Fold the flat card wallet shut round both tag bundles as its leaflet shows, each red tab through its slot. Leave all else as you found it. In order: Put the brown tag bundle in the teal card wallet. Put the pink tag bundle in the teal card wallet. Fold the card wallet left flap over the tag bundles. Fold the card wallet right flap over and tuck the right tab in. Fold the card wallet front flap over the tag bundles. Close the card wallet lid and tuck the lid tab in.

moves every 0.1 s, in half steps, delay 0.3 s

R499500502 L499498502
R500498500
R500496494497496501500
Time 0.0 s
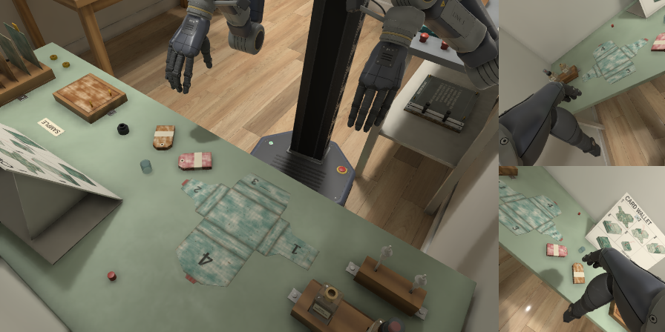C549 R474633435500600500454500411096t515488623i521606624m504606625r487607622l472604602e505642500 L568625397500600500546500589096t515512623i521394624m504394625r487393622l472396602e647614425

R503492482495492502500e490498494 L501500503
R502488468493486501500e478494489
R502484458490482503500e469490485
R503480449490478504500e462488487
R503480445489474506500e453486488
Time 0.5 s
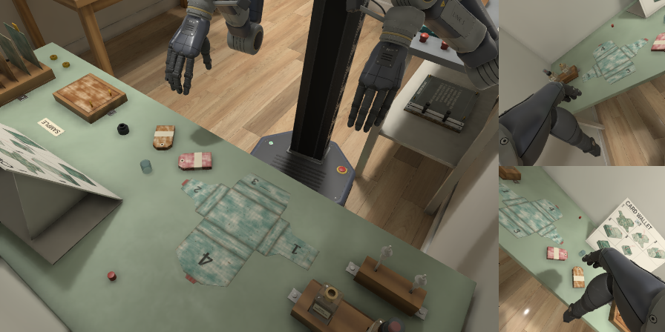C549 R474632431499600498458498409096t515488623i521606624m504606625r487607622l472604602e504642500 L568625397500600500546500589096t515512623i521394624m504394625r487393622l472396602e647614425

R499480444489472506500e445484491
R496484447490472504500e439480495
R491492453493472506500e434476504
R485502462496474505500e428474512
R479514472499476504500e427472520
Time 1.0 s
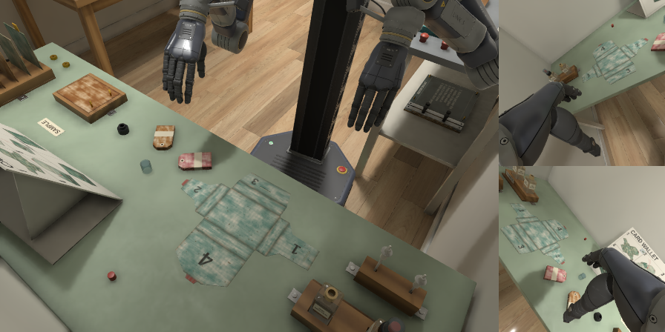C549 R474627416496599489481488403096t515488623i521606624m504606625r487607622l472604602e492639496 L568625397500600500546500589096t515512623i521394624m504394625r487393622l472396602e647614426

R470526484503480503500e430470528
R462534498506486500500e434466536
R455542510507490499500e438466542
R449546518510494497500e445468545
R449548525510498496500e452468543
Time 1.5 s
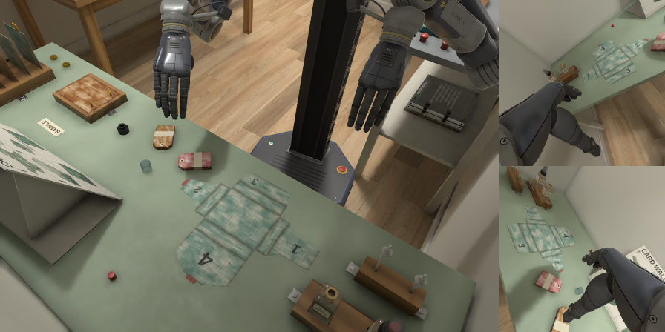C549 R468631407495599488503488401096t515488623i521606624m504606625r487607622l472604602e473631500 L568625397500600500546500589096t515512623i521394624m504394625r487393622l472396602e647614426

R451544530510502496500e462470541
R458540530509504495500e471476536
R465530527506504496500e477480530
R477520521505502498500e485486520
R488510513e494492509
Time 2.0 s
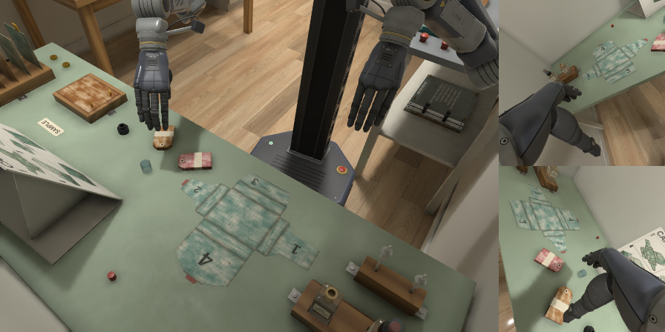C549 R455644414498600497505497400096t515488623i521606624m504606625r487607622l472604602e459622512 L568625397500600500546500589096t515512623i521394624m504394625r487393622l472396602e647614426

Re499498502
R501500503
hold
hold
hold
R502498501
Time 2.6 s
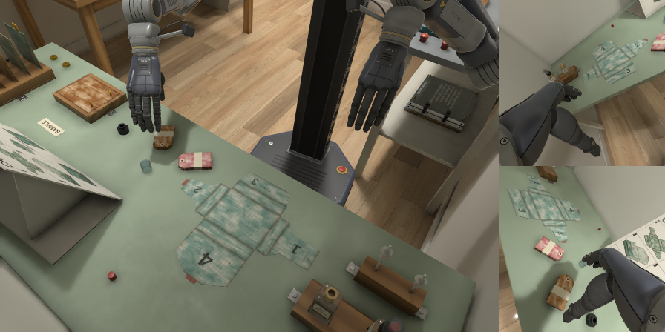C549 R450648417500600500504500400096t515488623i521606624m504606625r487607622l472604602e456619517 L568625397500600500546500589096t515512623i521394624m504394625r487393622l472396602e647614426

R504496501
hold
R501498503
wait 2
R501520503500502500500 L513500499500504500500
R501540503 L525500497500510500500
R501550503 L527500496500510500500
R501552503 L525500497497510501500
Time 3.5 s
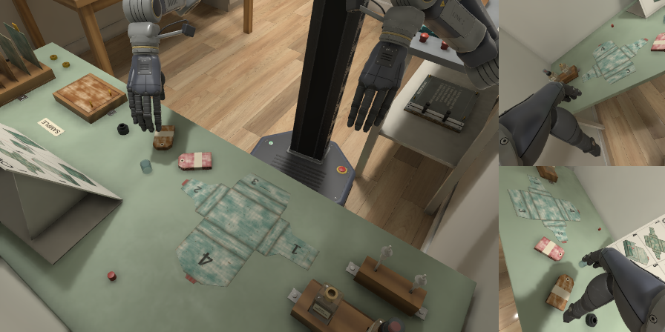C549 R450648417500600500504500400096t515488623i521606624m504606625r487607622l472604602e456619517 L568625397500600500546500589096t515512623i521394624m504394625r487393622l472396602e647614426

R500548500 L523502496499508502500
R499540502 L520502497500508500500
R501522503e503502503 L513500499
hold
hold
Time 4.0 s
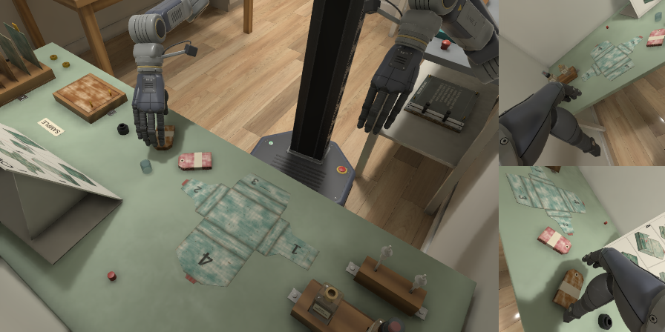C549 R451662417500600500503500400096t515488623i521606624m504606625r487607622l472604602e461624518 L575625396500600500554500584096t515512623i521394624m504394625r487393622l472396602e653616434

hold
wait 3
L503498503
hold
hold
hold
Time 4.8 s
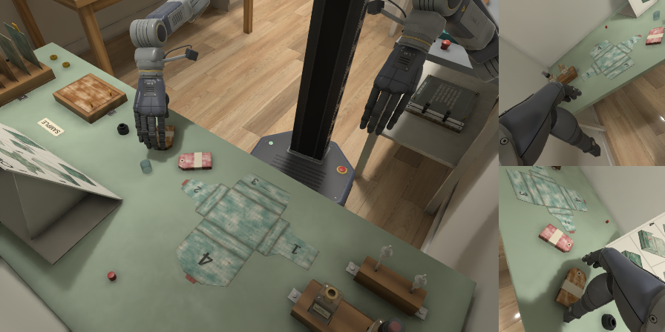C549 R451664418500600500503500400096t515488623i521606624m504606625r487607622l472604602e462625519 L576625396500600500555500584096t515512623i521394624m504394625r487393622l472396602e654616435

R502502501500502500500
R502506501500506500500
R503510499498508499500
R503510499498508499500
R502510501500510500500
R502510501500508500500
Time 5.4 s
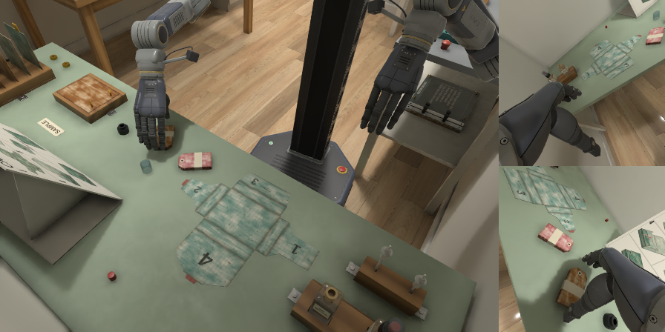C549 R451665417500600500500500400096t515488623i521606624m504606625r487607622l472604602e462625519 L576625396500600500555500584096t515512623i521394624m504394625r487393622l472396602e654616436

R502508501500504500500
R501508503
R501508503
R499508502
R500508500
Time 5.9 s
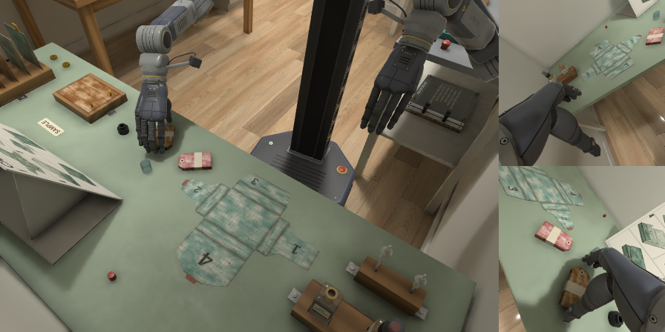C549 R451667417500600500494500400096t515488623i521606624m504606625r487607622l472604602e464627519 L576625396500600500555500584096t515512623i521394624m504394625r487393622l472396602e654616436

R502508501
R501508503
R499508502
R499510502
R499500502500500500500
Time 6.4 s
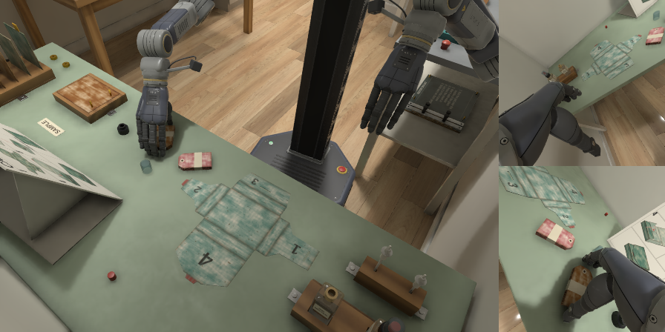C549 R451670417500600500494500400096t515488623i521606624m504606625r487607622l472604602e465628519 L576625396500600500555500584096t515512623i521394624m504394625r487393622l472396602e654616436

hold
hold
hold
hold
hold
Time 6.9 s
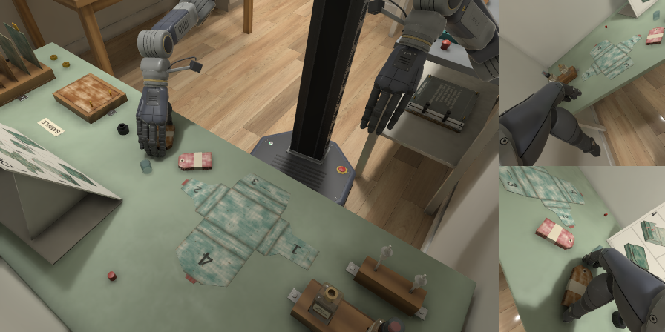C549 R451670417500600499494499400096t515488623i521606624m504606625r487607622l472604602e466628519 L576625396500600500555500584096t515512623i521394624m504394625r487393622l472396602e654616436

R501498503502500501500t500501500i500499500m500498500r500498500l500499501 L500500500
Rt500510501i500490501m500490500r500490500l500493504 L498500499
Rt500509501i500490501m500487500r500488500l500492504
Rt500507500m500489500r500490500l501492504
R501498503503500499500t500505500i500496500l500498501
Rt500505501i500498500m500499500r500496500l500496502
Rt500511502i500496501m500498501
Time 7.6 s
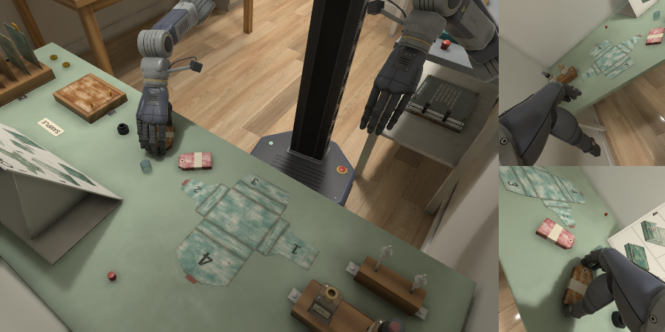C549 R451670417500600500494499400087t515496624i521597625m504599625r488597622l472598606e466628519 L576625395500600500555500584096t515512623i521394624m504394625r487393622l472396602e654616435

Rt500515501i500494501m500497500
Ri500493501m500496500
R501494503i500492501m500495500
R501466503t500513501m500494500
R502432501
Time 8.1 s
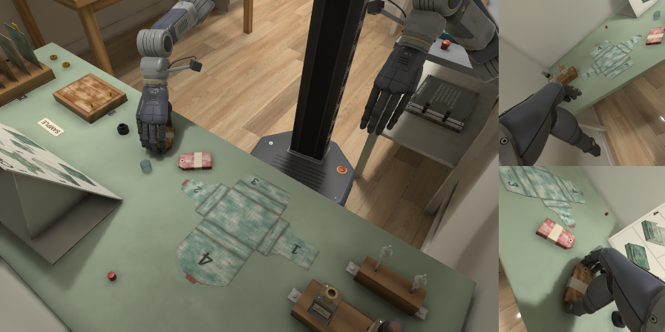C549 R451670417500600501494501400080t515500625i521595626m504596625r488591622l472592608e465628519 L576625395500600500555500584096t515512623i521394624m504394625r487393622l472396602e654616435

R512410496500502500500
R528406490502506501500e470470477
R557432477502514501500e484480465
R582462468500522500500e501496455
R599480464500524500500e512504444
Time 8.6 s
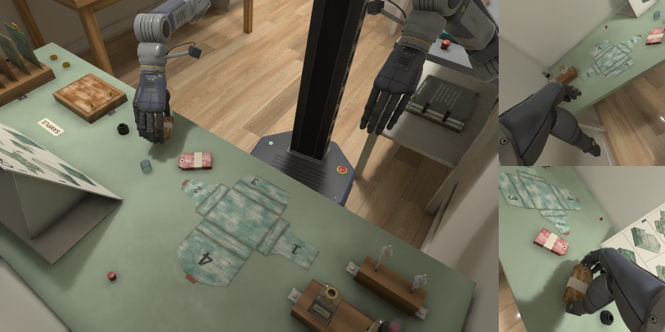C549 R452658417500600501493501400080t515500625i521594626m504596625r488591622l472592608e462625517 L576625395500600500555500584096t515512623i521394624m504394625r487393622l472396602e654616435

R601486463500526500500e517502436
R602488461500526500500e521498427
R601488463500526500500e526494420
R599488462500526500500e532490416
R599488462498526499500e538484412
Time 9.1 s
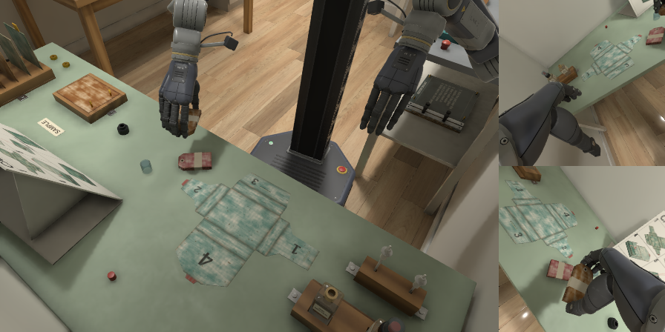C549 R473647408500600502475501403080t515500625i521594626m504596625r488591622l472592608e462623504 L576625395500600500555500584096t515512623i521394624m504394625r487393622l472396602e654616435

R599488462497526501500e547480411
R599488464499526502500e556476410
R594488465500524500500e561472417
R585488470500520500500e563474430
R552492482498512499500e540484460
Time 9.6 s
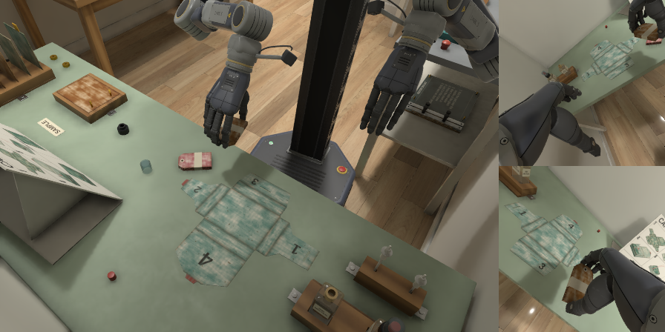C549 R498644398500600501454501411080t515500625i521594626m504596625r488591622l472592608e471619481 L576625395500600500555500584096t515512623i521394624m504394625r487393622l472396602e654616435

hold
hold
hold
hold
R501498503
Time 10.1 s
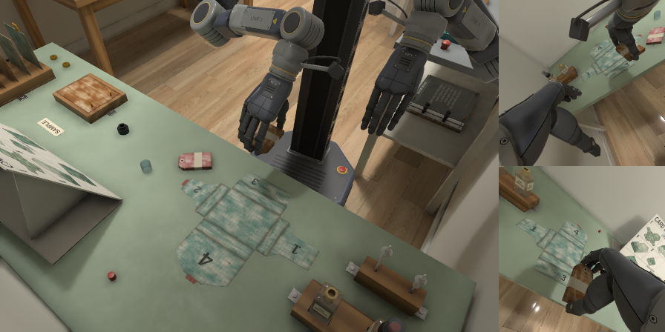C549 R518642390500600501439500421080t515500625i521594626m504596625r488591622l472592608e483614466 L576625395500600500555500584096t515512623i521394624m504394625r487393622l472396602e654616435

B503501501
B512502502
B524504504
B535506506
B543508508
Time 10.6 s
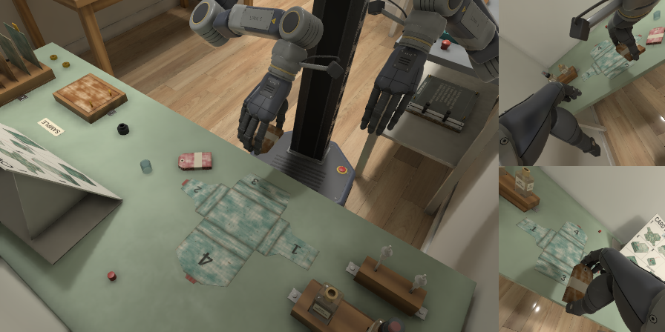C549 R518642390500600501440500420080t515500625i521594626m504596625r488591622l472592608e483615466 L576625395500600500555500584096t515512623i521394624m504394625r487393622l472396602e654616435

B548509509
B548509509
B545508509
R501496507500500500500 L501496509500500500500 B539507508
B529505506
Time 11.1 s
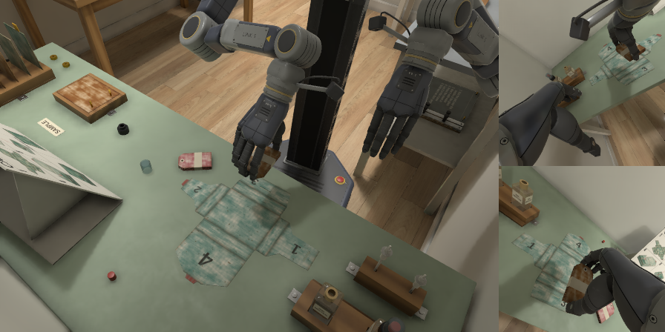C549 R515642370500600501442501419080t515500625i521594626m504596625r488591622l472592608e478614445 L573625376500600500553500585096t515512623i521394624m504394625r487393622l472396602e650616418

B517503503
hold
hold
hold
hold
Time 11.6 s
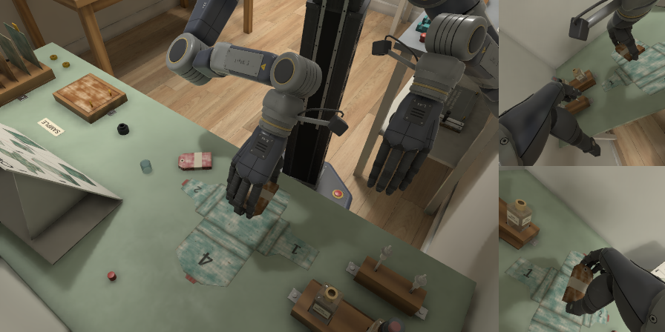C549 R513642350500600502444501417080t515500625i521594626m504596625r488591622l472592608e474614425 L571626358500600501551500586096t515512623i521394624m504394625r487393622l472396602e647616402

R497502497 L498502495
hold
hold
hold
hold
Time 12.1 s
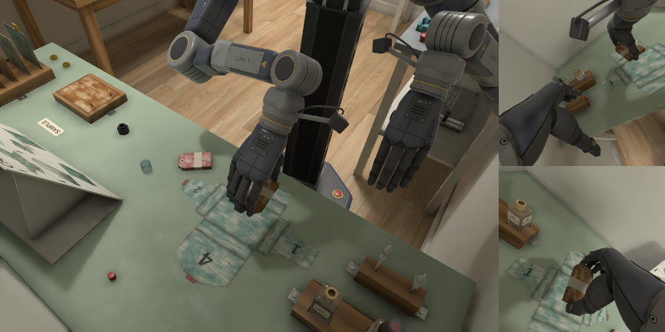C549 R513642351500600501444501417080t515500625i521594626m504596625r488591622l472592608e475614425 L571625359500600500551500586096t515512623i521394624m504394625r487393622l472396602e647616402

hold
R499502502 L499502502
R499512502e500512500 L499512502e499512497
R499526502e501528498 L499526502e500528496
R499540502e500542500 L499542504e498542499
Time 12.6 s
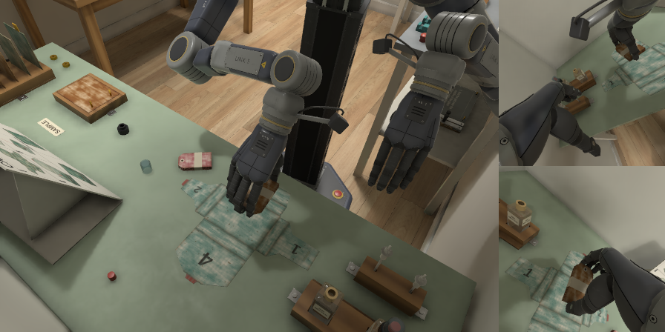C549 R513642351500600501444501417080t515500625i521594626m504596625r488591622l472592608e474614425 L571625359500600500551500586096t515512623i521394624m504394625r487393622l472396602e647616402

R499550502e501546503 L499550502e498548506
R499548504e501544503 L499548502e498546506
R499540504e500540500 L499540504e500542500
R499536502e501538498 L499536504e500538496
R499528502e500534496 L499528502e500532489
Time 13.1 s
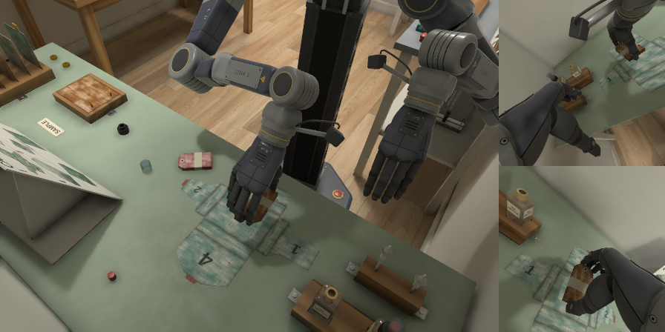C549 R513649350500600501444501417080t515500625i521594626m504596625r488591622l472592608e475623425 L571633358500600500551500586096t515512623i521394624m504394625r487393622l472396602e647624403

Re500520496 L499512502e500518489
Rt501512501i499492501
hold
hold
hold
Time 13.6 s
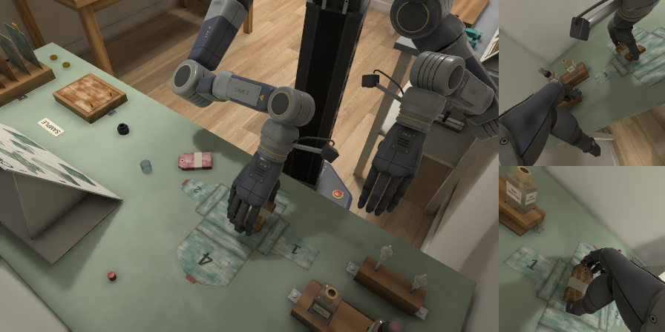C549 R513660350500600501444501417080t515500625i521594626m504596625r488591622l472592608e474632425 L571643358500600500551500586096t515512623i521394624m504394625r487393622l472396602e647634402

R499518502500506500500
R499534502498512499500
R501538503498512499500
R501534503498508499500
R499526502
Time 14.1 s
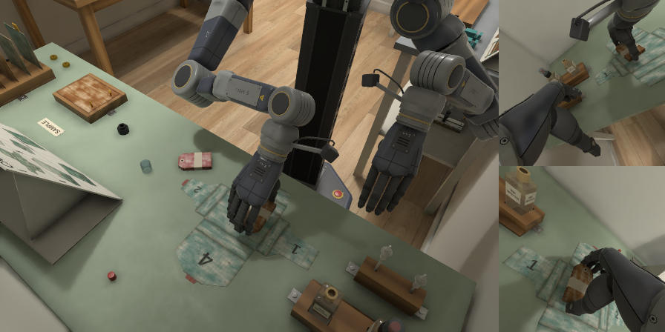C549 R513661350500600501442501418080t516500625i521594626m504596625r488591622l472592608e475632425 L571643358500600500551500586096t515512623i521394624m504394625r487393622l472396602e647633402

R499520502
R499512502
Rt499513501
hold
hold
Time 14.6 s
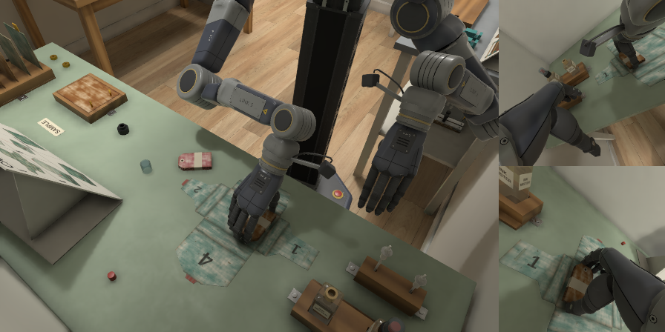C549 R513669350500600500437500422080t516500625i521594626m504596625r488591622l472592608e477636427 L571643358500600500551500586096t515512623i521394624m504394625r487393622l472396602e647633402

Rt500506500i500496500m501498500
Rt501500500i500500501m500500501
Rt501499500i500502500m500502500r500502500l500501499
Rt500498500i500503500m500503500r500503500l500503499
Rt500497501i500503500m500504500r500504500l500504498
Rr500503500
Rm500504500
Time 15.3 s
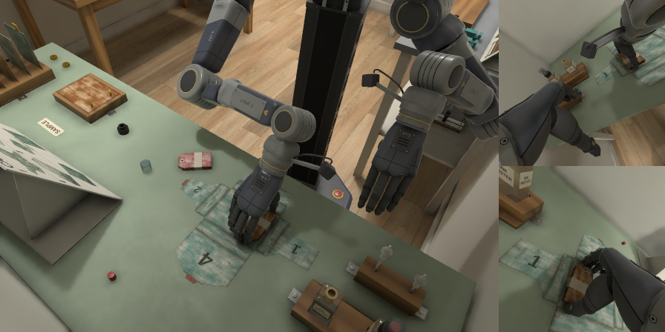C549 R513669350500600500437500422083t516498624i521596626m504596625r488591622l472592608e477636427 L571643358500600500551500586096t515512623i521394624m504394625r487393622l472396602e647634402

Rm500504500
Rm500504500
hold
R499484504
R497458503
R489444511500496500500t500499500r500506500l499506498e485480490
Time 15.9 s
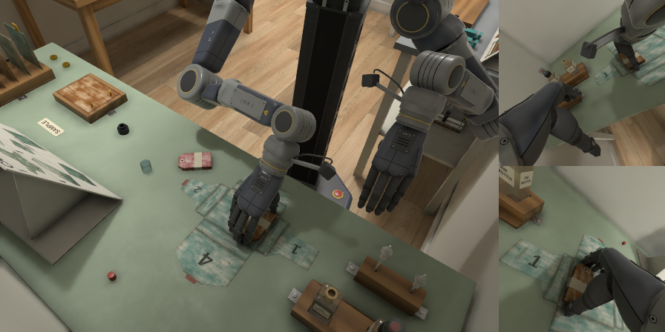C549 R513670350500600500437500422089t516495625i521599626m504600625r487595622l473593608e477636427 L571643358500600500551500586096t515512623i521394624m504394625r487393622l472396602e647633402

R477446530500488500500i500501499m500499500e467490508
R458460550500480500500t499499499l499506497e448508537
R443482567500472500500l500505498e439526566
R437496576500468500500i500501500m500499500e439534588 L499498504
R436500578500468500500t500499500e445532599
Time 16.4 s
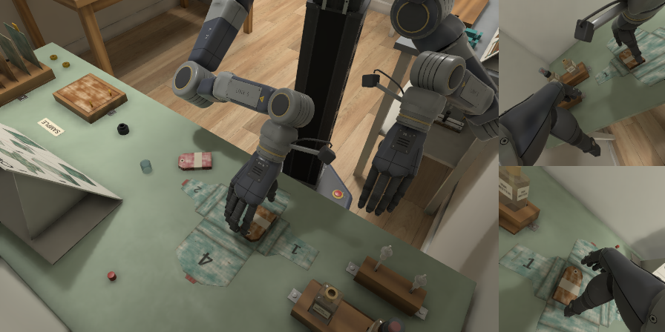C549 R511660353500600500440500420091t516494625i521599626m504602625r487600622l472596607e473634427 L571643358500600500551500586096t515512623i521394624m504394625r487393622l472396602e647634402

R437500576500468500500
R435500575502466501500
R434500577502466501500
R434500577500468500500e484516614
R435502575500468500500
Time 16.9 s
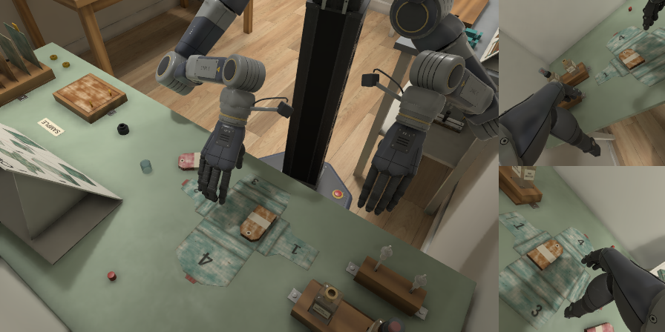C549 R495657372500600499466499406092t515493624i521600625m504601625r487601622l472600604e458642451 L571643359500600500551500586096t515512623i521394624m504394625r487393622l472396602e647634402

R436504573502468501500
R451516558502470501500
R472534532502476501500
R489536511502484501500
hold
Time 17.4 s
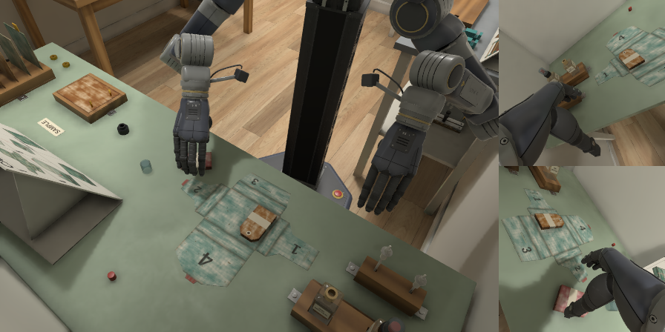C549 R478658393500600499496499400092t515494625i521600625m504601625r487601622l472600604e456647482 L571643359500600500551500586096t515512623i521394624m504394625r487393622l472396602e647634402

hold
R501500503500500500500
hold
hold
R499498502
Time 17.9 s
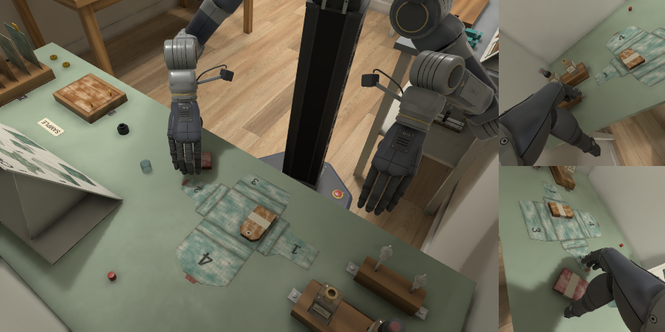C549 R474664396500600500509500400092t515494625i521600625m504601625r487601622l472600604e459648490 L571643358500600500551500586096t515512623i521394624m504394625r487393622l472396602e647634402

R499500502t500503500i500496500m500495500r500496500l500499501
R499504502t500511500i500488500m500487500r500488500l500493503
R499510502t500511500i500489500m500487501l500491504
R499514502t500509500i500496500m500495501r500496500l500495502
R499516502t500503500i500497500m500497500r500496500l500497501
R497514501t500500499i500499500m500499500
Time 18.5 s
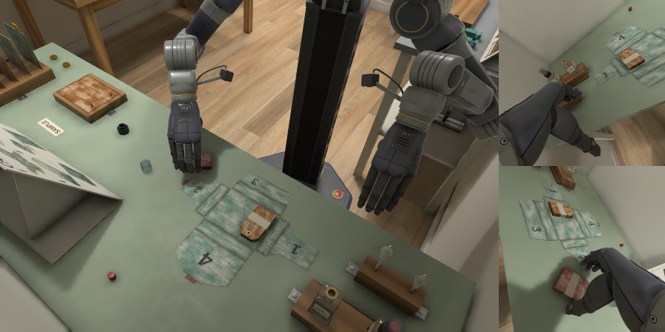C549 R474664397500600500509500400081t515498625i521594626m504594625r487596622l472597606e459648490 L571643359500600500551500586096t515512623i521394624m504394625r487393622l472396602e647634402

R497512501t500504500i500496500m500497499
R499510502t500501500i500499500m500499500
R499510502t500507500i500496500m500498500
Rt500499500i501500500m500501500l499503499
Rm500501500
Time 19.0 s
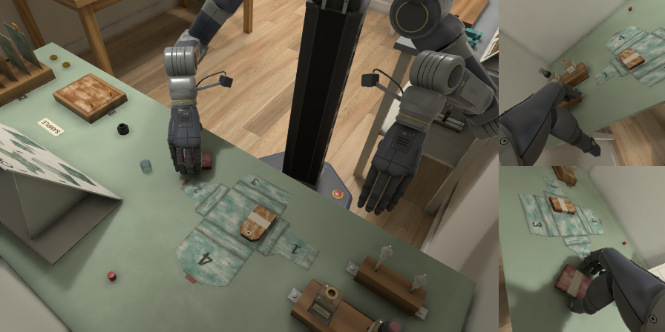C549 R474668397500600500509500400065t515507624i521587626m504587625r488587622l473587610e462649492 L571643359500600500551500586096t515512623i521394624m504394625r487393622l472396602e647634402

Ri500502500m500501500
Rl499503499
Rt500504500i500496500m500496500r500496500l500499500
Rt500511500i500489500m500489500r500489500l500491500
Rt500504500i500499500m500499500r500495500l500496499
Ri500499500m500498500r500498500l500504498
Rt500503500i500496500m500496500r500497500l499499499
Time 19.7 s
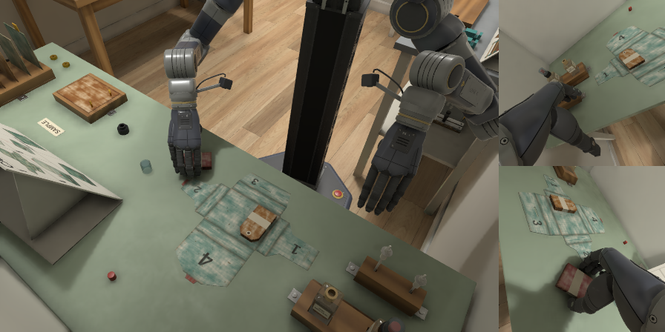C549 R474670397500600500509500400062t515508625i521585626m504586625r488586622l473587610e462650493 L571643359500600500551500586096t515512623i521394624m504394625r487393622l472396602e647634402

Ri500495500m500495500
Rt500504500i500496500m500496500l500495500
Rt500504499m500500499r500495500l500494500
Rt500510498i500495499m500498499
Rt500515498i500493499m500497499r500498499
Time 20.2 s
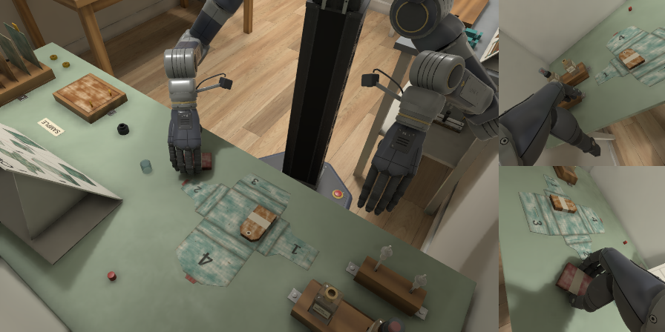C549 R474670397500600500509500400048t515515625i521578626m504578626r488577622l472580609e462650493 L571643359500600500551500586096t515512623i521394624m504394625r487393622l472396602e647634402

Rr500498499
Rt500515498i500492499m500496500l500498500
Rt500514498r500498500
R504500501t500513498
Rt499511498i500493499
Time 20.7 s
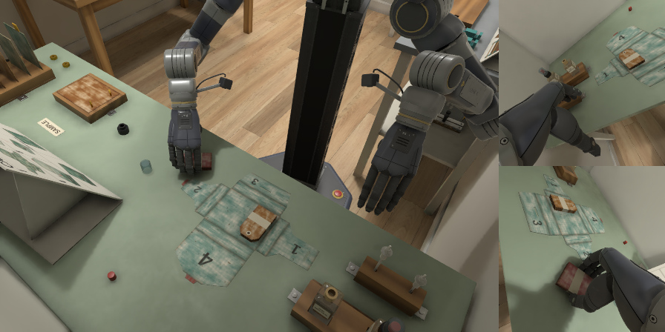C549 R474670397500600500509500400046t516516624i521577626m504577625r487576622l472575609e462650493 L571643359500600500551500586096t515512623i521394624m504394625r487393622l472396602e647634402

Rt499510499i500494499m500497499
R501494503
R501470503t500509499i500495499
R503446499500498500500m500498500e460476475
R511448483500486500500
R522462466500476500500t500511499
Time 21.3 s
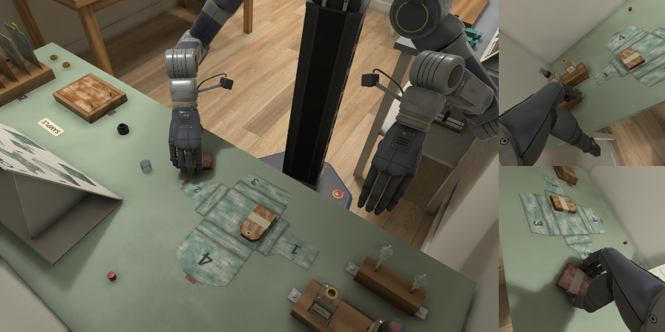C549 R474669397500600500509500400046t515515624i521576625m504576625r487576622l472573609e463650492 L571643359500600500551500586096t515512623i521394624m504394625r487393622l472396602e647634402

R529480455500470500500
R531494454500466500500
R531502456498466499500
R532502457498468499500
R531500456498468499500t500509499
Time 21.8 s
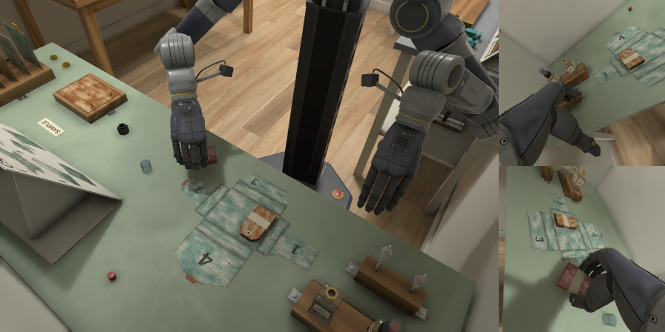C549 R478659390500600501525501403046t515516625i521577625m504577625r487576622l472573609e451642481 L571643359500600500551500586096t515512623i521394624m504394625r487393622l472396602e647633402

R531502456500466500500
R531502454500468500500
R531502454498468499500
R531500456498468499500
R531500456498468499500e503470439
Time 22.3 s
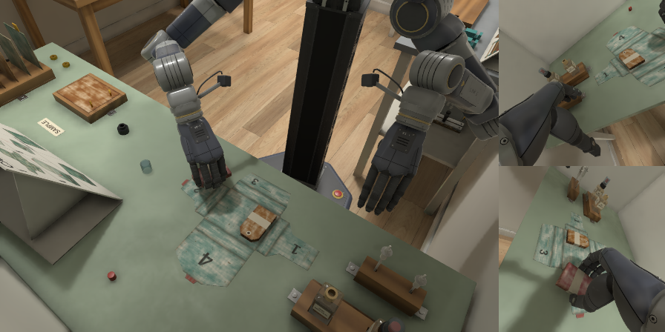C549 R486659377500600501554501416046t515516625i521577625m504577625r487576622l472573609e447636465 L571643359500600500551500586096t515512623i521394624m504394625r487393622l472396602e647633402

R531502456498468499500
R526502461500470500500
R518500477500482500500
hold
hold
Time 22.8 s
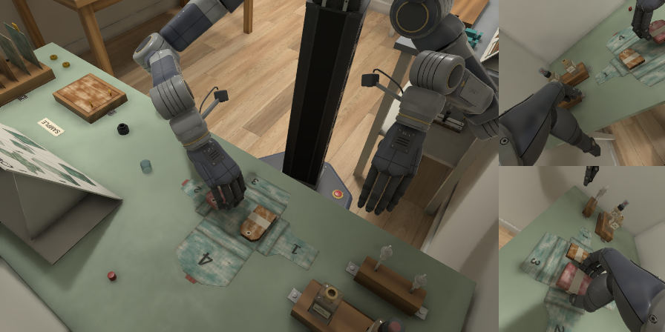C549 R495660364500600500577500436046t515516625i521577625m504577625r487576622l472573609e447629448 L571643358500600500551500586096t515512623i521394624m504394625r487393622l472396602e647633402

R499498504497500501500
hold
R499504502500500500500
R499522502
R501540503
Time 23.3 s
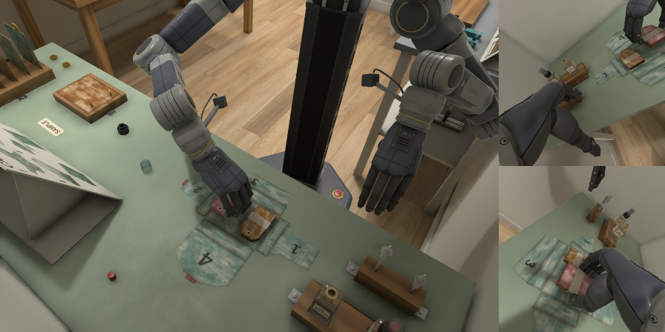C549 R497660361500600500582500443046t515516625i521577625m504577625r487576622l472573609e449627444 L571643359500600500551500586096t515512623i521394624m504394625r487393622l472396602e647634402

R501540503
R501532503
R499516502
hold
R499500502
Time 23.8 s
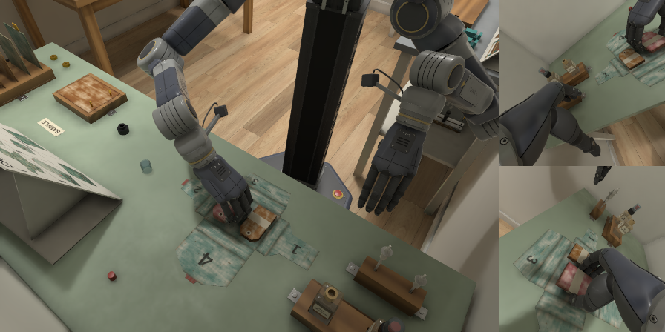C549 R497667361500600500582500443046t515516625i521577625m504577625r487576622l472573609e451630445 L571643358500600500551500586096t515512623i521394624m504394625r487393622l472396602e647634402

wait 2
Rt499509499r501498499
Rt499505500i500498500m500499500r500499500 L484504498
Rt501500500i500500501m500499500r499500500 L455510488498500499500
R499498502t500499500i500502500m500502500r500502500l500502500 L428518482499502497500
Rt500498500i500503500m500503500r500503500l500503500 L410522477497502497500
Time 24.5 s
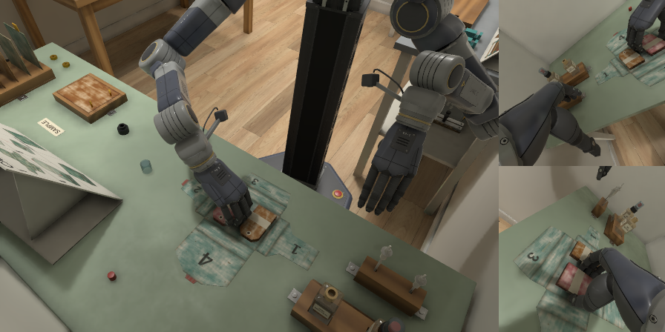C549 R497669361500600500582500443046t515516625i521577625m504577625r487576622l472573609e451631446 L571643359500600500551500586096t515512623i521394624m504394625r487393622l472396602e647634402

R499484502t500497500i500504500m500504500r500504500l500505500 L402522476497500497500e431488425
R501460503t500496500m500504500r500504500l500504500 L402522476497500497500e426486431
R488446514499496497500i500502500m500503500r500504500l500508500 L404522476496502499500e424488443
R464450531496492494500t500499500l500508500 L403524474496502499500e420488453
R443462546495488491500l501505500 L406526475496500499500e421490462
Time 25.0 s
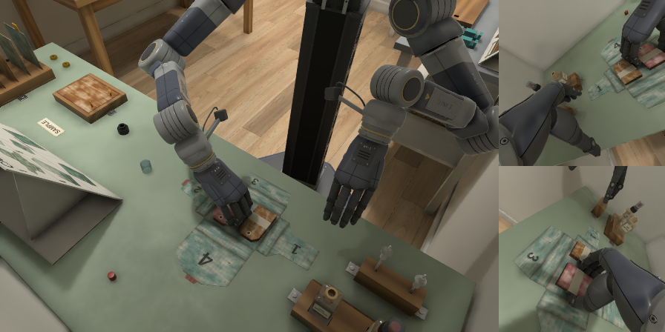C549 R497668361500600500582500443052t515513625i521580626m504580625r487579622l472576609e451631445 L551648353502600499551500586096t515512623i521394624m504394625r487393622l472396602e633632386

R431476554494486489500i500501500 L410532477496500499500e425492472
R433484553494486487500 L433544484496502499500e446504489
R448488544496488490500t500501500 L466560493e477518508
R469492529498492495500 L491566496e500526517
R489496511 L503556499e506524517
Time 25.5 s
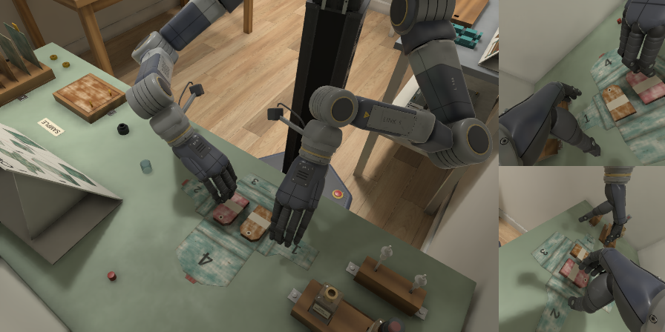C549 R486657369506600496586493450057t515510625i521582626m504582625r487583622l473585609e446630454 L526655346505600497552500585096t515512623i521394624m504394625r487393622l472396602e612629374

R499500502 L503538503e503518514
L497518512e499510508
L494504521499496502500
L491504533500490500500
L491504537501484498500
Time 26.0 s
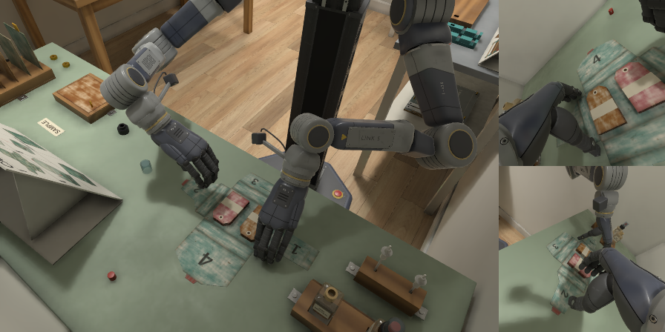C549 R479655376511599494589487455056t515511625i521583626m504582625r487583622l473585609e444631460 L521669345506600496553501585096t515512623i521394624m504394625r487393622l472396602e610634377

L493502538503482499500m501502501
L494502536502484501500m501503501
L494502532500486500500t502500500m501504501
L497502525501490498500
Lm501504501
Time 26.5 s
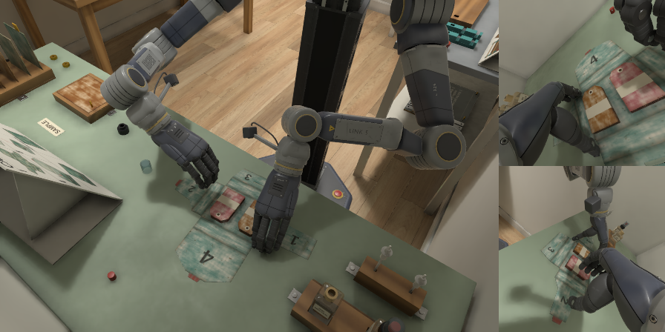C549 R479656376511599495589488455056t515511625i521583626m504582625r487583622l473585609e444631460 L519670352506600495544502590096t514512623i521394624m504391625r487393622l472396602e605636379

L501500503t502501500
L501496496t502501500m500504501
L504480495502504501500
L508454497500510500500e509478482
L512446496497518501500t499499500m500499499e518474481
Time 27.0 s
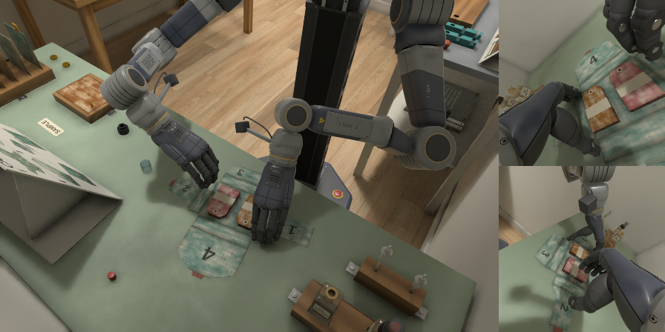C549 R479656376511599495589488455056t515511625i521583626m504582625r487583622l473585609e444631460 L518670356506600495537502593096t515512623i521394624m504393625r487393622l472396602e601637379

L515464495497528501500m500498499
L517484494497534501500t499500500
L519494495497536501500
L519498495497536501500
L517498494497536501500
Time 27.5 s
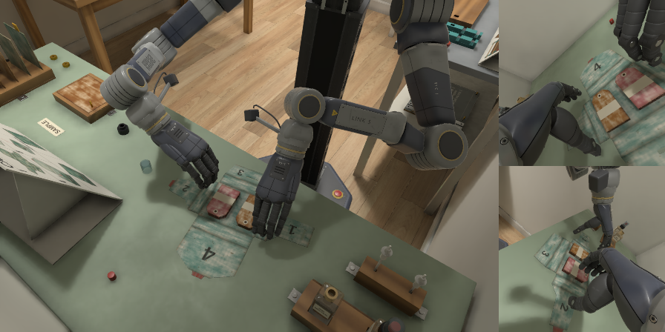C549 R479656376511599495589488455056t515511625i521583626m504582625r487583622l473585609e444631460 L519661354505600494549503587096t516512623i521394624m504395625r487393622l472396602e606633376

L517498494497536501500e547486506
L519500495497536501500e545484505
L519500495496536500500e543484506
L517500494496536500500
L517500494497536501500
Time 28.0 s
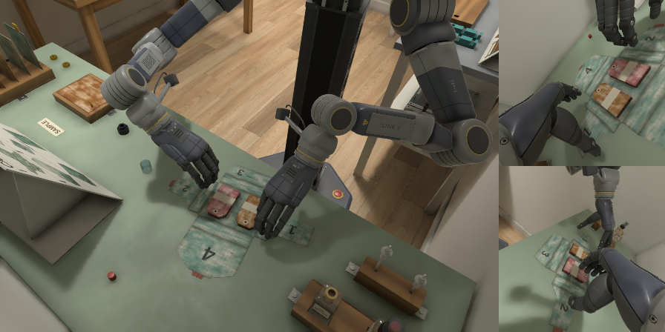C549 R479656376511599495589488455056t515511625i521583626m504582625r487583622l473585609e444631460 L523661353502600491573505568096t515512623i521394624m504394625r487393622l472396602e619632379

L519500495497536501500
L520500493497536501500
L519500495497536501500
L517498494497536501500
L517500494496536500500
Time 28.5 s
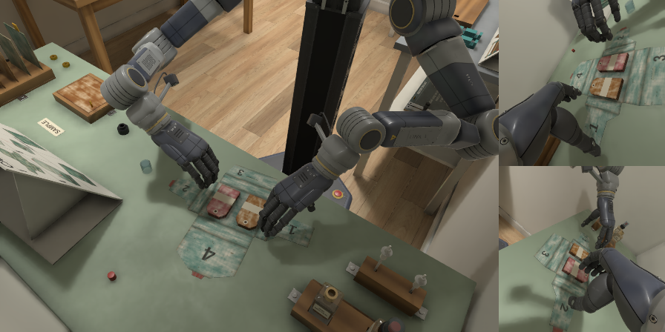C549 R479656376511599495589488455056t515511625i521583626m504582625r487583622l473585609e444631460 L528661350497599487593507536096t515512623i521394624m504394625r487393622l472396602e630627380

L517500494496536500500
L519500495497536501500e507484494
L517498496497532501500e502488494
L512498496497526501500
L507498499498518499500
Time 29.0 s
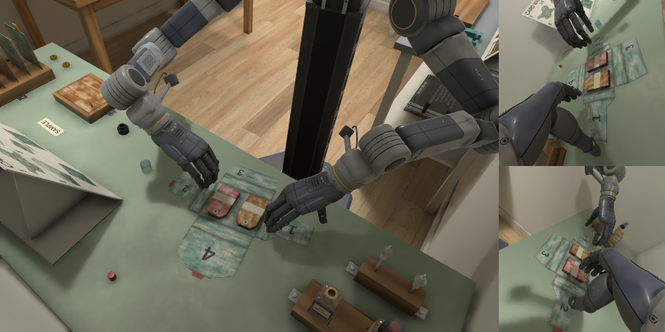C549 R479656376511599495589488455056t515511625i521583626m504582625r487583622l473585609e444631460 L533661348492599486600508502096t515512623i521394624m504394625r487393622l472396602e635623381

hold
L501498503500502500500
L501500503
hold
hold
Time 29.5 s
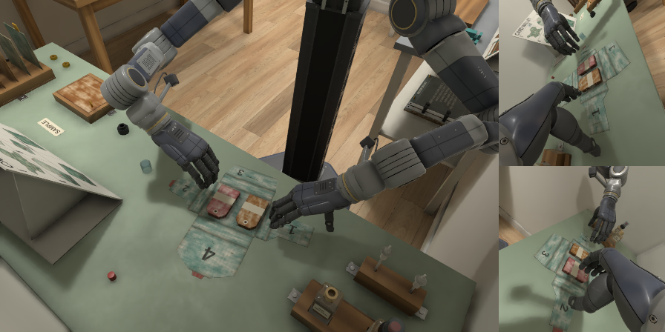C549 R479656376511599495589488455056t515511625i521583626m504582625r487583622l473585609e444631460 L536661347489598486598509482096t515512623i521394624m504394625r487393622l472396602e635622380

hold
Li498500500m499515500r500508501l500501501
Li496500500m500547485r500538496l502520507
Li495500500m501554465r502562471l505552498
Lm502539454r502551450l507561471
Lm502516466r503524453l505539452
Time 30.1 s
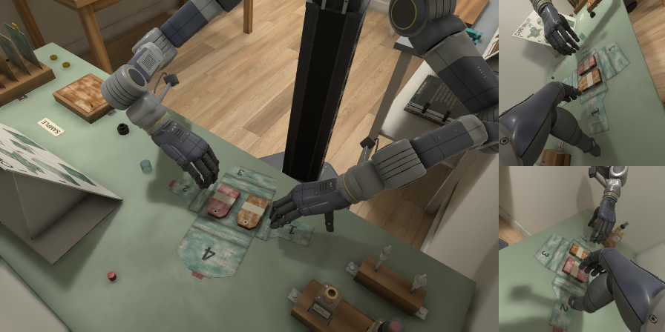C549 R479656376511599495589488455056t515511625i521583626m504582625r487583622l473585609e444631460 L536661347489598487598509482096t515512623i521394624m504398625r488395622l472396602e635622380

Lm501504484l502512465
Lr500500492l500499484
Lm500500499r500500498l501500497
Rt500499500i500501500m500499500 Lr500500499l501500498
Rt499494501i498507501m500489495r501494498l500499500
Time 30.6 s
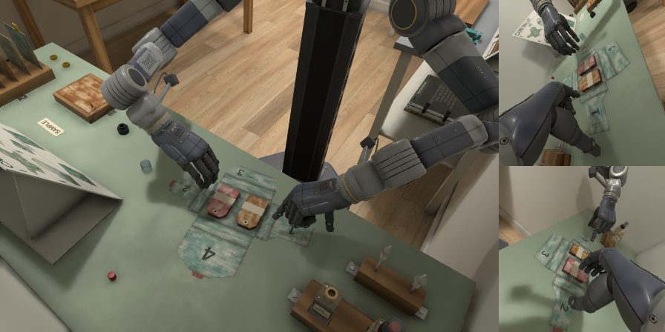C549 R479656376511599495589488455056t515511625i521583626m504582625r487583622l473585609e444631460 L536661347489598487598509482071t515512623i516396624m506456576r490460569l479462565e635622380

Rt499486500i496514500m501470480r501473488l502482499
Rt500481499i495516499m502466462r502462468l505462485
Rt501484497i496515497m502476461r502467456l506457461 Ll500499499
Rt501491498r502486461l503477457
Rm501497490l500494470
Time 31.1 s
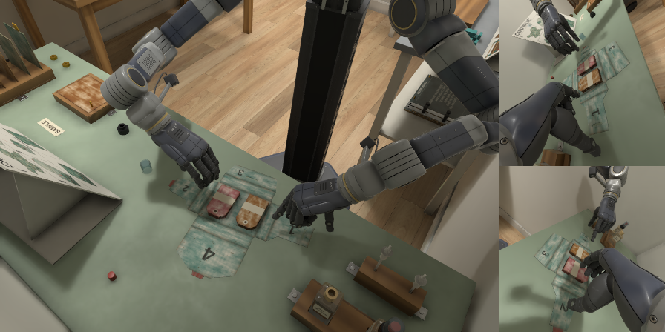C549 R479656376511599495589488455060t514504625i519591626m504567618r488571618l473579610e444631460 L536661347489598487598509482071t515512623i516396624m506456575r490460566l479462561e635622380

Rm500500494l500500490
Rr500500498l501500498
Rr500500498l501500498
R502502501t500512501i500486502l500501497 L502502501t500492501i499508501
R503510499t500516501i500483499 L502506501t500488501i499512501
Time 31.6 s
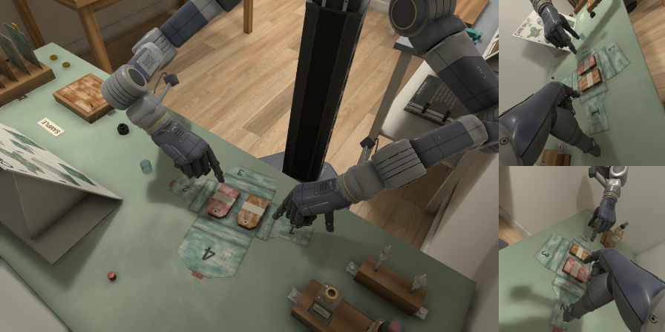C549 R479656376511599495589488455071t515488623i515605624m506543577r490540568l478538562e444631460 L536661347489598487598509482071t515512623i516396624m506456575r490460566l479461560e635622380

R504516500t500513498 L502510501t500487501i500511500
R505516498t500505498 L503512499t500489497i500506498
R505516498t500503498i500499500 L504512500t500489490i500508488
R505516498498498499500t499500500i499500500 L504512501t501487483i501511482
R504516500t502500499 L502512501t500491486i501510485
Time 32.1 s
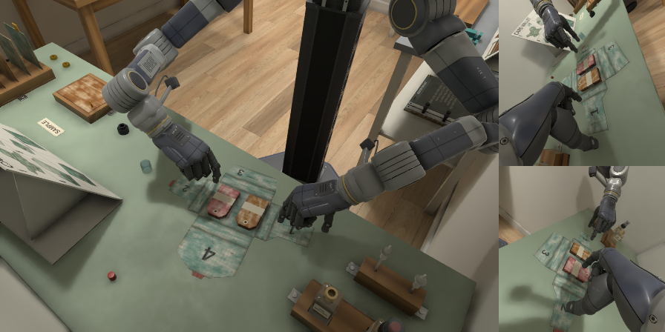C549 R479658375511599495589488455048t515503624i515589623m506543575r490540566l478539560e445632460 L536663347489598487598509482053t515501624i515409626m506456575r490460566l479461560e635623381

R504516500t501500499i500500499e499500497 L502512501498498499500t499497498i500501500m500500499r500500499
R503514499t499500499 L502512501t500492498i501506500m500500497r500500498l500500498
R503510499t497500500 L504512501t500499499i500501498m500501500r500499500l500500499
R503510499 L504510500t500493497i501507495m500500499r500499498l500500499
R503510499 L503510499t501487494i502513493m500500497r500500497l500500497
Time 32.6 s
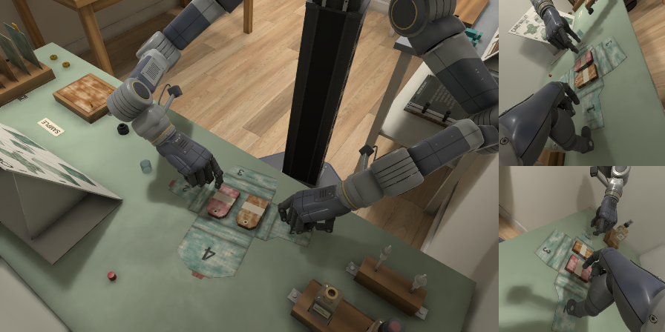C549 R480663374511599494589487456046t517505622i515588623m506543575r490540566l478539560e446634460 L537666346489598486598509482030t516484609i516422610m506456574r490460566l479461560e635625382

R502510501 L502510501t501502499i500498500m500500501r500500501l500500501
R504510501500498500500 L501508503t500507500
R502510501 L501506503r500500502l500500502
R502508501 L500506500r500500501
R502506501t501500500 L500506500
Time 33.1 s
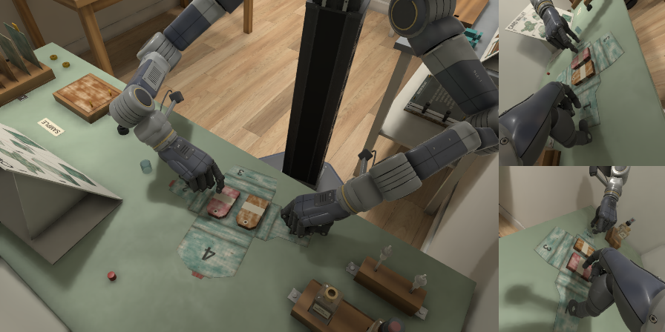C549 R481666374511599494589487456046t514505622i515588622m506543575r490540566l478539560e447634460 L537669346489598486598508483014t517473605i518433605m506457572r490460564l479461557e635626383

R502506501 L501506503e499496497
R501504503 L501506503
R501504503 L502504501
R499504502 L501506503
R499506502t501500500 L502506501
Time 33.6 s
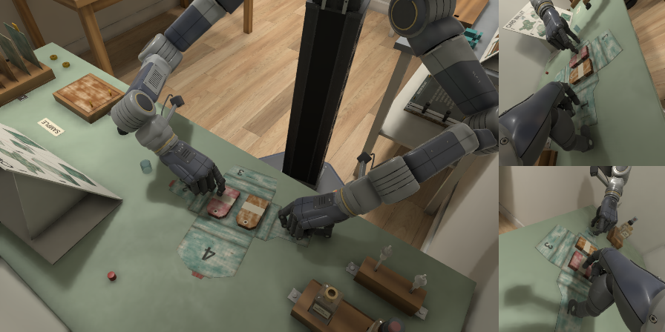C549 R481668373512599494589487457045t514505622i515588622m506543575r490540566l478539560e447635459 L537672346489598486598508483027t516482606i516424608m506457574r490460566l478461559e635627383

L500506500
Ri500500501 L499506502
L499504502
hold
Rt500499499
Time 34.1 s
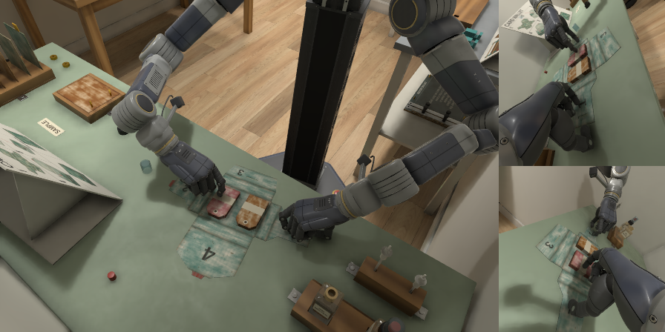C549 R481669373512599494589487457045t515506622i515588622m506543575r490540566l478539560e448635459 L538673346489598486598508483027t516482606i516424608m506457574r490460566l478461559e635627384

Lt500501500
Rt499500499
R500500500500500500500t499500500
Rt499500501
Rt501500501
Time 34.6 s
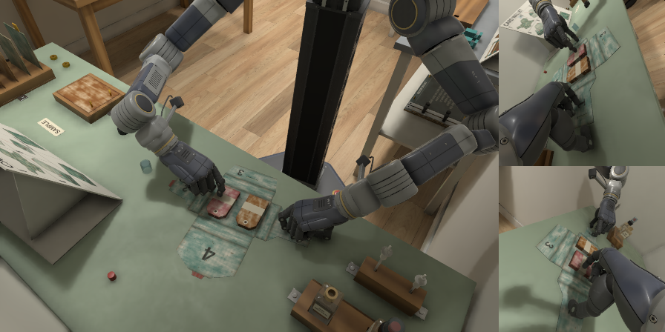C549 R481669373512599494589486457046t515505621i515588623m506543575r490540566l478539560e448636460 L537674346489598486598508483027t516482606i516424608m506457574r490460566l478461559e635628384

Rt503501500
R501498503500500500500t503500500
Rt502500500
Rt499500500
R500500500
hold
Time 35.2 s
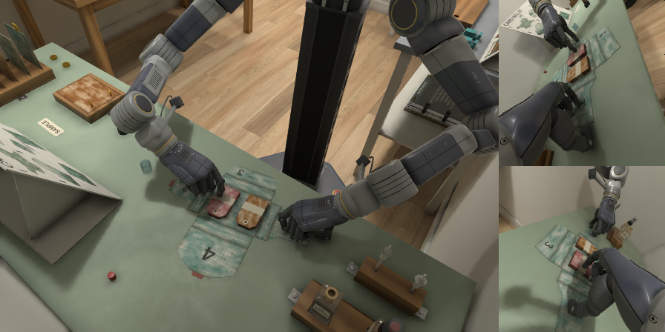C549 R481669373513599494589486457045t516505621i515588623m506543575r490540566l478539560e448636459 L537674346489598486598508483027t516482606i516424608m506457574r490460566l478461559e635627384

Rt499498503i500502503 L499500504t500503501i500498500
Rt501499503 L494500504
Rt499499502 L491502505t500503501
Rt501497501 L491502505
Rt501496501 L491502505
hold
Rt499496500 Lt501500500
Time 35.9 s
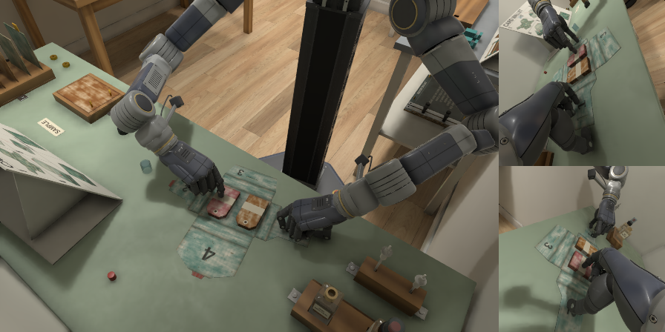C549 R481668373512599494589486457046t516506624i515591626m506543575r490540566l478539560e448635459 L537674346489598486598508483031t515485607i516422608m506457574r490460566l478461559e634627383

Rt498495499 L499500504
L499496504
R499504504t498494499 L500492504500500504500t501499500
L500482506501500507500
Rt498495499 L498472506504500506500
Rt498496499 L494462504506500507500
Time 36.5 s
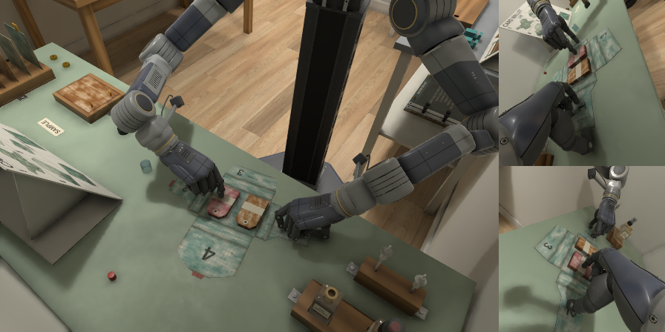C549 R481668373512599494589486457047t516505625i515590626m506543575r490540566l478539560e448635459 L536673347489598486598508483031t516486607i516422608m506457574r490460566l478461559e634627383

L490458504506500507500
L486456507506500507500
L480458511508502507500e493488486
L473460513507502509500e490486483
Rt499498500 L469464513506502507500e485490483
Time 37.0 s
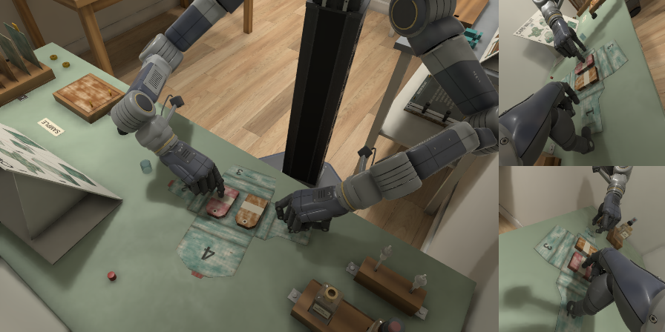C549 R481668373512599494589486457049t515503624i515590626m506543575r490540566l478539560e448635459 L534666348483598490597515483030t516485607i516422608m506457574r490460566l478461559e634627383

L468468515506500507500e481494484
Rt499499500 L465474518507500505500
Rt499499500 L462480519506502502500
Rt499500500 L458484520504502501500
L458488520505500504500
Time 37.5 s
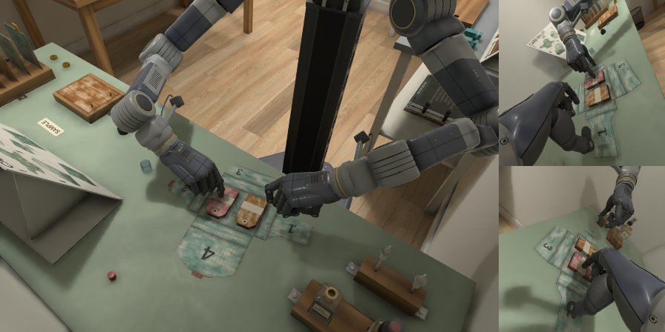C549 R481668373512599494589486457050t515502624i515590626m506543575r490540566l478539560e448635459 L527655351477597496596522483030t516485607i516422608m506457574r490460566l478461559e632624379

L458494520505500504500
L458502518505502504500
L462510515506502507500e472510495
L466518514506500511500e480522507
Rt500500501 L473526513503500519500e489540522
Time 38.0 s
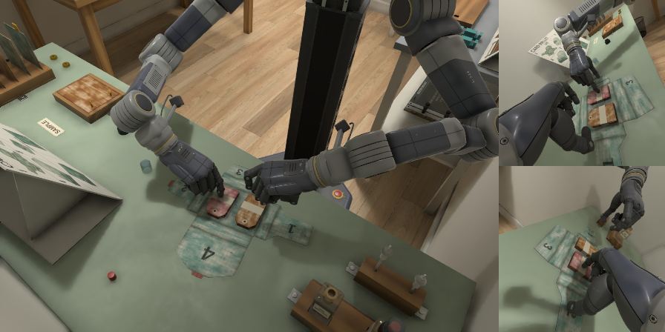C549 R481668373512599494589486457049t515503624i515591626m506543575r490540566l478539560e448635459 L516652356474597501595526483030t516485607i516422608m506457574r490460566l478461559e624624375

L481532510504500523500
L493538506504500523500
L501538503504500523500
Rt501500500 L502534501503500520500
L504526500502500516500
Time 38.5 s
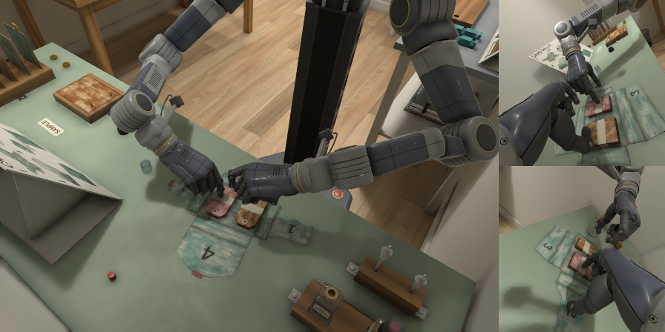C549 R481668373512599494589486457049t515503625i515591626m506543575r490540566l478539560e447635459 L507657360462592506591539484030t516485607i516422608m506457574r490460566l478461559e620632379

L510516497502500512500
Rt501500499 L515508495501500509500
L520508493
L524508494499500493500
L523510496497496480500e520472478
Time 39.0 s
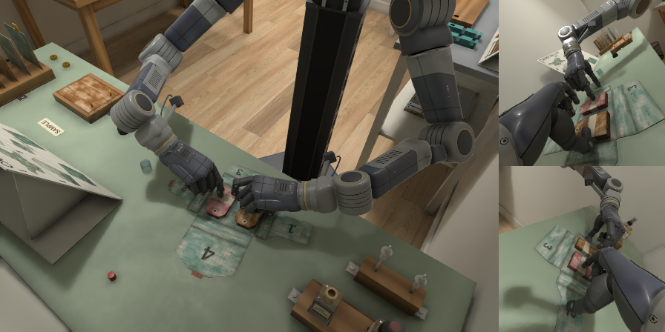C549 R481668373512599494589486457048t515504625i515591626m506543575r490540566l478539560e447635459 L507665360447584509583554485030t516485607i516422608m506457574r490460566l478461559e619643390

L525510502497494471500
L528510505496490466500
Rt501500501 L530508510493484469500
L530504512490480477500
Rt502500501 L523502512490484487500
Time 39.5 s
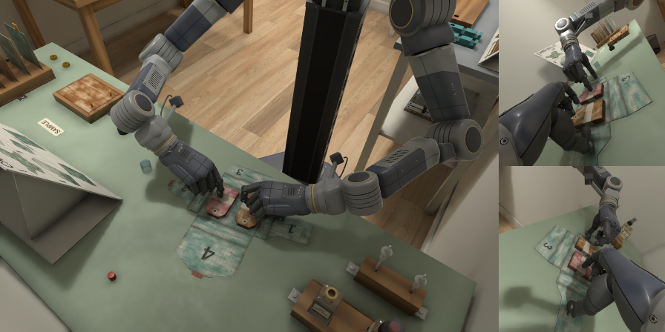C549 R481668373512599494589486457049t516503624i515591626m506543575r490540566l478539560e448635459 L513668358456590506589544487030t516485607i516422608m506457574r490460566l478461559e624640389

hold
L501500503498498499500
Rt502500500
hold
R501506503500500500500 L509494495499502497500
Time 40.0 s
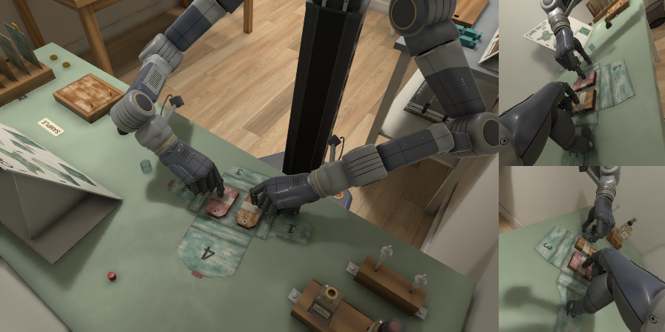C549 R481668373512599494589486457049t516503625i515591626m506543575r490540566l478539560e448635459 L520670360472596495596527496030t516485607i516422608m506457574r490460566l478461559e630635388

R503510503501500503500 L524486484496506490500
R503512503502502505500 L542486470491510484500
R503512503 L558496459488512482500e519462480
R504514501503500503500t499500500i500499500 L562506454488510482500e520466487
R504514501504500506500t498500500 L553512459491508485500e514476493
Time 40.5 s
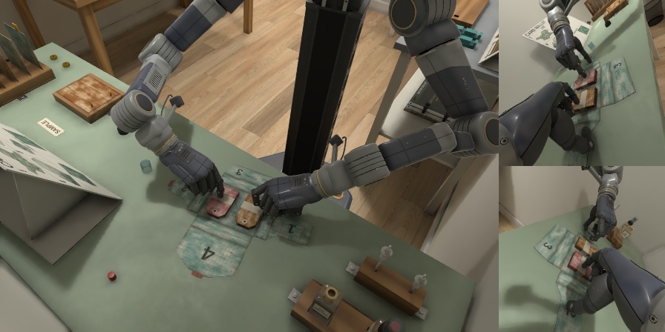C549 R481668373511599494590488457049t516503625i515591626m506543575r490540566l478539560e447635459 L522669358476597494597524494030t516485607i516422608m506457574r490460566l478461559e631633386

R504514501 L535518471496506490500
R504516501504500506500i501498500 L518526488498504495500
L503524497
R502516501503498508500 L500514500
L499506502
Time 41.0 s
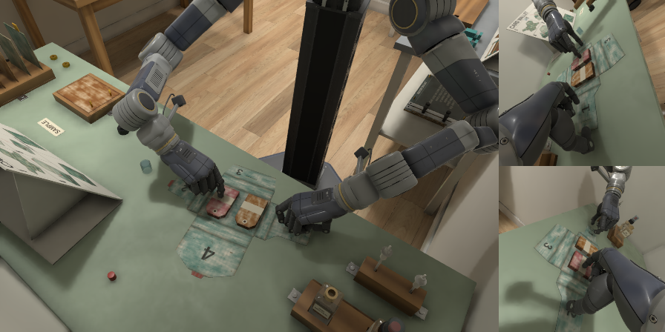C549 R481668373510599494589489456049t516503625i514591625m506543575r490540566l478539560e447635459 L536670347489598487598509484030t516485607i516422608m506457574r490460566l478461559e635626383

R501516503504500506500 Lt499500500
hold
hold
Ri501498501 L495502502
L490502504
L490502504
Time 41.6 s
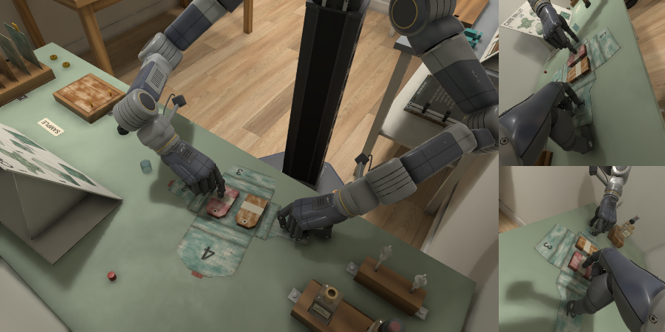C549 R481668373509599495590490457049t515503625i515591625m506543575r490540566l478539560e447634459 L537674347489598486598508484030t516485607i516422608m506457574r490460566l478461559e635627384

Ri501497501 L491502505t501500500
hold
hold
L496500505
L496496505t501499499
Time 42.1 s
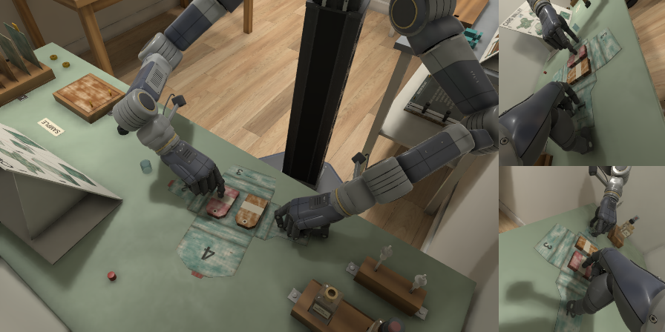C549 R481668373509599495589489457049t515503625i515591625m506543575r490540566l478539560e447634459 L535674347490598486598508484030t515485607i516422608m506457574r490460566l478461559e634627383

L498492506501500503500
L499488508500500504500
L497478507504500506500
L493466508506500507500
L488460508508500507500t502499500
L485460509508500507500e499490491
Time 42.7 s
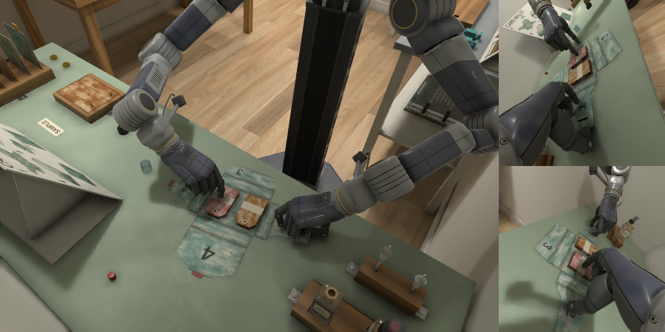C549 R481668373509599495589489457049t515503625i515590625m506543575r490540566l478539560e447634459 L536672347488598486598509484030t515485607i516422608m506457574r490460566l478461559e634628384

L488474508504500506500t503499499e499492491
Lt503499499
hold
L496498505
L495496507
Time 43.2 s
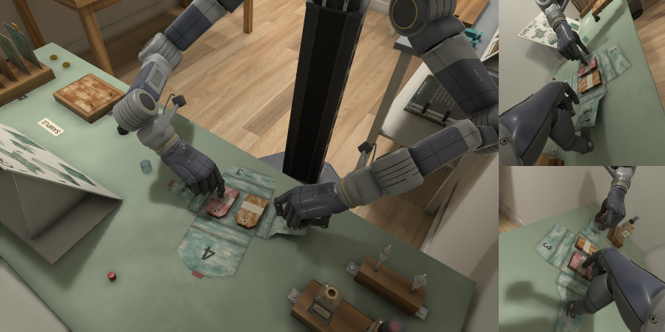C549 R481668373509599495589489457049t515503625i515590625m506543575r490540566l478539560e447635459 L534664348483598491598515484030t515484607i516422608m506457574r490460566l478461559e635626382

L487482512503500503500
Ri500497500 L477468514506500507500t502500500
L469464518508500507500
L464466520508502507500t502501500
L459472520506502507500
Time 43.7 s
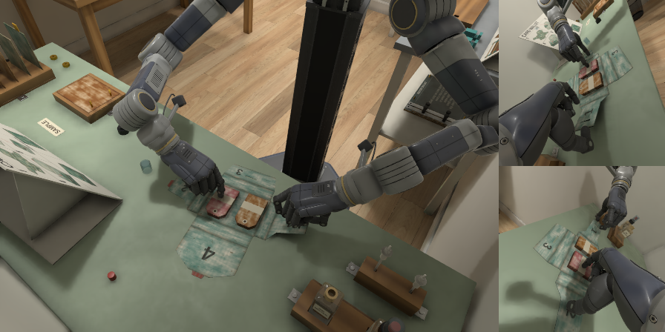C549 R481668373509599495589489457049t515503625i515590625m506543575r490540566l478539560e447635459 L533662349482598491597517484029t516484607i516422608m506457574r490460566l478461559e634625382

L458478520507500505500
L455484521507500503500e473490481
R501516503 L456486519506500502500e473490481
Ri501497501 L458492520505502504500t499500500e472496484
L458498518505502504500
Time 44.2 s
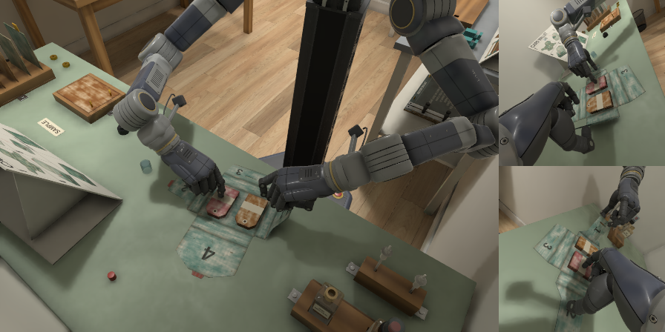C549 R481668373509599495590489457049t515503625i515590625m506543575r490540566l478539560e447635459 L523653354476597498596523484030t517484607i516422608m506457574r490460566l478461559e629624378

L459506516506502507500t499500500
L462514513507500509500t499500500
L470522511505500515500t499500500
L477530510503500520500t499500500
L488536508504500523500
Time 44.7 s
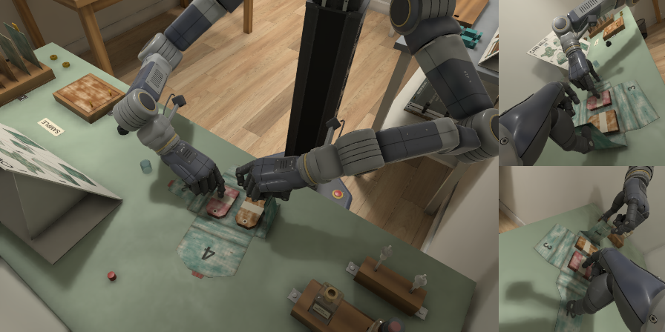C549 R481668373509599495590489457049t515503625i515591625m506543575r490540566l478539560e447635459 L511652358473596503595527484030t517485607i516422608m506457574r490460566l478461559e621624374

Ri501496501 L499540504504500523500
L502538501503500520500
L502532501503500519500e498538538
L507522499502500516500
L515514495502500512500
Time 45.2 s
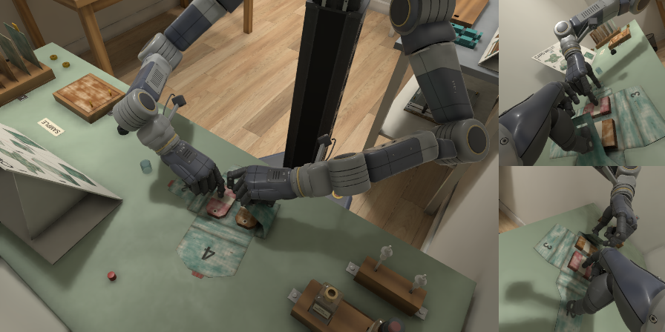C549 R481668373509599495590489457049t515503625i515591625m506543575r490540566l478539560e447635459 L506659361458591507589542486030t516484607i516422608m506457574r490460566l478461559e619637383

L518508492
L521508491501500498500
L522510494497498486500
L525512497495496474500
L527510502496492468500e527460470
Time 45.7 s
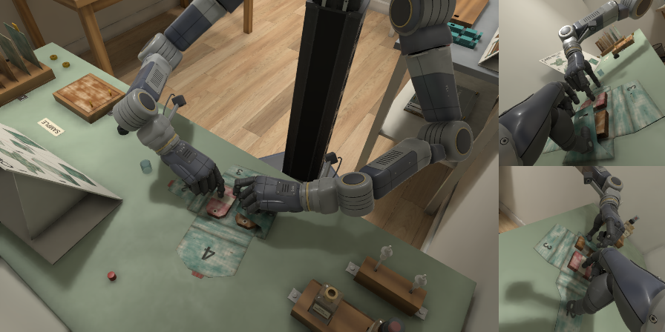C549 R481668373509599494589489457049t515503625i515590625m506543575r490540566l478539560e447635459 L508666360446583509582555487030t516484607i516422608m506457574r490460566l478461559e620644391

L529510507496486466500e529458471
L530508510493482474500e532468485
L528504511490482483500
L517500507493488491500
L506500502
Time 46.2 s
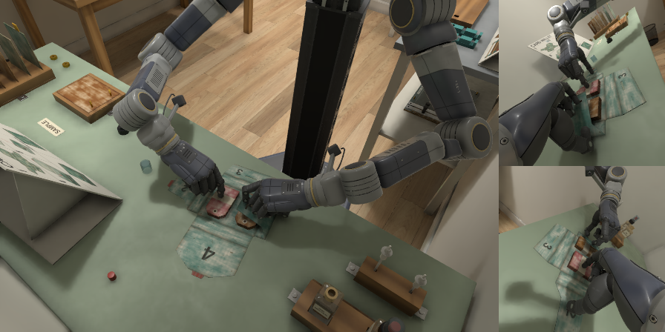C549 R481668373509599495589489457049t515503625i515590625m506543575r490540566l478539560e447635459 L515669359465594503593535491030t515484607i516422608m506457574r490460566l478461559e626637386

hold
L500502500500500500500
Li499499499
hold
hold
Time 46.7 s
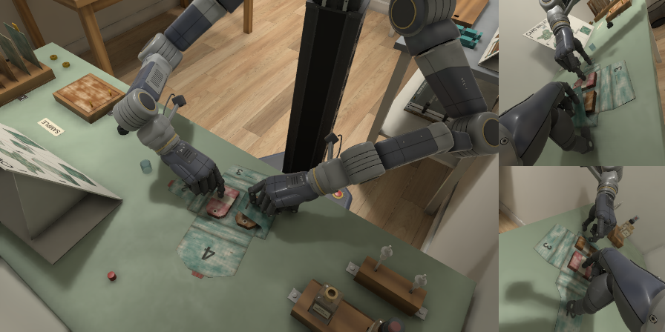C549 R481668373509599494589489457049t515503625i515590625m506543575r490540566l478539560e447635459 L519670361473596496596527498030t515484607i516422608m506457574r490460566l478461559e630635387

L499504502497500501500t500502502i499498503
L499506502495498502500t499503504i499497505
Ri500496501 L497506501
L497504501t500501502i500498503
L495504502499500502500
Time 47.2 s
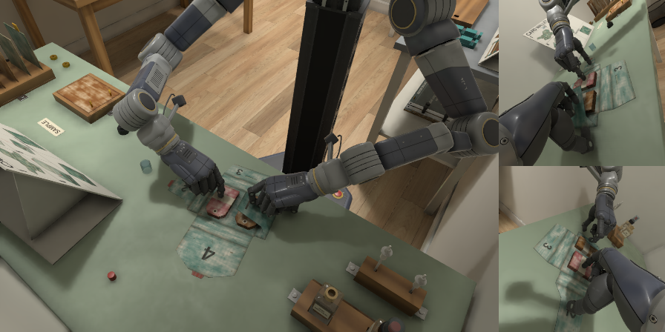C549 R481668373509599494589489457049t515503625i515590625m506543575r490540566l478539560e447635459 L519670361473596495596527498031t515485608i516421608m506457574r490460566l478461559e630635387

Ri501496500 L493502501
L493502501
L495500502
L495498502501500496500
L495494502502500494500
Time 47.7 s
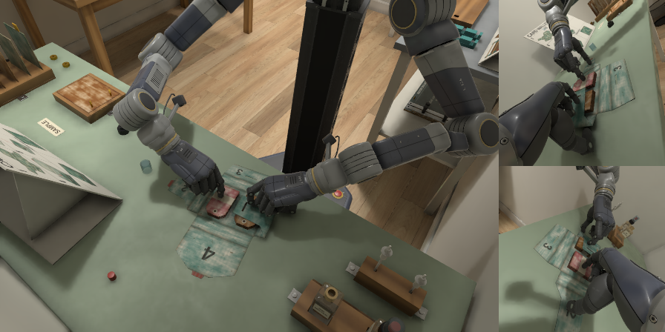C549 R481668373509599494590489457048t515503625i515590626m506543575r490540566l478539560e447635458 L518671361471595493596529498035t515487611i515419613m506457574r490460566l478461559e630636388

L495492502503502493500
L495492502502500494500
L494492504502500494500i500501499
L492490503503502493500
Ri501497501 L490490503503500493500
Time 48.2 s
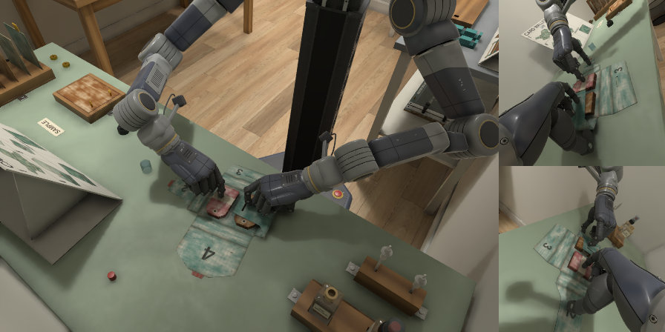C549 R481668373509599495590489457048t515503625i515590625m506543575r490540566l478539560e447635458 L517670361474596494597526498036t515488611i515418613m506457574r490460566l478461559e628635385

L490492504501498492500t501499499
L490494504500496494500
L490496503504494495500
L491496501506486496500
L493498497503480497500
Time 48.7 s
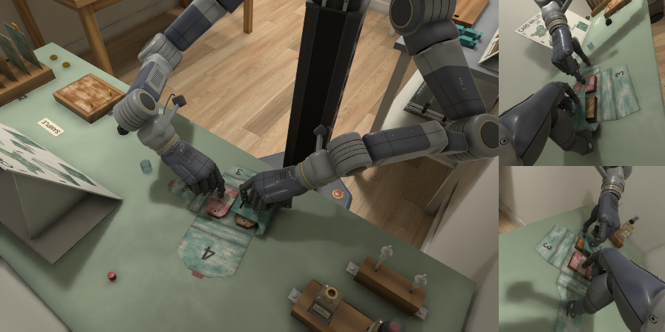C549 R481668373509599495590489457049t515503625i515590625m506543575r490540566l478539560e447635458 L515668362481598497598519499035t515488611i515419612m506457574r490460566l478461559e625631380

L495502496502474501500
L498504495500470504500
L499504493499466508500e505528526
Ri501496500 L500504494497466507500
L501504492499468504500t500500501
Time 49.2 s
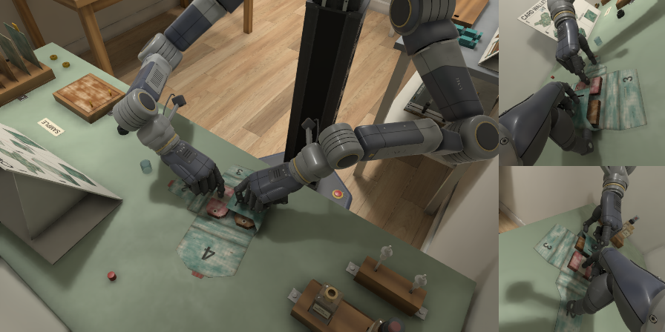C549 R481668373509599495589489457049t515503625i515590626m506543575r490540566l478539560e447635459 L513667362485599497598515511035t515488610i515419612m506457574r490460566l478461559e622631380

L500504494500470500500
L500504494502474494500
L502504494504480489500
Ri501496501 L501506496507488488500
L499504497507496488500t501499500
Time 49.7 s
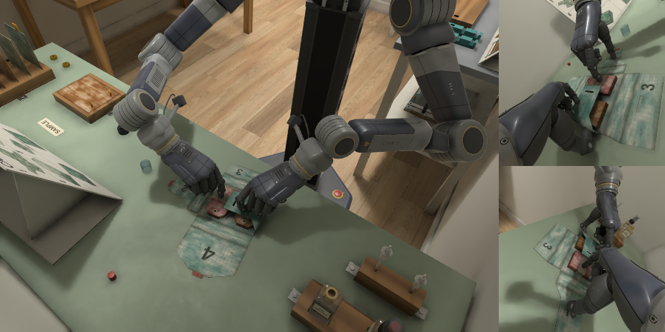C549 R481668373509599495589489457049t515503625i515590625m506543575r490540566l478539560e447635458 L513668360482598491588520542035t515488611i515419612m506457574r490460566l478461559e621640387

L500502500506500491500
L500504500503500493500
R501510503
R501502503
R501490503
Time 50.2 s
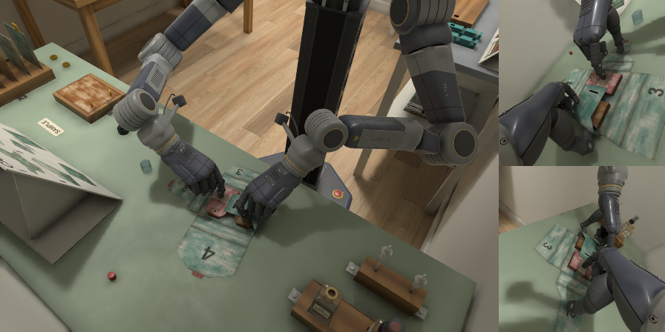C549 R481668373509599495589489457049t515503625i515591625m506543575r490540566l478539560e447635458 L513668359491599495585510551035t515488611i515419611m506457574r490460566l478461559e616639383

R501482503i501496501 Li499499502
R501482503i500501500
Ri499503500 Lt501498499
hold
Li500498501
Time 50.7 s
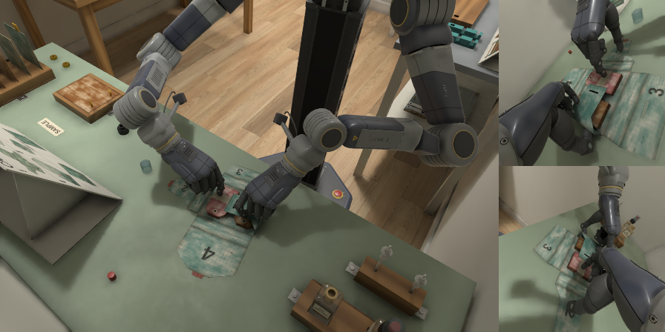C549 R481667373507600496590492457047t515503625i516587626m506543575r490540566l478539560e447634458 L513668359493600495585508552035t515488611i515419611m506457574r490460566l478461559e615638383

hold
Li500498502
R500500500 Li499498502
R500502500
hold
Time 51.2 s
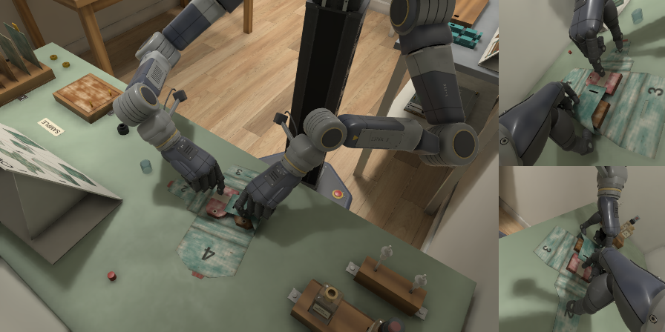C549 R481665373507600496590492457048t515503625i515590626m506543575r490540566l478539560e446633458 L513668359493600495585508552035t515487611i515419612m506457574r490460566l478461559e615638383

hold
Lt502499500
hold
R495500502t500504496i500496493
R488502504497500501500t501510489i500491485
R481504505t501511483i501490483
R481506505497502501500t500509486i501491489
R481506505497502503500t500509492i501490496 Li499497501
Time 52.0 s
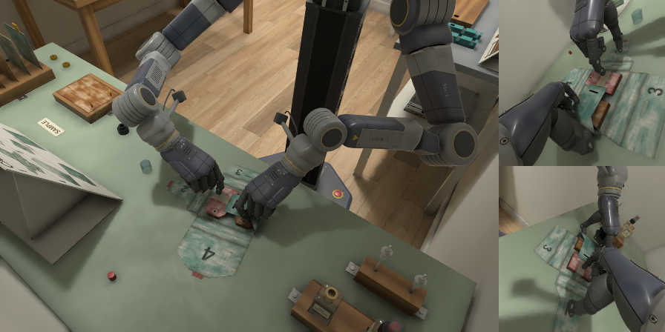C549 R480665373506600496590492457043t516507622i515585622m506543575r490540566l478539560e446633458 L513668359493600495585509551035t515488611i515419612m506457574r490460566l478461559e615638383

R481504505497500503500t500510497i501490499
R478504506496500500500t501511500i501492500
R476506506496502500500t501508500i501495500
R476506506495502502500i501496500e495498513 Lt501499500
R476506506t500496499i501495498m500500499l501500499
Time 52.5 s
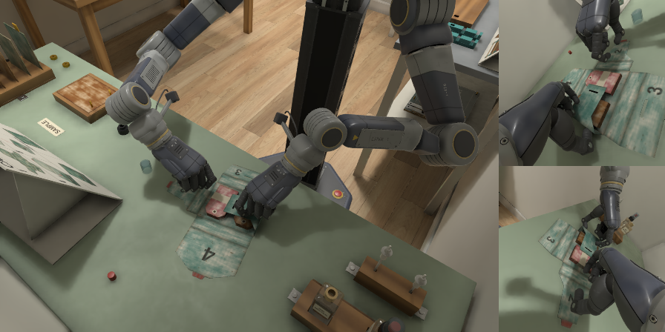C549 R475667374505600493590493456017t516524606i517569608m506543575r490540566l478539560e446634460 L513668359493600495585509551035t515487611i515419612m506457574r490460566l478461559e615638383

R476506506497500503500t500497500i500498500l501500500
R475506507495500502500t500501500
R478506506495500502500m500500501 Li500497502
R479506504t500503499i500496499m500501500
R479506504497502501500t500501500i499500500
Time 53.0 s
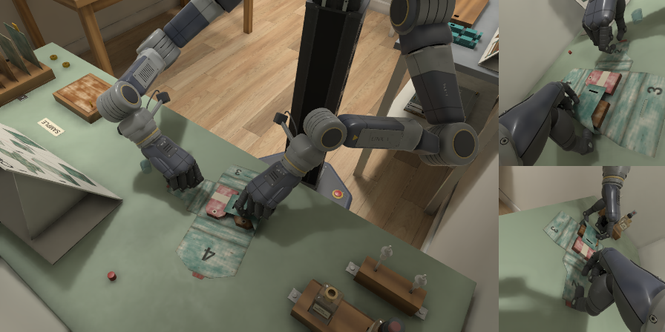C549 R469669376503599489589492456012t517526606i518563607m506543574r490540566l479539559e445634464 L513668359493600495585508551035t515487611i515419612m506457574r490460566l478461559e615638383

R478506506495502502500i500501500
R483506506m500500501
R488508504
R493508501
R497508501
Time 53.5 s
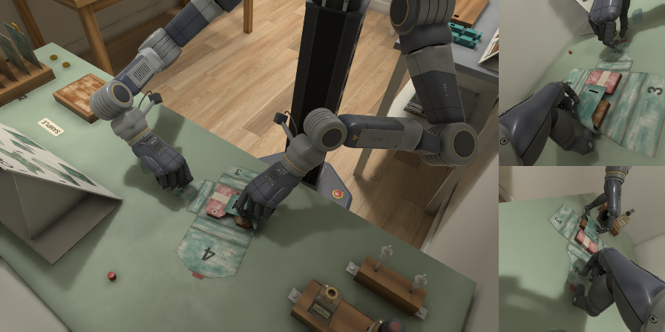C549 R462671377501599485589492455009t517530606i518563608m506544574r490540566l479539560e446636467 L513668359493600495585509552035t515487611i515419612m506457574r490460566l478461559e615638383

R500510500497500501500 Li499497501
R499510502
R499508502
R500508500 Lt500500499
hold
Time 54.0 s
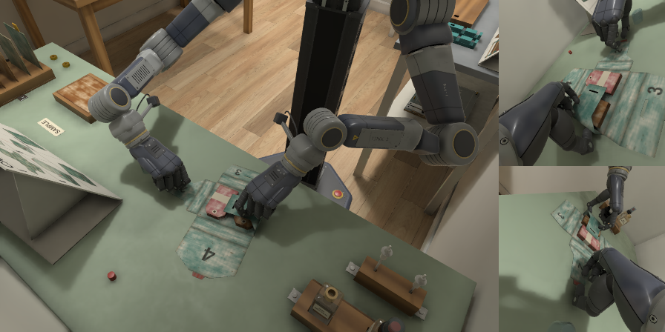C549 R460673377501599484589492455009t517530606i518564608m506544574r490540566l479539560e446636468 L513668359493600495585509552035t515487611i515419612m506457574r490460566l478461559e615638383

R502502501
Lt500500501i499498501
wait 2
R505502498t500498501i499503501
R509502495500498500500
R509502493t501497501i499503501 Lt501499500
R509502495i499502500
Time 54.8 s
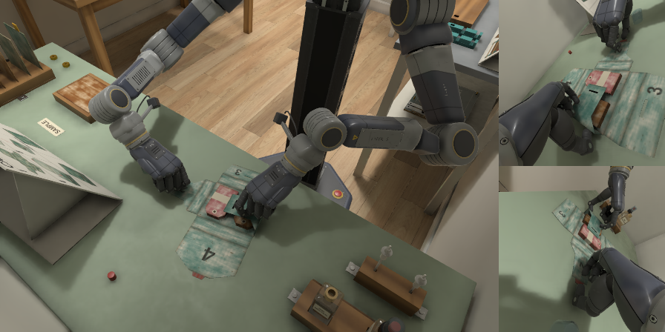C549 R460674377501599484589492455008t517530606i518563607m506544574r490540566l479539560e447637468 L513668359493600495585508552035t515488611i515419612m506457574r490460566l478461559e615638383

Rt500499500
R507504499502500501500
R507502499504500506500t499501500i500499500
R507500499506500511500
R507498499507500516500t499502499i500498499e487482488 Li500498502
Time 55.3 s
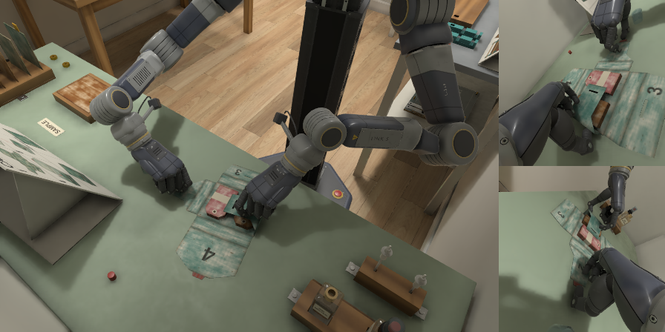C549 R461674376501599484589492456014t518527607i517567608m506544574r490540566l479539560e447637467 L513668359493600495585508552035t515488611i515419612m506457574r490460566l478461559e615638383

R507498499508500518500t500506498i501496499m500500497r500500498l500500498
R510498497506500513500r500500497
R512496496503498508500m500500497r500500497l501500497
R514496497500498500500t500505498i499500500m500500497r500500497
R514498497497500492500t500502499i499503501m500500502r500500502l500500502 Lt502500499
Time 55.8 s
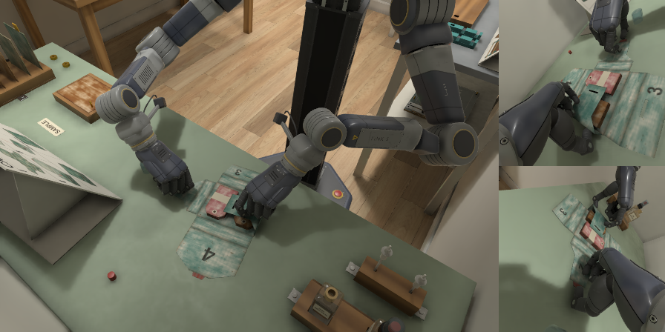C549 R461674376490599490589504455013t518526607i518565607m506544574r490540565l479539559e444633465 L513668359493600495585508552035t515488611i515419612m506457574r490460566l478461559e615638383

R514500497494500487500t500502499m500499503l500500502 Lt502500499
R515502495493500486500t500502499
R514502497493500486500m500500502r500500502l500500501
R509502499494500487500t500502499r500500501 Lt502499500i499499500
R504500500m500501501 Li500500499
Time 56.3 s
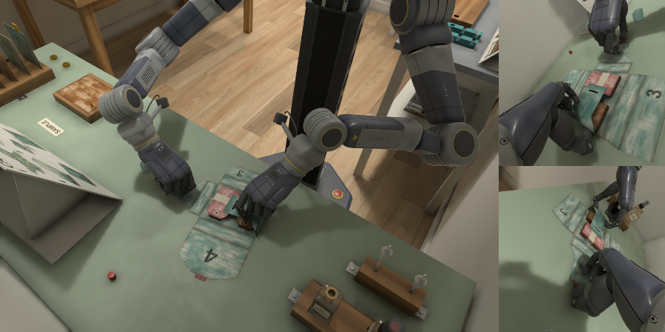C549 R463673376490599489589504455012t517527607i518564607m506543572r490540564l479539558e445634465 L513668359493600495585508552035t514488611i515419612m506457574r490460566l478461559e615638383

Rt500502499 Li500501499
Li500502499
hold
Lt501500501
R509496499498504499500 Li500501500
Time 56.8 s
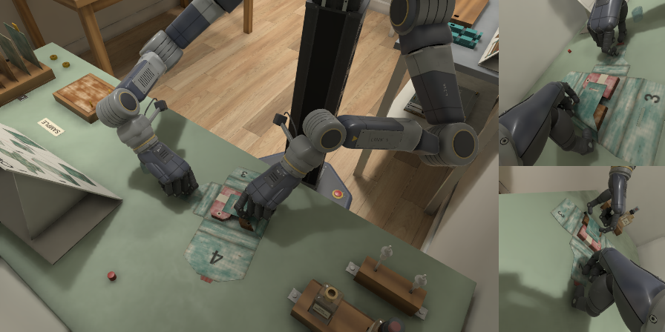C549 R465674375500599485589493456012t517528607i517566608m506543574r490540566l479539559e447636466 L513669359494600496585507552036t515487610i515417612m506457574r490460566l478461559e615638383

R521488496498512499500
R524486499501518498500
R513492512505520493500
R495502517506518491500t501501500
R493508519t500499500
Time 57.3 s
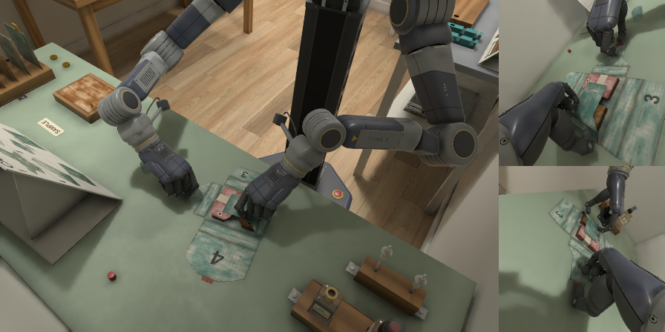C549 R466673374499599484587493452012t516527607i517566608m506544574r490540566l479539559e447637467 L514669359494600496585507552036t514488611i515419612m506457574r490460566l478461559e615638382

R499512513t500499501
R501510507
hold
R500502500 Lt500499500
hold
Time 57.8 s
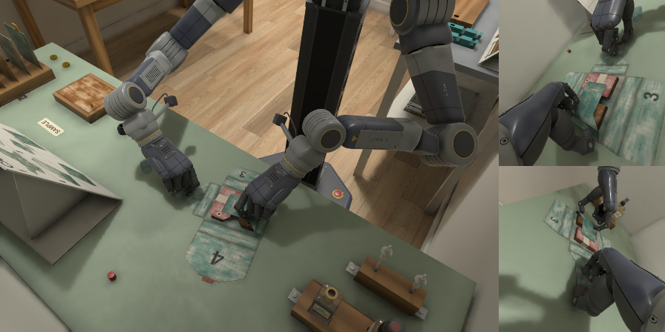C549 R467674377502599487581490442011t517529606i517566608m506544574r490540566l479539559e449640471 L513669359494600496585507552035t516488611i515419612m506457574r490460566l478461559e615638383

Rt500499500
hold
R500498500t500498501
R499490502
R494484498499494502500e486484492
R487486488498480506500 Lt499500500
R485494483496472509500t500501500
R489500485497476507500
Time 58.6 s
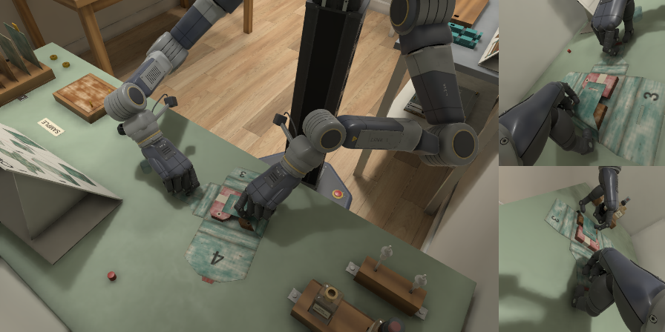C549 R466674377502599487581491442012t517528606i517566608m506544574r490540566l479539559e449640471 L513669359494600496585507552035t516487611i515419612m506457574r490460566l478461559e615638383

R495504491499486504500
R497508497499494502500
R500510500 Li500499500
R501508503
R501504503 L504498501499498504500
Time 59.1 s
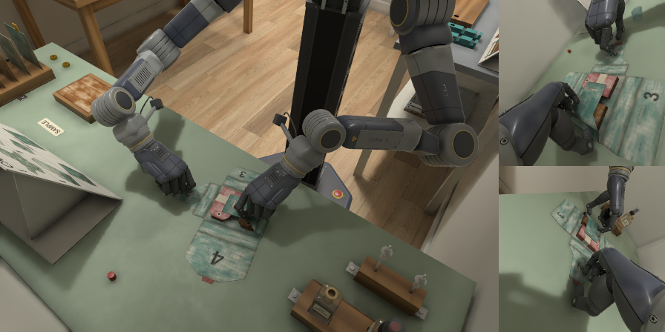C549 R463672374500599485590494458012t517528607i517566608m506544574r490540566l479539559e445635464 L513669359494600496585507552034t515487611i515419612m506457574r490460566l478461559e615638383

R501502503 L508496501494494510500
L513494501492492514500
L513494499492494514500t501500500
L514496497494498510500
L514498497495500507500
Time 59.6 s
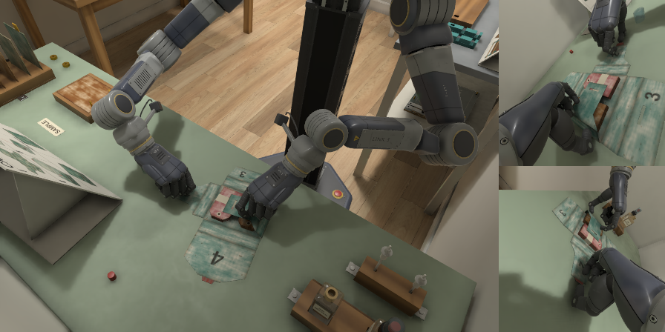C549 R463674374499599485591494459011t517528607i517566607m506544574r490540566l479539559e446635464 L514669359491599493584511553035t514487611i515418612m506457574r490460566l478461559e617640385

Ri500500501 L512500498
L504504500502500494500
L502506501506500491500
L500508500
L502510501499500502500
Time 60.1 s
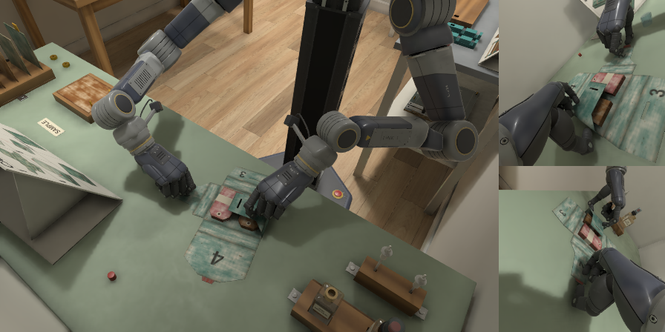C549 R463674374499599485591494459011t517529607i517566607m506544574r490540566l479539559e446635464 L517668358482598488581521554035t515487611i515418612m506457574r490460566l478461559e622644392

L503512503496500505500i500500501
L503512503495500507500
L501512503496500505500e509508515
L501512503499500504500
hold
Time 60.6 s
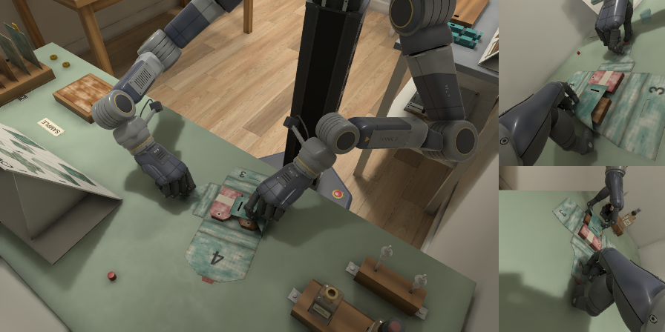C549 R463674374500599485591494459011t517529607i517566608m506544574r490540566l479539559e446635464 L517669357483598489582520554035t515487611i515418611m506457574r490460566l478461559e622644392

Li501502502
hold
hold
R504502500499500497500 Li500502502
R507502499498500495500
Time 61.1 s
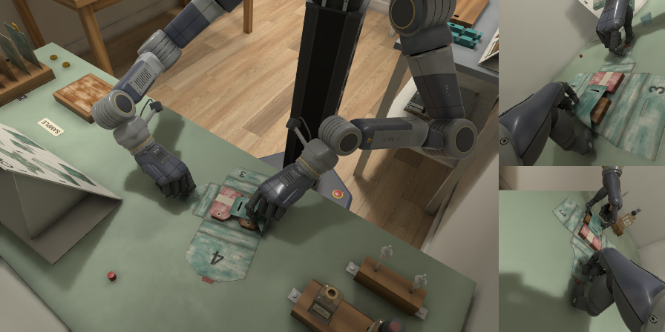C549 R463674374500599485591494459011t517529607i518566608m506544574r490540566l479539559e446635464 L517670357479597486580525554035t515487611i515418611m506457574r490460566l478461559e624645395

R507502499
R507502499500500500500
R507500499501500503500
R507500499502500505500 Li501502502
R507500499503500508500
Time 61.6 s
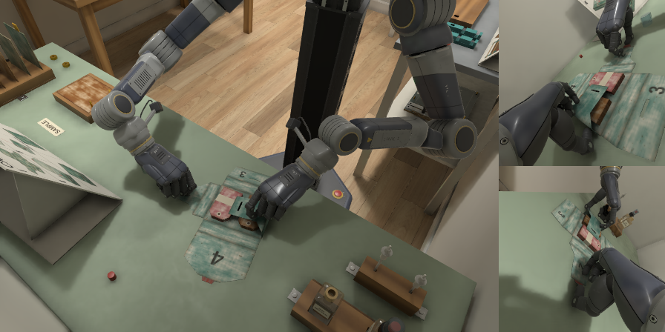C549 R464674374502599484591492459011t517528606i518565608m506544574r490540566l479539559e446636464 L517669357479597486580526554035t515487611i515418612m506457574r490460566l478461559e624645395

R507498499504500510500i499501501
R509498499506500513500
R510498497506500513500
R510498497504500510500t501501499
R510498497i500501500
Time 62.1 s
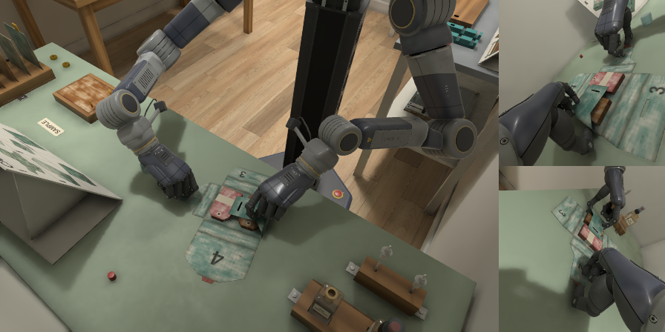C549 R464674373495599487591499458012t517528607i517565608m506544574r490540566l479539559e446634463 L517669357479597486580526554035t516487611i515419612m506457574r490460566l478461559e624645395

R512500498500500500500i500500499 Li500502501
R510500497498500495500
R510500497496500490500
R509500499494500489500t500501500e502506505
R507500499494500489500 Li501502501
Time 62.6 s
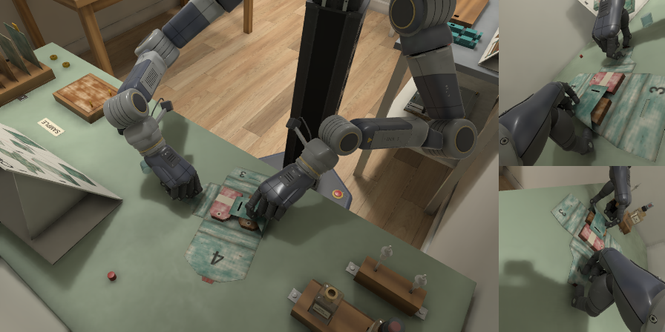C549 R466673373489599490591505458012t518528606i517566608m506544574r490540566l479539559e445633461 L517669357479597486580526554035t516487611i515419612m506457574r490460566l478461559e624645395

R504500500494500487500
hold
R500502500
hold
Rt499499501
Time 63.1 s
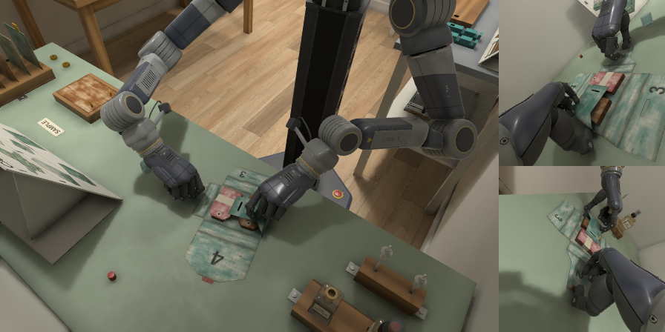C549 R468673372500599485591494459011t518529606i517566608m506544574r490540566l479539559e446635463 L517669357479597486580526554035t516487611i515419612m506457574r490460566l478461559e624645395

R502498501500502500500
R499492504500510500500
R494488509500518500500
R491490516501522496500
R487498521506520491500
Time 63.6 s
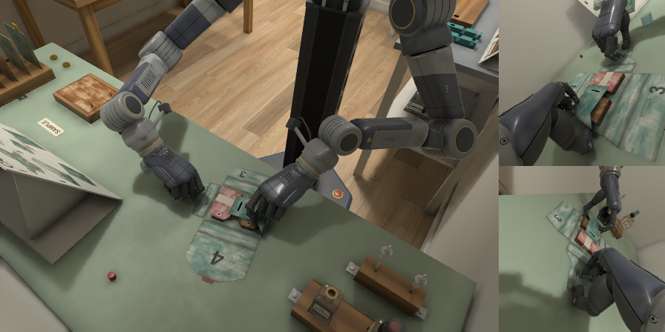C549 R468673372501599485590493457011t517529607i517566608m506544574r490540566l479539559e447636463 L517669357479597486580526554035t516487611i515419612m506457574r490460566l478461559e624645395

R490506520505512493500
R497512514
R501512507
R501508503
hold
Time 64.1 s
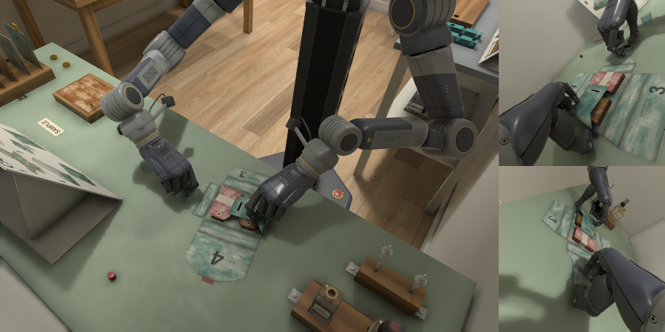C549 R466673376502599487582491444011t517528607i517566608m506544574r490540566l479539559e448638469 L517669357479597486580526554035t516487611i515419612m506457574r490460566l478461559e624645395

Rt501500500
hold
Rt501499500
R502500501
R507500499
R510500497
R512500496 Li500503501
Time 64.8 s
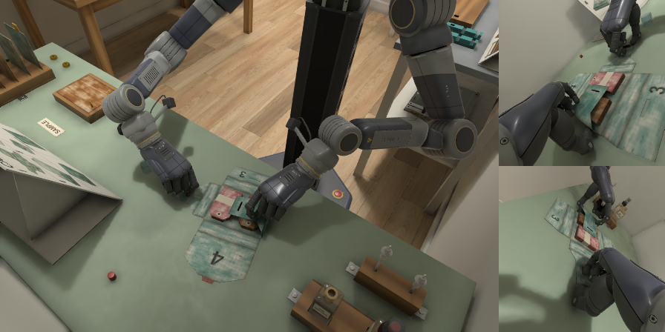C549 R466674377502599487582491444011t517529606i517566608m506544574r490540566l479539559e448639470 L517669357479597486580526554035t516487611i515419612m506457574r490460566l478461559e624645395

R510500497t500500501
hold
hold
R507500499
R507498499
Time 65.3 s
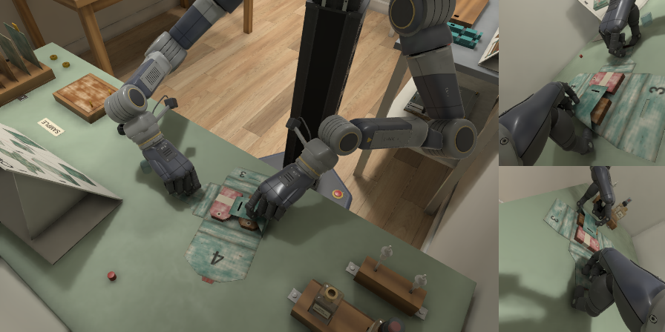C549 R467674376502599487582491444013t517527607i517566608m506544574r490540566l479539559e449639469 L517669357479597486580526554035t516487611i515419612m506457574r490460566l478461559e624645395

R506494500496500494500t501502499
R506490502493500491500
R506482502495500491500t501503498
R508474501497500490500e494492500
R512468498497500490500t501504498 Li501502501
R514468497497500490500
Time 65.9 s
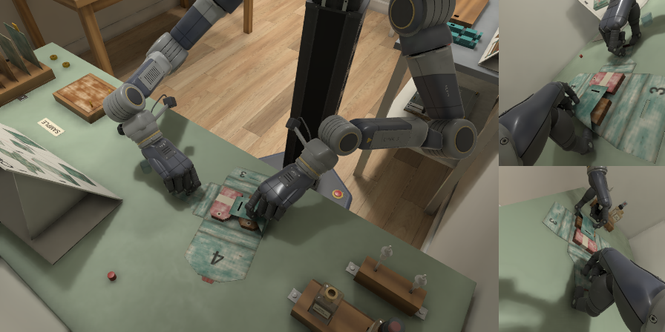C549 R468673376505599485582487444013t517526607i517566608m506544574r490540566l479539559e449640470 L517669357479597486580526554035t516487611i515419612m506457574r490460566l478461559e624645395

R512478496
hold
Rt500504499
hold
R507498499
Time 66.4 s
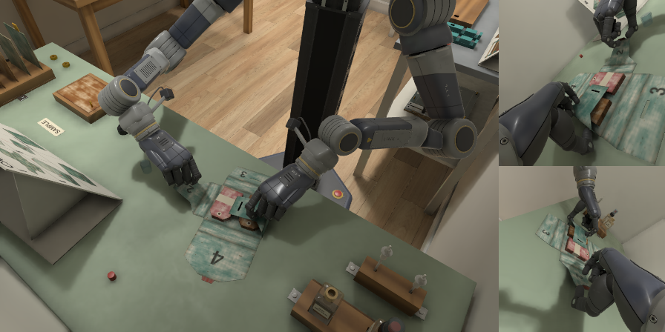C549 R469666376512598483581480444012t518527606i517566608m506544574r490540566l479539559e448639470 L517669357479597486580525554035t515487611i515419612m506457574r490460566l478461559e624645395

R515486495500500496500t500504500
R525476493497500492500
R532472491497500490500
R534476490499500491500 Li501501502
R536482486499500493500
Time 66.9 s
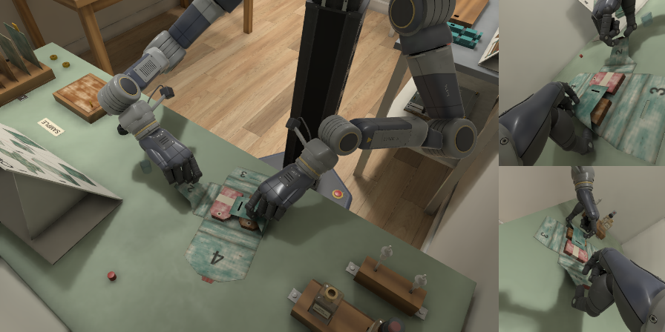C549 R470664375514597483580479444012t517528606i517566608m506544574r490540566l479539559e448639470 L517669357479597486580525554035t515488611i515419612m506457574r490460566l478461559e624645395

R538486487499498493500t501502501
R538490487t501500502 Li500502502
R538492487501500496500t501498503
R538496487500500494500t500497503 Li500502501
R538502487499498493500t500496503e504502489
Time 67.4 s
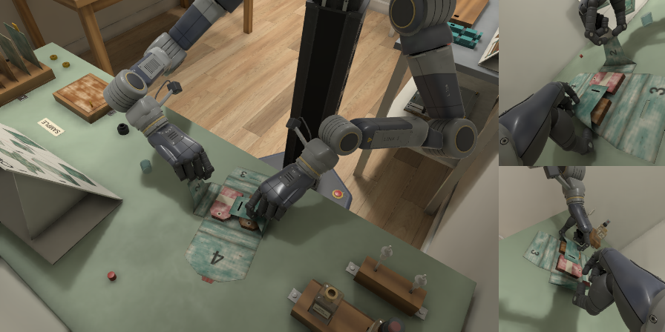C549 R479658372521596481579472445007t517533604i517566608m506544574r490540566l479539559e449639467 L517669357479597486580526554035t515488611i515418612m506457574r490460566l478461559e624645395

R533508487496498490500t500495502
R529514488493500486500
R527518487491500484500
R526520489490500483500t500499500
R525522491489500485500t499500499
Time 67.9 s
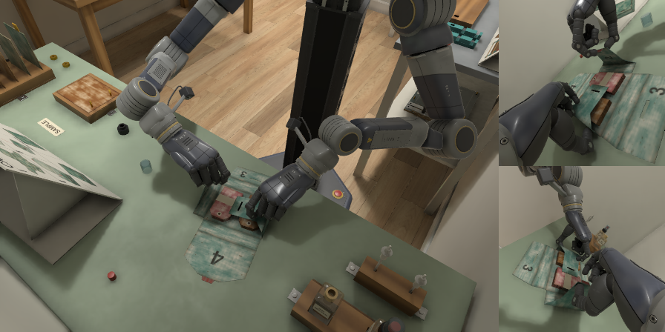C549 R487657369526595481578468446010t518530607i517566608m506544574r490540566l479539559e450639463 L517669357479597486580526554035t516487611i515419612m506457574r490460566l478461559e624645395

R523526492489500485500
R515526495489500485500
R507522499491500485500
R500516500492500488500
R494512504494500493500
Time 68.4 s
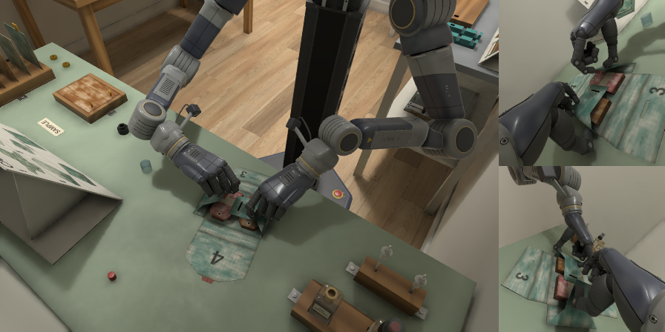C549 R495664365541587472571450450012t517528607i517566608m506544574r490540566l479539559e458647465 L517669357479597486580526554035t516487611i515419612m506457574r490460566l478461559e624645395

R485508505498500499500
R482506508505500504500t500499500
R482506508507504509500
R486506507509508515500t501499500
R487504506511510515500
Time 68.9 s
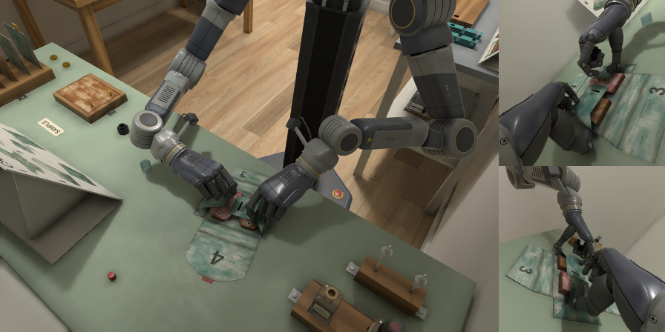C549 R494667366547582467567443453011t517529606i517566608m506544574r490540566l479539559e462650466 L517669357479597486580526554035t516487611i515418612m506457574r490460566l478461559e624645395

R486504507511510515500e484490509
R485502509510510517500
R485500511510510519500
R487500510509512521500
R487502510507512520500t499500500
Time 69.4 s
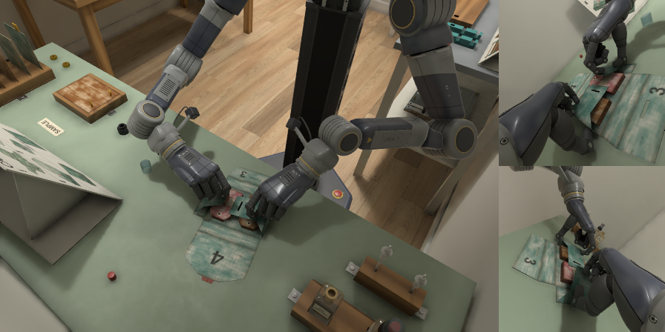C549 R489669368533591473570457443012t518528606i517566608m506544574r490540566l479539559e459648468 L517669357479597486580526554035t515487611i515419612m506457574r490460566l478461559e624645395

R493500506504506512500
R497500503
hold
hold
R502500501t500499500i500501500
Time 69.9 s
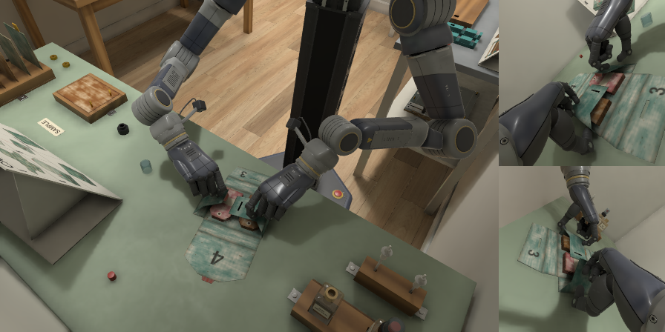C549 R485669370517596477570472435012t517528606i517566608m506544574r490540566l479539559e457647471 L517669357479597486580526554035t515487611i515419612m506457574r490460566l478461559e624645395

R504504500t499491501i499510500
R506508500499500502500t498487504i497516504
R506508500i497516505
R504504500t499493503i498512503
R505502498498500499500i499507502
R508502497
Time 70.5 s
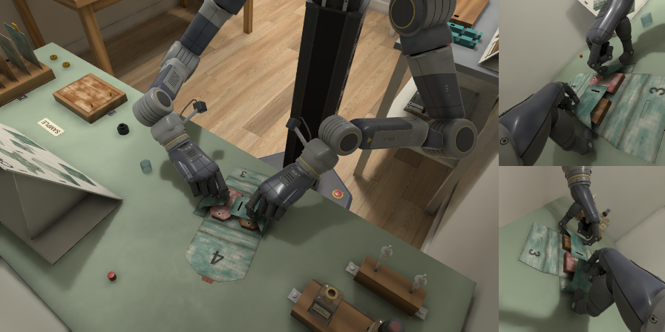C549 R486670370517596477570472435025t516520608i516575609m506544574r490540566l479539559e457647471 L517669357479597486580526554035t515488611i515419612m506457574r490460566l478461559e624645395

R510500497498500499500i500502501
Ri500501500
R507500499504500501500i501500500
R507496499509500504500i501499500
R508492497509500506500i501498500
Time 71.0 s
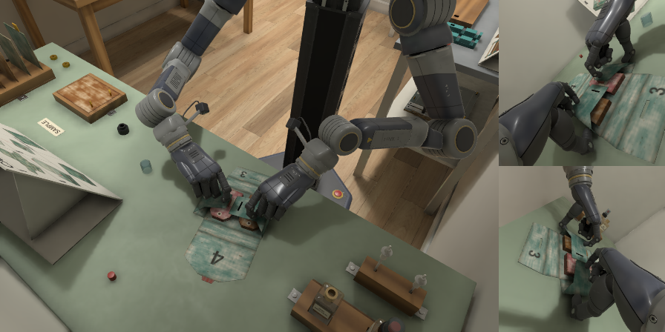C549 R487671369517595475570470435037t515513611i514585612m506544574r490540566l479539559e458648471 L517669357479597486580526554035t515488611i515419612m506457574r490460566l478461559e624645395

R508492497507498505500i500498500
R510490497507498503500t501500500i500497500
R510488497507500503500
R512488496507500505500
R514490497507500505500 Lt499500500
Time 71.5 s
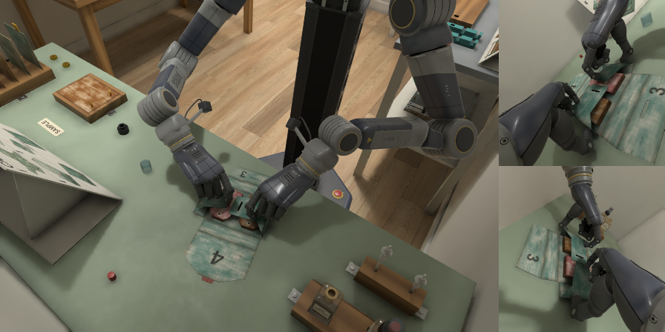C549 R488670369514597480571475434037t515512611i515584612m506544574r490540566l479539559e456646468 L517669357479597486580526554035t515488611i515419612m506457574r490460566l478461559e624645395

R514492497507500503500t501502499
R514496497507500503500 Li501502502
R513498494506500500500
R512498496504498500500t502501500 Lt501500500
R510500497501498498500 Li501502501
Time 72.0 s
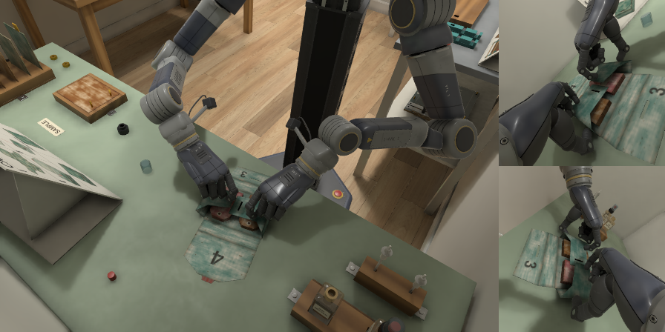C549 R490667368511599487572483433036t514512611i515582612m506544574r490540566l479539559e453642463 L517669357479597486580526554035t515487611i515419612m506457574r490460566l478461559e624645395

R504504500498500495500
R502504501496502494500
R499504502496502494500
R500502500497500497500 Li500502501
hold
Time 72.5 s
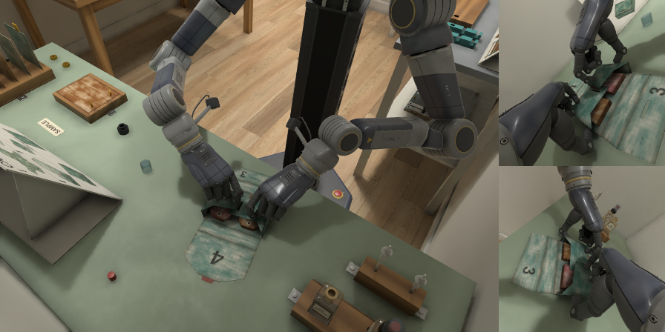C549 R492667368512599490573484433034t515513610i515581612m506544574r490540566l479539559e453641461 L517669357479597486580526554035t515488611i516419612m506457574r490460566l478461559e624645395

Rt500500501
hold
L501510503
R501500503 L502500501
L504488501501500498500
R504500501 L503488503
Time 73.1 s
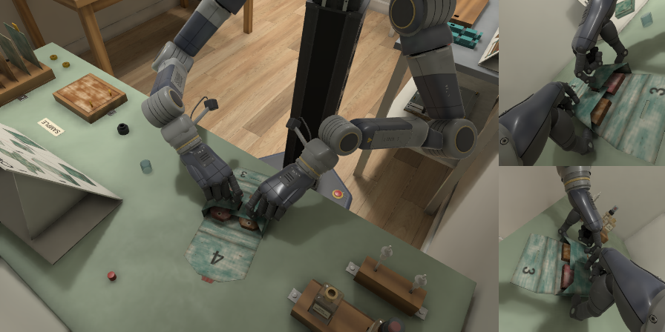C549 R492667367514598488572481433035t516512611i515581612m506544574r490540566l479539559e454642462 L517669357479597486580526554035t515488611i515419612m506457574r490460566l478461559e624645395

Rt499500500 Li500499500
R506498500499500502500 Li500498499
Rt500500499 L499498502
R504500500
R504500500e493494495
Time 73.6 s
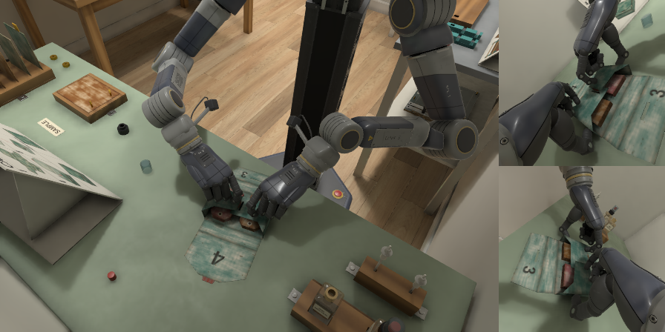C549 R493667367514598488572481433035t515512611i515581612m506544574r490540566l479539559e454643462 L518668357480597486581525554034t515488611i516420613m506457574r490460566l478461559e624645394

R504500500502500501500
R504500501
R504500501501500503500
R501500503501500503500
R499500502503500503500
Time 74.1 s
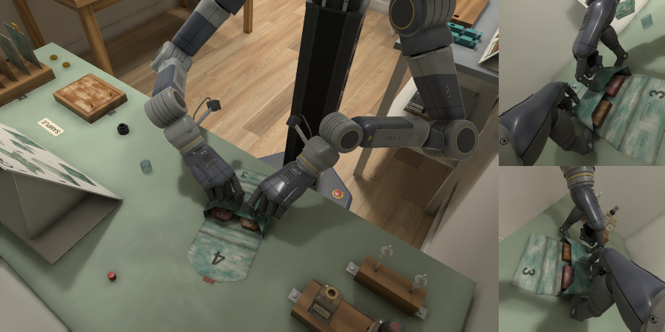C549 R494667367513598488572482433035t515512611i515581612m506544574r490540566l479539559e453642461 L517668357480597486581525554035t515488611i516419612m506457574r490460566l478461559e624645394

R499500502504502506500t500501500
R499502502506500507500 Lt499500500
R502502501508500507500
R502502501508500507500 Lt500500499
R501504503506500507500 Lt501500500
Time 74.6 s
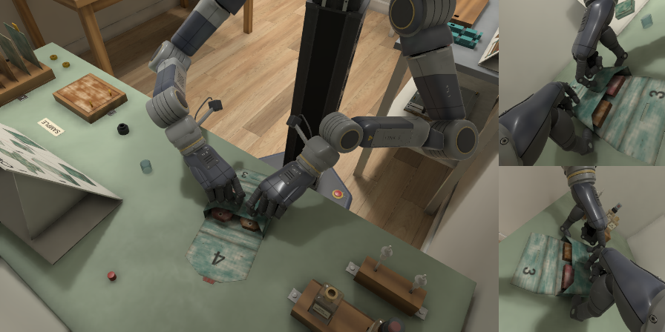C549 R494668367511599490572485433035t515512611i515581612m506544574r490540566l479539559e452641460 L517668357480597486581525554035t515488611i516419612m506457574r490460566l478461559e624645394

Rt500499501
R499502502i500499500
Ri500498500
hold
R499496502 L502496501500502500500
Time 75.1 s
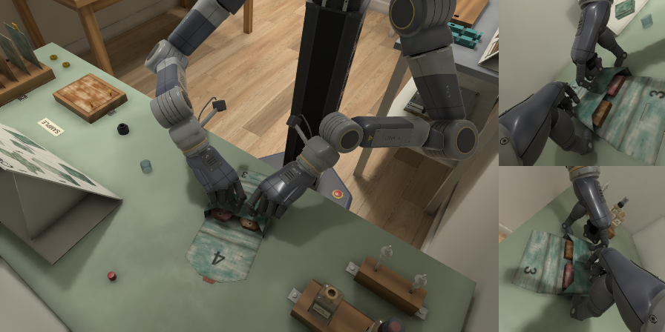C549 R494668367505600496573494432035t515513611i515582612m506544574r490540566l479539559e451638457 L517668357480597486581525554035t515488611i516419612m506457574r490460566l478461559e623645394

R500474506499506502500 L505480493501506496500
R500452511499512502500 L506464485501514492500
R509454515499520502500t500500499 L501472481503522488500
R520466519499528502500i500501500 L496486477503528486500
R526474521499534502500 L495492474504532484500e492434441
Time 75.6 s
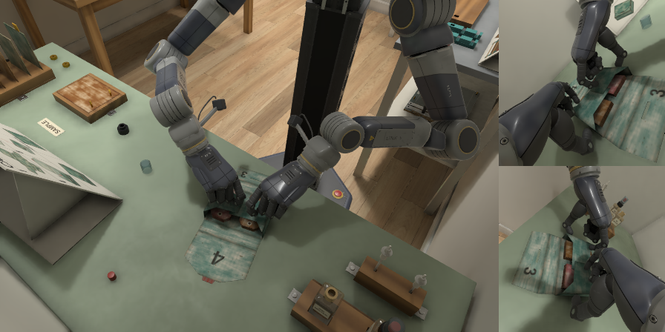C549 R493668367505600496573494432035t515512612i515581612m506544574r490540566l479539559e451638457 L518667357480597487581524553035t515488611i516419612m506457574r490460566l478461559e624643392

R527478519499534502500 L495494474504532484500e485436446
R529480520499534502500 L493494474503532486500
R529482520499534502500 L493494475504532484500
R529486520499534502500e510506491 L493494475504532484500
R526492521499534504500 L493494475504532484500
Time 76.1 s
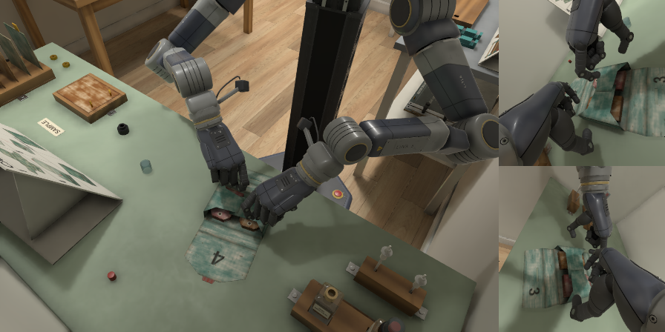C549 R498657372501600494552495415035t515512611i515581612m506544574r490540566l479539559e451639459 L517662350491599493595510529035t515488611i516419612m506457574r490460566l478461559e622627376

R525500523499534504500 L494496476504532484500
R527512524499534502500 L494494478503530486500
R529530525499534502500 L495494481503526488500
R528546526499534502500 L497496486502520490500
R527556528499532502500e539534520 L499498493500512496500
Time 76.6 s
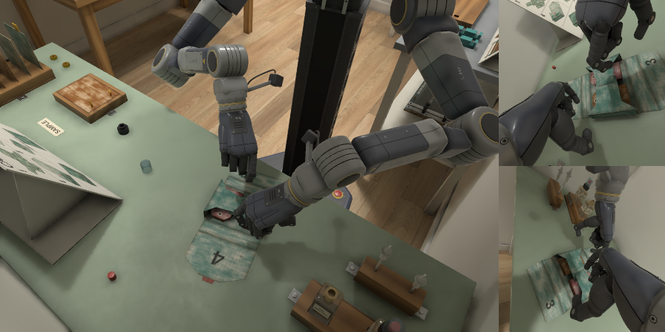C549 R504654377497600493525494403035t515512611i515581612m506544574r490540566l479539559e455642458 L516661344504600498600496503035t515488611i516419612m506457574r490460566l478461559e612616367

R524554525499528504500e534530522
R514534514499516502500e521516513 L501498503500500500500
hold
R499500502 L499500502
hold
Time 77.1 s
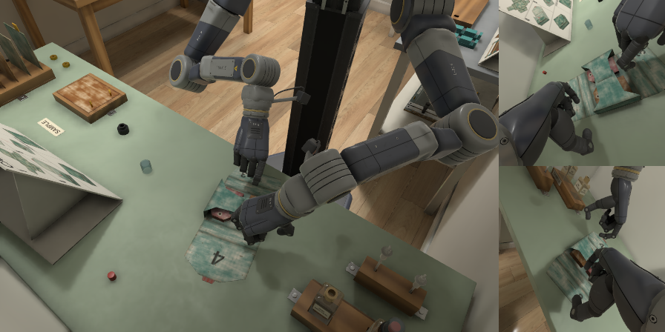C549 R512666384493600494492493401035t515512611i515581612m506544574r490540566l479539559e466651462 L515660340512599498598488484035t515488611i516419612m506457574r490460566l478461559e604613365

hold
hold
hold
R499498502
hold
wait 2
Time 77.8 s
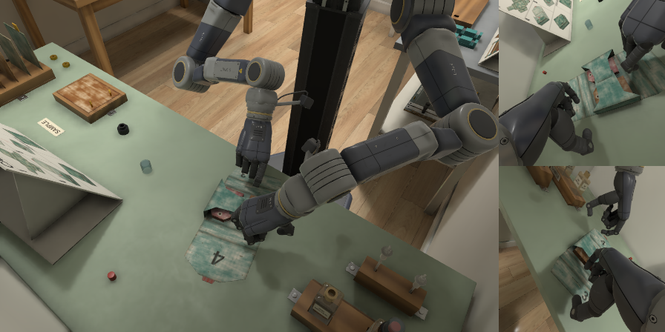C549 R513668384493600494490494401035t515512611i515581612m506544574r490540566l479539559e467652462 L515660340512599498598488484035t515488611i516419612m506457574r490460566l478461559e604613365

R501504503t500502500i500498500 L499506502t500504507i500493511
R499508502t501506500i501495499m500500498r500500499l500500499 L499514504499500497500t500513513i500484513
R499510502499502502500t500502500i500498500m500500499r500501500l501500500 L499518504t499516511i500485509
R499510502t500505499i500495499m500500498r500500498l500500499 L499516502e499502502
R501510503t500508498i501492498m500500497r500500497l501500497 L502516501t501504501i500498501e502500501
R501508503t500508499i501492498m500500497 L504516501t501502500e501506503
R501508503t501505499i501496498m500500497r500500497l501501497 L501514503t500502500
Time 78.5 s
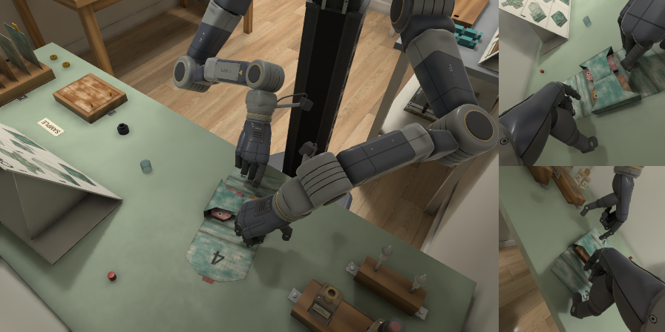C549 R512669384492600494489494401030t515516611i516578612m506544573r490540565l479539559e467652463 L515663340513599498598487484055t515500623i515403625m506457574r490460566l478461559e603613365

R499510502t500493498i499508498m500500504r500500502l500500502 L499510502
R499510502i499509499r500501503l500500502 L499508502
R499510502t500493499l500499502 L502510501
R499508502r500500502l500500502 L502510501
R499506502 L501508503
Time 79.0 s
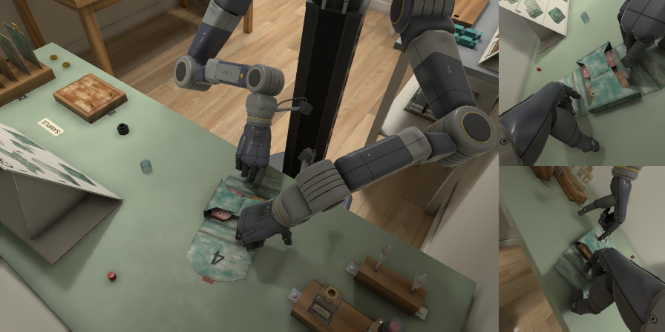C549 R512672384492600494489493401021t516522609i516572609m506544571r490540562l479539556e467653465 L515667340513599498598487484062t515506624i515401626m506457574r490460566l478461559e603615366

L501508503
L501510503
hold
hold
R498500495t500499501
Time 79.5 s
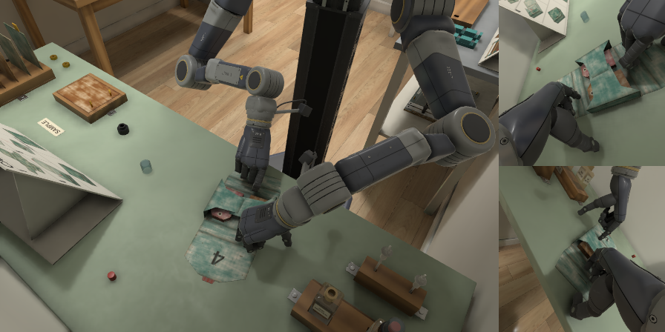C549 R512674384492600494489493401031t516516607i516579608m506544574r490540566l479539559e468653466 L515668340511599498598488484062t515506624i515401626m506457574r490460566l478461559e604616366

R497500492
R497500492t500499501
Li500500499
R499498497
R498496499
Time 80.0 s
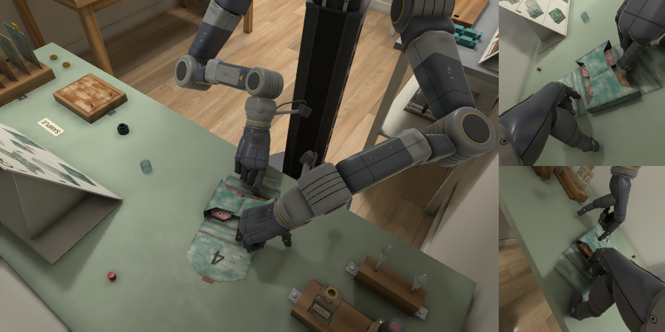C549 R512674383492600494489494401031t516515608i516579608m506544574r490540566l479539559e467653465 L515668340511599498598489484062t515506624i515401626m506457574r490460566l478461559e604616366

R498492499 Li500501500
R499488502t500501499
R501492507 Li500501501
R504498510
R503506508
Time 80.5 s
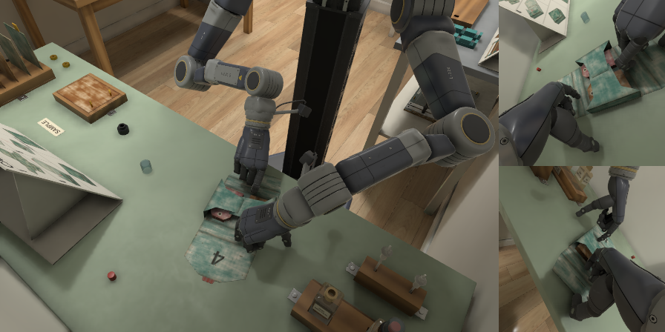C549 R512673383492600494489493401033t516514609i516579608m506544574r490540566l479539559e467652465 L515668340511599498598489484063t515506624i515400624m506457574r490460566l478461559e604616366

R501512503
R497510497
R496504494
R497500492
R498498495
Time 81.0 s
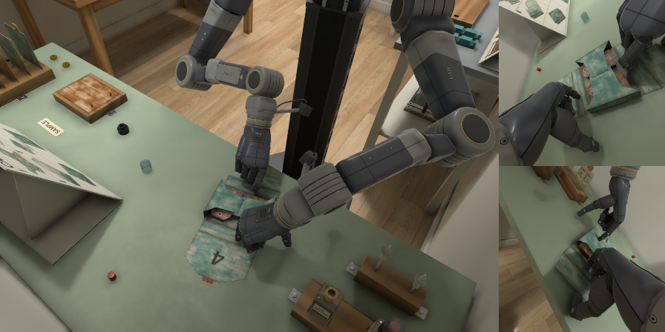C549 R512673384492600494489493401031t516515607i516579608m506544574r490540566l479539559e468653466 L515668340511599498598489484063t515506624i515401625m506457574r490460566l478461559e604616366

R496494499493500501500
R496488499488500502500
R496480499487500499500t499501500
R499474497490500498500 Li501501501
R499482497494500498500
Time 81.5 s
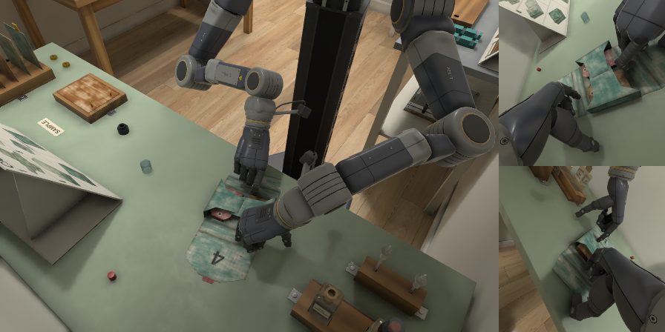C549 R511673383491599491489490401032t516514608i516579608m506544575r490540566l479539559e468653466 L515668340511599498598489484063t515506624i515401625m506457574r490460566l478461559e604616366

Rt499502499e492496499
hold
hold
R498498499t499502499 L501508503
R495492496494500500500 Li502501500
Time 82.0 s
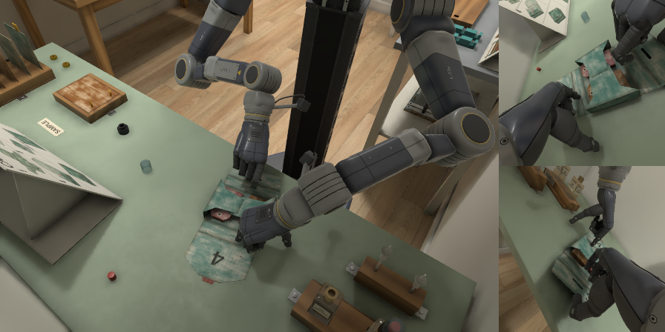C549 R511669382493599485489485402032t516514608i516579608m506544575r490540566l479539559e467653468 L515668340511599498598489484063t515506624i515401626m506457574r490460566l478461559e604616366

R495484491490498498500t499502499
R493476486488498497500t499503499
R490470481488500497500 L500508504500500496500i502502500
R490470477487500499500
R489474474489500500500
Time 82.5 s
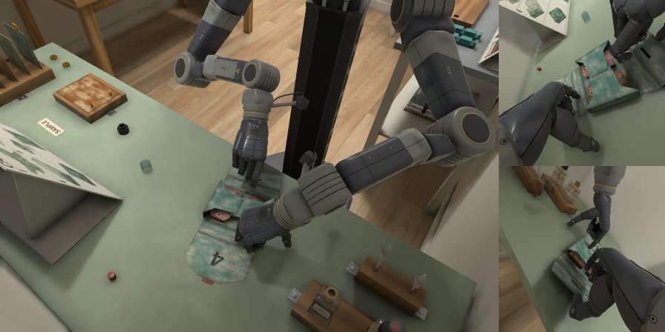C549 R511667381494598481490480402032t516514608i516579608m506544575r490540566l479539559e466653469 L515668340511599498598489485063t515506624i514400625m506457574r490460566l478461559e604616366

R487478473492500499500
R488482471492498499500 Li502503501
R489486470492498499500
R489490468492500499500t499500501e488490487 Li502504502
R489494468492500499500
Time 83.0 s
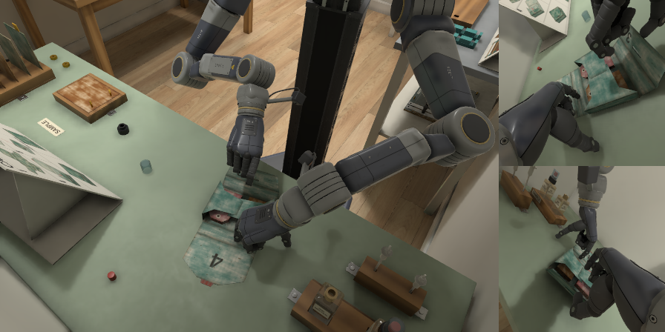C549 R508659374495596472490472405030t516516607i516579608m506544575r490540566l479539559e465651467 L514668340511599498598489485063t515506624i515400624m506457574r490460566l478461559e604616366

R488496465
R486502466496500500500
R485508468496500500500t500499500 Li503504501
R486518475503500499500
R490524483509500499500
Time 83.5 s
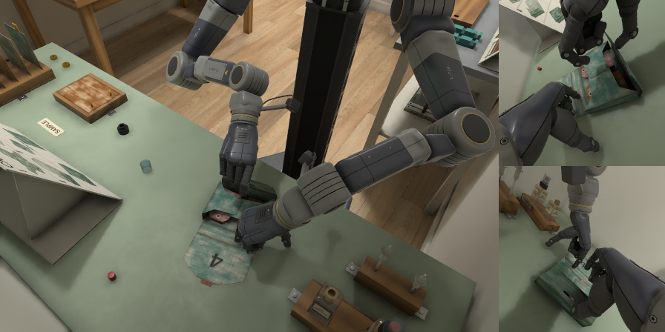C549 R505657365496594467490466406030t515516608i516579608m506544575r490540566l479539559e462649463 L514668339511599498598489485063t515506624i515400625m506457574r490460566l478461559e604616366

R493528491513500499500
R495526496516500498500
R497516501
R499504502
hold
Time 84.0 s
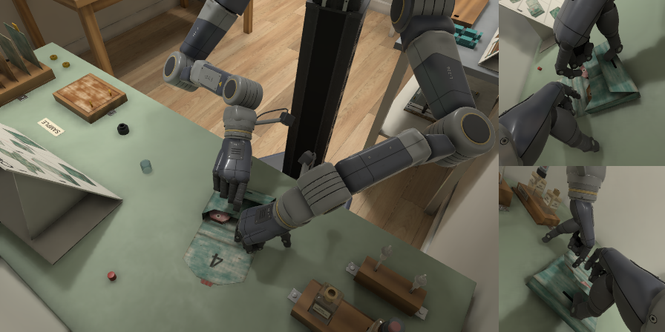C549 R502663360497596473490473404031t515516607i516579608m506544575r490540566l479539559e461647459 L514668339511599498598489485063t515506624i515400625m506457574r490460566l478461559e604616366

Rt500498501 Li502505502
R501500503500500500500 L504506506
L505490504
L511470504499500497500
L527452507491494505500i500501500
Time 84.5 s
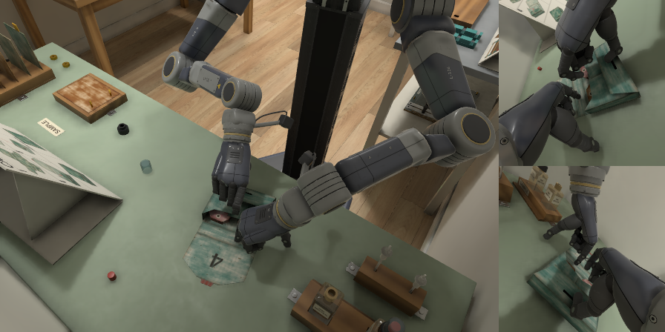C549 R502664360497597476489476404030t515516607i516579608m506544575r490540566l479539559e461646458 L514668339511599498598489485063t515506624i515400625m506457574r490460566l478461559e604616366

R501500503t500498500 L546450514483490510500i498497499e577494512
L551470540480486513500i498496498
L543492565479486515500
L535506579479486515500
L533512584479486515500
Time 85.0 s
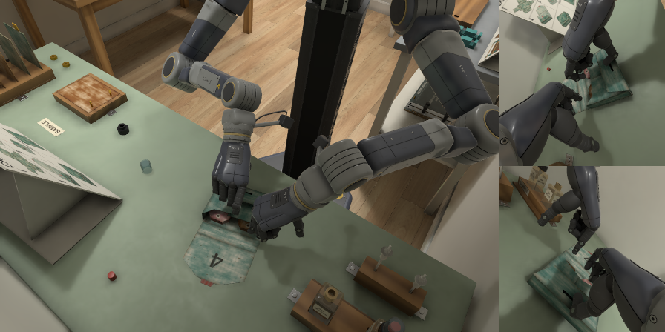C549 R502664360497597476489476404031t516515608i516579608m506544575r490540566l479539559e461646457 L522659341507599490599492491060t515506624i516405627m506457574r490460566l478461559e613615367

L530512581481486514500e558548564
L526510569482488512500
L515512543489494506500
L505516519
L500516504500500500500
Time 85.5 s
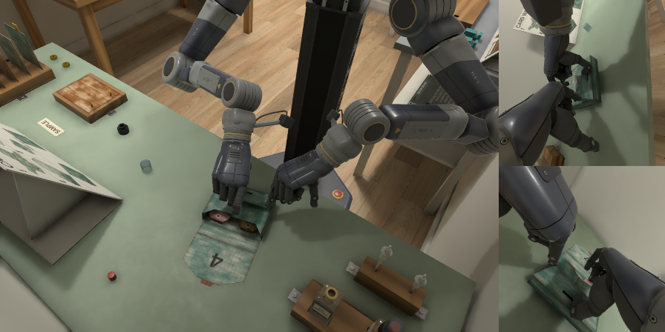C549 R502664360497597476489476403032t516515608i516579608m506544575r490540566l479539559e461646457 L530661359496596473600505504060t515506624i515406627m506457574r490460566l478461559e634626382

L499514502i500495498
R499494502t500501500 L502512501i501494498
R499486502e491490490 L502512501i502494498
R500474500 L500512500i502494497
R500470500 Li503494497
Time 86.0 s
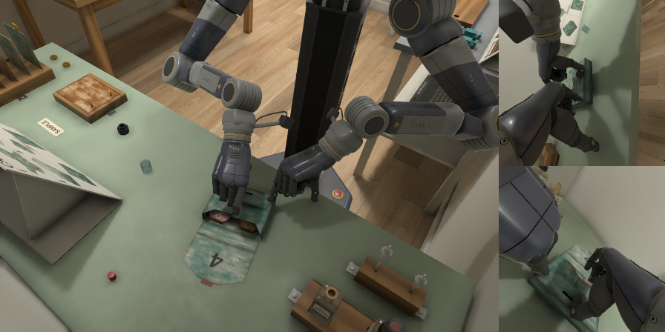C549 R502664360497597476489476404033t516514608i516579608m506544575r490540566l479539559e461646457 L532664365492594468599511507061t515506624i513405626m506457574r490460566l478461559e638632389

R499478502
hold
Li503500500
Li504502501
Li504502502
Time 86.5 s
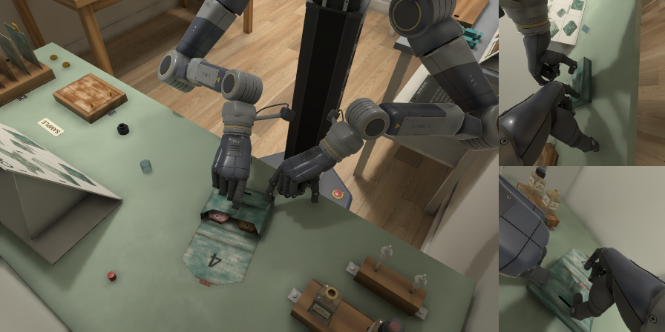C549 R502659360497597476489476404031t516515608i516579608m506544575r490540566l479539559e459644455 L532665365492594468599511507064t515506624i514397623m506457574r490460566l478461559e638632390

Li504503503
Li504504503
R497500501
Li504504502
Li503505502
hold
Li503505501
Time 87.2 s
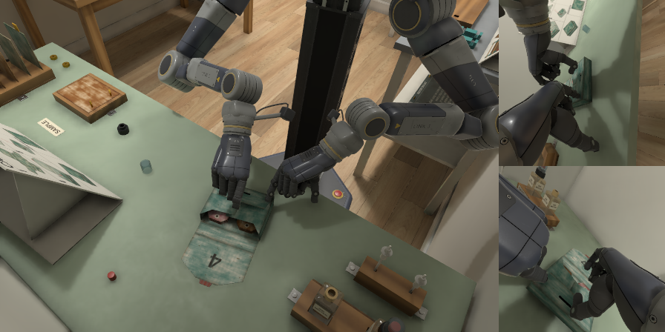C549 R502659360497597476489476404031t516515608i516579608m506544575r490540566l479539559e459644455 L532665365491594468599512507064t515506624i515398625m506457574r490460566l478461559e638632390

R494502487504500501500t501505499i501495499 Li503505501
R483506463509502499500 L502512501i503506501
R473510439512504498500
R468514425514506497500t500504499i500496500e496456436 L502514501
R466516417517506496500 Li503507502
R466516417517506496500i500497500 L502514501i504508502
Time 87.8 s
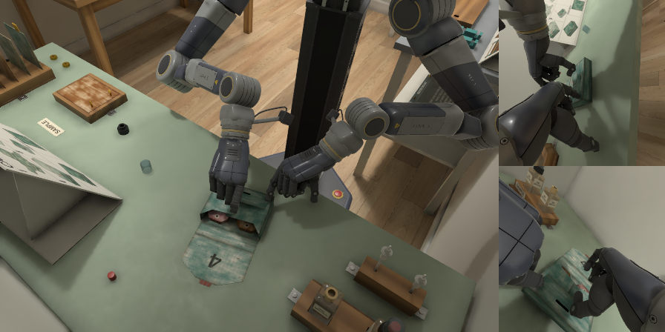C549 R500660356497598479489479403026t516519607i516575608m506544575r490540566l479539559e458642451 L532665365491594467599512507063t515506624i515399625m506457574r490460566l478461559e638632390

R469520423516506498500t500498500i500499500 Li504508503
R473526427513506499500t501502500i501496499m500500498r500500498l500500499 Li504509503
R476528430513506499500t500499500i500499500m500500499r499500500l500500501
R479528433513506499500t500504499i500496499m500500499r500500499l500500499
R486528449509504499500t500501500i499502500m500500501r500500501l500500501 Li504509502
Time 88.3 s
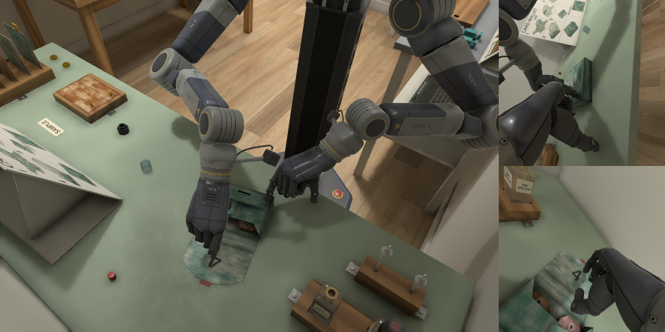C549 R491665335499600495483495402020t516522606i517571608m506544575r490540566l479539559e460630433 L532665365490594467599513507063t515506624i515399625m506457574r490460566l478461559e638632391

R493528475504502500500 Li504510502
R494524493
R497516501
R499508502
Li504511503
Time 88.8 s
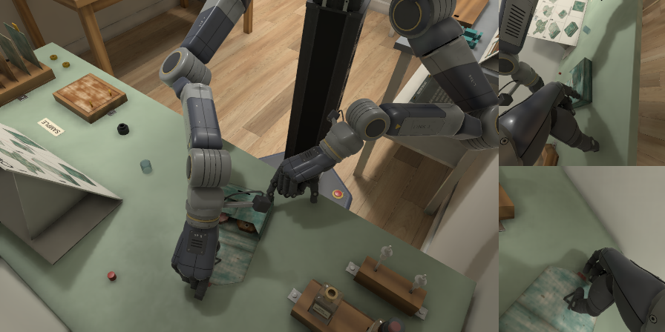C549 R487672321501600505479505402017t516524606i517569607m506544574r490540566l478539560e470622420 L532665365490594467599513507063t515506624i515399625m506457574r490460566l478461559e638632391

Ri500500501
hold
hold
R500502506496500500500t500498500i499503501 Li504511503
R503502510493500501500e484508513 Li504512503
R503502510i499503501
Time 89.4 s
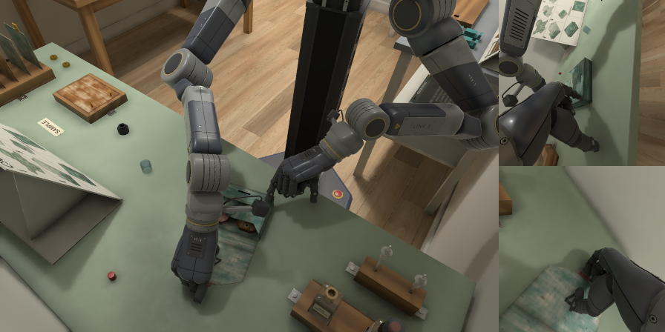C549 R487674321500600505479505402018t517524606i517570607m506544574r490540566l478539560e471622420 L532665365490594467599513507063t515506624i515400625m506457574r490460566l478461559e638632391

R503502510
R501502507500500500500i500501501 Li504512502
R500502506
R500502504496500500500i500500501
R500502504493500501500
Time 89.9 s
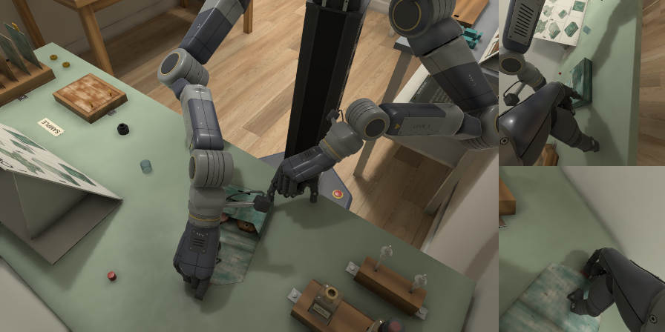C549 R487674322500600501479501402022t517522606i516574608m506544574r490540566l478539560e468624422 L532665365490594467599513507063t515506624i515400626m506457574r490460566l478461559e638633391

R500500506490500503500i500499500
R500500506490500503500t500499501i500498500
R500498506491500501500
R501498507491500501500t500498501i500497499 Li504513503
R503500508t500498501i501496499
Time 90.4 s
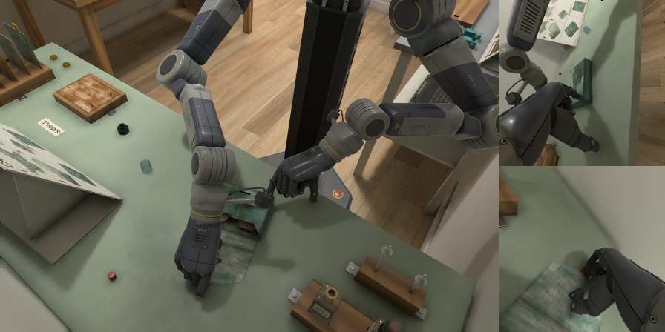C549 R487674322498600495479495402022t517523606i516575609m506544574r490540566l478539560e467626425 L531665365490594467599513507063t515506624i515400625m506457574r490460566l478461559e638633391

R503500510t500498501i501495498
R503500510502500501500t500500501i500500499
R504502510504500500500t501506498i501495498m500500498r500500498l501500498
R506502511507498499500t501512496i502489496m500500497r500500497l501500497 Li504512502
R504502510510498497500t501513495i502484495m500500497r500500497
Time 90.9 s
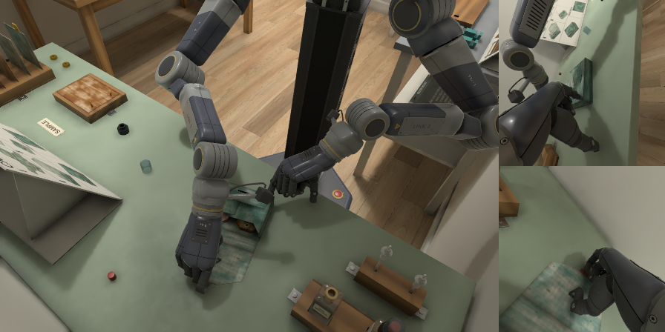C549 R487674323498600491479490403023t516522606i516577609m506544574r490540566l478539560e465628427 L531665365490594467599513507062t515506624i515401626m506457574r490460566l478461559e638633391

R507502509510500497500t500508498m500500497r500500497l501500497
R507504509510500497500t501505500i503486494m500500497r500500497
Rt499486504i500497499m500500504r500500502l500500502 Li502508502
Ri500497501r500500502
Ri499505502m500500504r500500502 Li502507501
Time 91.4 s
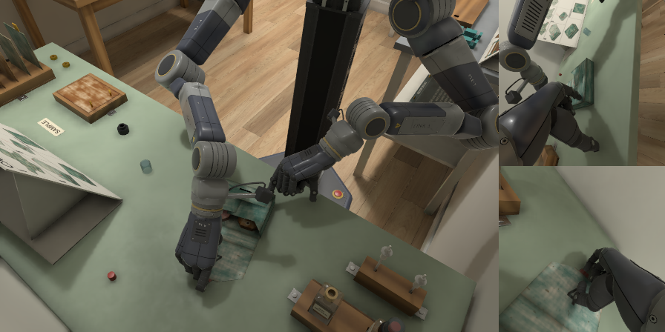C549 R488673325499600496479496402010t517535602i516576608m506544571r490540563l479539557e466627426 L531664366489594468599513506061t515506624i517404626m506457574r490460566l478461559e638632391

Ri500502501r500500502l500500502
Li502507501
hold
Li501506502
R498500499i499501500
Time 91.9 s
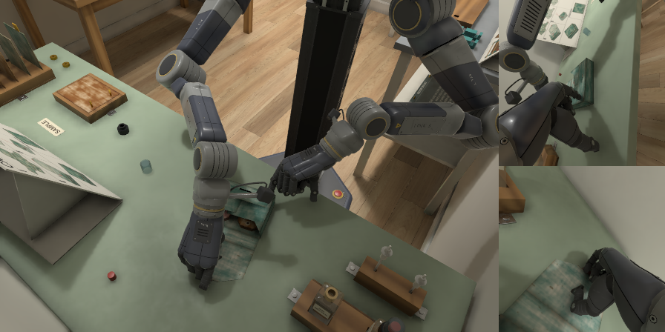C549 R489674326500600499479499402021t516522606i517572607m506544574r490540564l479539559e466627426 L532664366489594468599513506062t515506624i516403626m506457574r490460566l478461559e639632391

hold
Li502506501
hold
hold
R500494500
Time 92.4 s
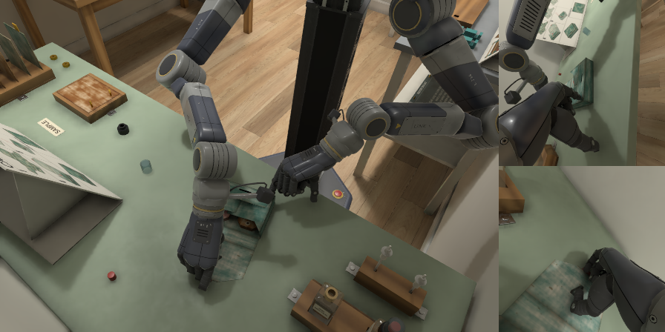C549 R489674326500600499479499402022t516521606i517573608m506544574r490540566l479539560e466627426 L532664365490594468599513506062t515506624i515402626m506457574r490460566l478461559e639632391

R497488497 Li502505501
R493490491504502500500
R488496487507504499500
R489504489i500499500
R492508493503502499500
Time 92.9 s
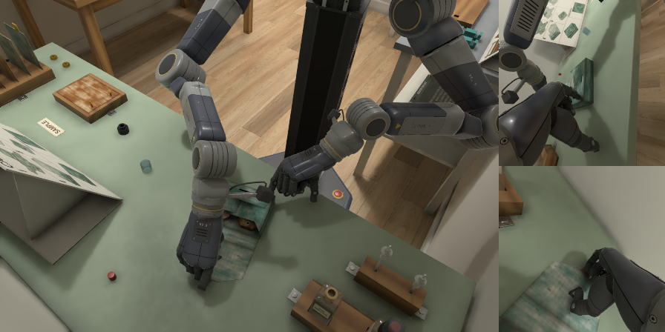C549 R488672325500600499479499402022t516521606i516573608m506544574r490540566l479539560e466626425 L532664365490594468599513506062t515506624i515402625m506457574r490460566l478461559e638632391

R496510499
R497506501 Li502505502
R499504502
hold
hold
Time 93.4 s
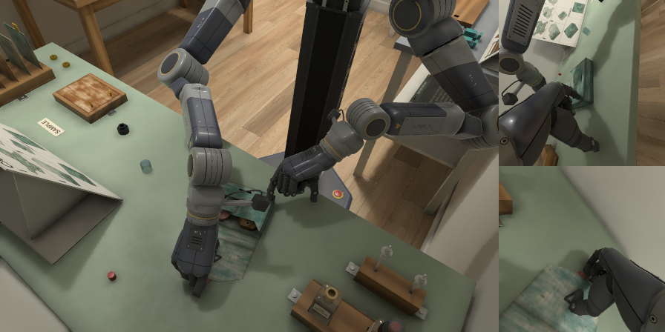C549 R486674323501600503477503403022t516521606i517572608m506544574r490540566l479539560e468624422 L532664365490594468599513506062t515506624i515401625m506457574r490460566l478461559e638632391

Li502505501
hold
hold
R499500502
hold
hold
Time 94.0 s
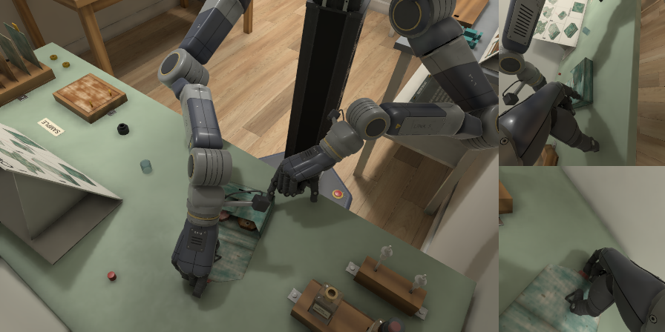C549 R487674323501600503477503403022t516521606i517572608m506544574r490540566l479539560e468624422 L532665365490594468599513506063t515506624i515401625m506457574r490460566l478461559e638632391

R500500504
R501500507497500501500
R501500507496500500500
R500500506493500501500
R500500506493500501500
R501500507491500501500
R501498507491500501500 Li503506501
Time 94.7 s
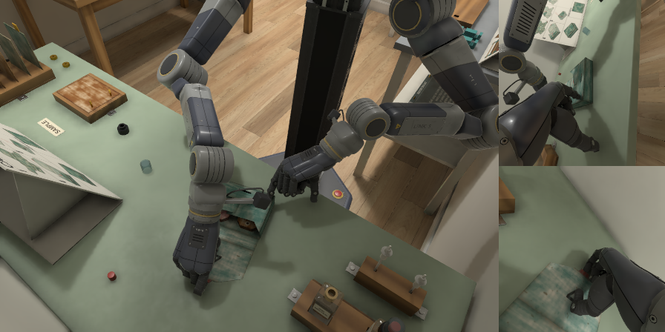C549 R487674324500600501477501403022t516521606i516573608m506544574r490540566l479539560e467625424 L532665365490594468599513506063t515506624i515401625m506457574r490460566l478461559e638632391

R501498507493500501500
R501500507493500501500i500497499
R501500507495500502500i501497499
R501500507497500501500i501496499
R501500507 Li503507502
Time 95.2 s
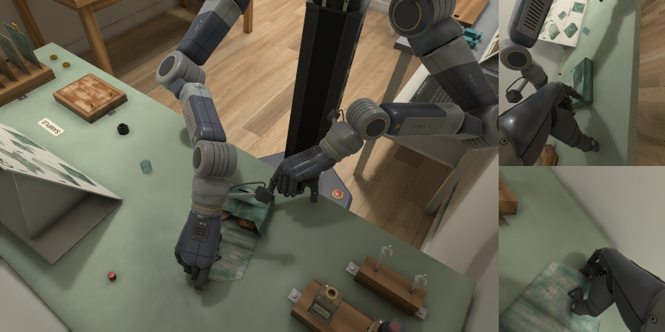C549 R487673325499600493477493403023t516521606i516574608m506544574r490540566l479539560e465628427 L532665365490594468599513506063t515506624i515400625m506457574r490460566l478461559e638632391

R501502507
R501500507503500499500
R501500507507498499500e496488494
R502500505507498499500
R500500504507500499500
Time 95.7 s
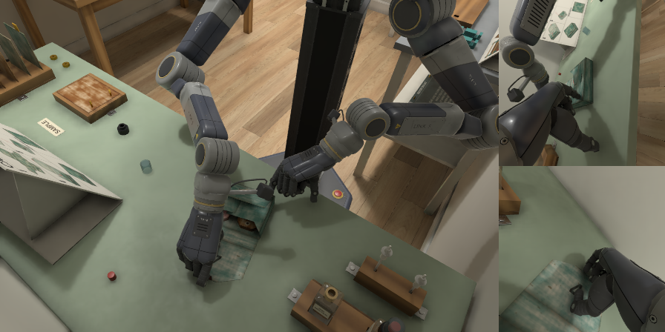C549 R488673326498600491477491403022t516521606i517572607m506544574r490540566l479539560e465630429 L532665365490594468599513506063t515506624i515400625m506457574r490460566l478461559e638632391

R500500504507500499500i499500500 Li502507502
R499500504505500498500
R499502502503500499500i499501501
hold
Li503507502
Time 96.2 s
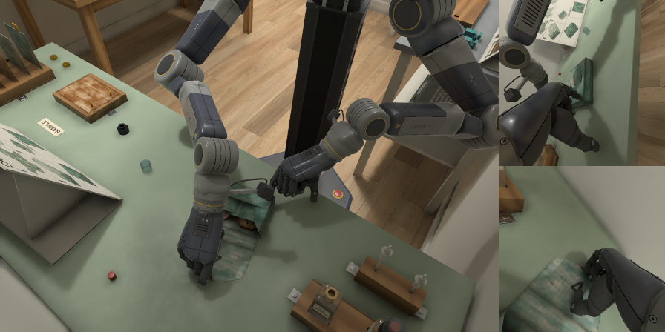C549 R488673328499600497477497403021t516521606i517571607m506544574r490540566l479539560e465628428 L532665365490594468599513506063t515506624i515400625m506457574r490460566l478461559e638632391

Ri499502501
R500500500
R501494496i499503501 Li503508502
R504490491502500501500 L503514497
R509492482509500499500 L503512497
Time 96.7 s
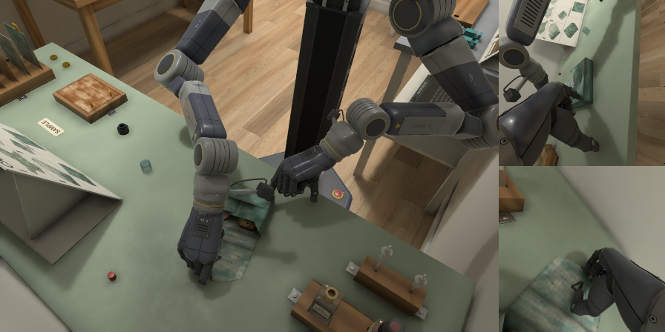C549 R488673328500600498477498403021t516521606i517571607m506544574r490540566l479539560e465628428 L532665365490594468599513506063t515506624i515400625m506457574r490460566l478461559e638632391

R512498477514500497500
R512506481510500497500
R508510490 L503512499
R503508497i500499499
R500506500 Li502508502
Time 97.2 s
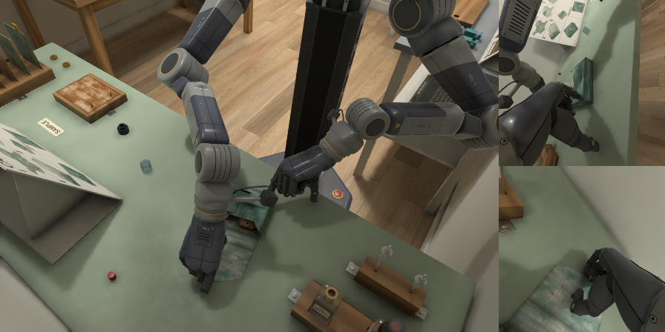C549 R490672324501600504477504403022t516521606i516573608m506544574r490540566l479539560e468623422 L532664365490594468599513506063t515506624i515401626m506457574r490460566l478461559e638632391

hold
hold
R501500503
R502500505
R503500510
R503500510i500500501
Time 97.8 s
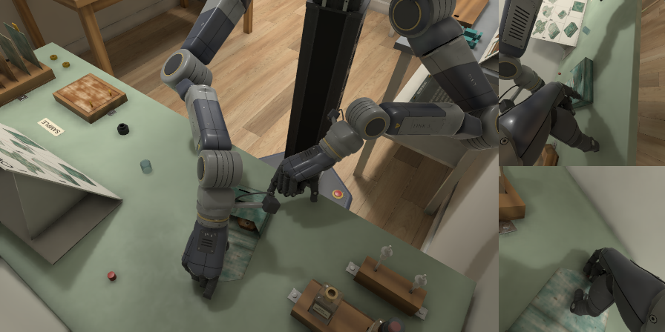C549 R491674323501600505477505403022t516521606i517573607m506544574r490540566l479539560e471623420 L532664365490594468599512507063t515506624i515401626m506457574r490460566l478461559e638632391

R503502508 Li502508502
R501502507501502498500
hold
R500500504i500498500
R500498504i500497499
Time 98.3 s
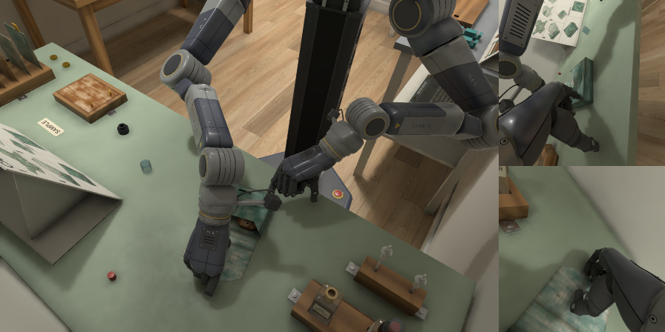C549 R492674324501600505477505403023t516521606i516574608m506544574r490540566l479539560e470624421 L532664365490594468599512507063t515506624i515401626m506457574r490460566l478461559e638632391

R501494503
R501490503503498499500i501496499
R502480505505498498500i501495499
R503470508507500499500 Li502508501
R506460513507500499500i501494498
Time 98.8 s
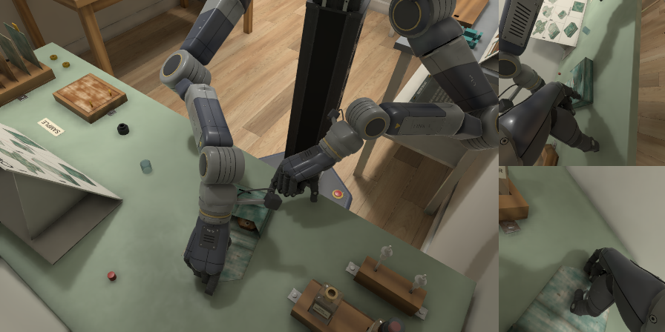C549 R492673324502600505476506403023t516521606i516575608m506544574r490540566l479539560e470624421 L532664365490594468599512506062t515506624i515401626m506457574r490460566l478461559e638632391

R507458516509500499500i501493498
R506472513
R505490509503498499500i501492498
Ri501492498
hold
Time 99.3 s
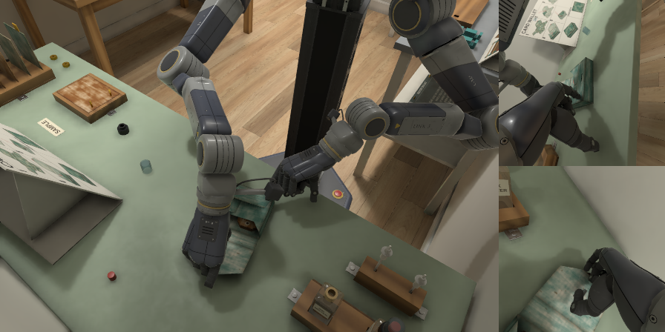C549 R493665326503599511477511403024t516521606i516576608m506544574r490540566l479539560e469620419 L532664365490594468599512506062t515506624i515401625m506457574r490460566l478461559e638632391

Ri501491497
Li501508502
hold
Ri501493499
Li502507502
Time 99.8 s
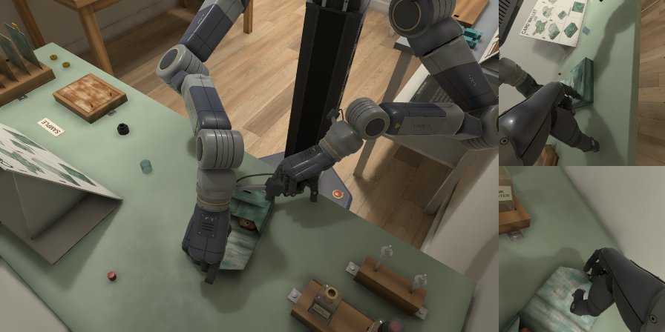C549 R493663326503599512477512403022t516521606i516573607m506544574r490540566l479539560e469619419 L532664365490594468599512506062t515506624i515401625m506457574r490460566l478461559e638632391

R506494513504500500500
R512476524510500497500i501494499e493486497
R514468536512498496500
R518468542512498498500
R519474544512498498500
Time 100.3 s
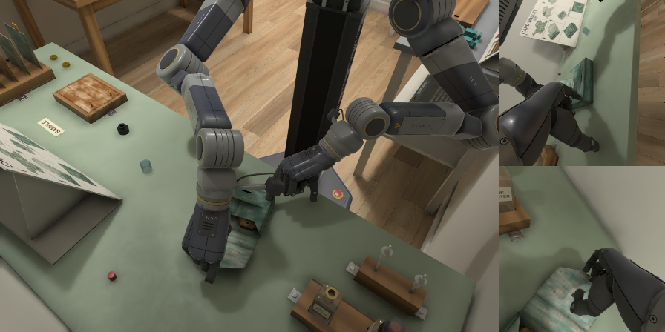C549 R493663327503599512477512403022t516521606i517572607m506544574r490540566l479539560e469619419 L532664365490594468599512506062t515506624i515401626m506457574r490460566l478461559e638632391

R518480546512500498500i500497501
R514478545510500497500i499504501
R516484545510500497500i499506501
R516490545510500497500i499505501
R516496545510500497500
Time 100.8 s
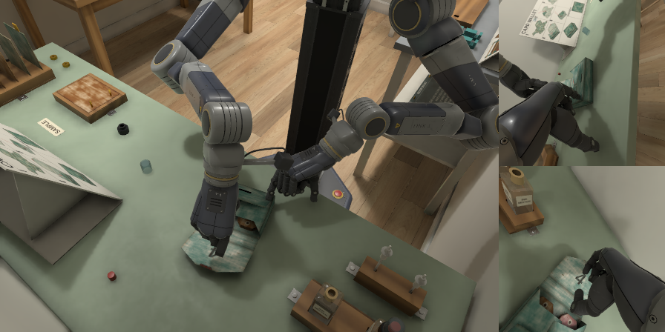C549 R497654337505598521477522405019t516521606i518566606m506544574r490540566l479539560e466617420 L532664365490594468599512506062t515506624i515401626m506457574r490460566l478461559e638632391

R513502542512500496500e496502505
R513510538517500496500e499500502
R511518532521500496500
R510526530524498494500
R506530522526498493500
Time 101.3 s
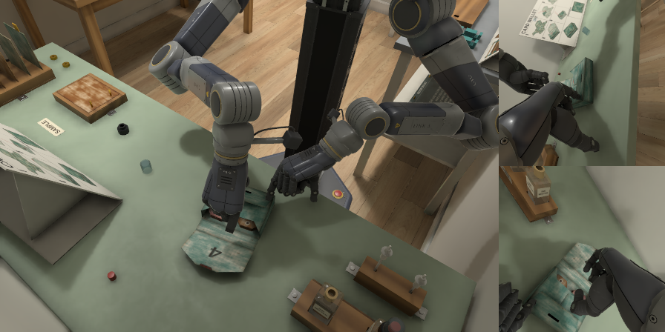C549 R502652349508595530478531407022t516521606i517572607m506544574r490540566l479539560e464619422 L532664365490594468599512506062t515506624i515401626m506457574r490460566l478461559e638632391

R502532512528500494500
R496528499524500494500
R489526485521500496500
R486524475514500497500
R485524472507500499500
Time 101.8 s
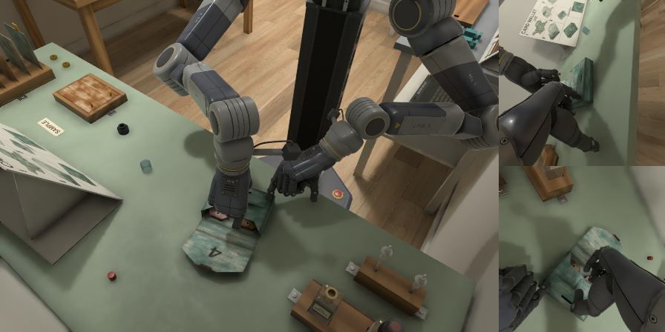C549 R504658357512585551481552417022t516521606i517572607m506544574r490540566l479539560e468619420 L532664365490594468599512506062t515506624i515401626m506457574r490460566l478461559e638632391

R488518476500498500500
R493506486490494503500
R495498491481490503500 Li502506501
R493496495481488503500
R492496493482486501500
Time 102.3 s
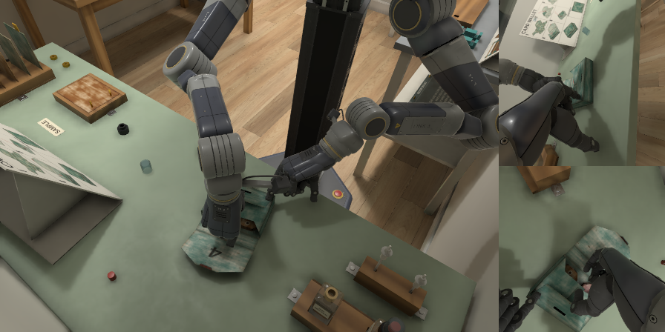C549 R501665351514578561483562424022t516521606i517573607m506544574r490540566l479539560e474615415 L532664365490594468599512506062t515506624i515401626m506457574r490460566l478461559e638632391

R493496486484486502500
R493496484487486501500
R493496484487484501500 Li503507502
R494496489489488500500
R498498495496494500500
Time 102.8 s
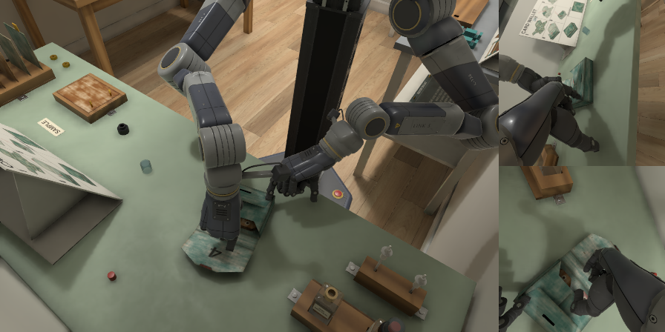C549 R499664348506587548491549413022t516521606i517573607m506544574r490540566l479539560e470618418 L532664365490594468599512506063t515506624i515401625m506457574r490460566l478461559e638632391

hold
Li502507502
hold
R496496494496506500500
R490490477491514501500e497488497
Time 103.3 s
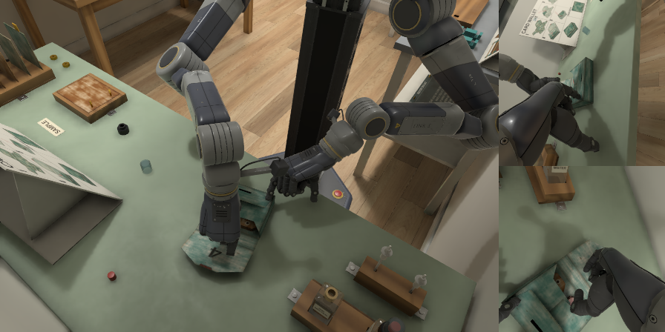C549 R498664345501590543498543410022t516521606i517573607m506544574r490540566l479539560e469618418 L532664365490594468599512506063t515506624i515400625m506457574r490460566l478461559e638632391

R485486462487520501500
R484484455482524501500
R482486449481522503500 Li502507502
R479492446481514503500
R480502449484508502500
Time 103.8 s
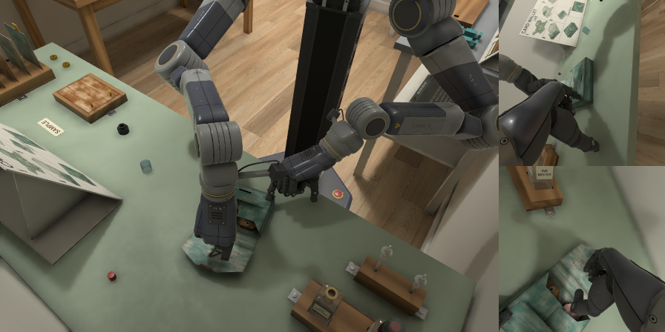C549 R497662341504592538492539408022t516521606i517573607m506544574r490540566l479539560e469616418 L532664365490594468599512506063t515506624i515401626m506457574r490460566l478461559e638632391

R484512459488504502500
R489522474490500503500 Li502507501
R496532490
R500530500
hold
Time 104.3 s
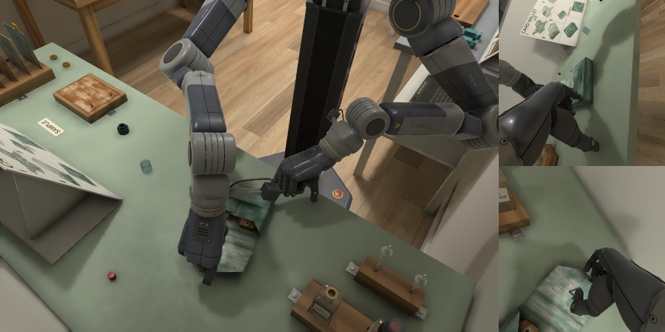C549 R492662326506597523477523405022t516521606i517573607m506544574r490540566l479539560e473613414 L532664365490594468599512506062t515506624i515401626m506457574r490460566l478461559e638632391

R499502502
hold
hold
R497498507
R497498514502502501500
R497500512
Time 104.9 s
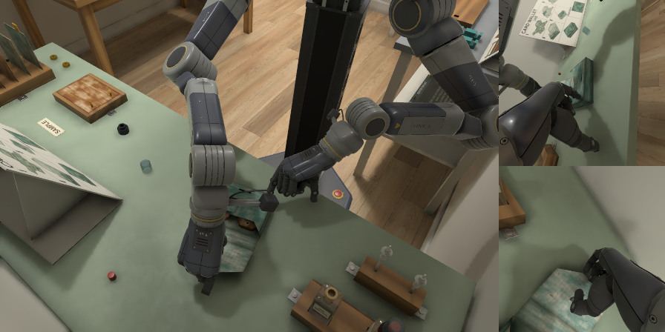C549 R491667324505598520478521405022t516521606i517573607m506544574r490540566l479539560e474615415 L532664365490594468599512506063t515506624i515401625m506457574r490460566l478461559e638632391

R501496509
R502484512503500499500
R505472515
R507466520505500498500e487486501
R508464527
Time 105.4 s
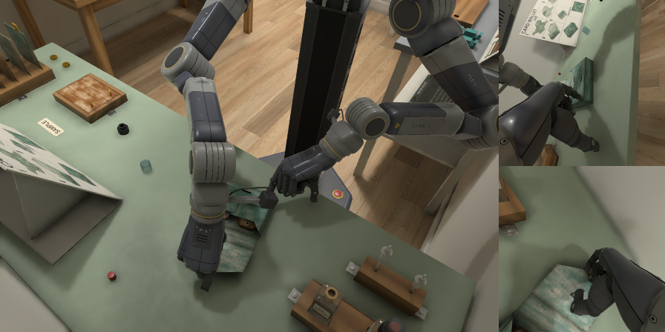C549 R491667326505598521477521405022t516521606i517573608m506544574r490540566l479539560e473616416 L532664365490594468599512506063t515506624i515401625m506457574r490460566l478461559e638632391

R511466532505500498500i500499500
R512470535 Li501508502
R515474538504500500500
R515480543507500499500
R517484543507498499500 Li502508502
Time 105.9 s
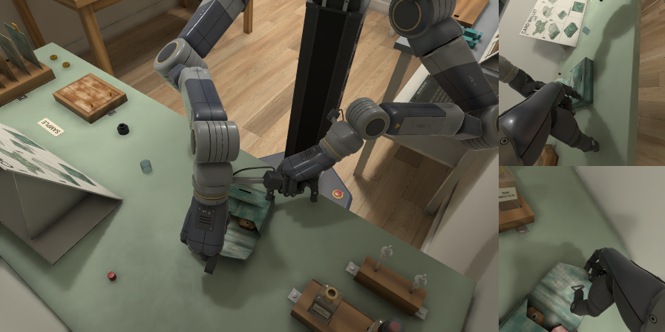C549 R493658332506597524477525406022t516521606i516573608m506544574r490540566l479539560e468614417 L532664365490594468599512506063t515506624i515401625m506457574r490460566l478461559e638632391

R517490543505498498500
R517494543507500499500i500499500
R514498545510500497500
R515502543510500497500
R518506542512500496500e496504505
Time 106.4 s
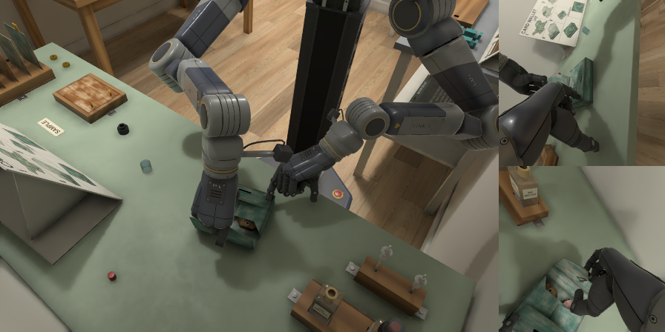C549 R497653342507596528478529407022t516521606i517573608m506544574r490540566l479539560e465617420 L532664365490594468599512506062t515506624i514401625m506457574r490460566l478461559e638632391

R516516536519500497500
R511522530523500496500
R506516517517500496500 Li503508502
R502506505
hold
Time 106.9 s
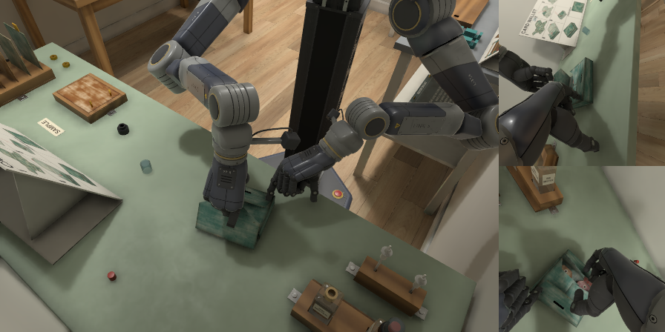C549 R502654354509592539479540411022t516521606i517572608m506544574r490540566l479539560e464619422 L532664365490594468599512506062t515506624i515401625m506457574r490460566l478461559e638632391

R499500502
R499502502
R499514502510500497500
R498528499521500496500
R496530488524500494500
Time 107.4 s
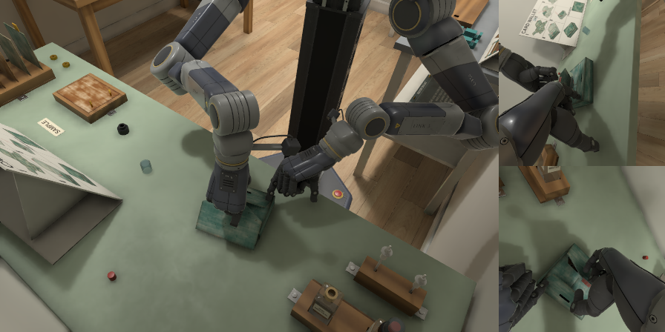C549 R503656357511588546479547414022t516521606i517572608m506544574r490540566l479539560e465619422 L532664365490594468599512506062t515506624i515401626m506457574r490460566l478461559e638632391

R492526477519500495500i500501500
R490524472512500498500
R487522473504498500500
R490512481494494500500
R493502491484490502500 Li502508502
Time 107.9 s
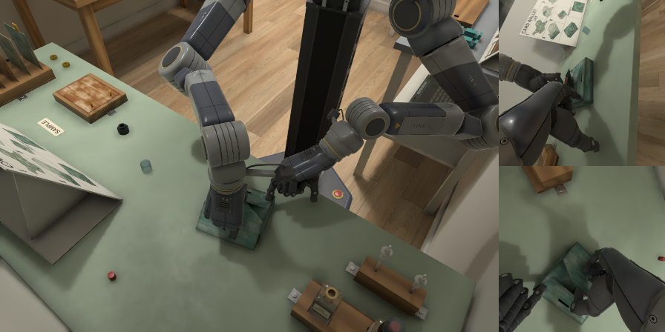C549 R503662355514580559481561423022t516521606i517572607m506544574r490540566l479539560e471617417 L532664365490594468599512506062t515506624i515401626m506457574r490460566l478461559e638632391

R493496495481490503500
R494496493481490503500
R494496489484486502500
R495496485484484502500
R493496484487484501500
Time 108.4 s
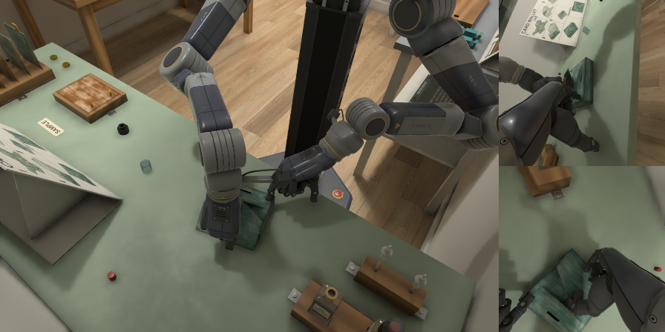C549 R500664349509584553486554417022t516521606i517572607m506544574r490540566l479539560e472616416 L532664365490594468599512506062t515506624i515401626m506457574r490460566l478461559e638632391

R493496486488486502500
R495496491491492501500
hold
Li502507501
hold
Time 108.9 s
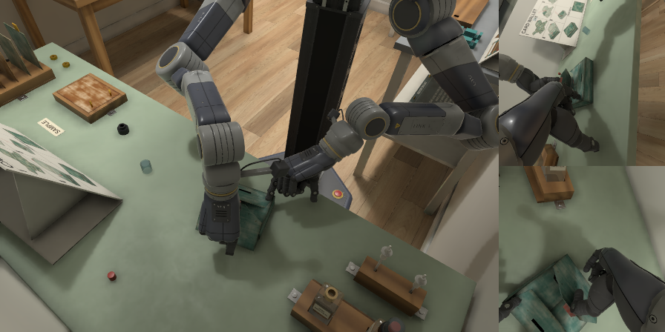C549 R498664345501590544496544410022t516521606i517572607m506544574r490540566l479539560e469617418 L532664365490594468599512506062t515506624i515401626m506457574r490460566l478461559e638632391

R500502500503500499500t500497500i500504500
R499506497513500499500t498487509i498513511
R500510496524498499500t497484511i498511510
R503512497526498500500t498490508i499507506
R504512501522500500500t500496503
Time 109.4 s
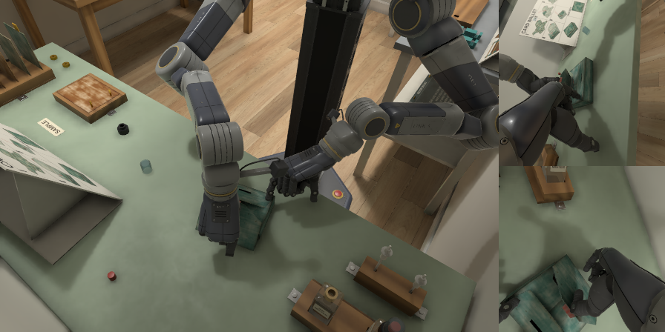C549 R498664345501590544498544410025t516519607i517575608m506544574r490540566l479539560e469618418 L532664365490594468599512507063t515506624i515400625m506457574r490460566l478461559e638632391

R503508508515500500500t500499502 Li502508502
R504502510513500499500t500500501
R503500510511500500500
R501500507506500500500t500501500i500501501
R501498507
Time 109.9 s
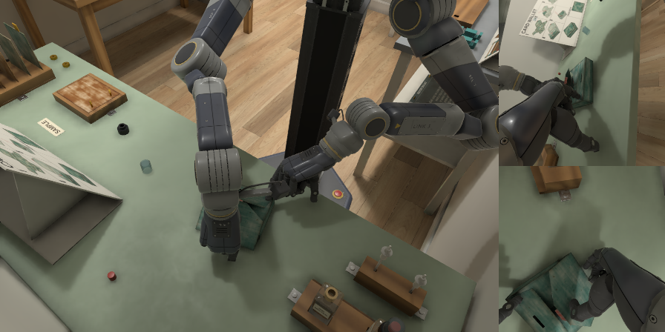C549 R499666345502579561499561421043t514506618i515585617m506544574r490540566l479539560e480611411 L532665365490594468599512506063t515506624i515400625m506457574r490460566l478461559e638632391

R501494507502500501500t501501500
R500492506t501501499
R500488506500500500500t501501499i501498500 Li503509502
R501486507498500499500i501497500
R503486510i501496500 Li503509503
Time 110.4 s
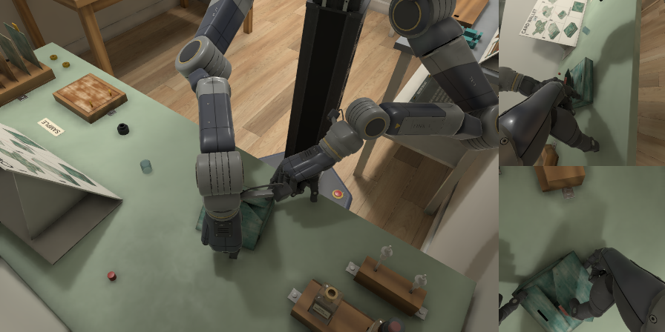C549 R499665346501576565498565424043t514508618i514588618m506544574r490540566l479539560e482609409 L532664365490594468599512506063t515506624i515401625m506457574r490460566l478461559e638632391

R502486512498500499500
R504488512i501495500
R505488515498500499500i501494500e482502508
R506490517496500500500
R505494519494500500500i502494500 Li502507501
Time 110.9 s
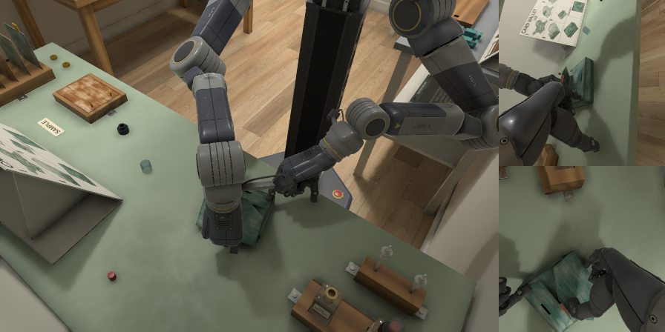C549 R500662348502578563498563422042t515509617i514588618m506544574r490540566l479539560e479609411 L532664365490594468599512507062t515506624i515401626m506457574r490460566l478461559e638632391

R504498521489500500500i502494500 Li502507501
R504506521481500499500 Li502506501
R503514519474500500500 Li502505500
R502514516474500500500i500499500 Li502504500
R502512512478500500500i500501500 Li502503499
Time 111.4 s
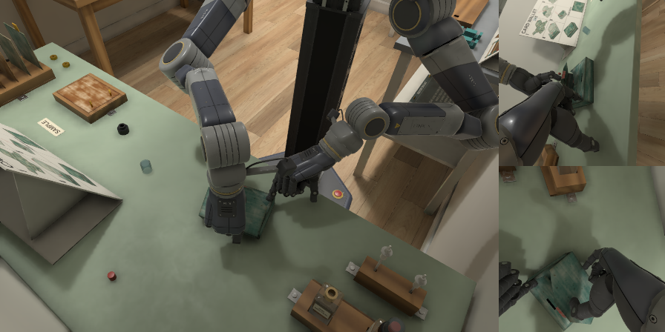C549 R501660351501581558498558419040t515509617i515584618m506544574r490540566l479539560e473613415 L532664365490594468599512507061t515506624i515403626m506457574r490460566l478461559e638632391

R501510509481500499500i499502501 Li502501499
R499510508478498500500i499502501 Li502500498
R500508506480500501500i499502500 Li502501500
R500506506483500500500i500501500
Ri500501500e490508515
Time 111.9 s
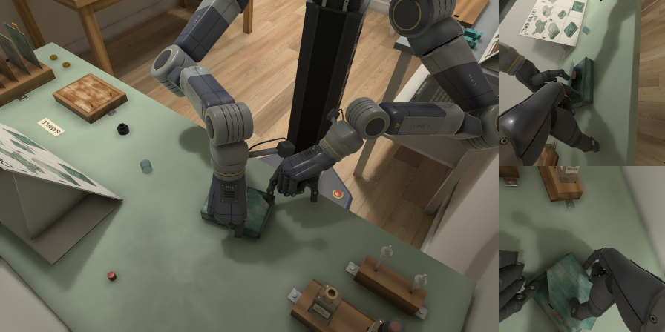C549 R501663353501593537498537407040t515508617i515583618m506544574r490540566l479539560e464623424 L532665365491594468599512507063t515506624i515400624m506457574r490460566l478461559e638632391

Li502503502
R500500500500500500500 Li502504502
hold
R499500502 Li502505502
Ri501500500
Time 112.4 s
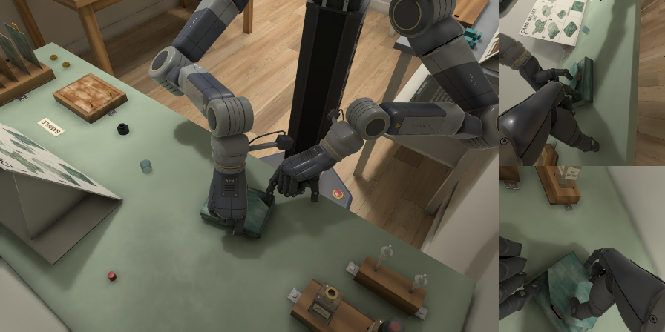C549 R501664354501596527498527404041t515509617i515585618m506544574r490540566l479539560e461627430 L532665365491594468599512507063t515506624i515399624m506457574r490460566l478461559e638632391

hold
Li503505501
R500502504
R500504504i500499499
Li503506502
R499502502i500498500
R500502504
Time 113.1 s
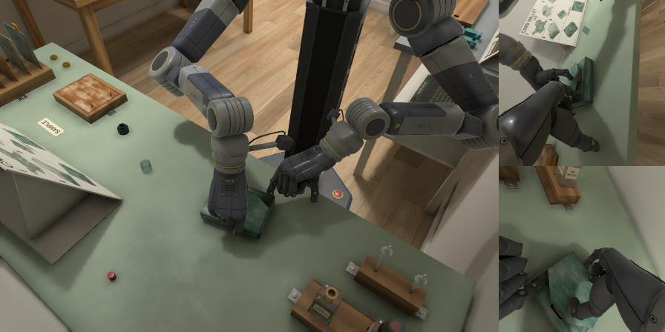C549 R501665354501596527498527404041t515509617i515586618m506544574r490540566l479539560e461627430 L532665365491594468599512507063t515506624i515400625m506457574r490460566l478461559e638632391

hold
Ri500498500
Li502506502
R501502503 Li502507502
hold
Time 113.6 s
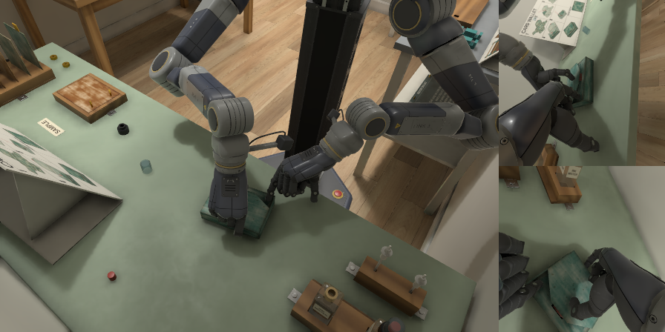C549 R502665354501596527498527404041t515509617i515586618m506544574r490540566l479539560e461628430 L532665365491594468599512507063t515506624i515400625m506457574r490460566l478461559e638632391

hold
R499500502498500499500i500498501
R499498504489500500500
R498498506482500501500
R500500506482500501500i500498500 Li503507501
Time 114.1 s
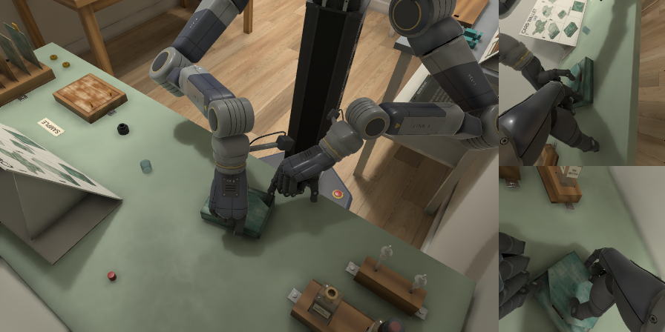C549 R502665354501596527498527404041t515509617i515586618m506544574r490540566l479539560e461628430 L532665365491594468599512507063t515506624i515401626m506457574r490460566l478461559e638632391

R499502504487500501500
hold
R499504502498500499500
hold
hold
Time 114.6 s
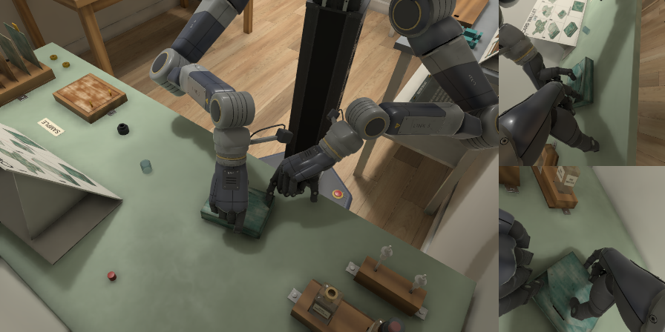C549 R502665355500599514498514401041t515508617i515585618m506544574r490540566l479539560e460632436 L532665365491594468599512507063t515506624i515400625m506457574r490460566l478461559e638632391

R498496499i501498499 L505478498503500493500i503508502
R497484497 L510442496506500491500
R496456500 L528422490516502493500i500501501
R493432512496498500500i500501500e482472491 L548422489528502494500i498495499
R476434538494494500500i500502500 L552434489530502495500i497495499
R456452560492490499500 L545450490526502495500i498496499
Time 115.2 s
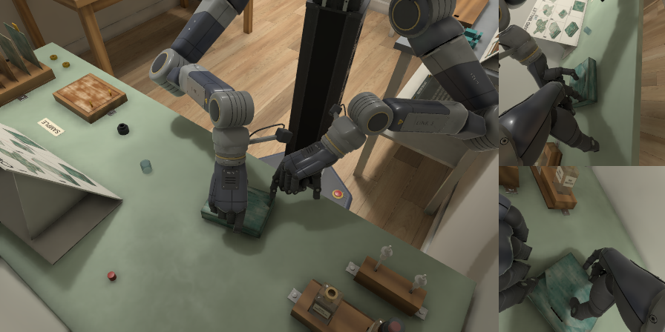C549 R501664354500599515498515401040t515508617i515584618m506544574r490540566l479539560e459631435 L533661365492595469599510507060t515506624i517406626m506457574r490460566l478461559e638629387

R443466572490488498500 L524472494517502496500
R440472575490486498500 L506490500
R442474574492486499500e469518582 L499498502
R446474571491488501500e476514581
R456478560493490501500
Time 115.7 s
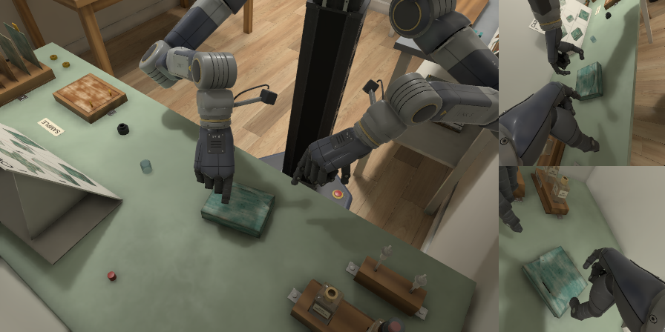C549 R493649365500600508504508400041t515508617i515585617m506544574r490540566l479539560e451631445 L544644362497600491600504507063t515506624i515401626m506457574r490460566l478461559e643617383

R468484543496492500500
R482492523498496499500
R494498509
hold
hold
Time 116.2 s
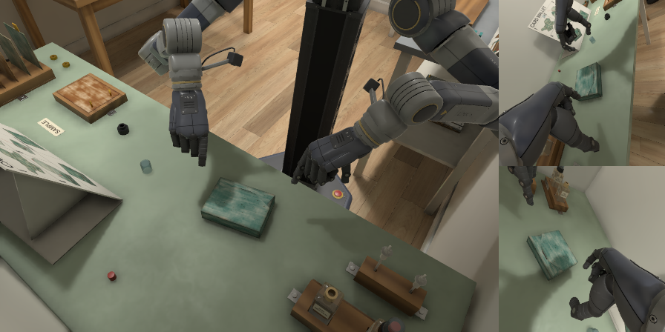C549 R480643381500600500514500401041t515508617i515585617m506544574r490540566l479539560e446636464 L544644362497600492600503506063t515506624i515400626m506457574r490460566l478461559e643617383

hold
hold
hold
hold
hold
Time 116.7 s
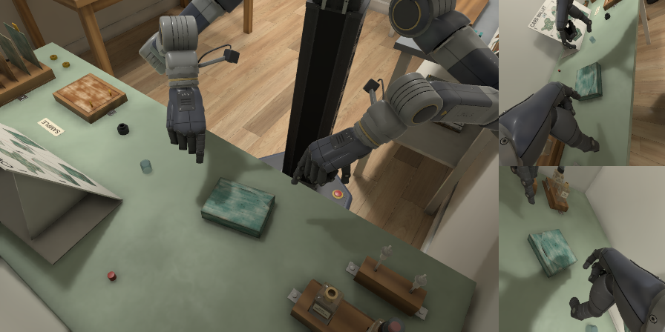C549 R479643382500600500515500401041t515508617i515585617m506544574r490540566l479539560e446636465 L544644362497600492600503506063t515506624i515400626m506457574r490460566l478461559e643617383

hold
hold
hold
hold
hold
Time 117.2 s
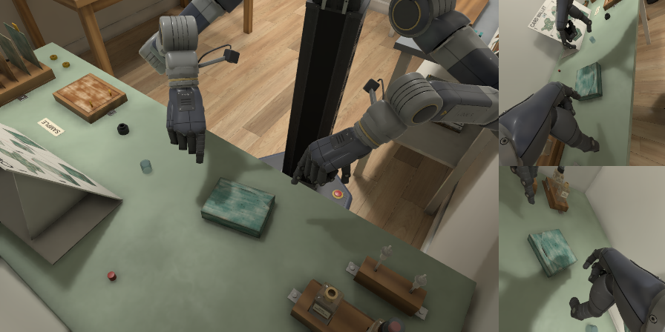C549 R479643382500600500515500401041t515508617i515585617m506544574r490540566l479539560e446636465 L544644362497600492600503506063t515506624i515400626m506457574r490460566l478461559e643617383

done
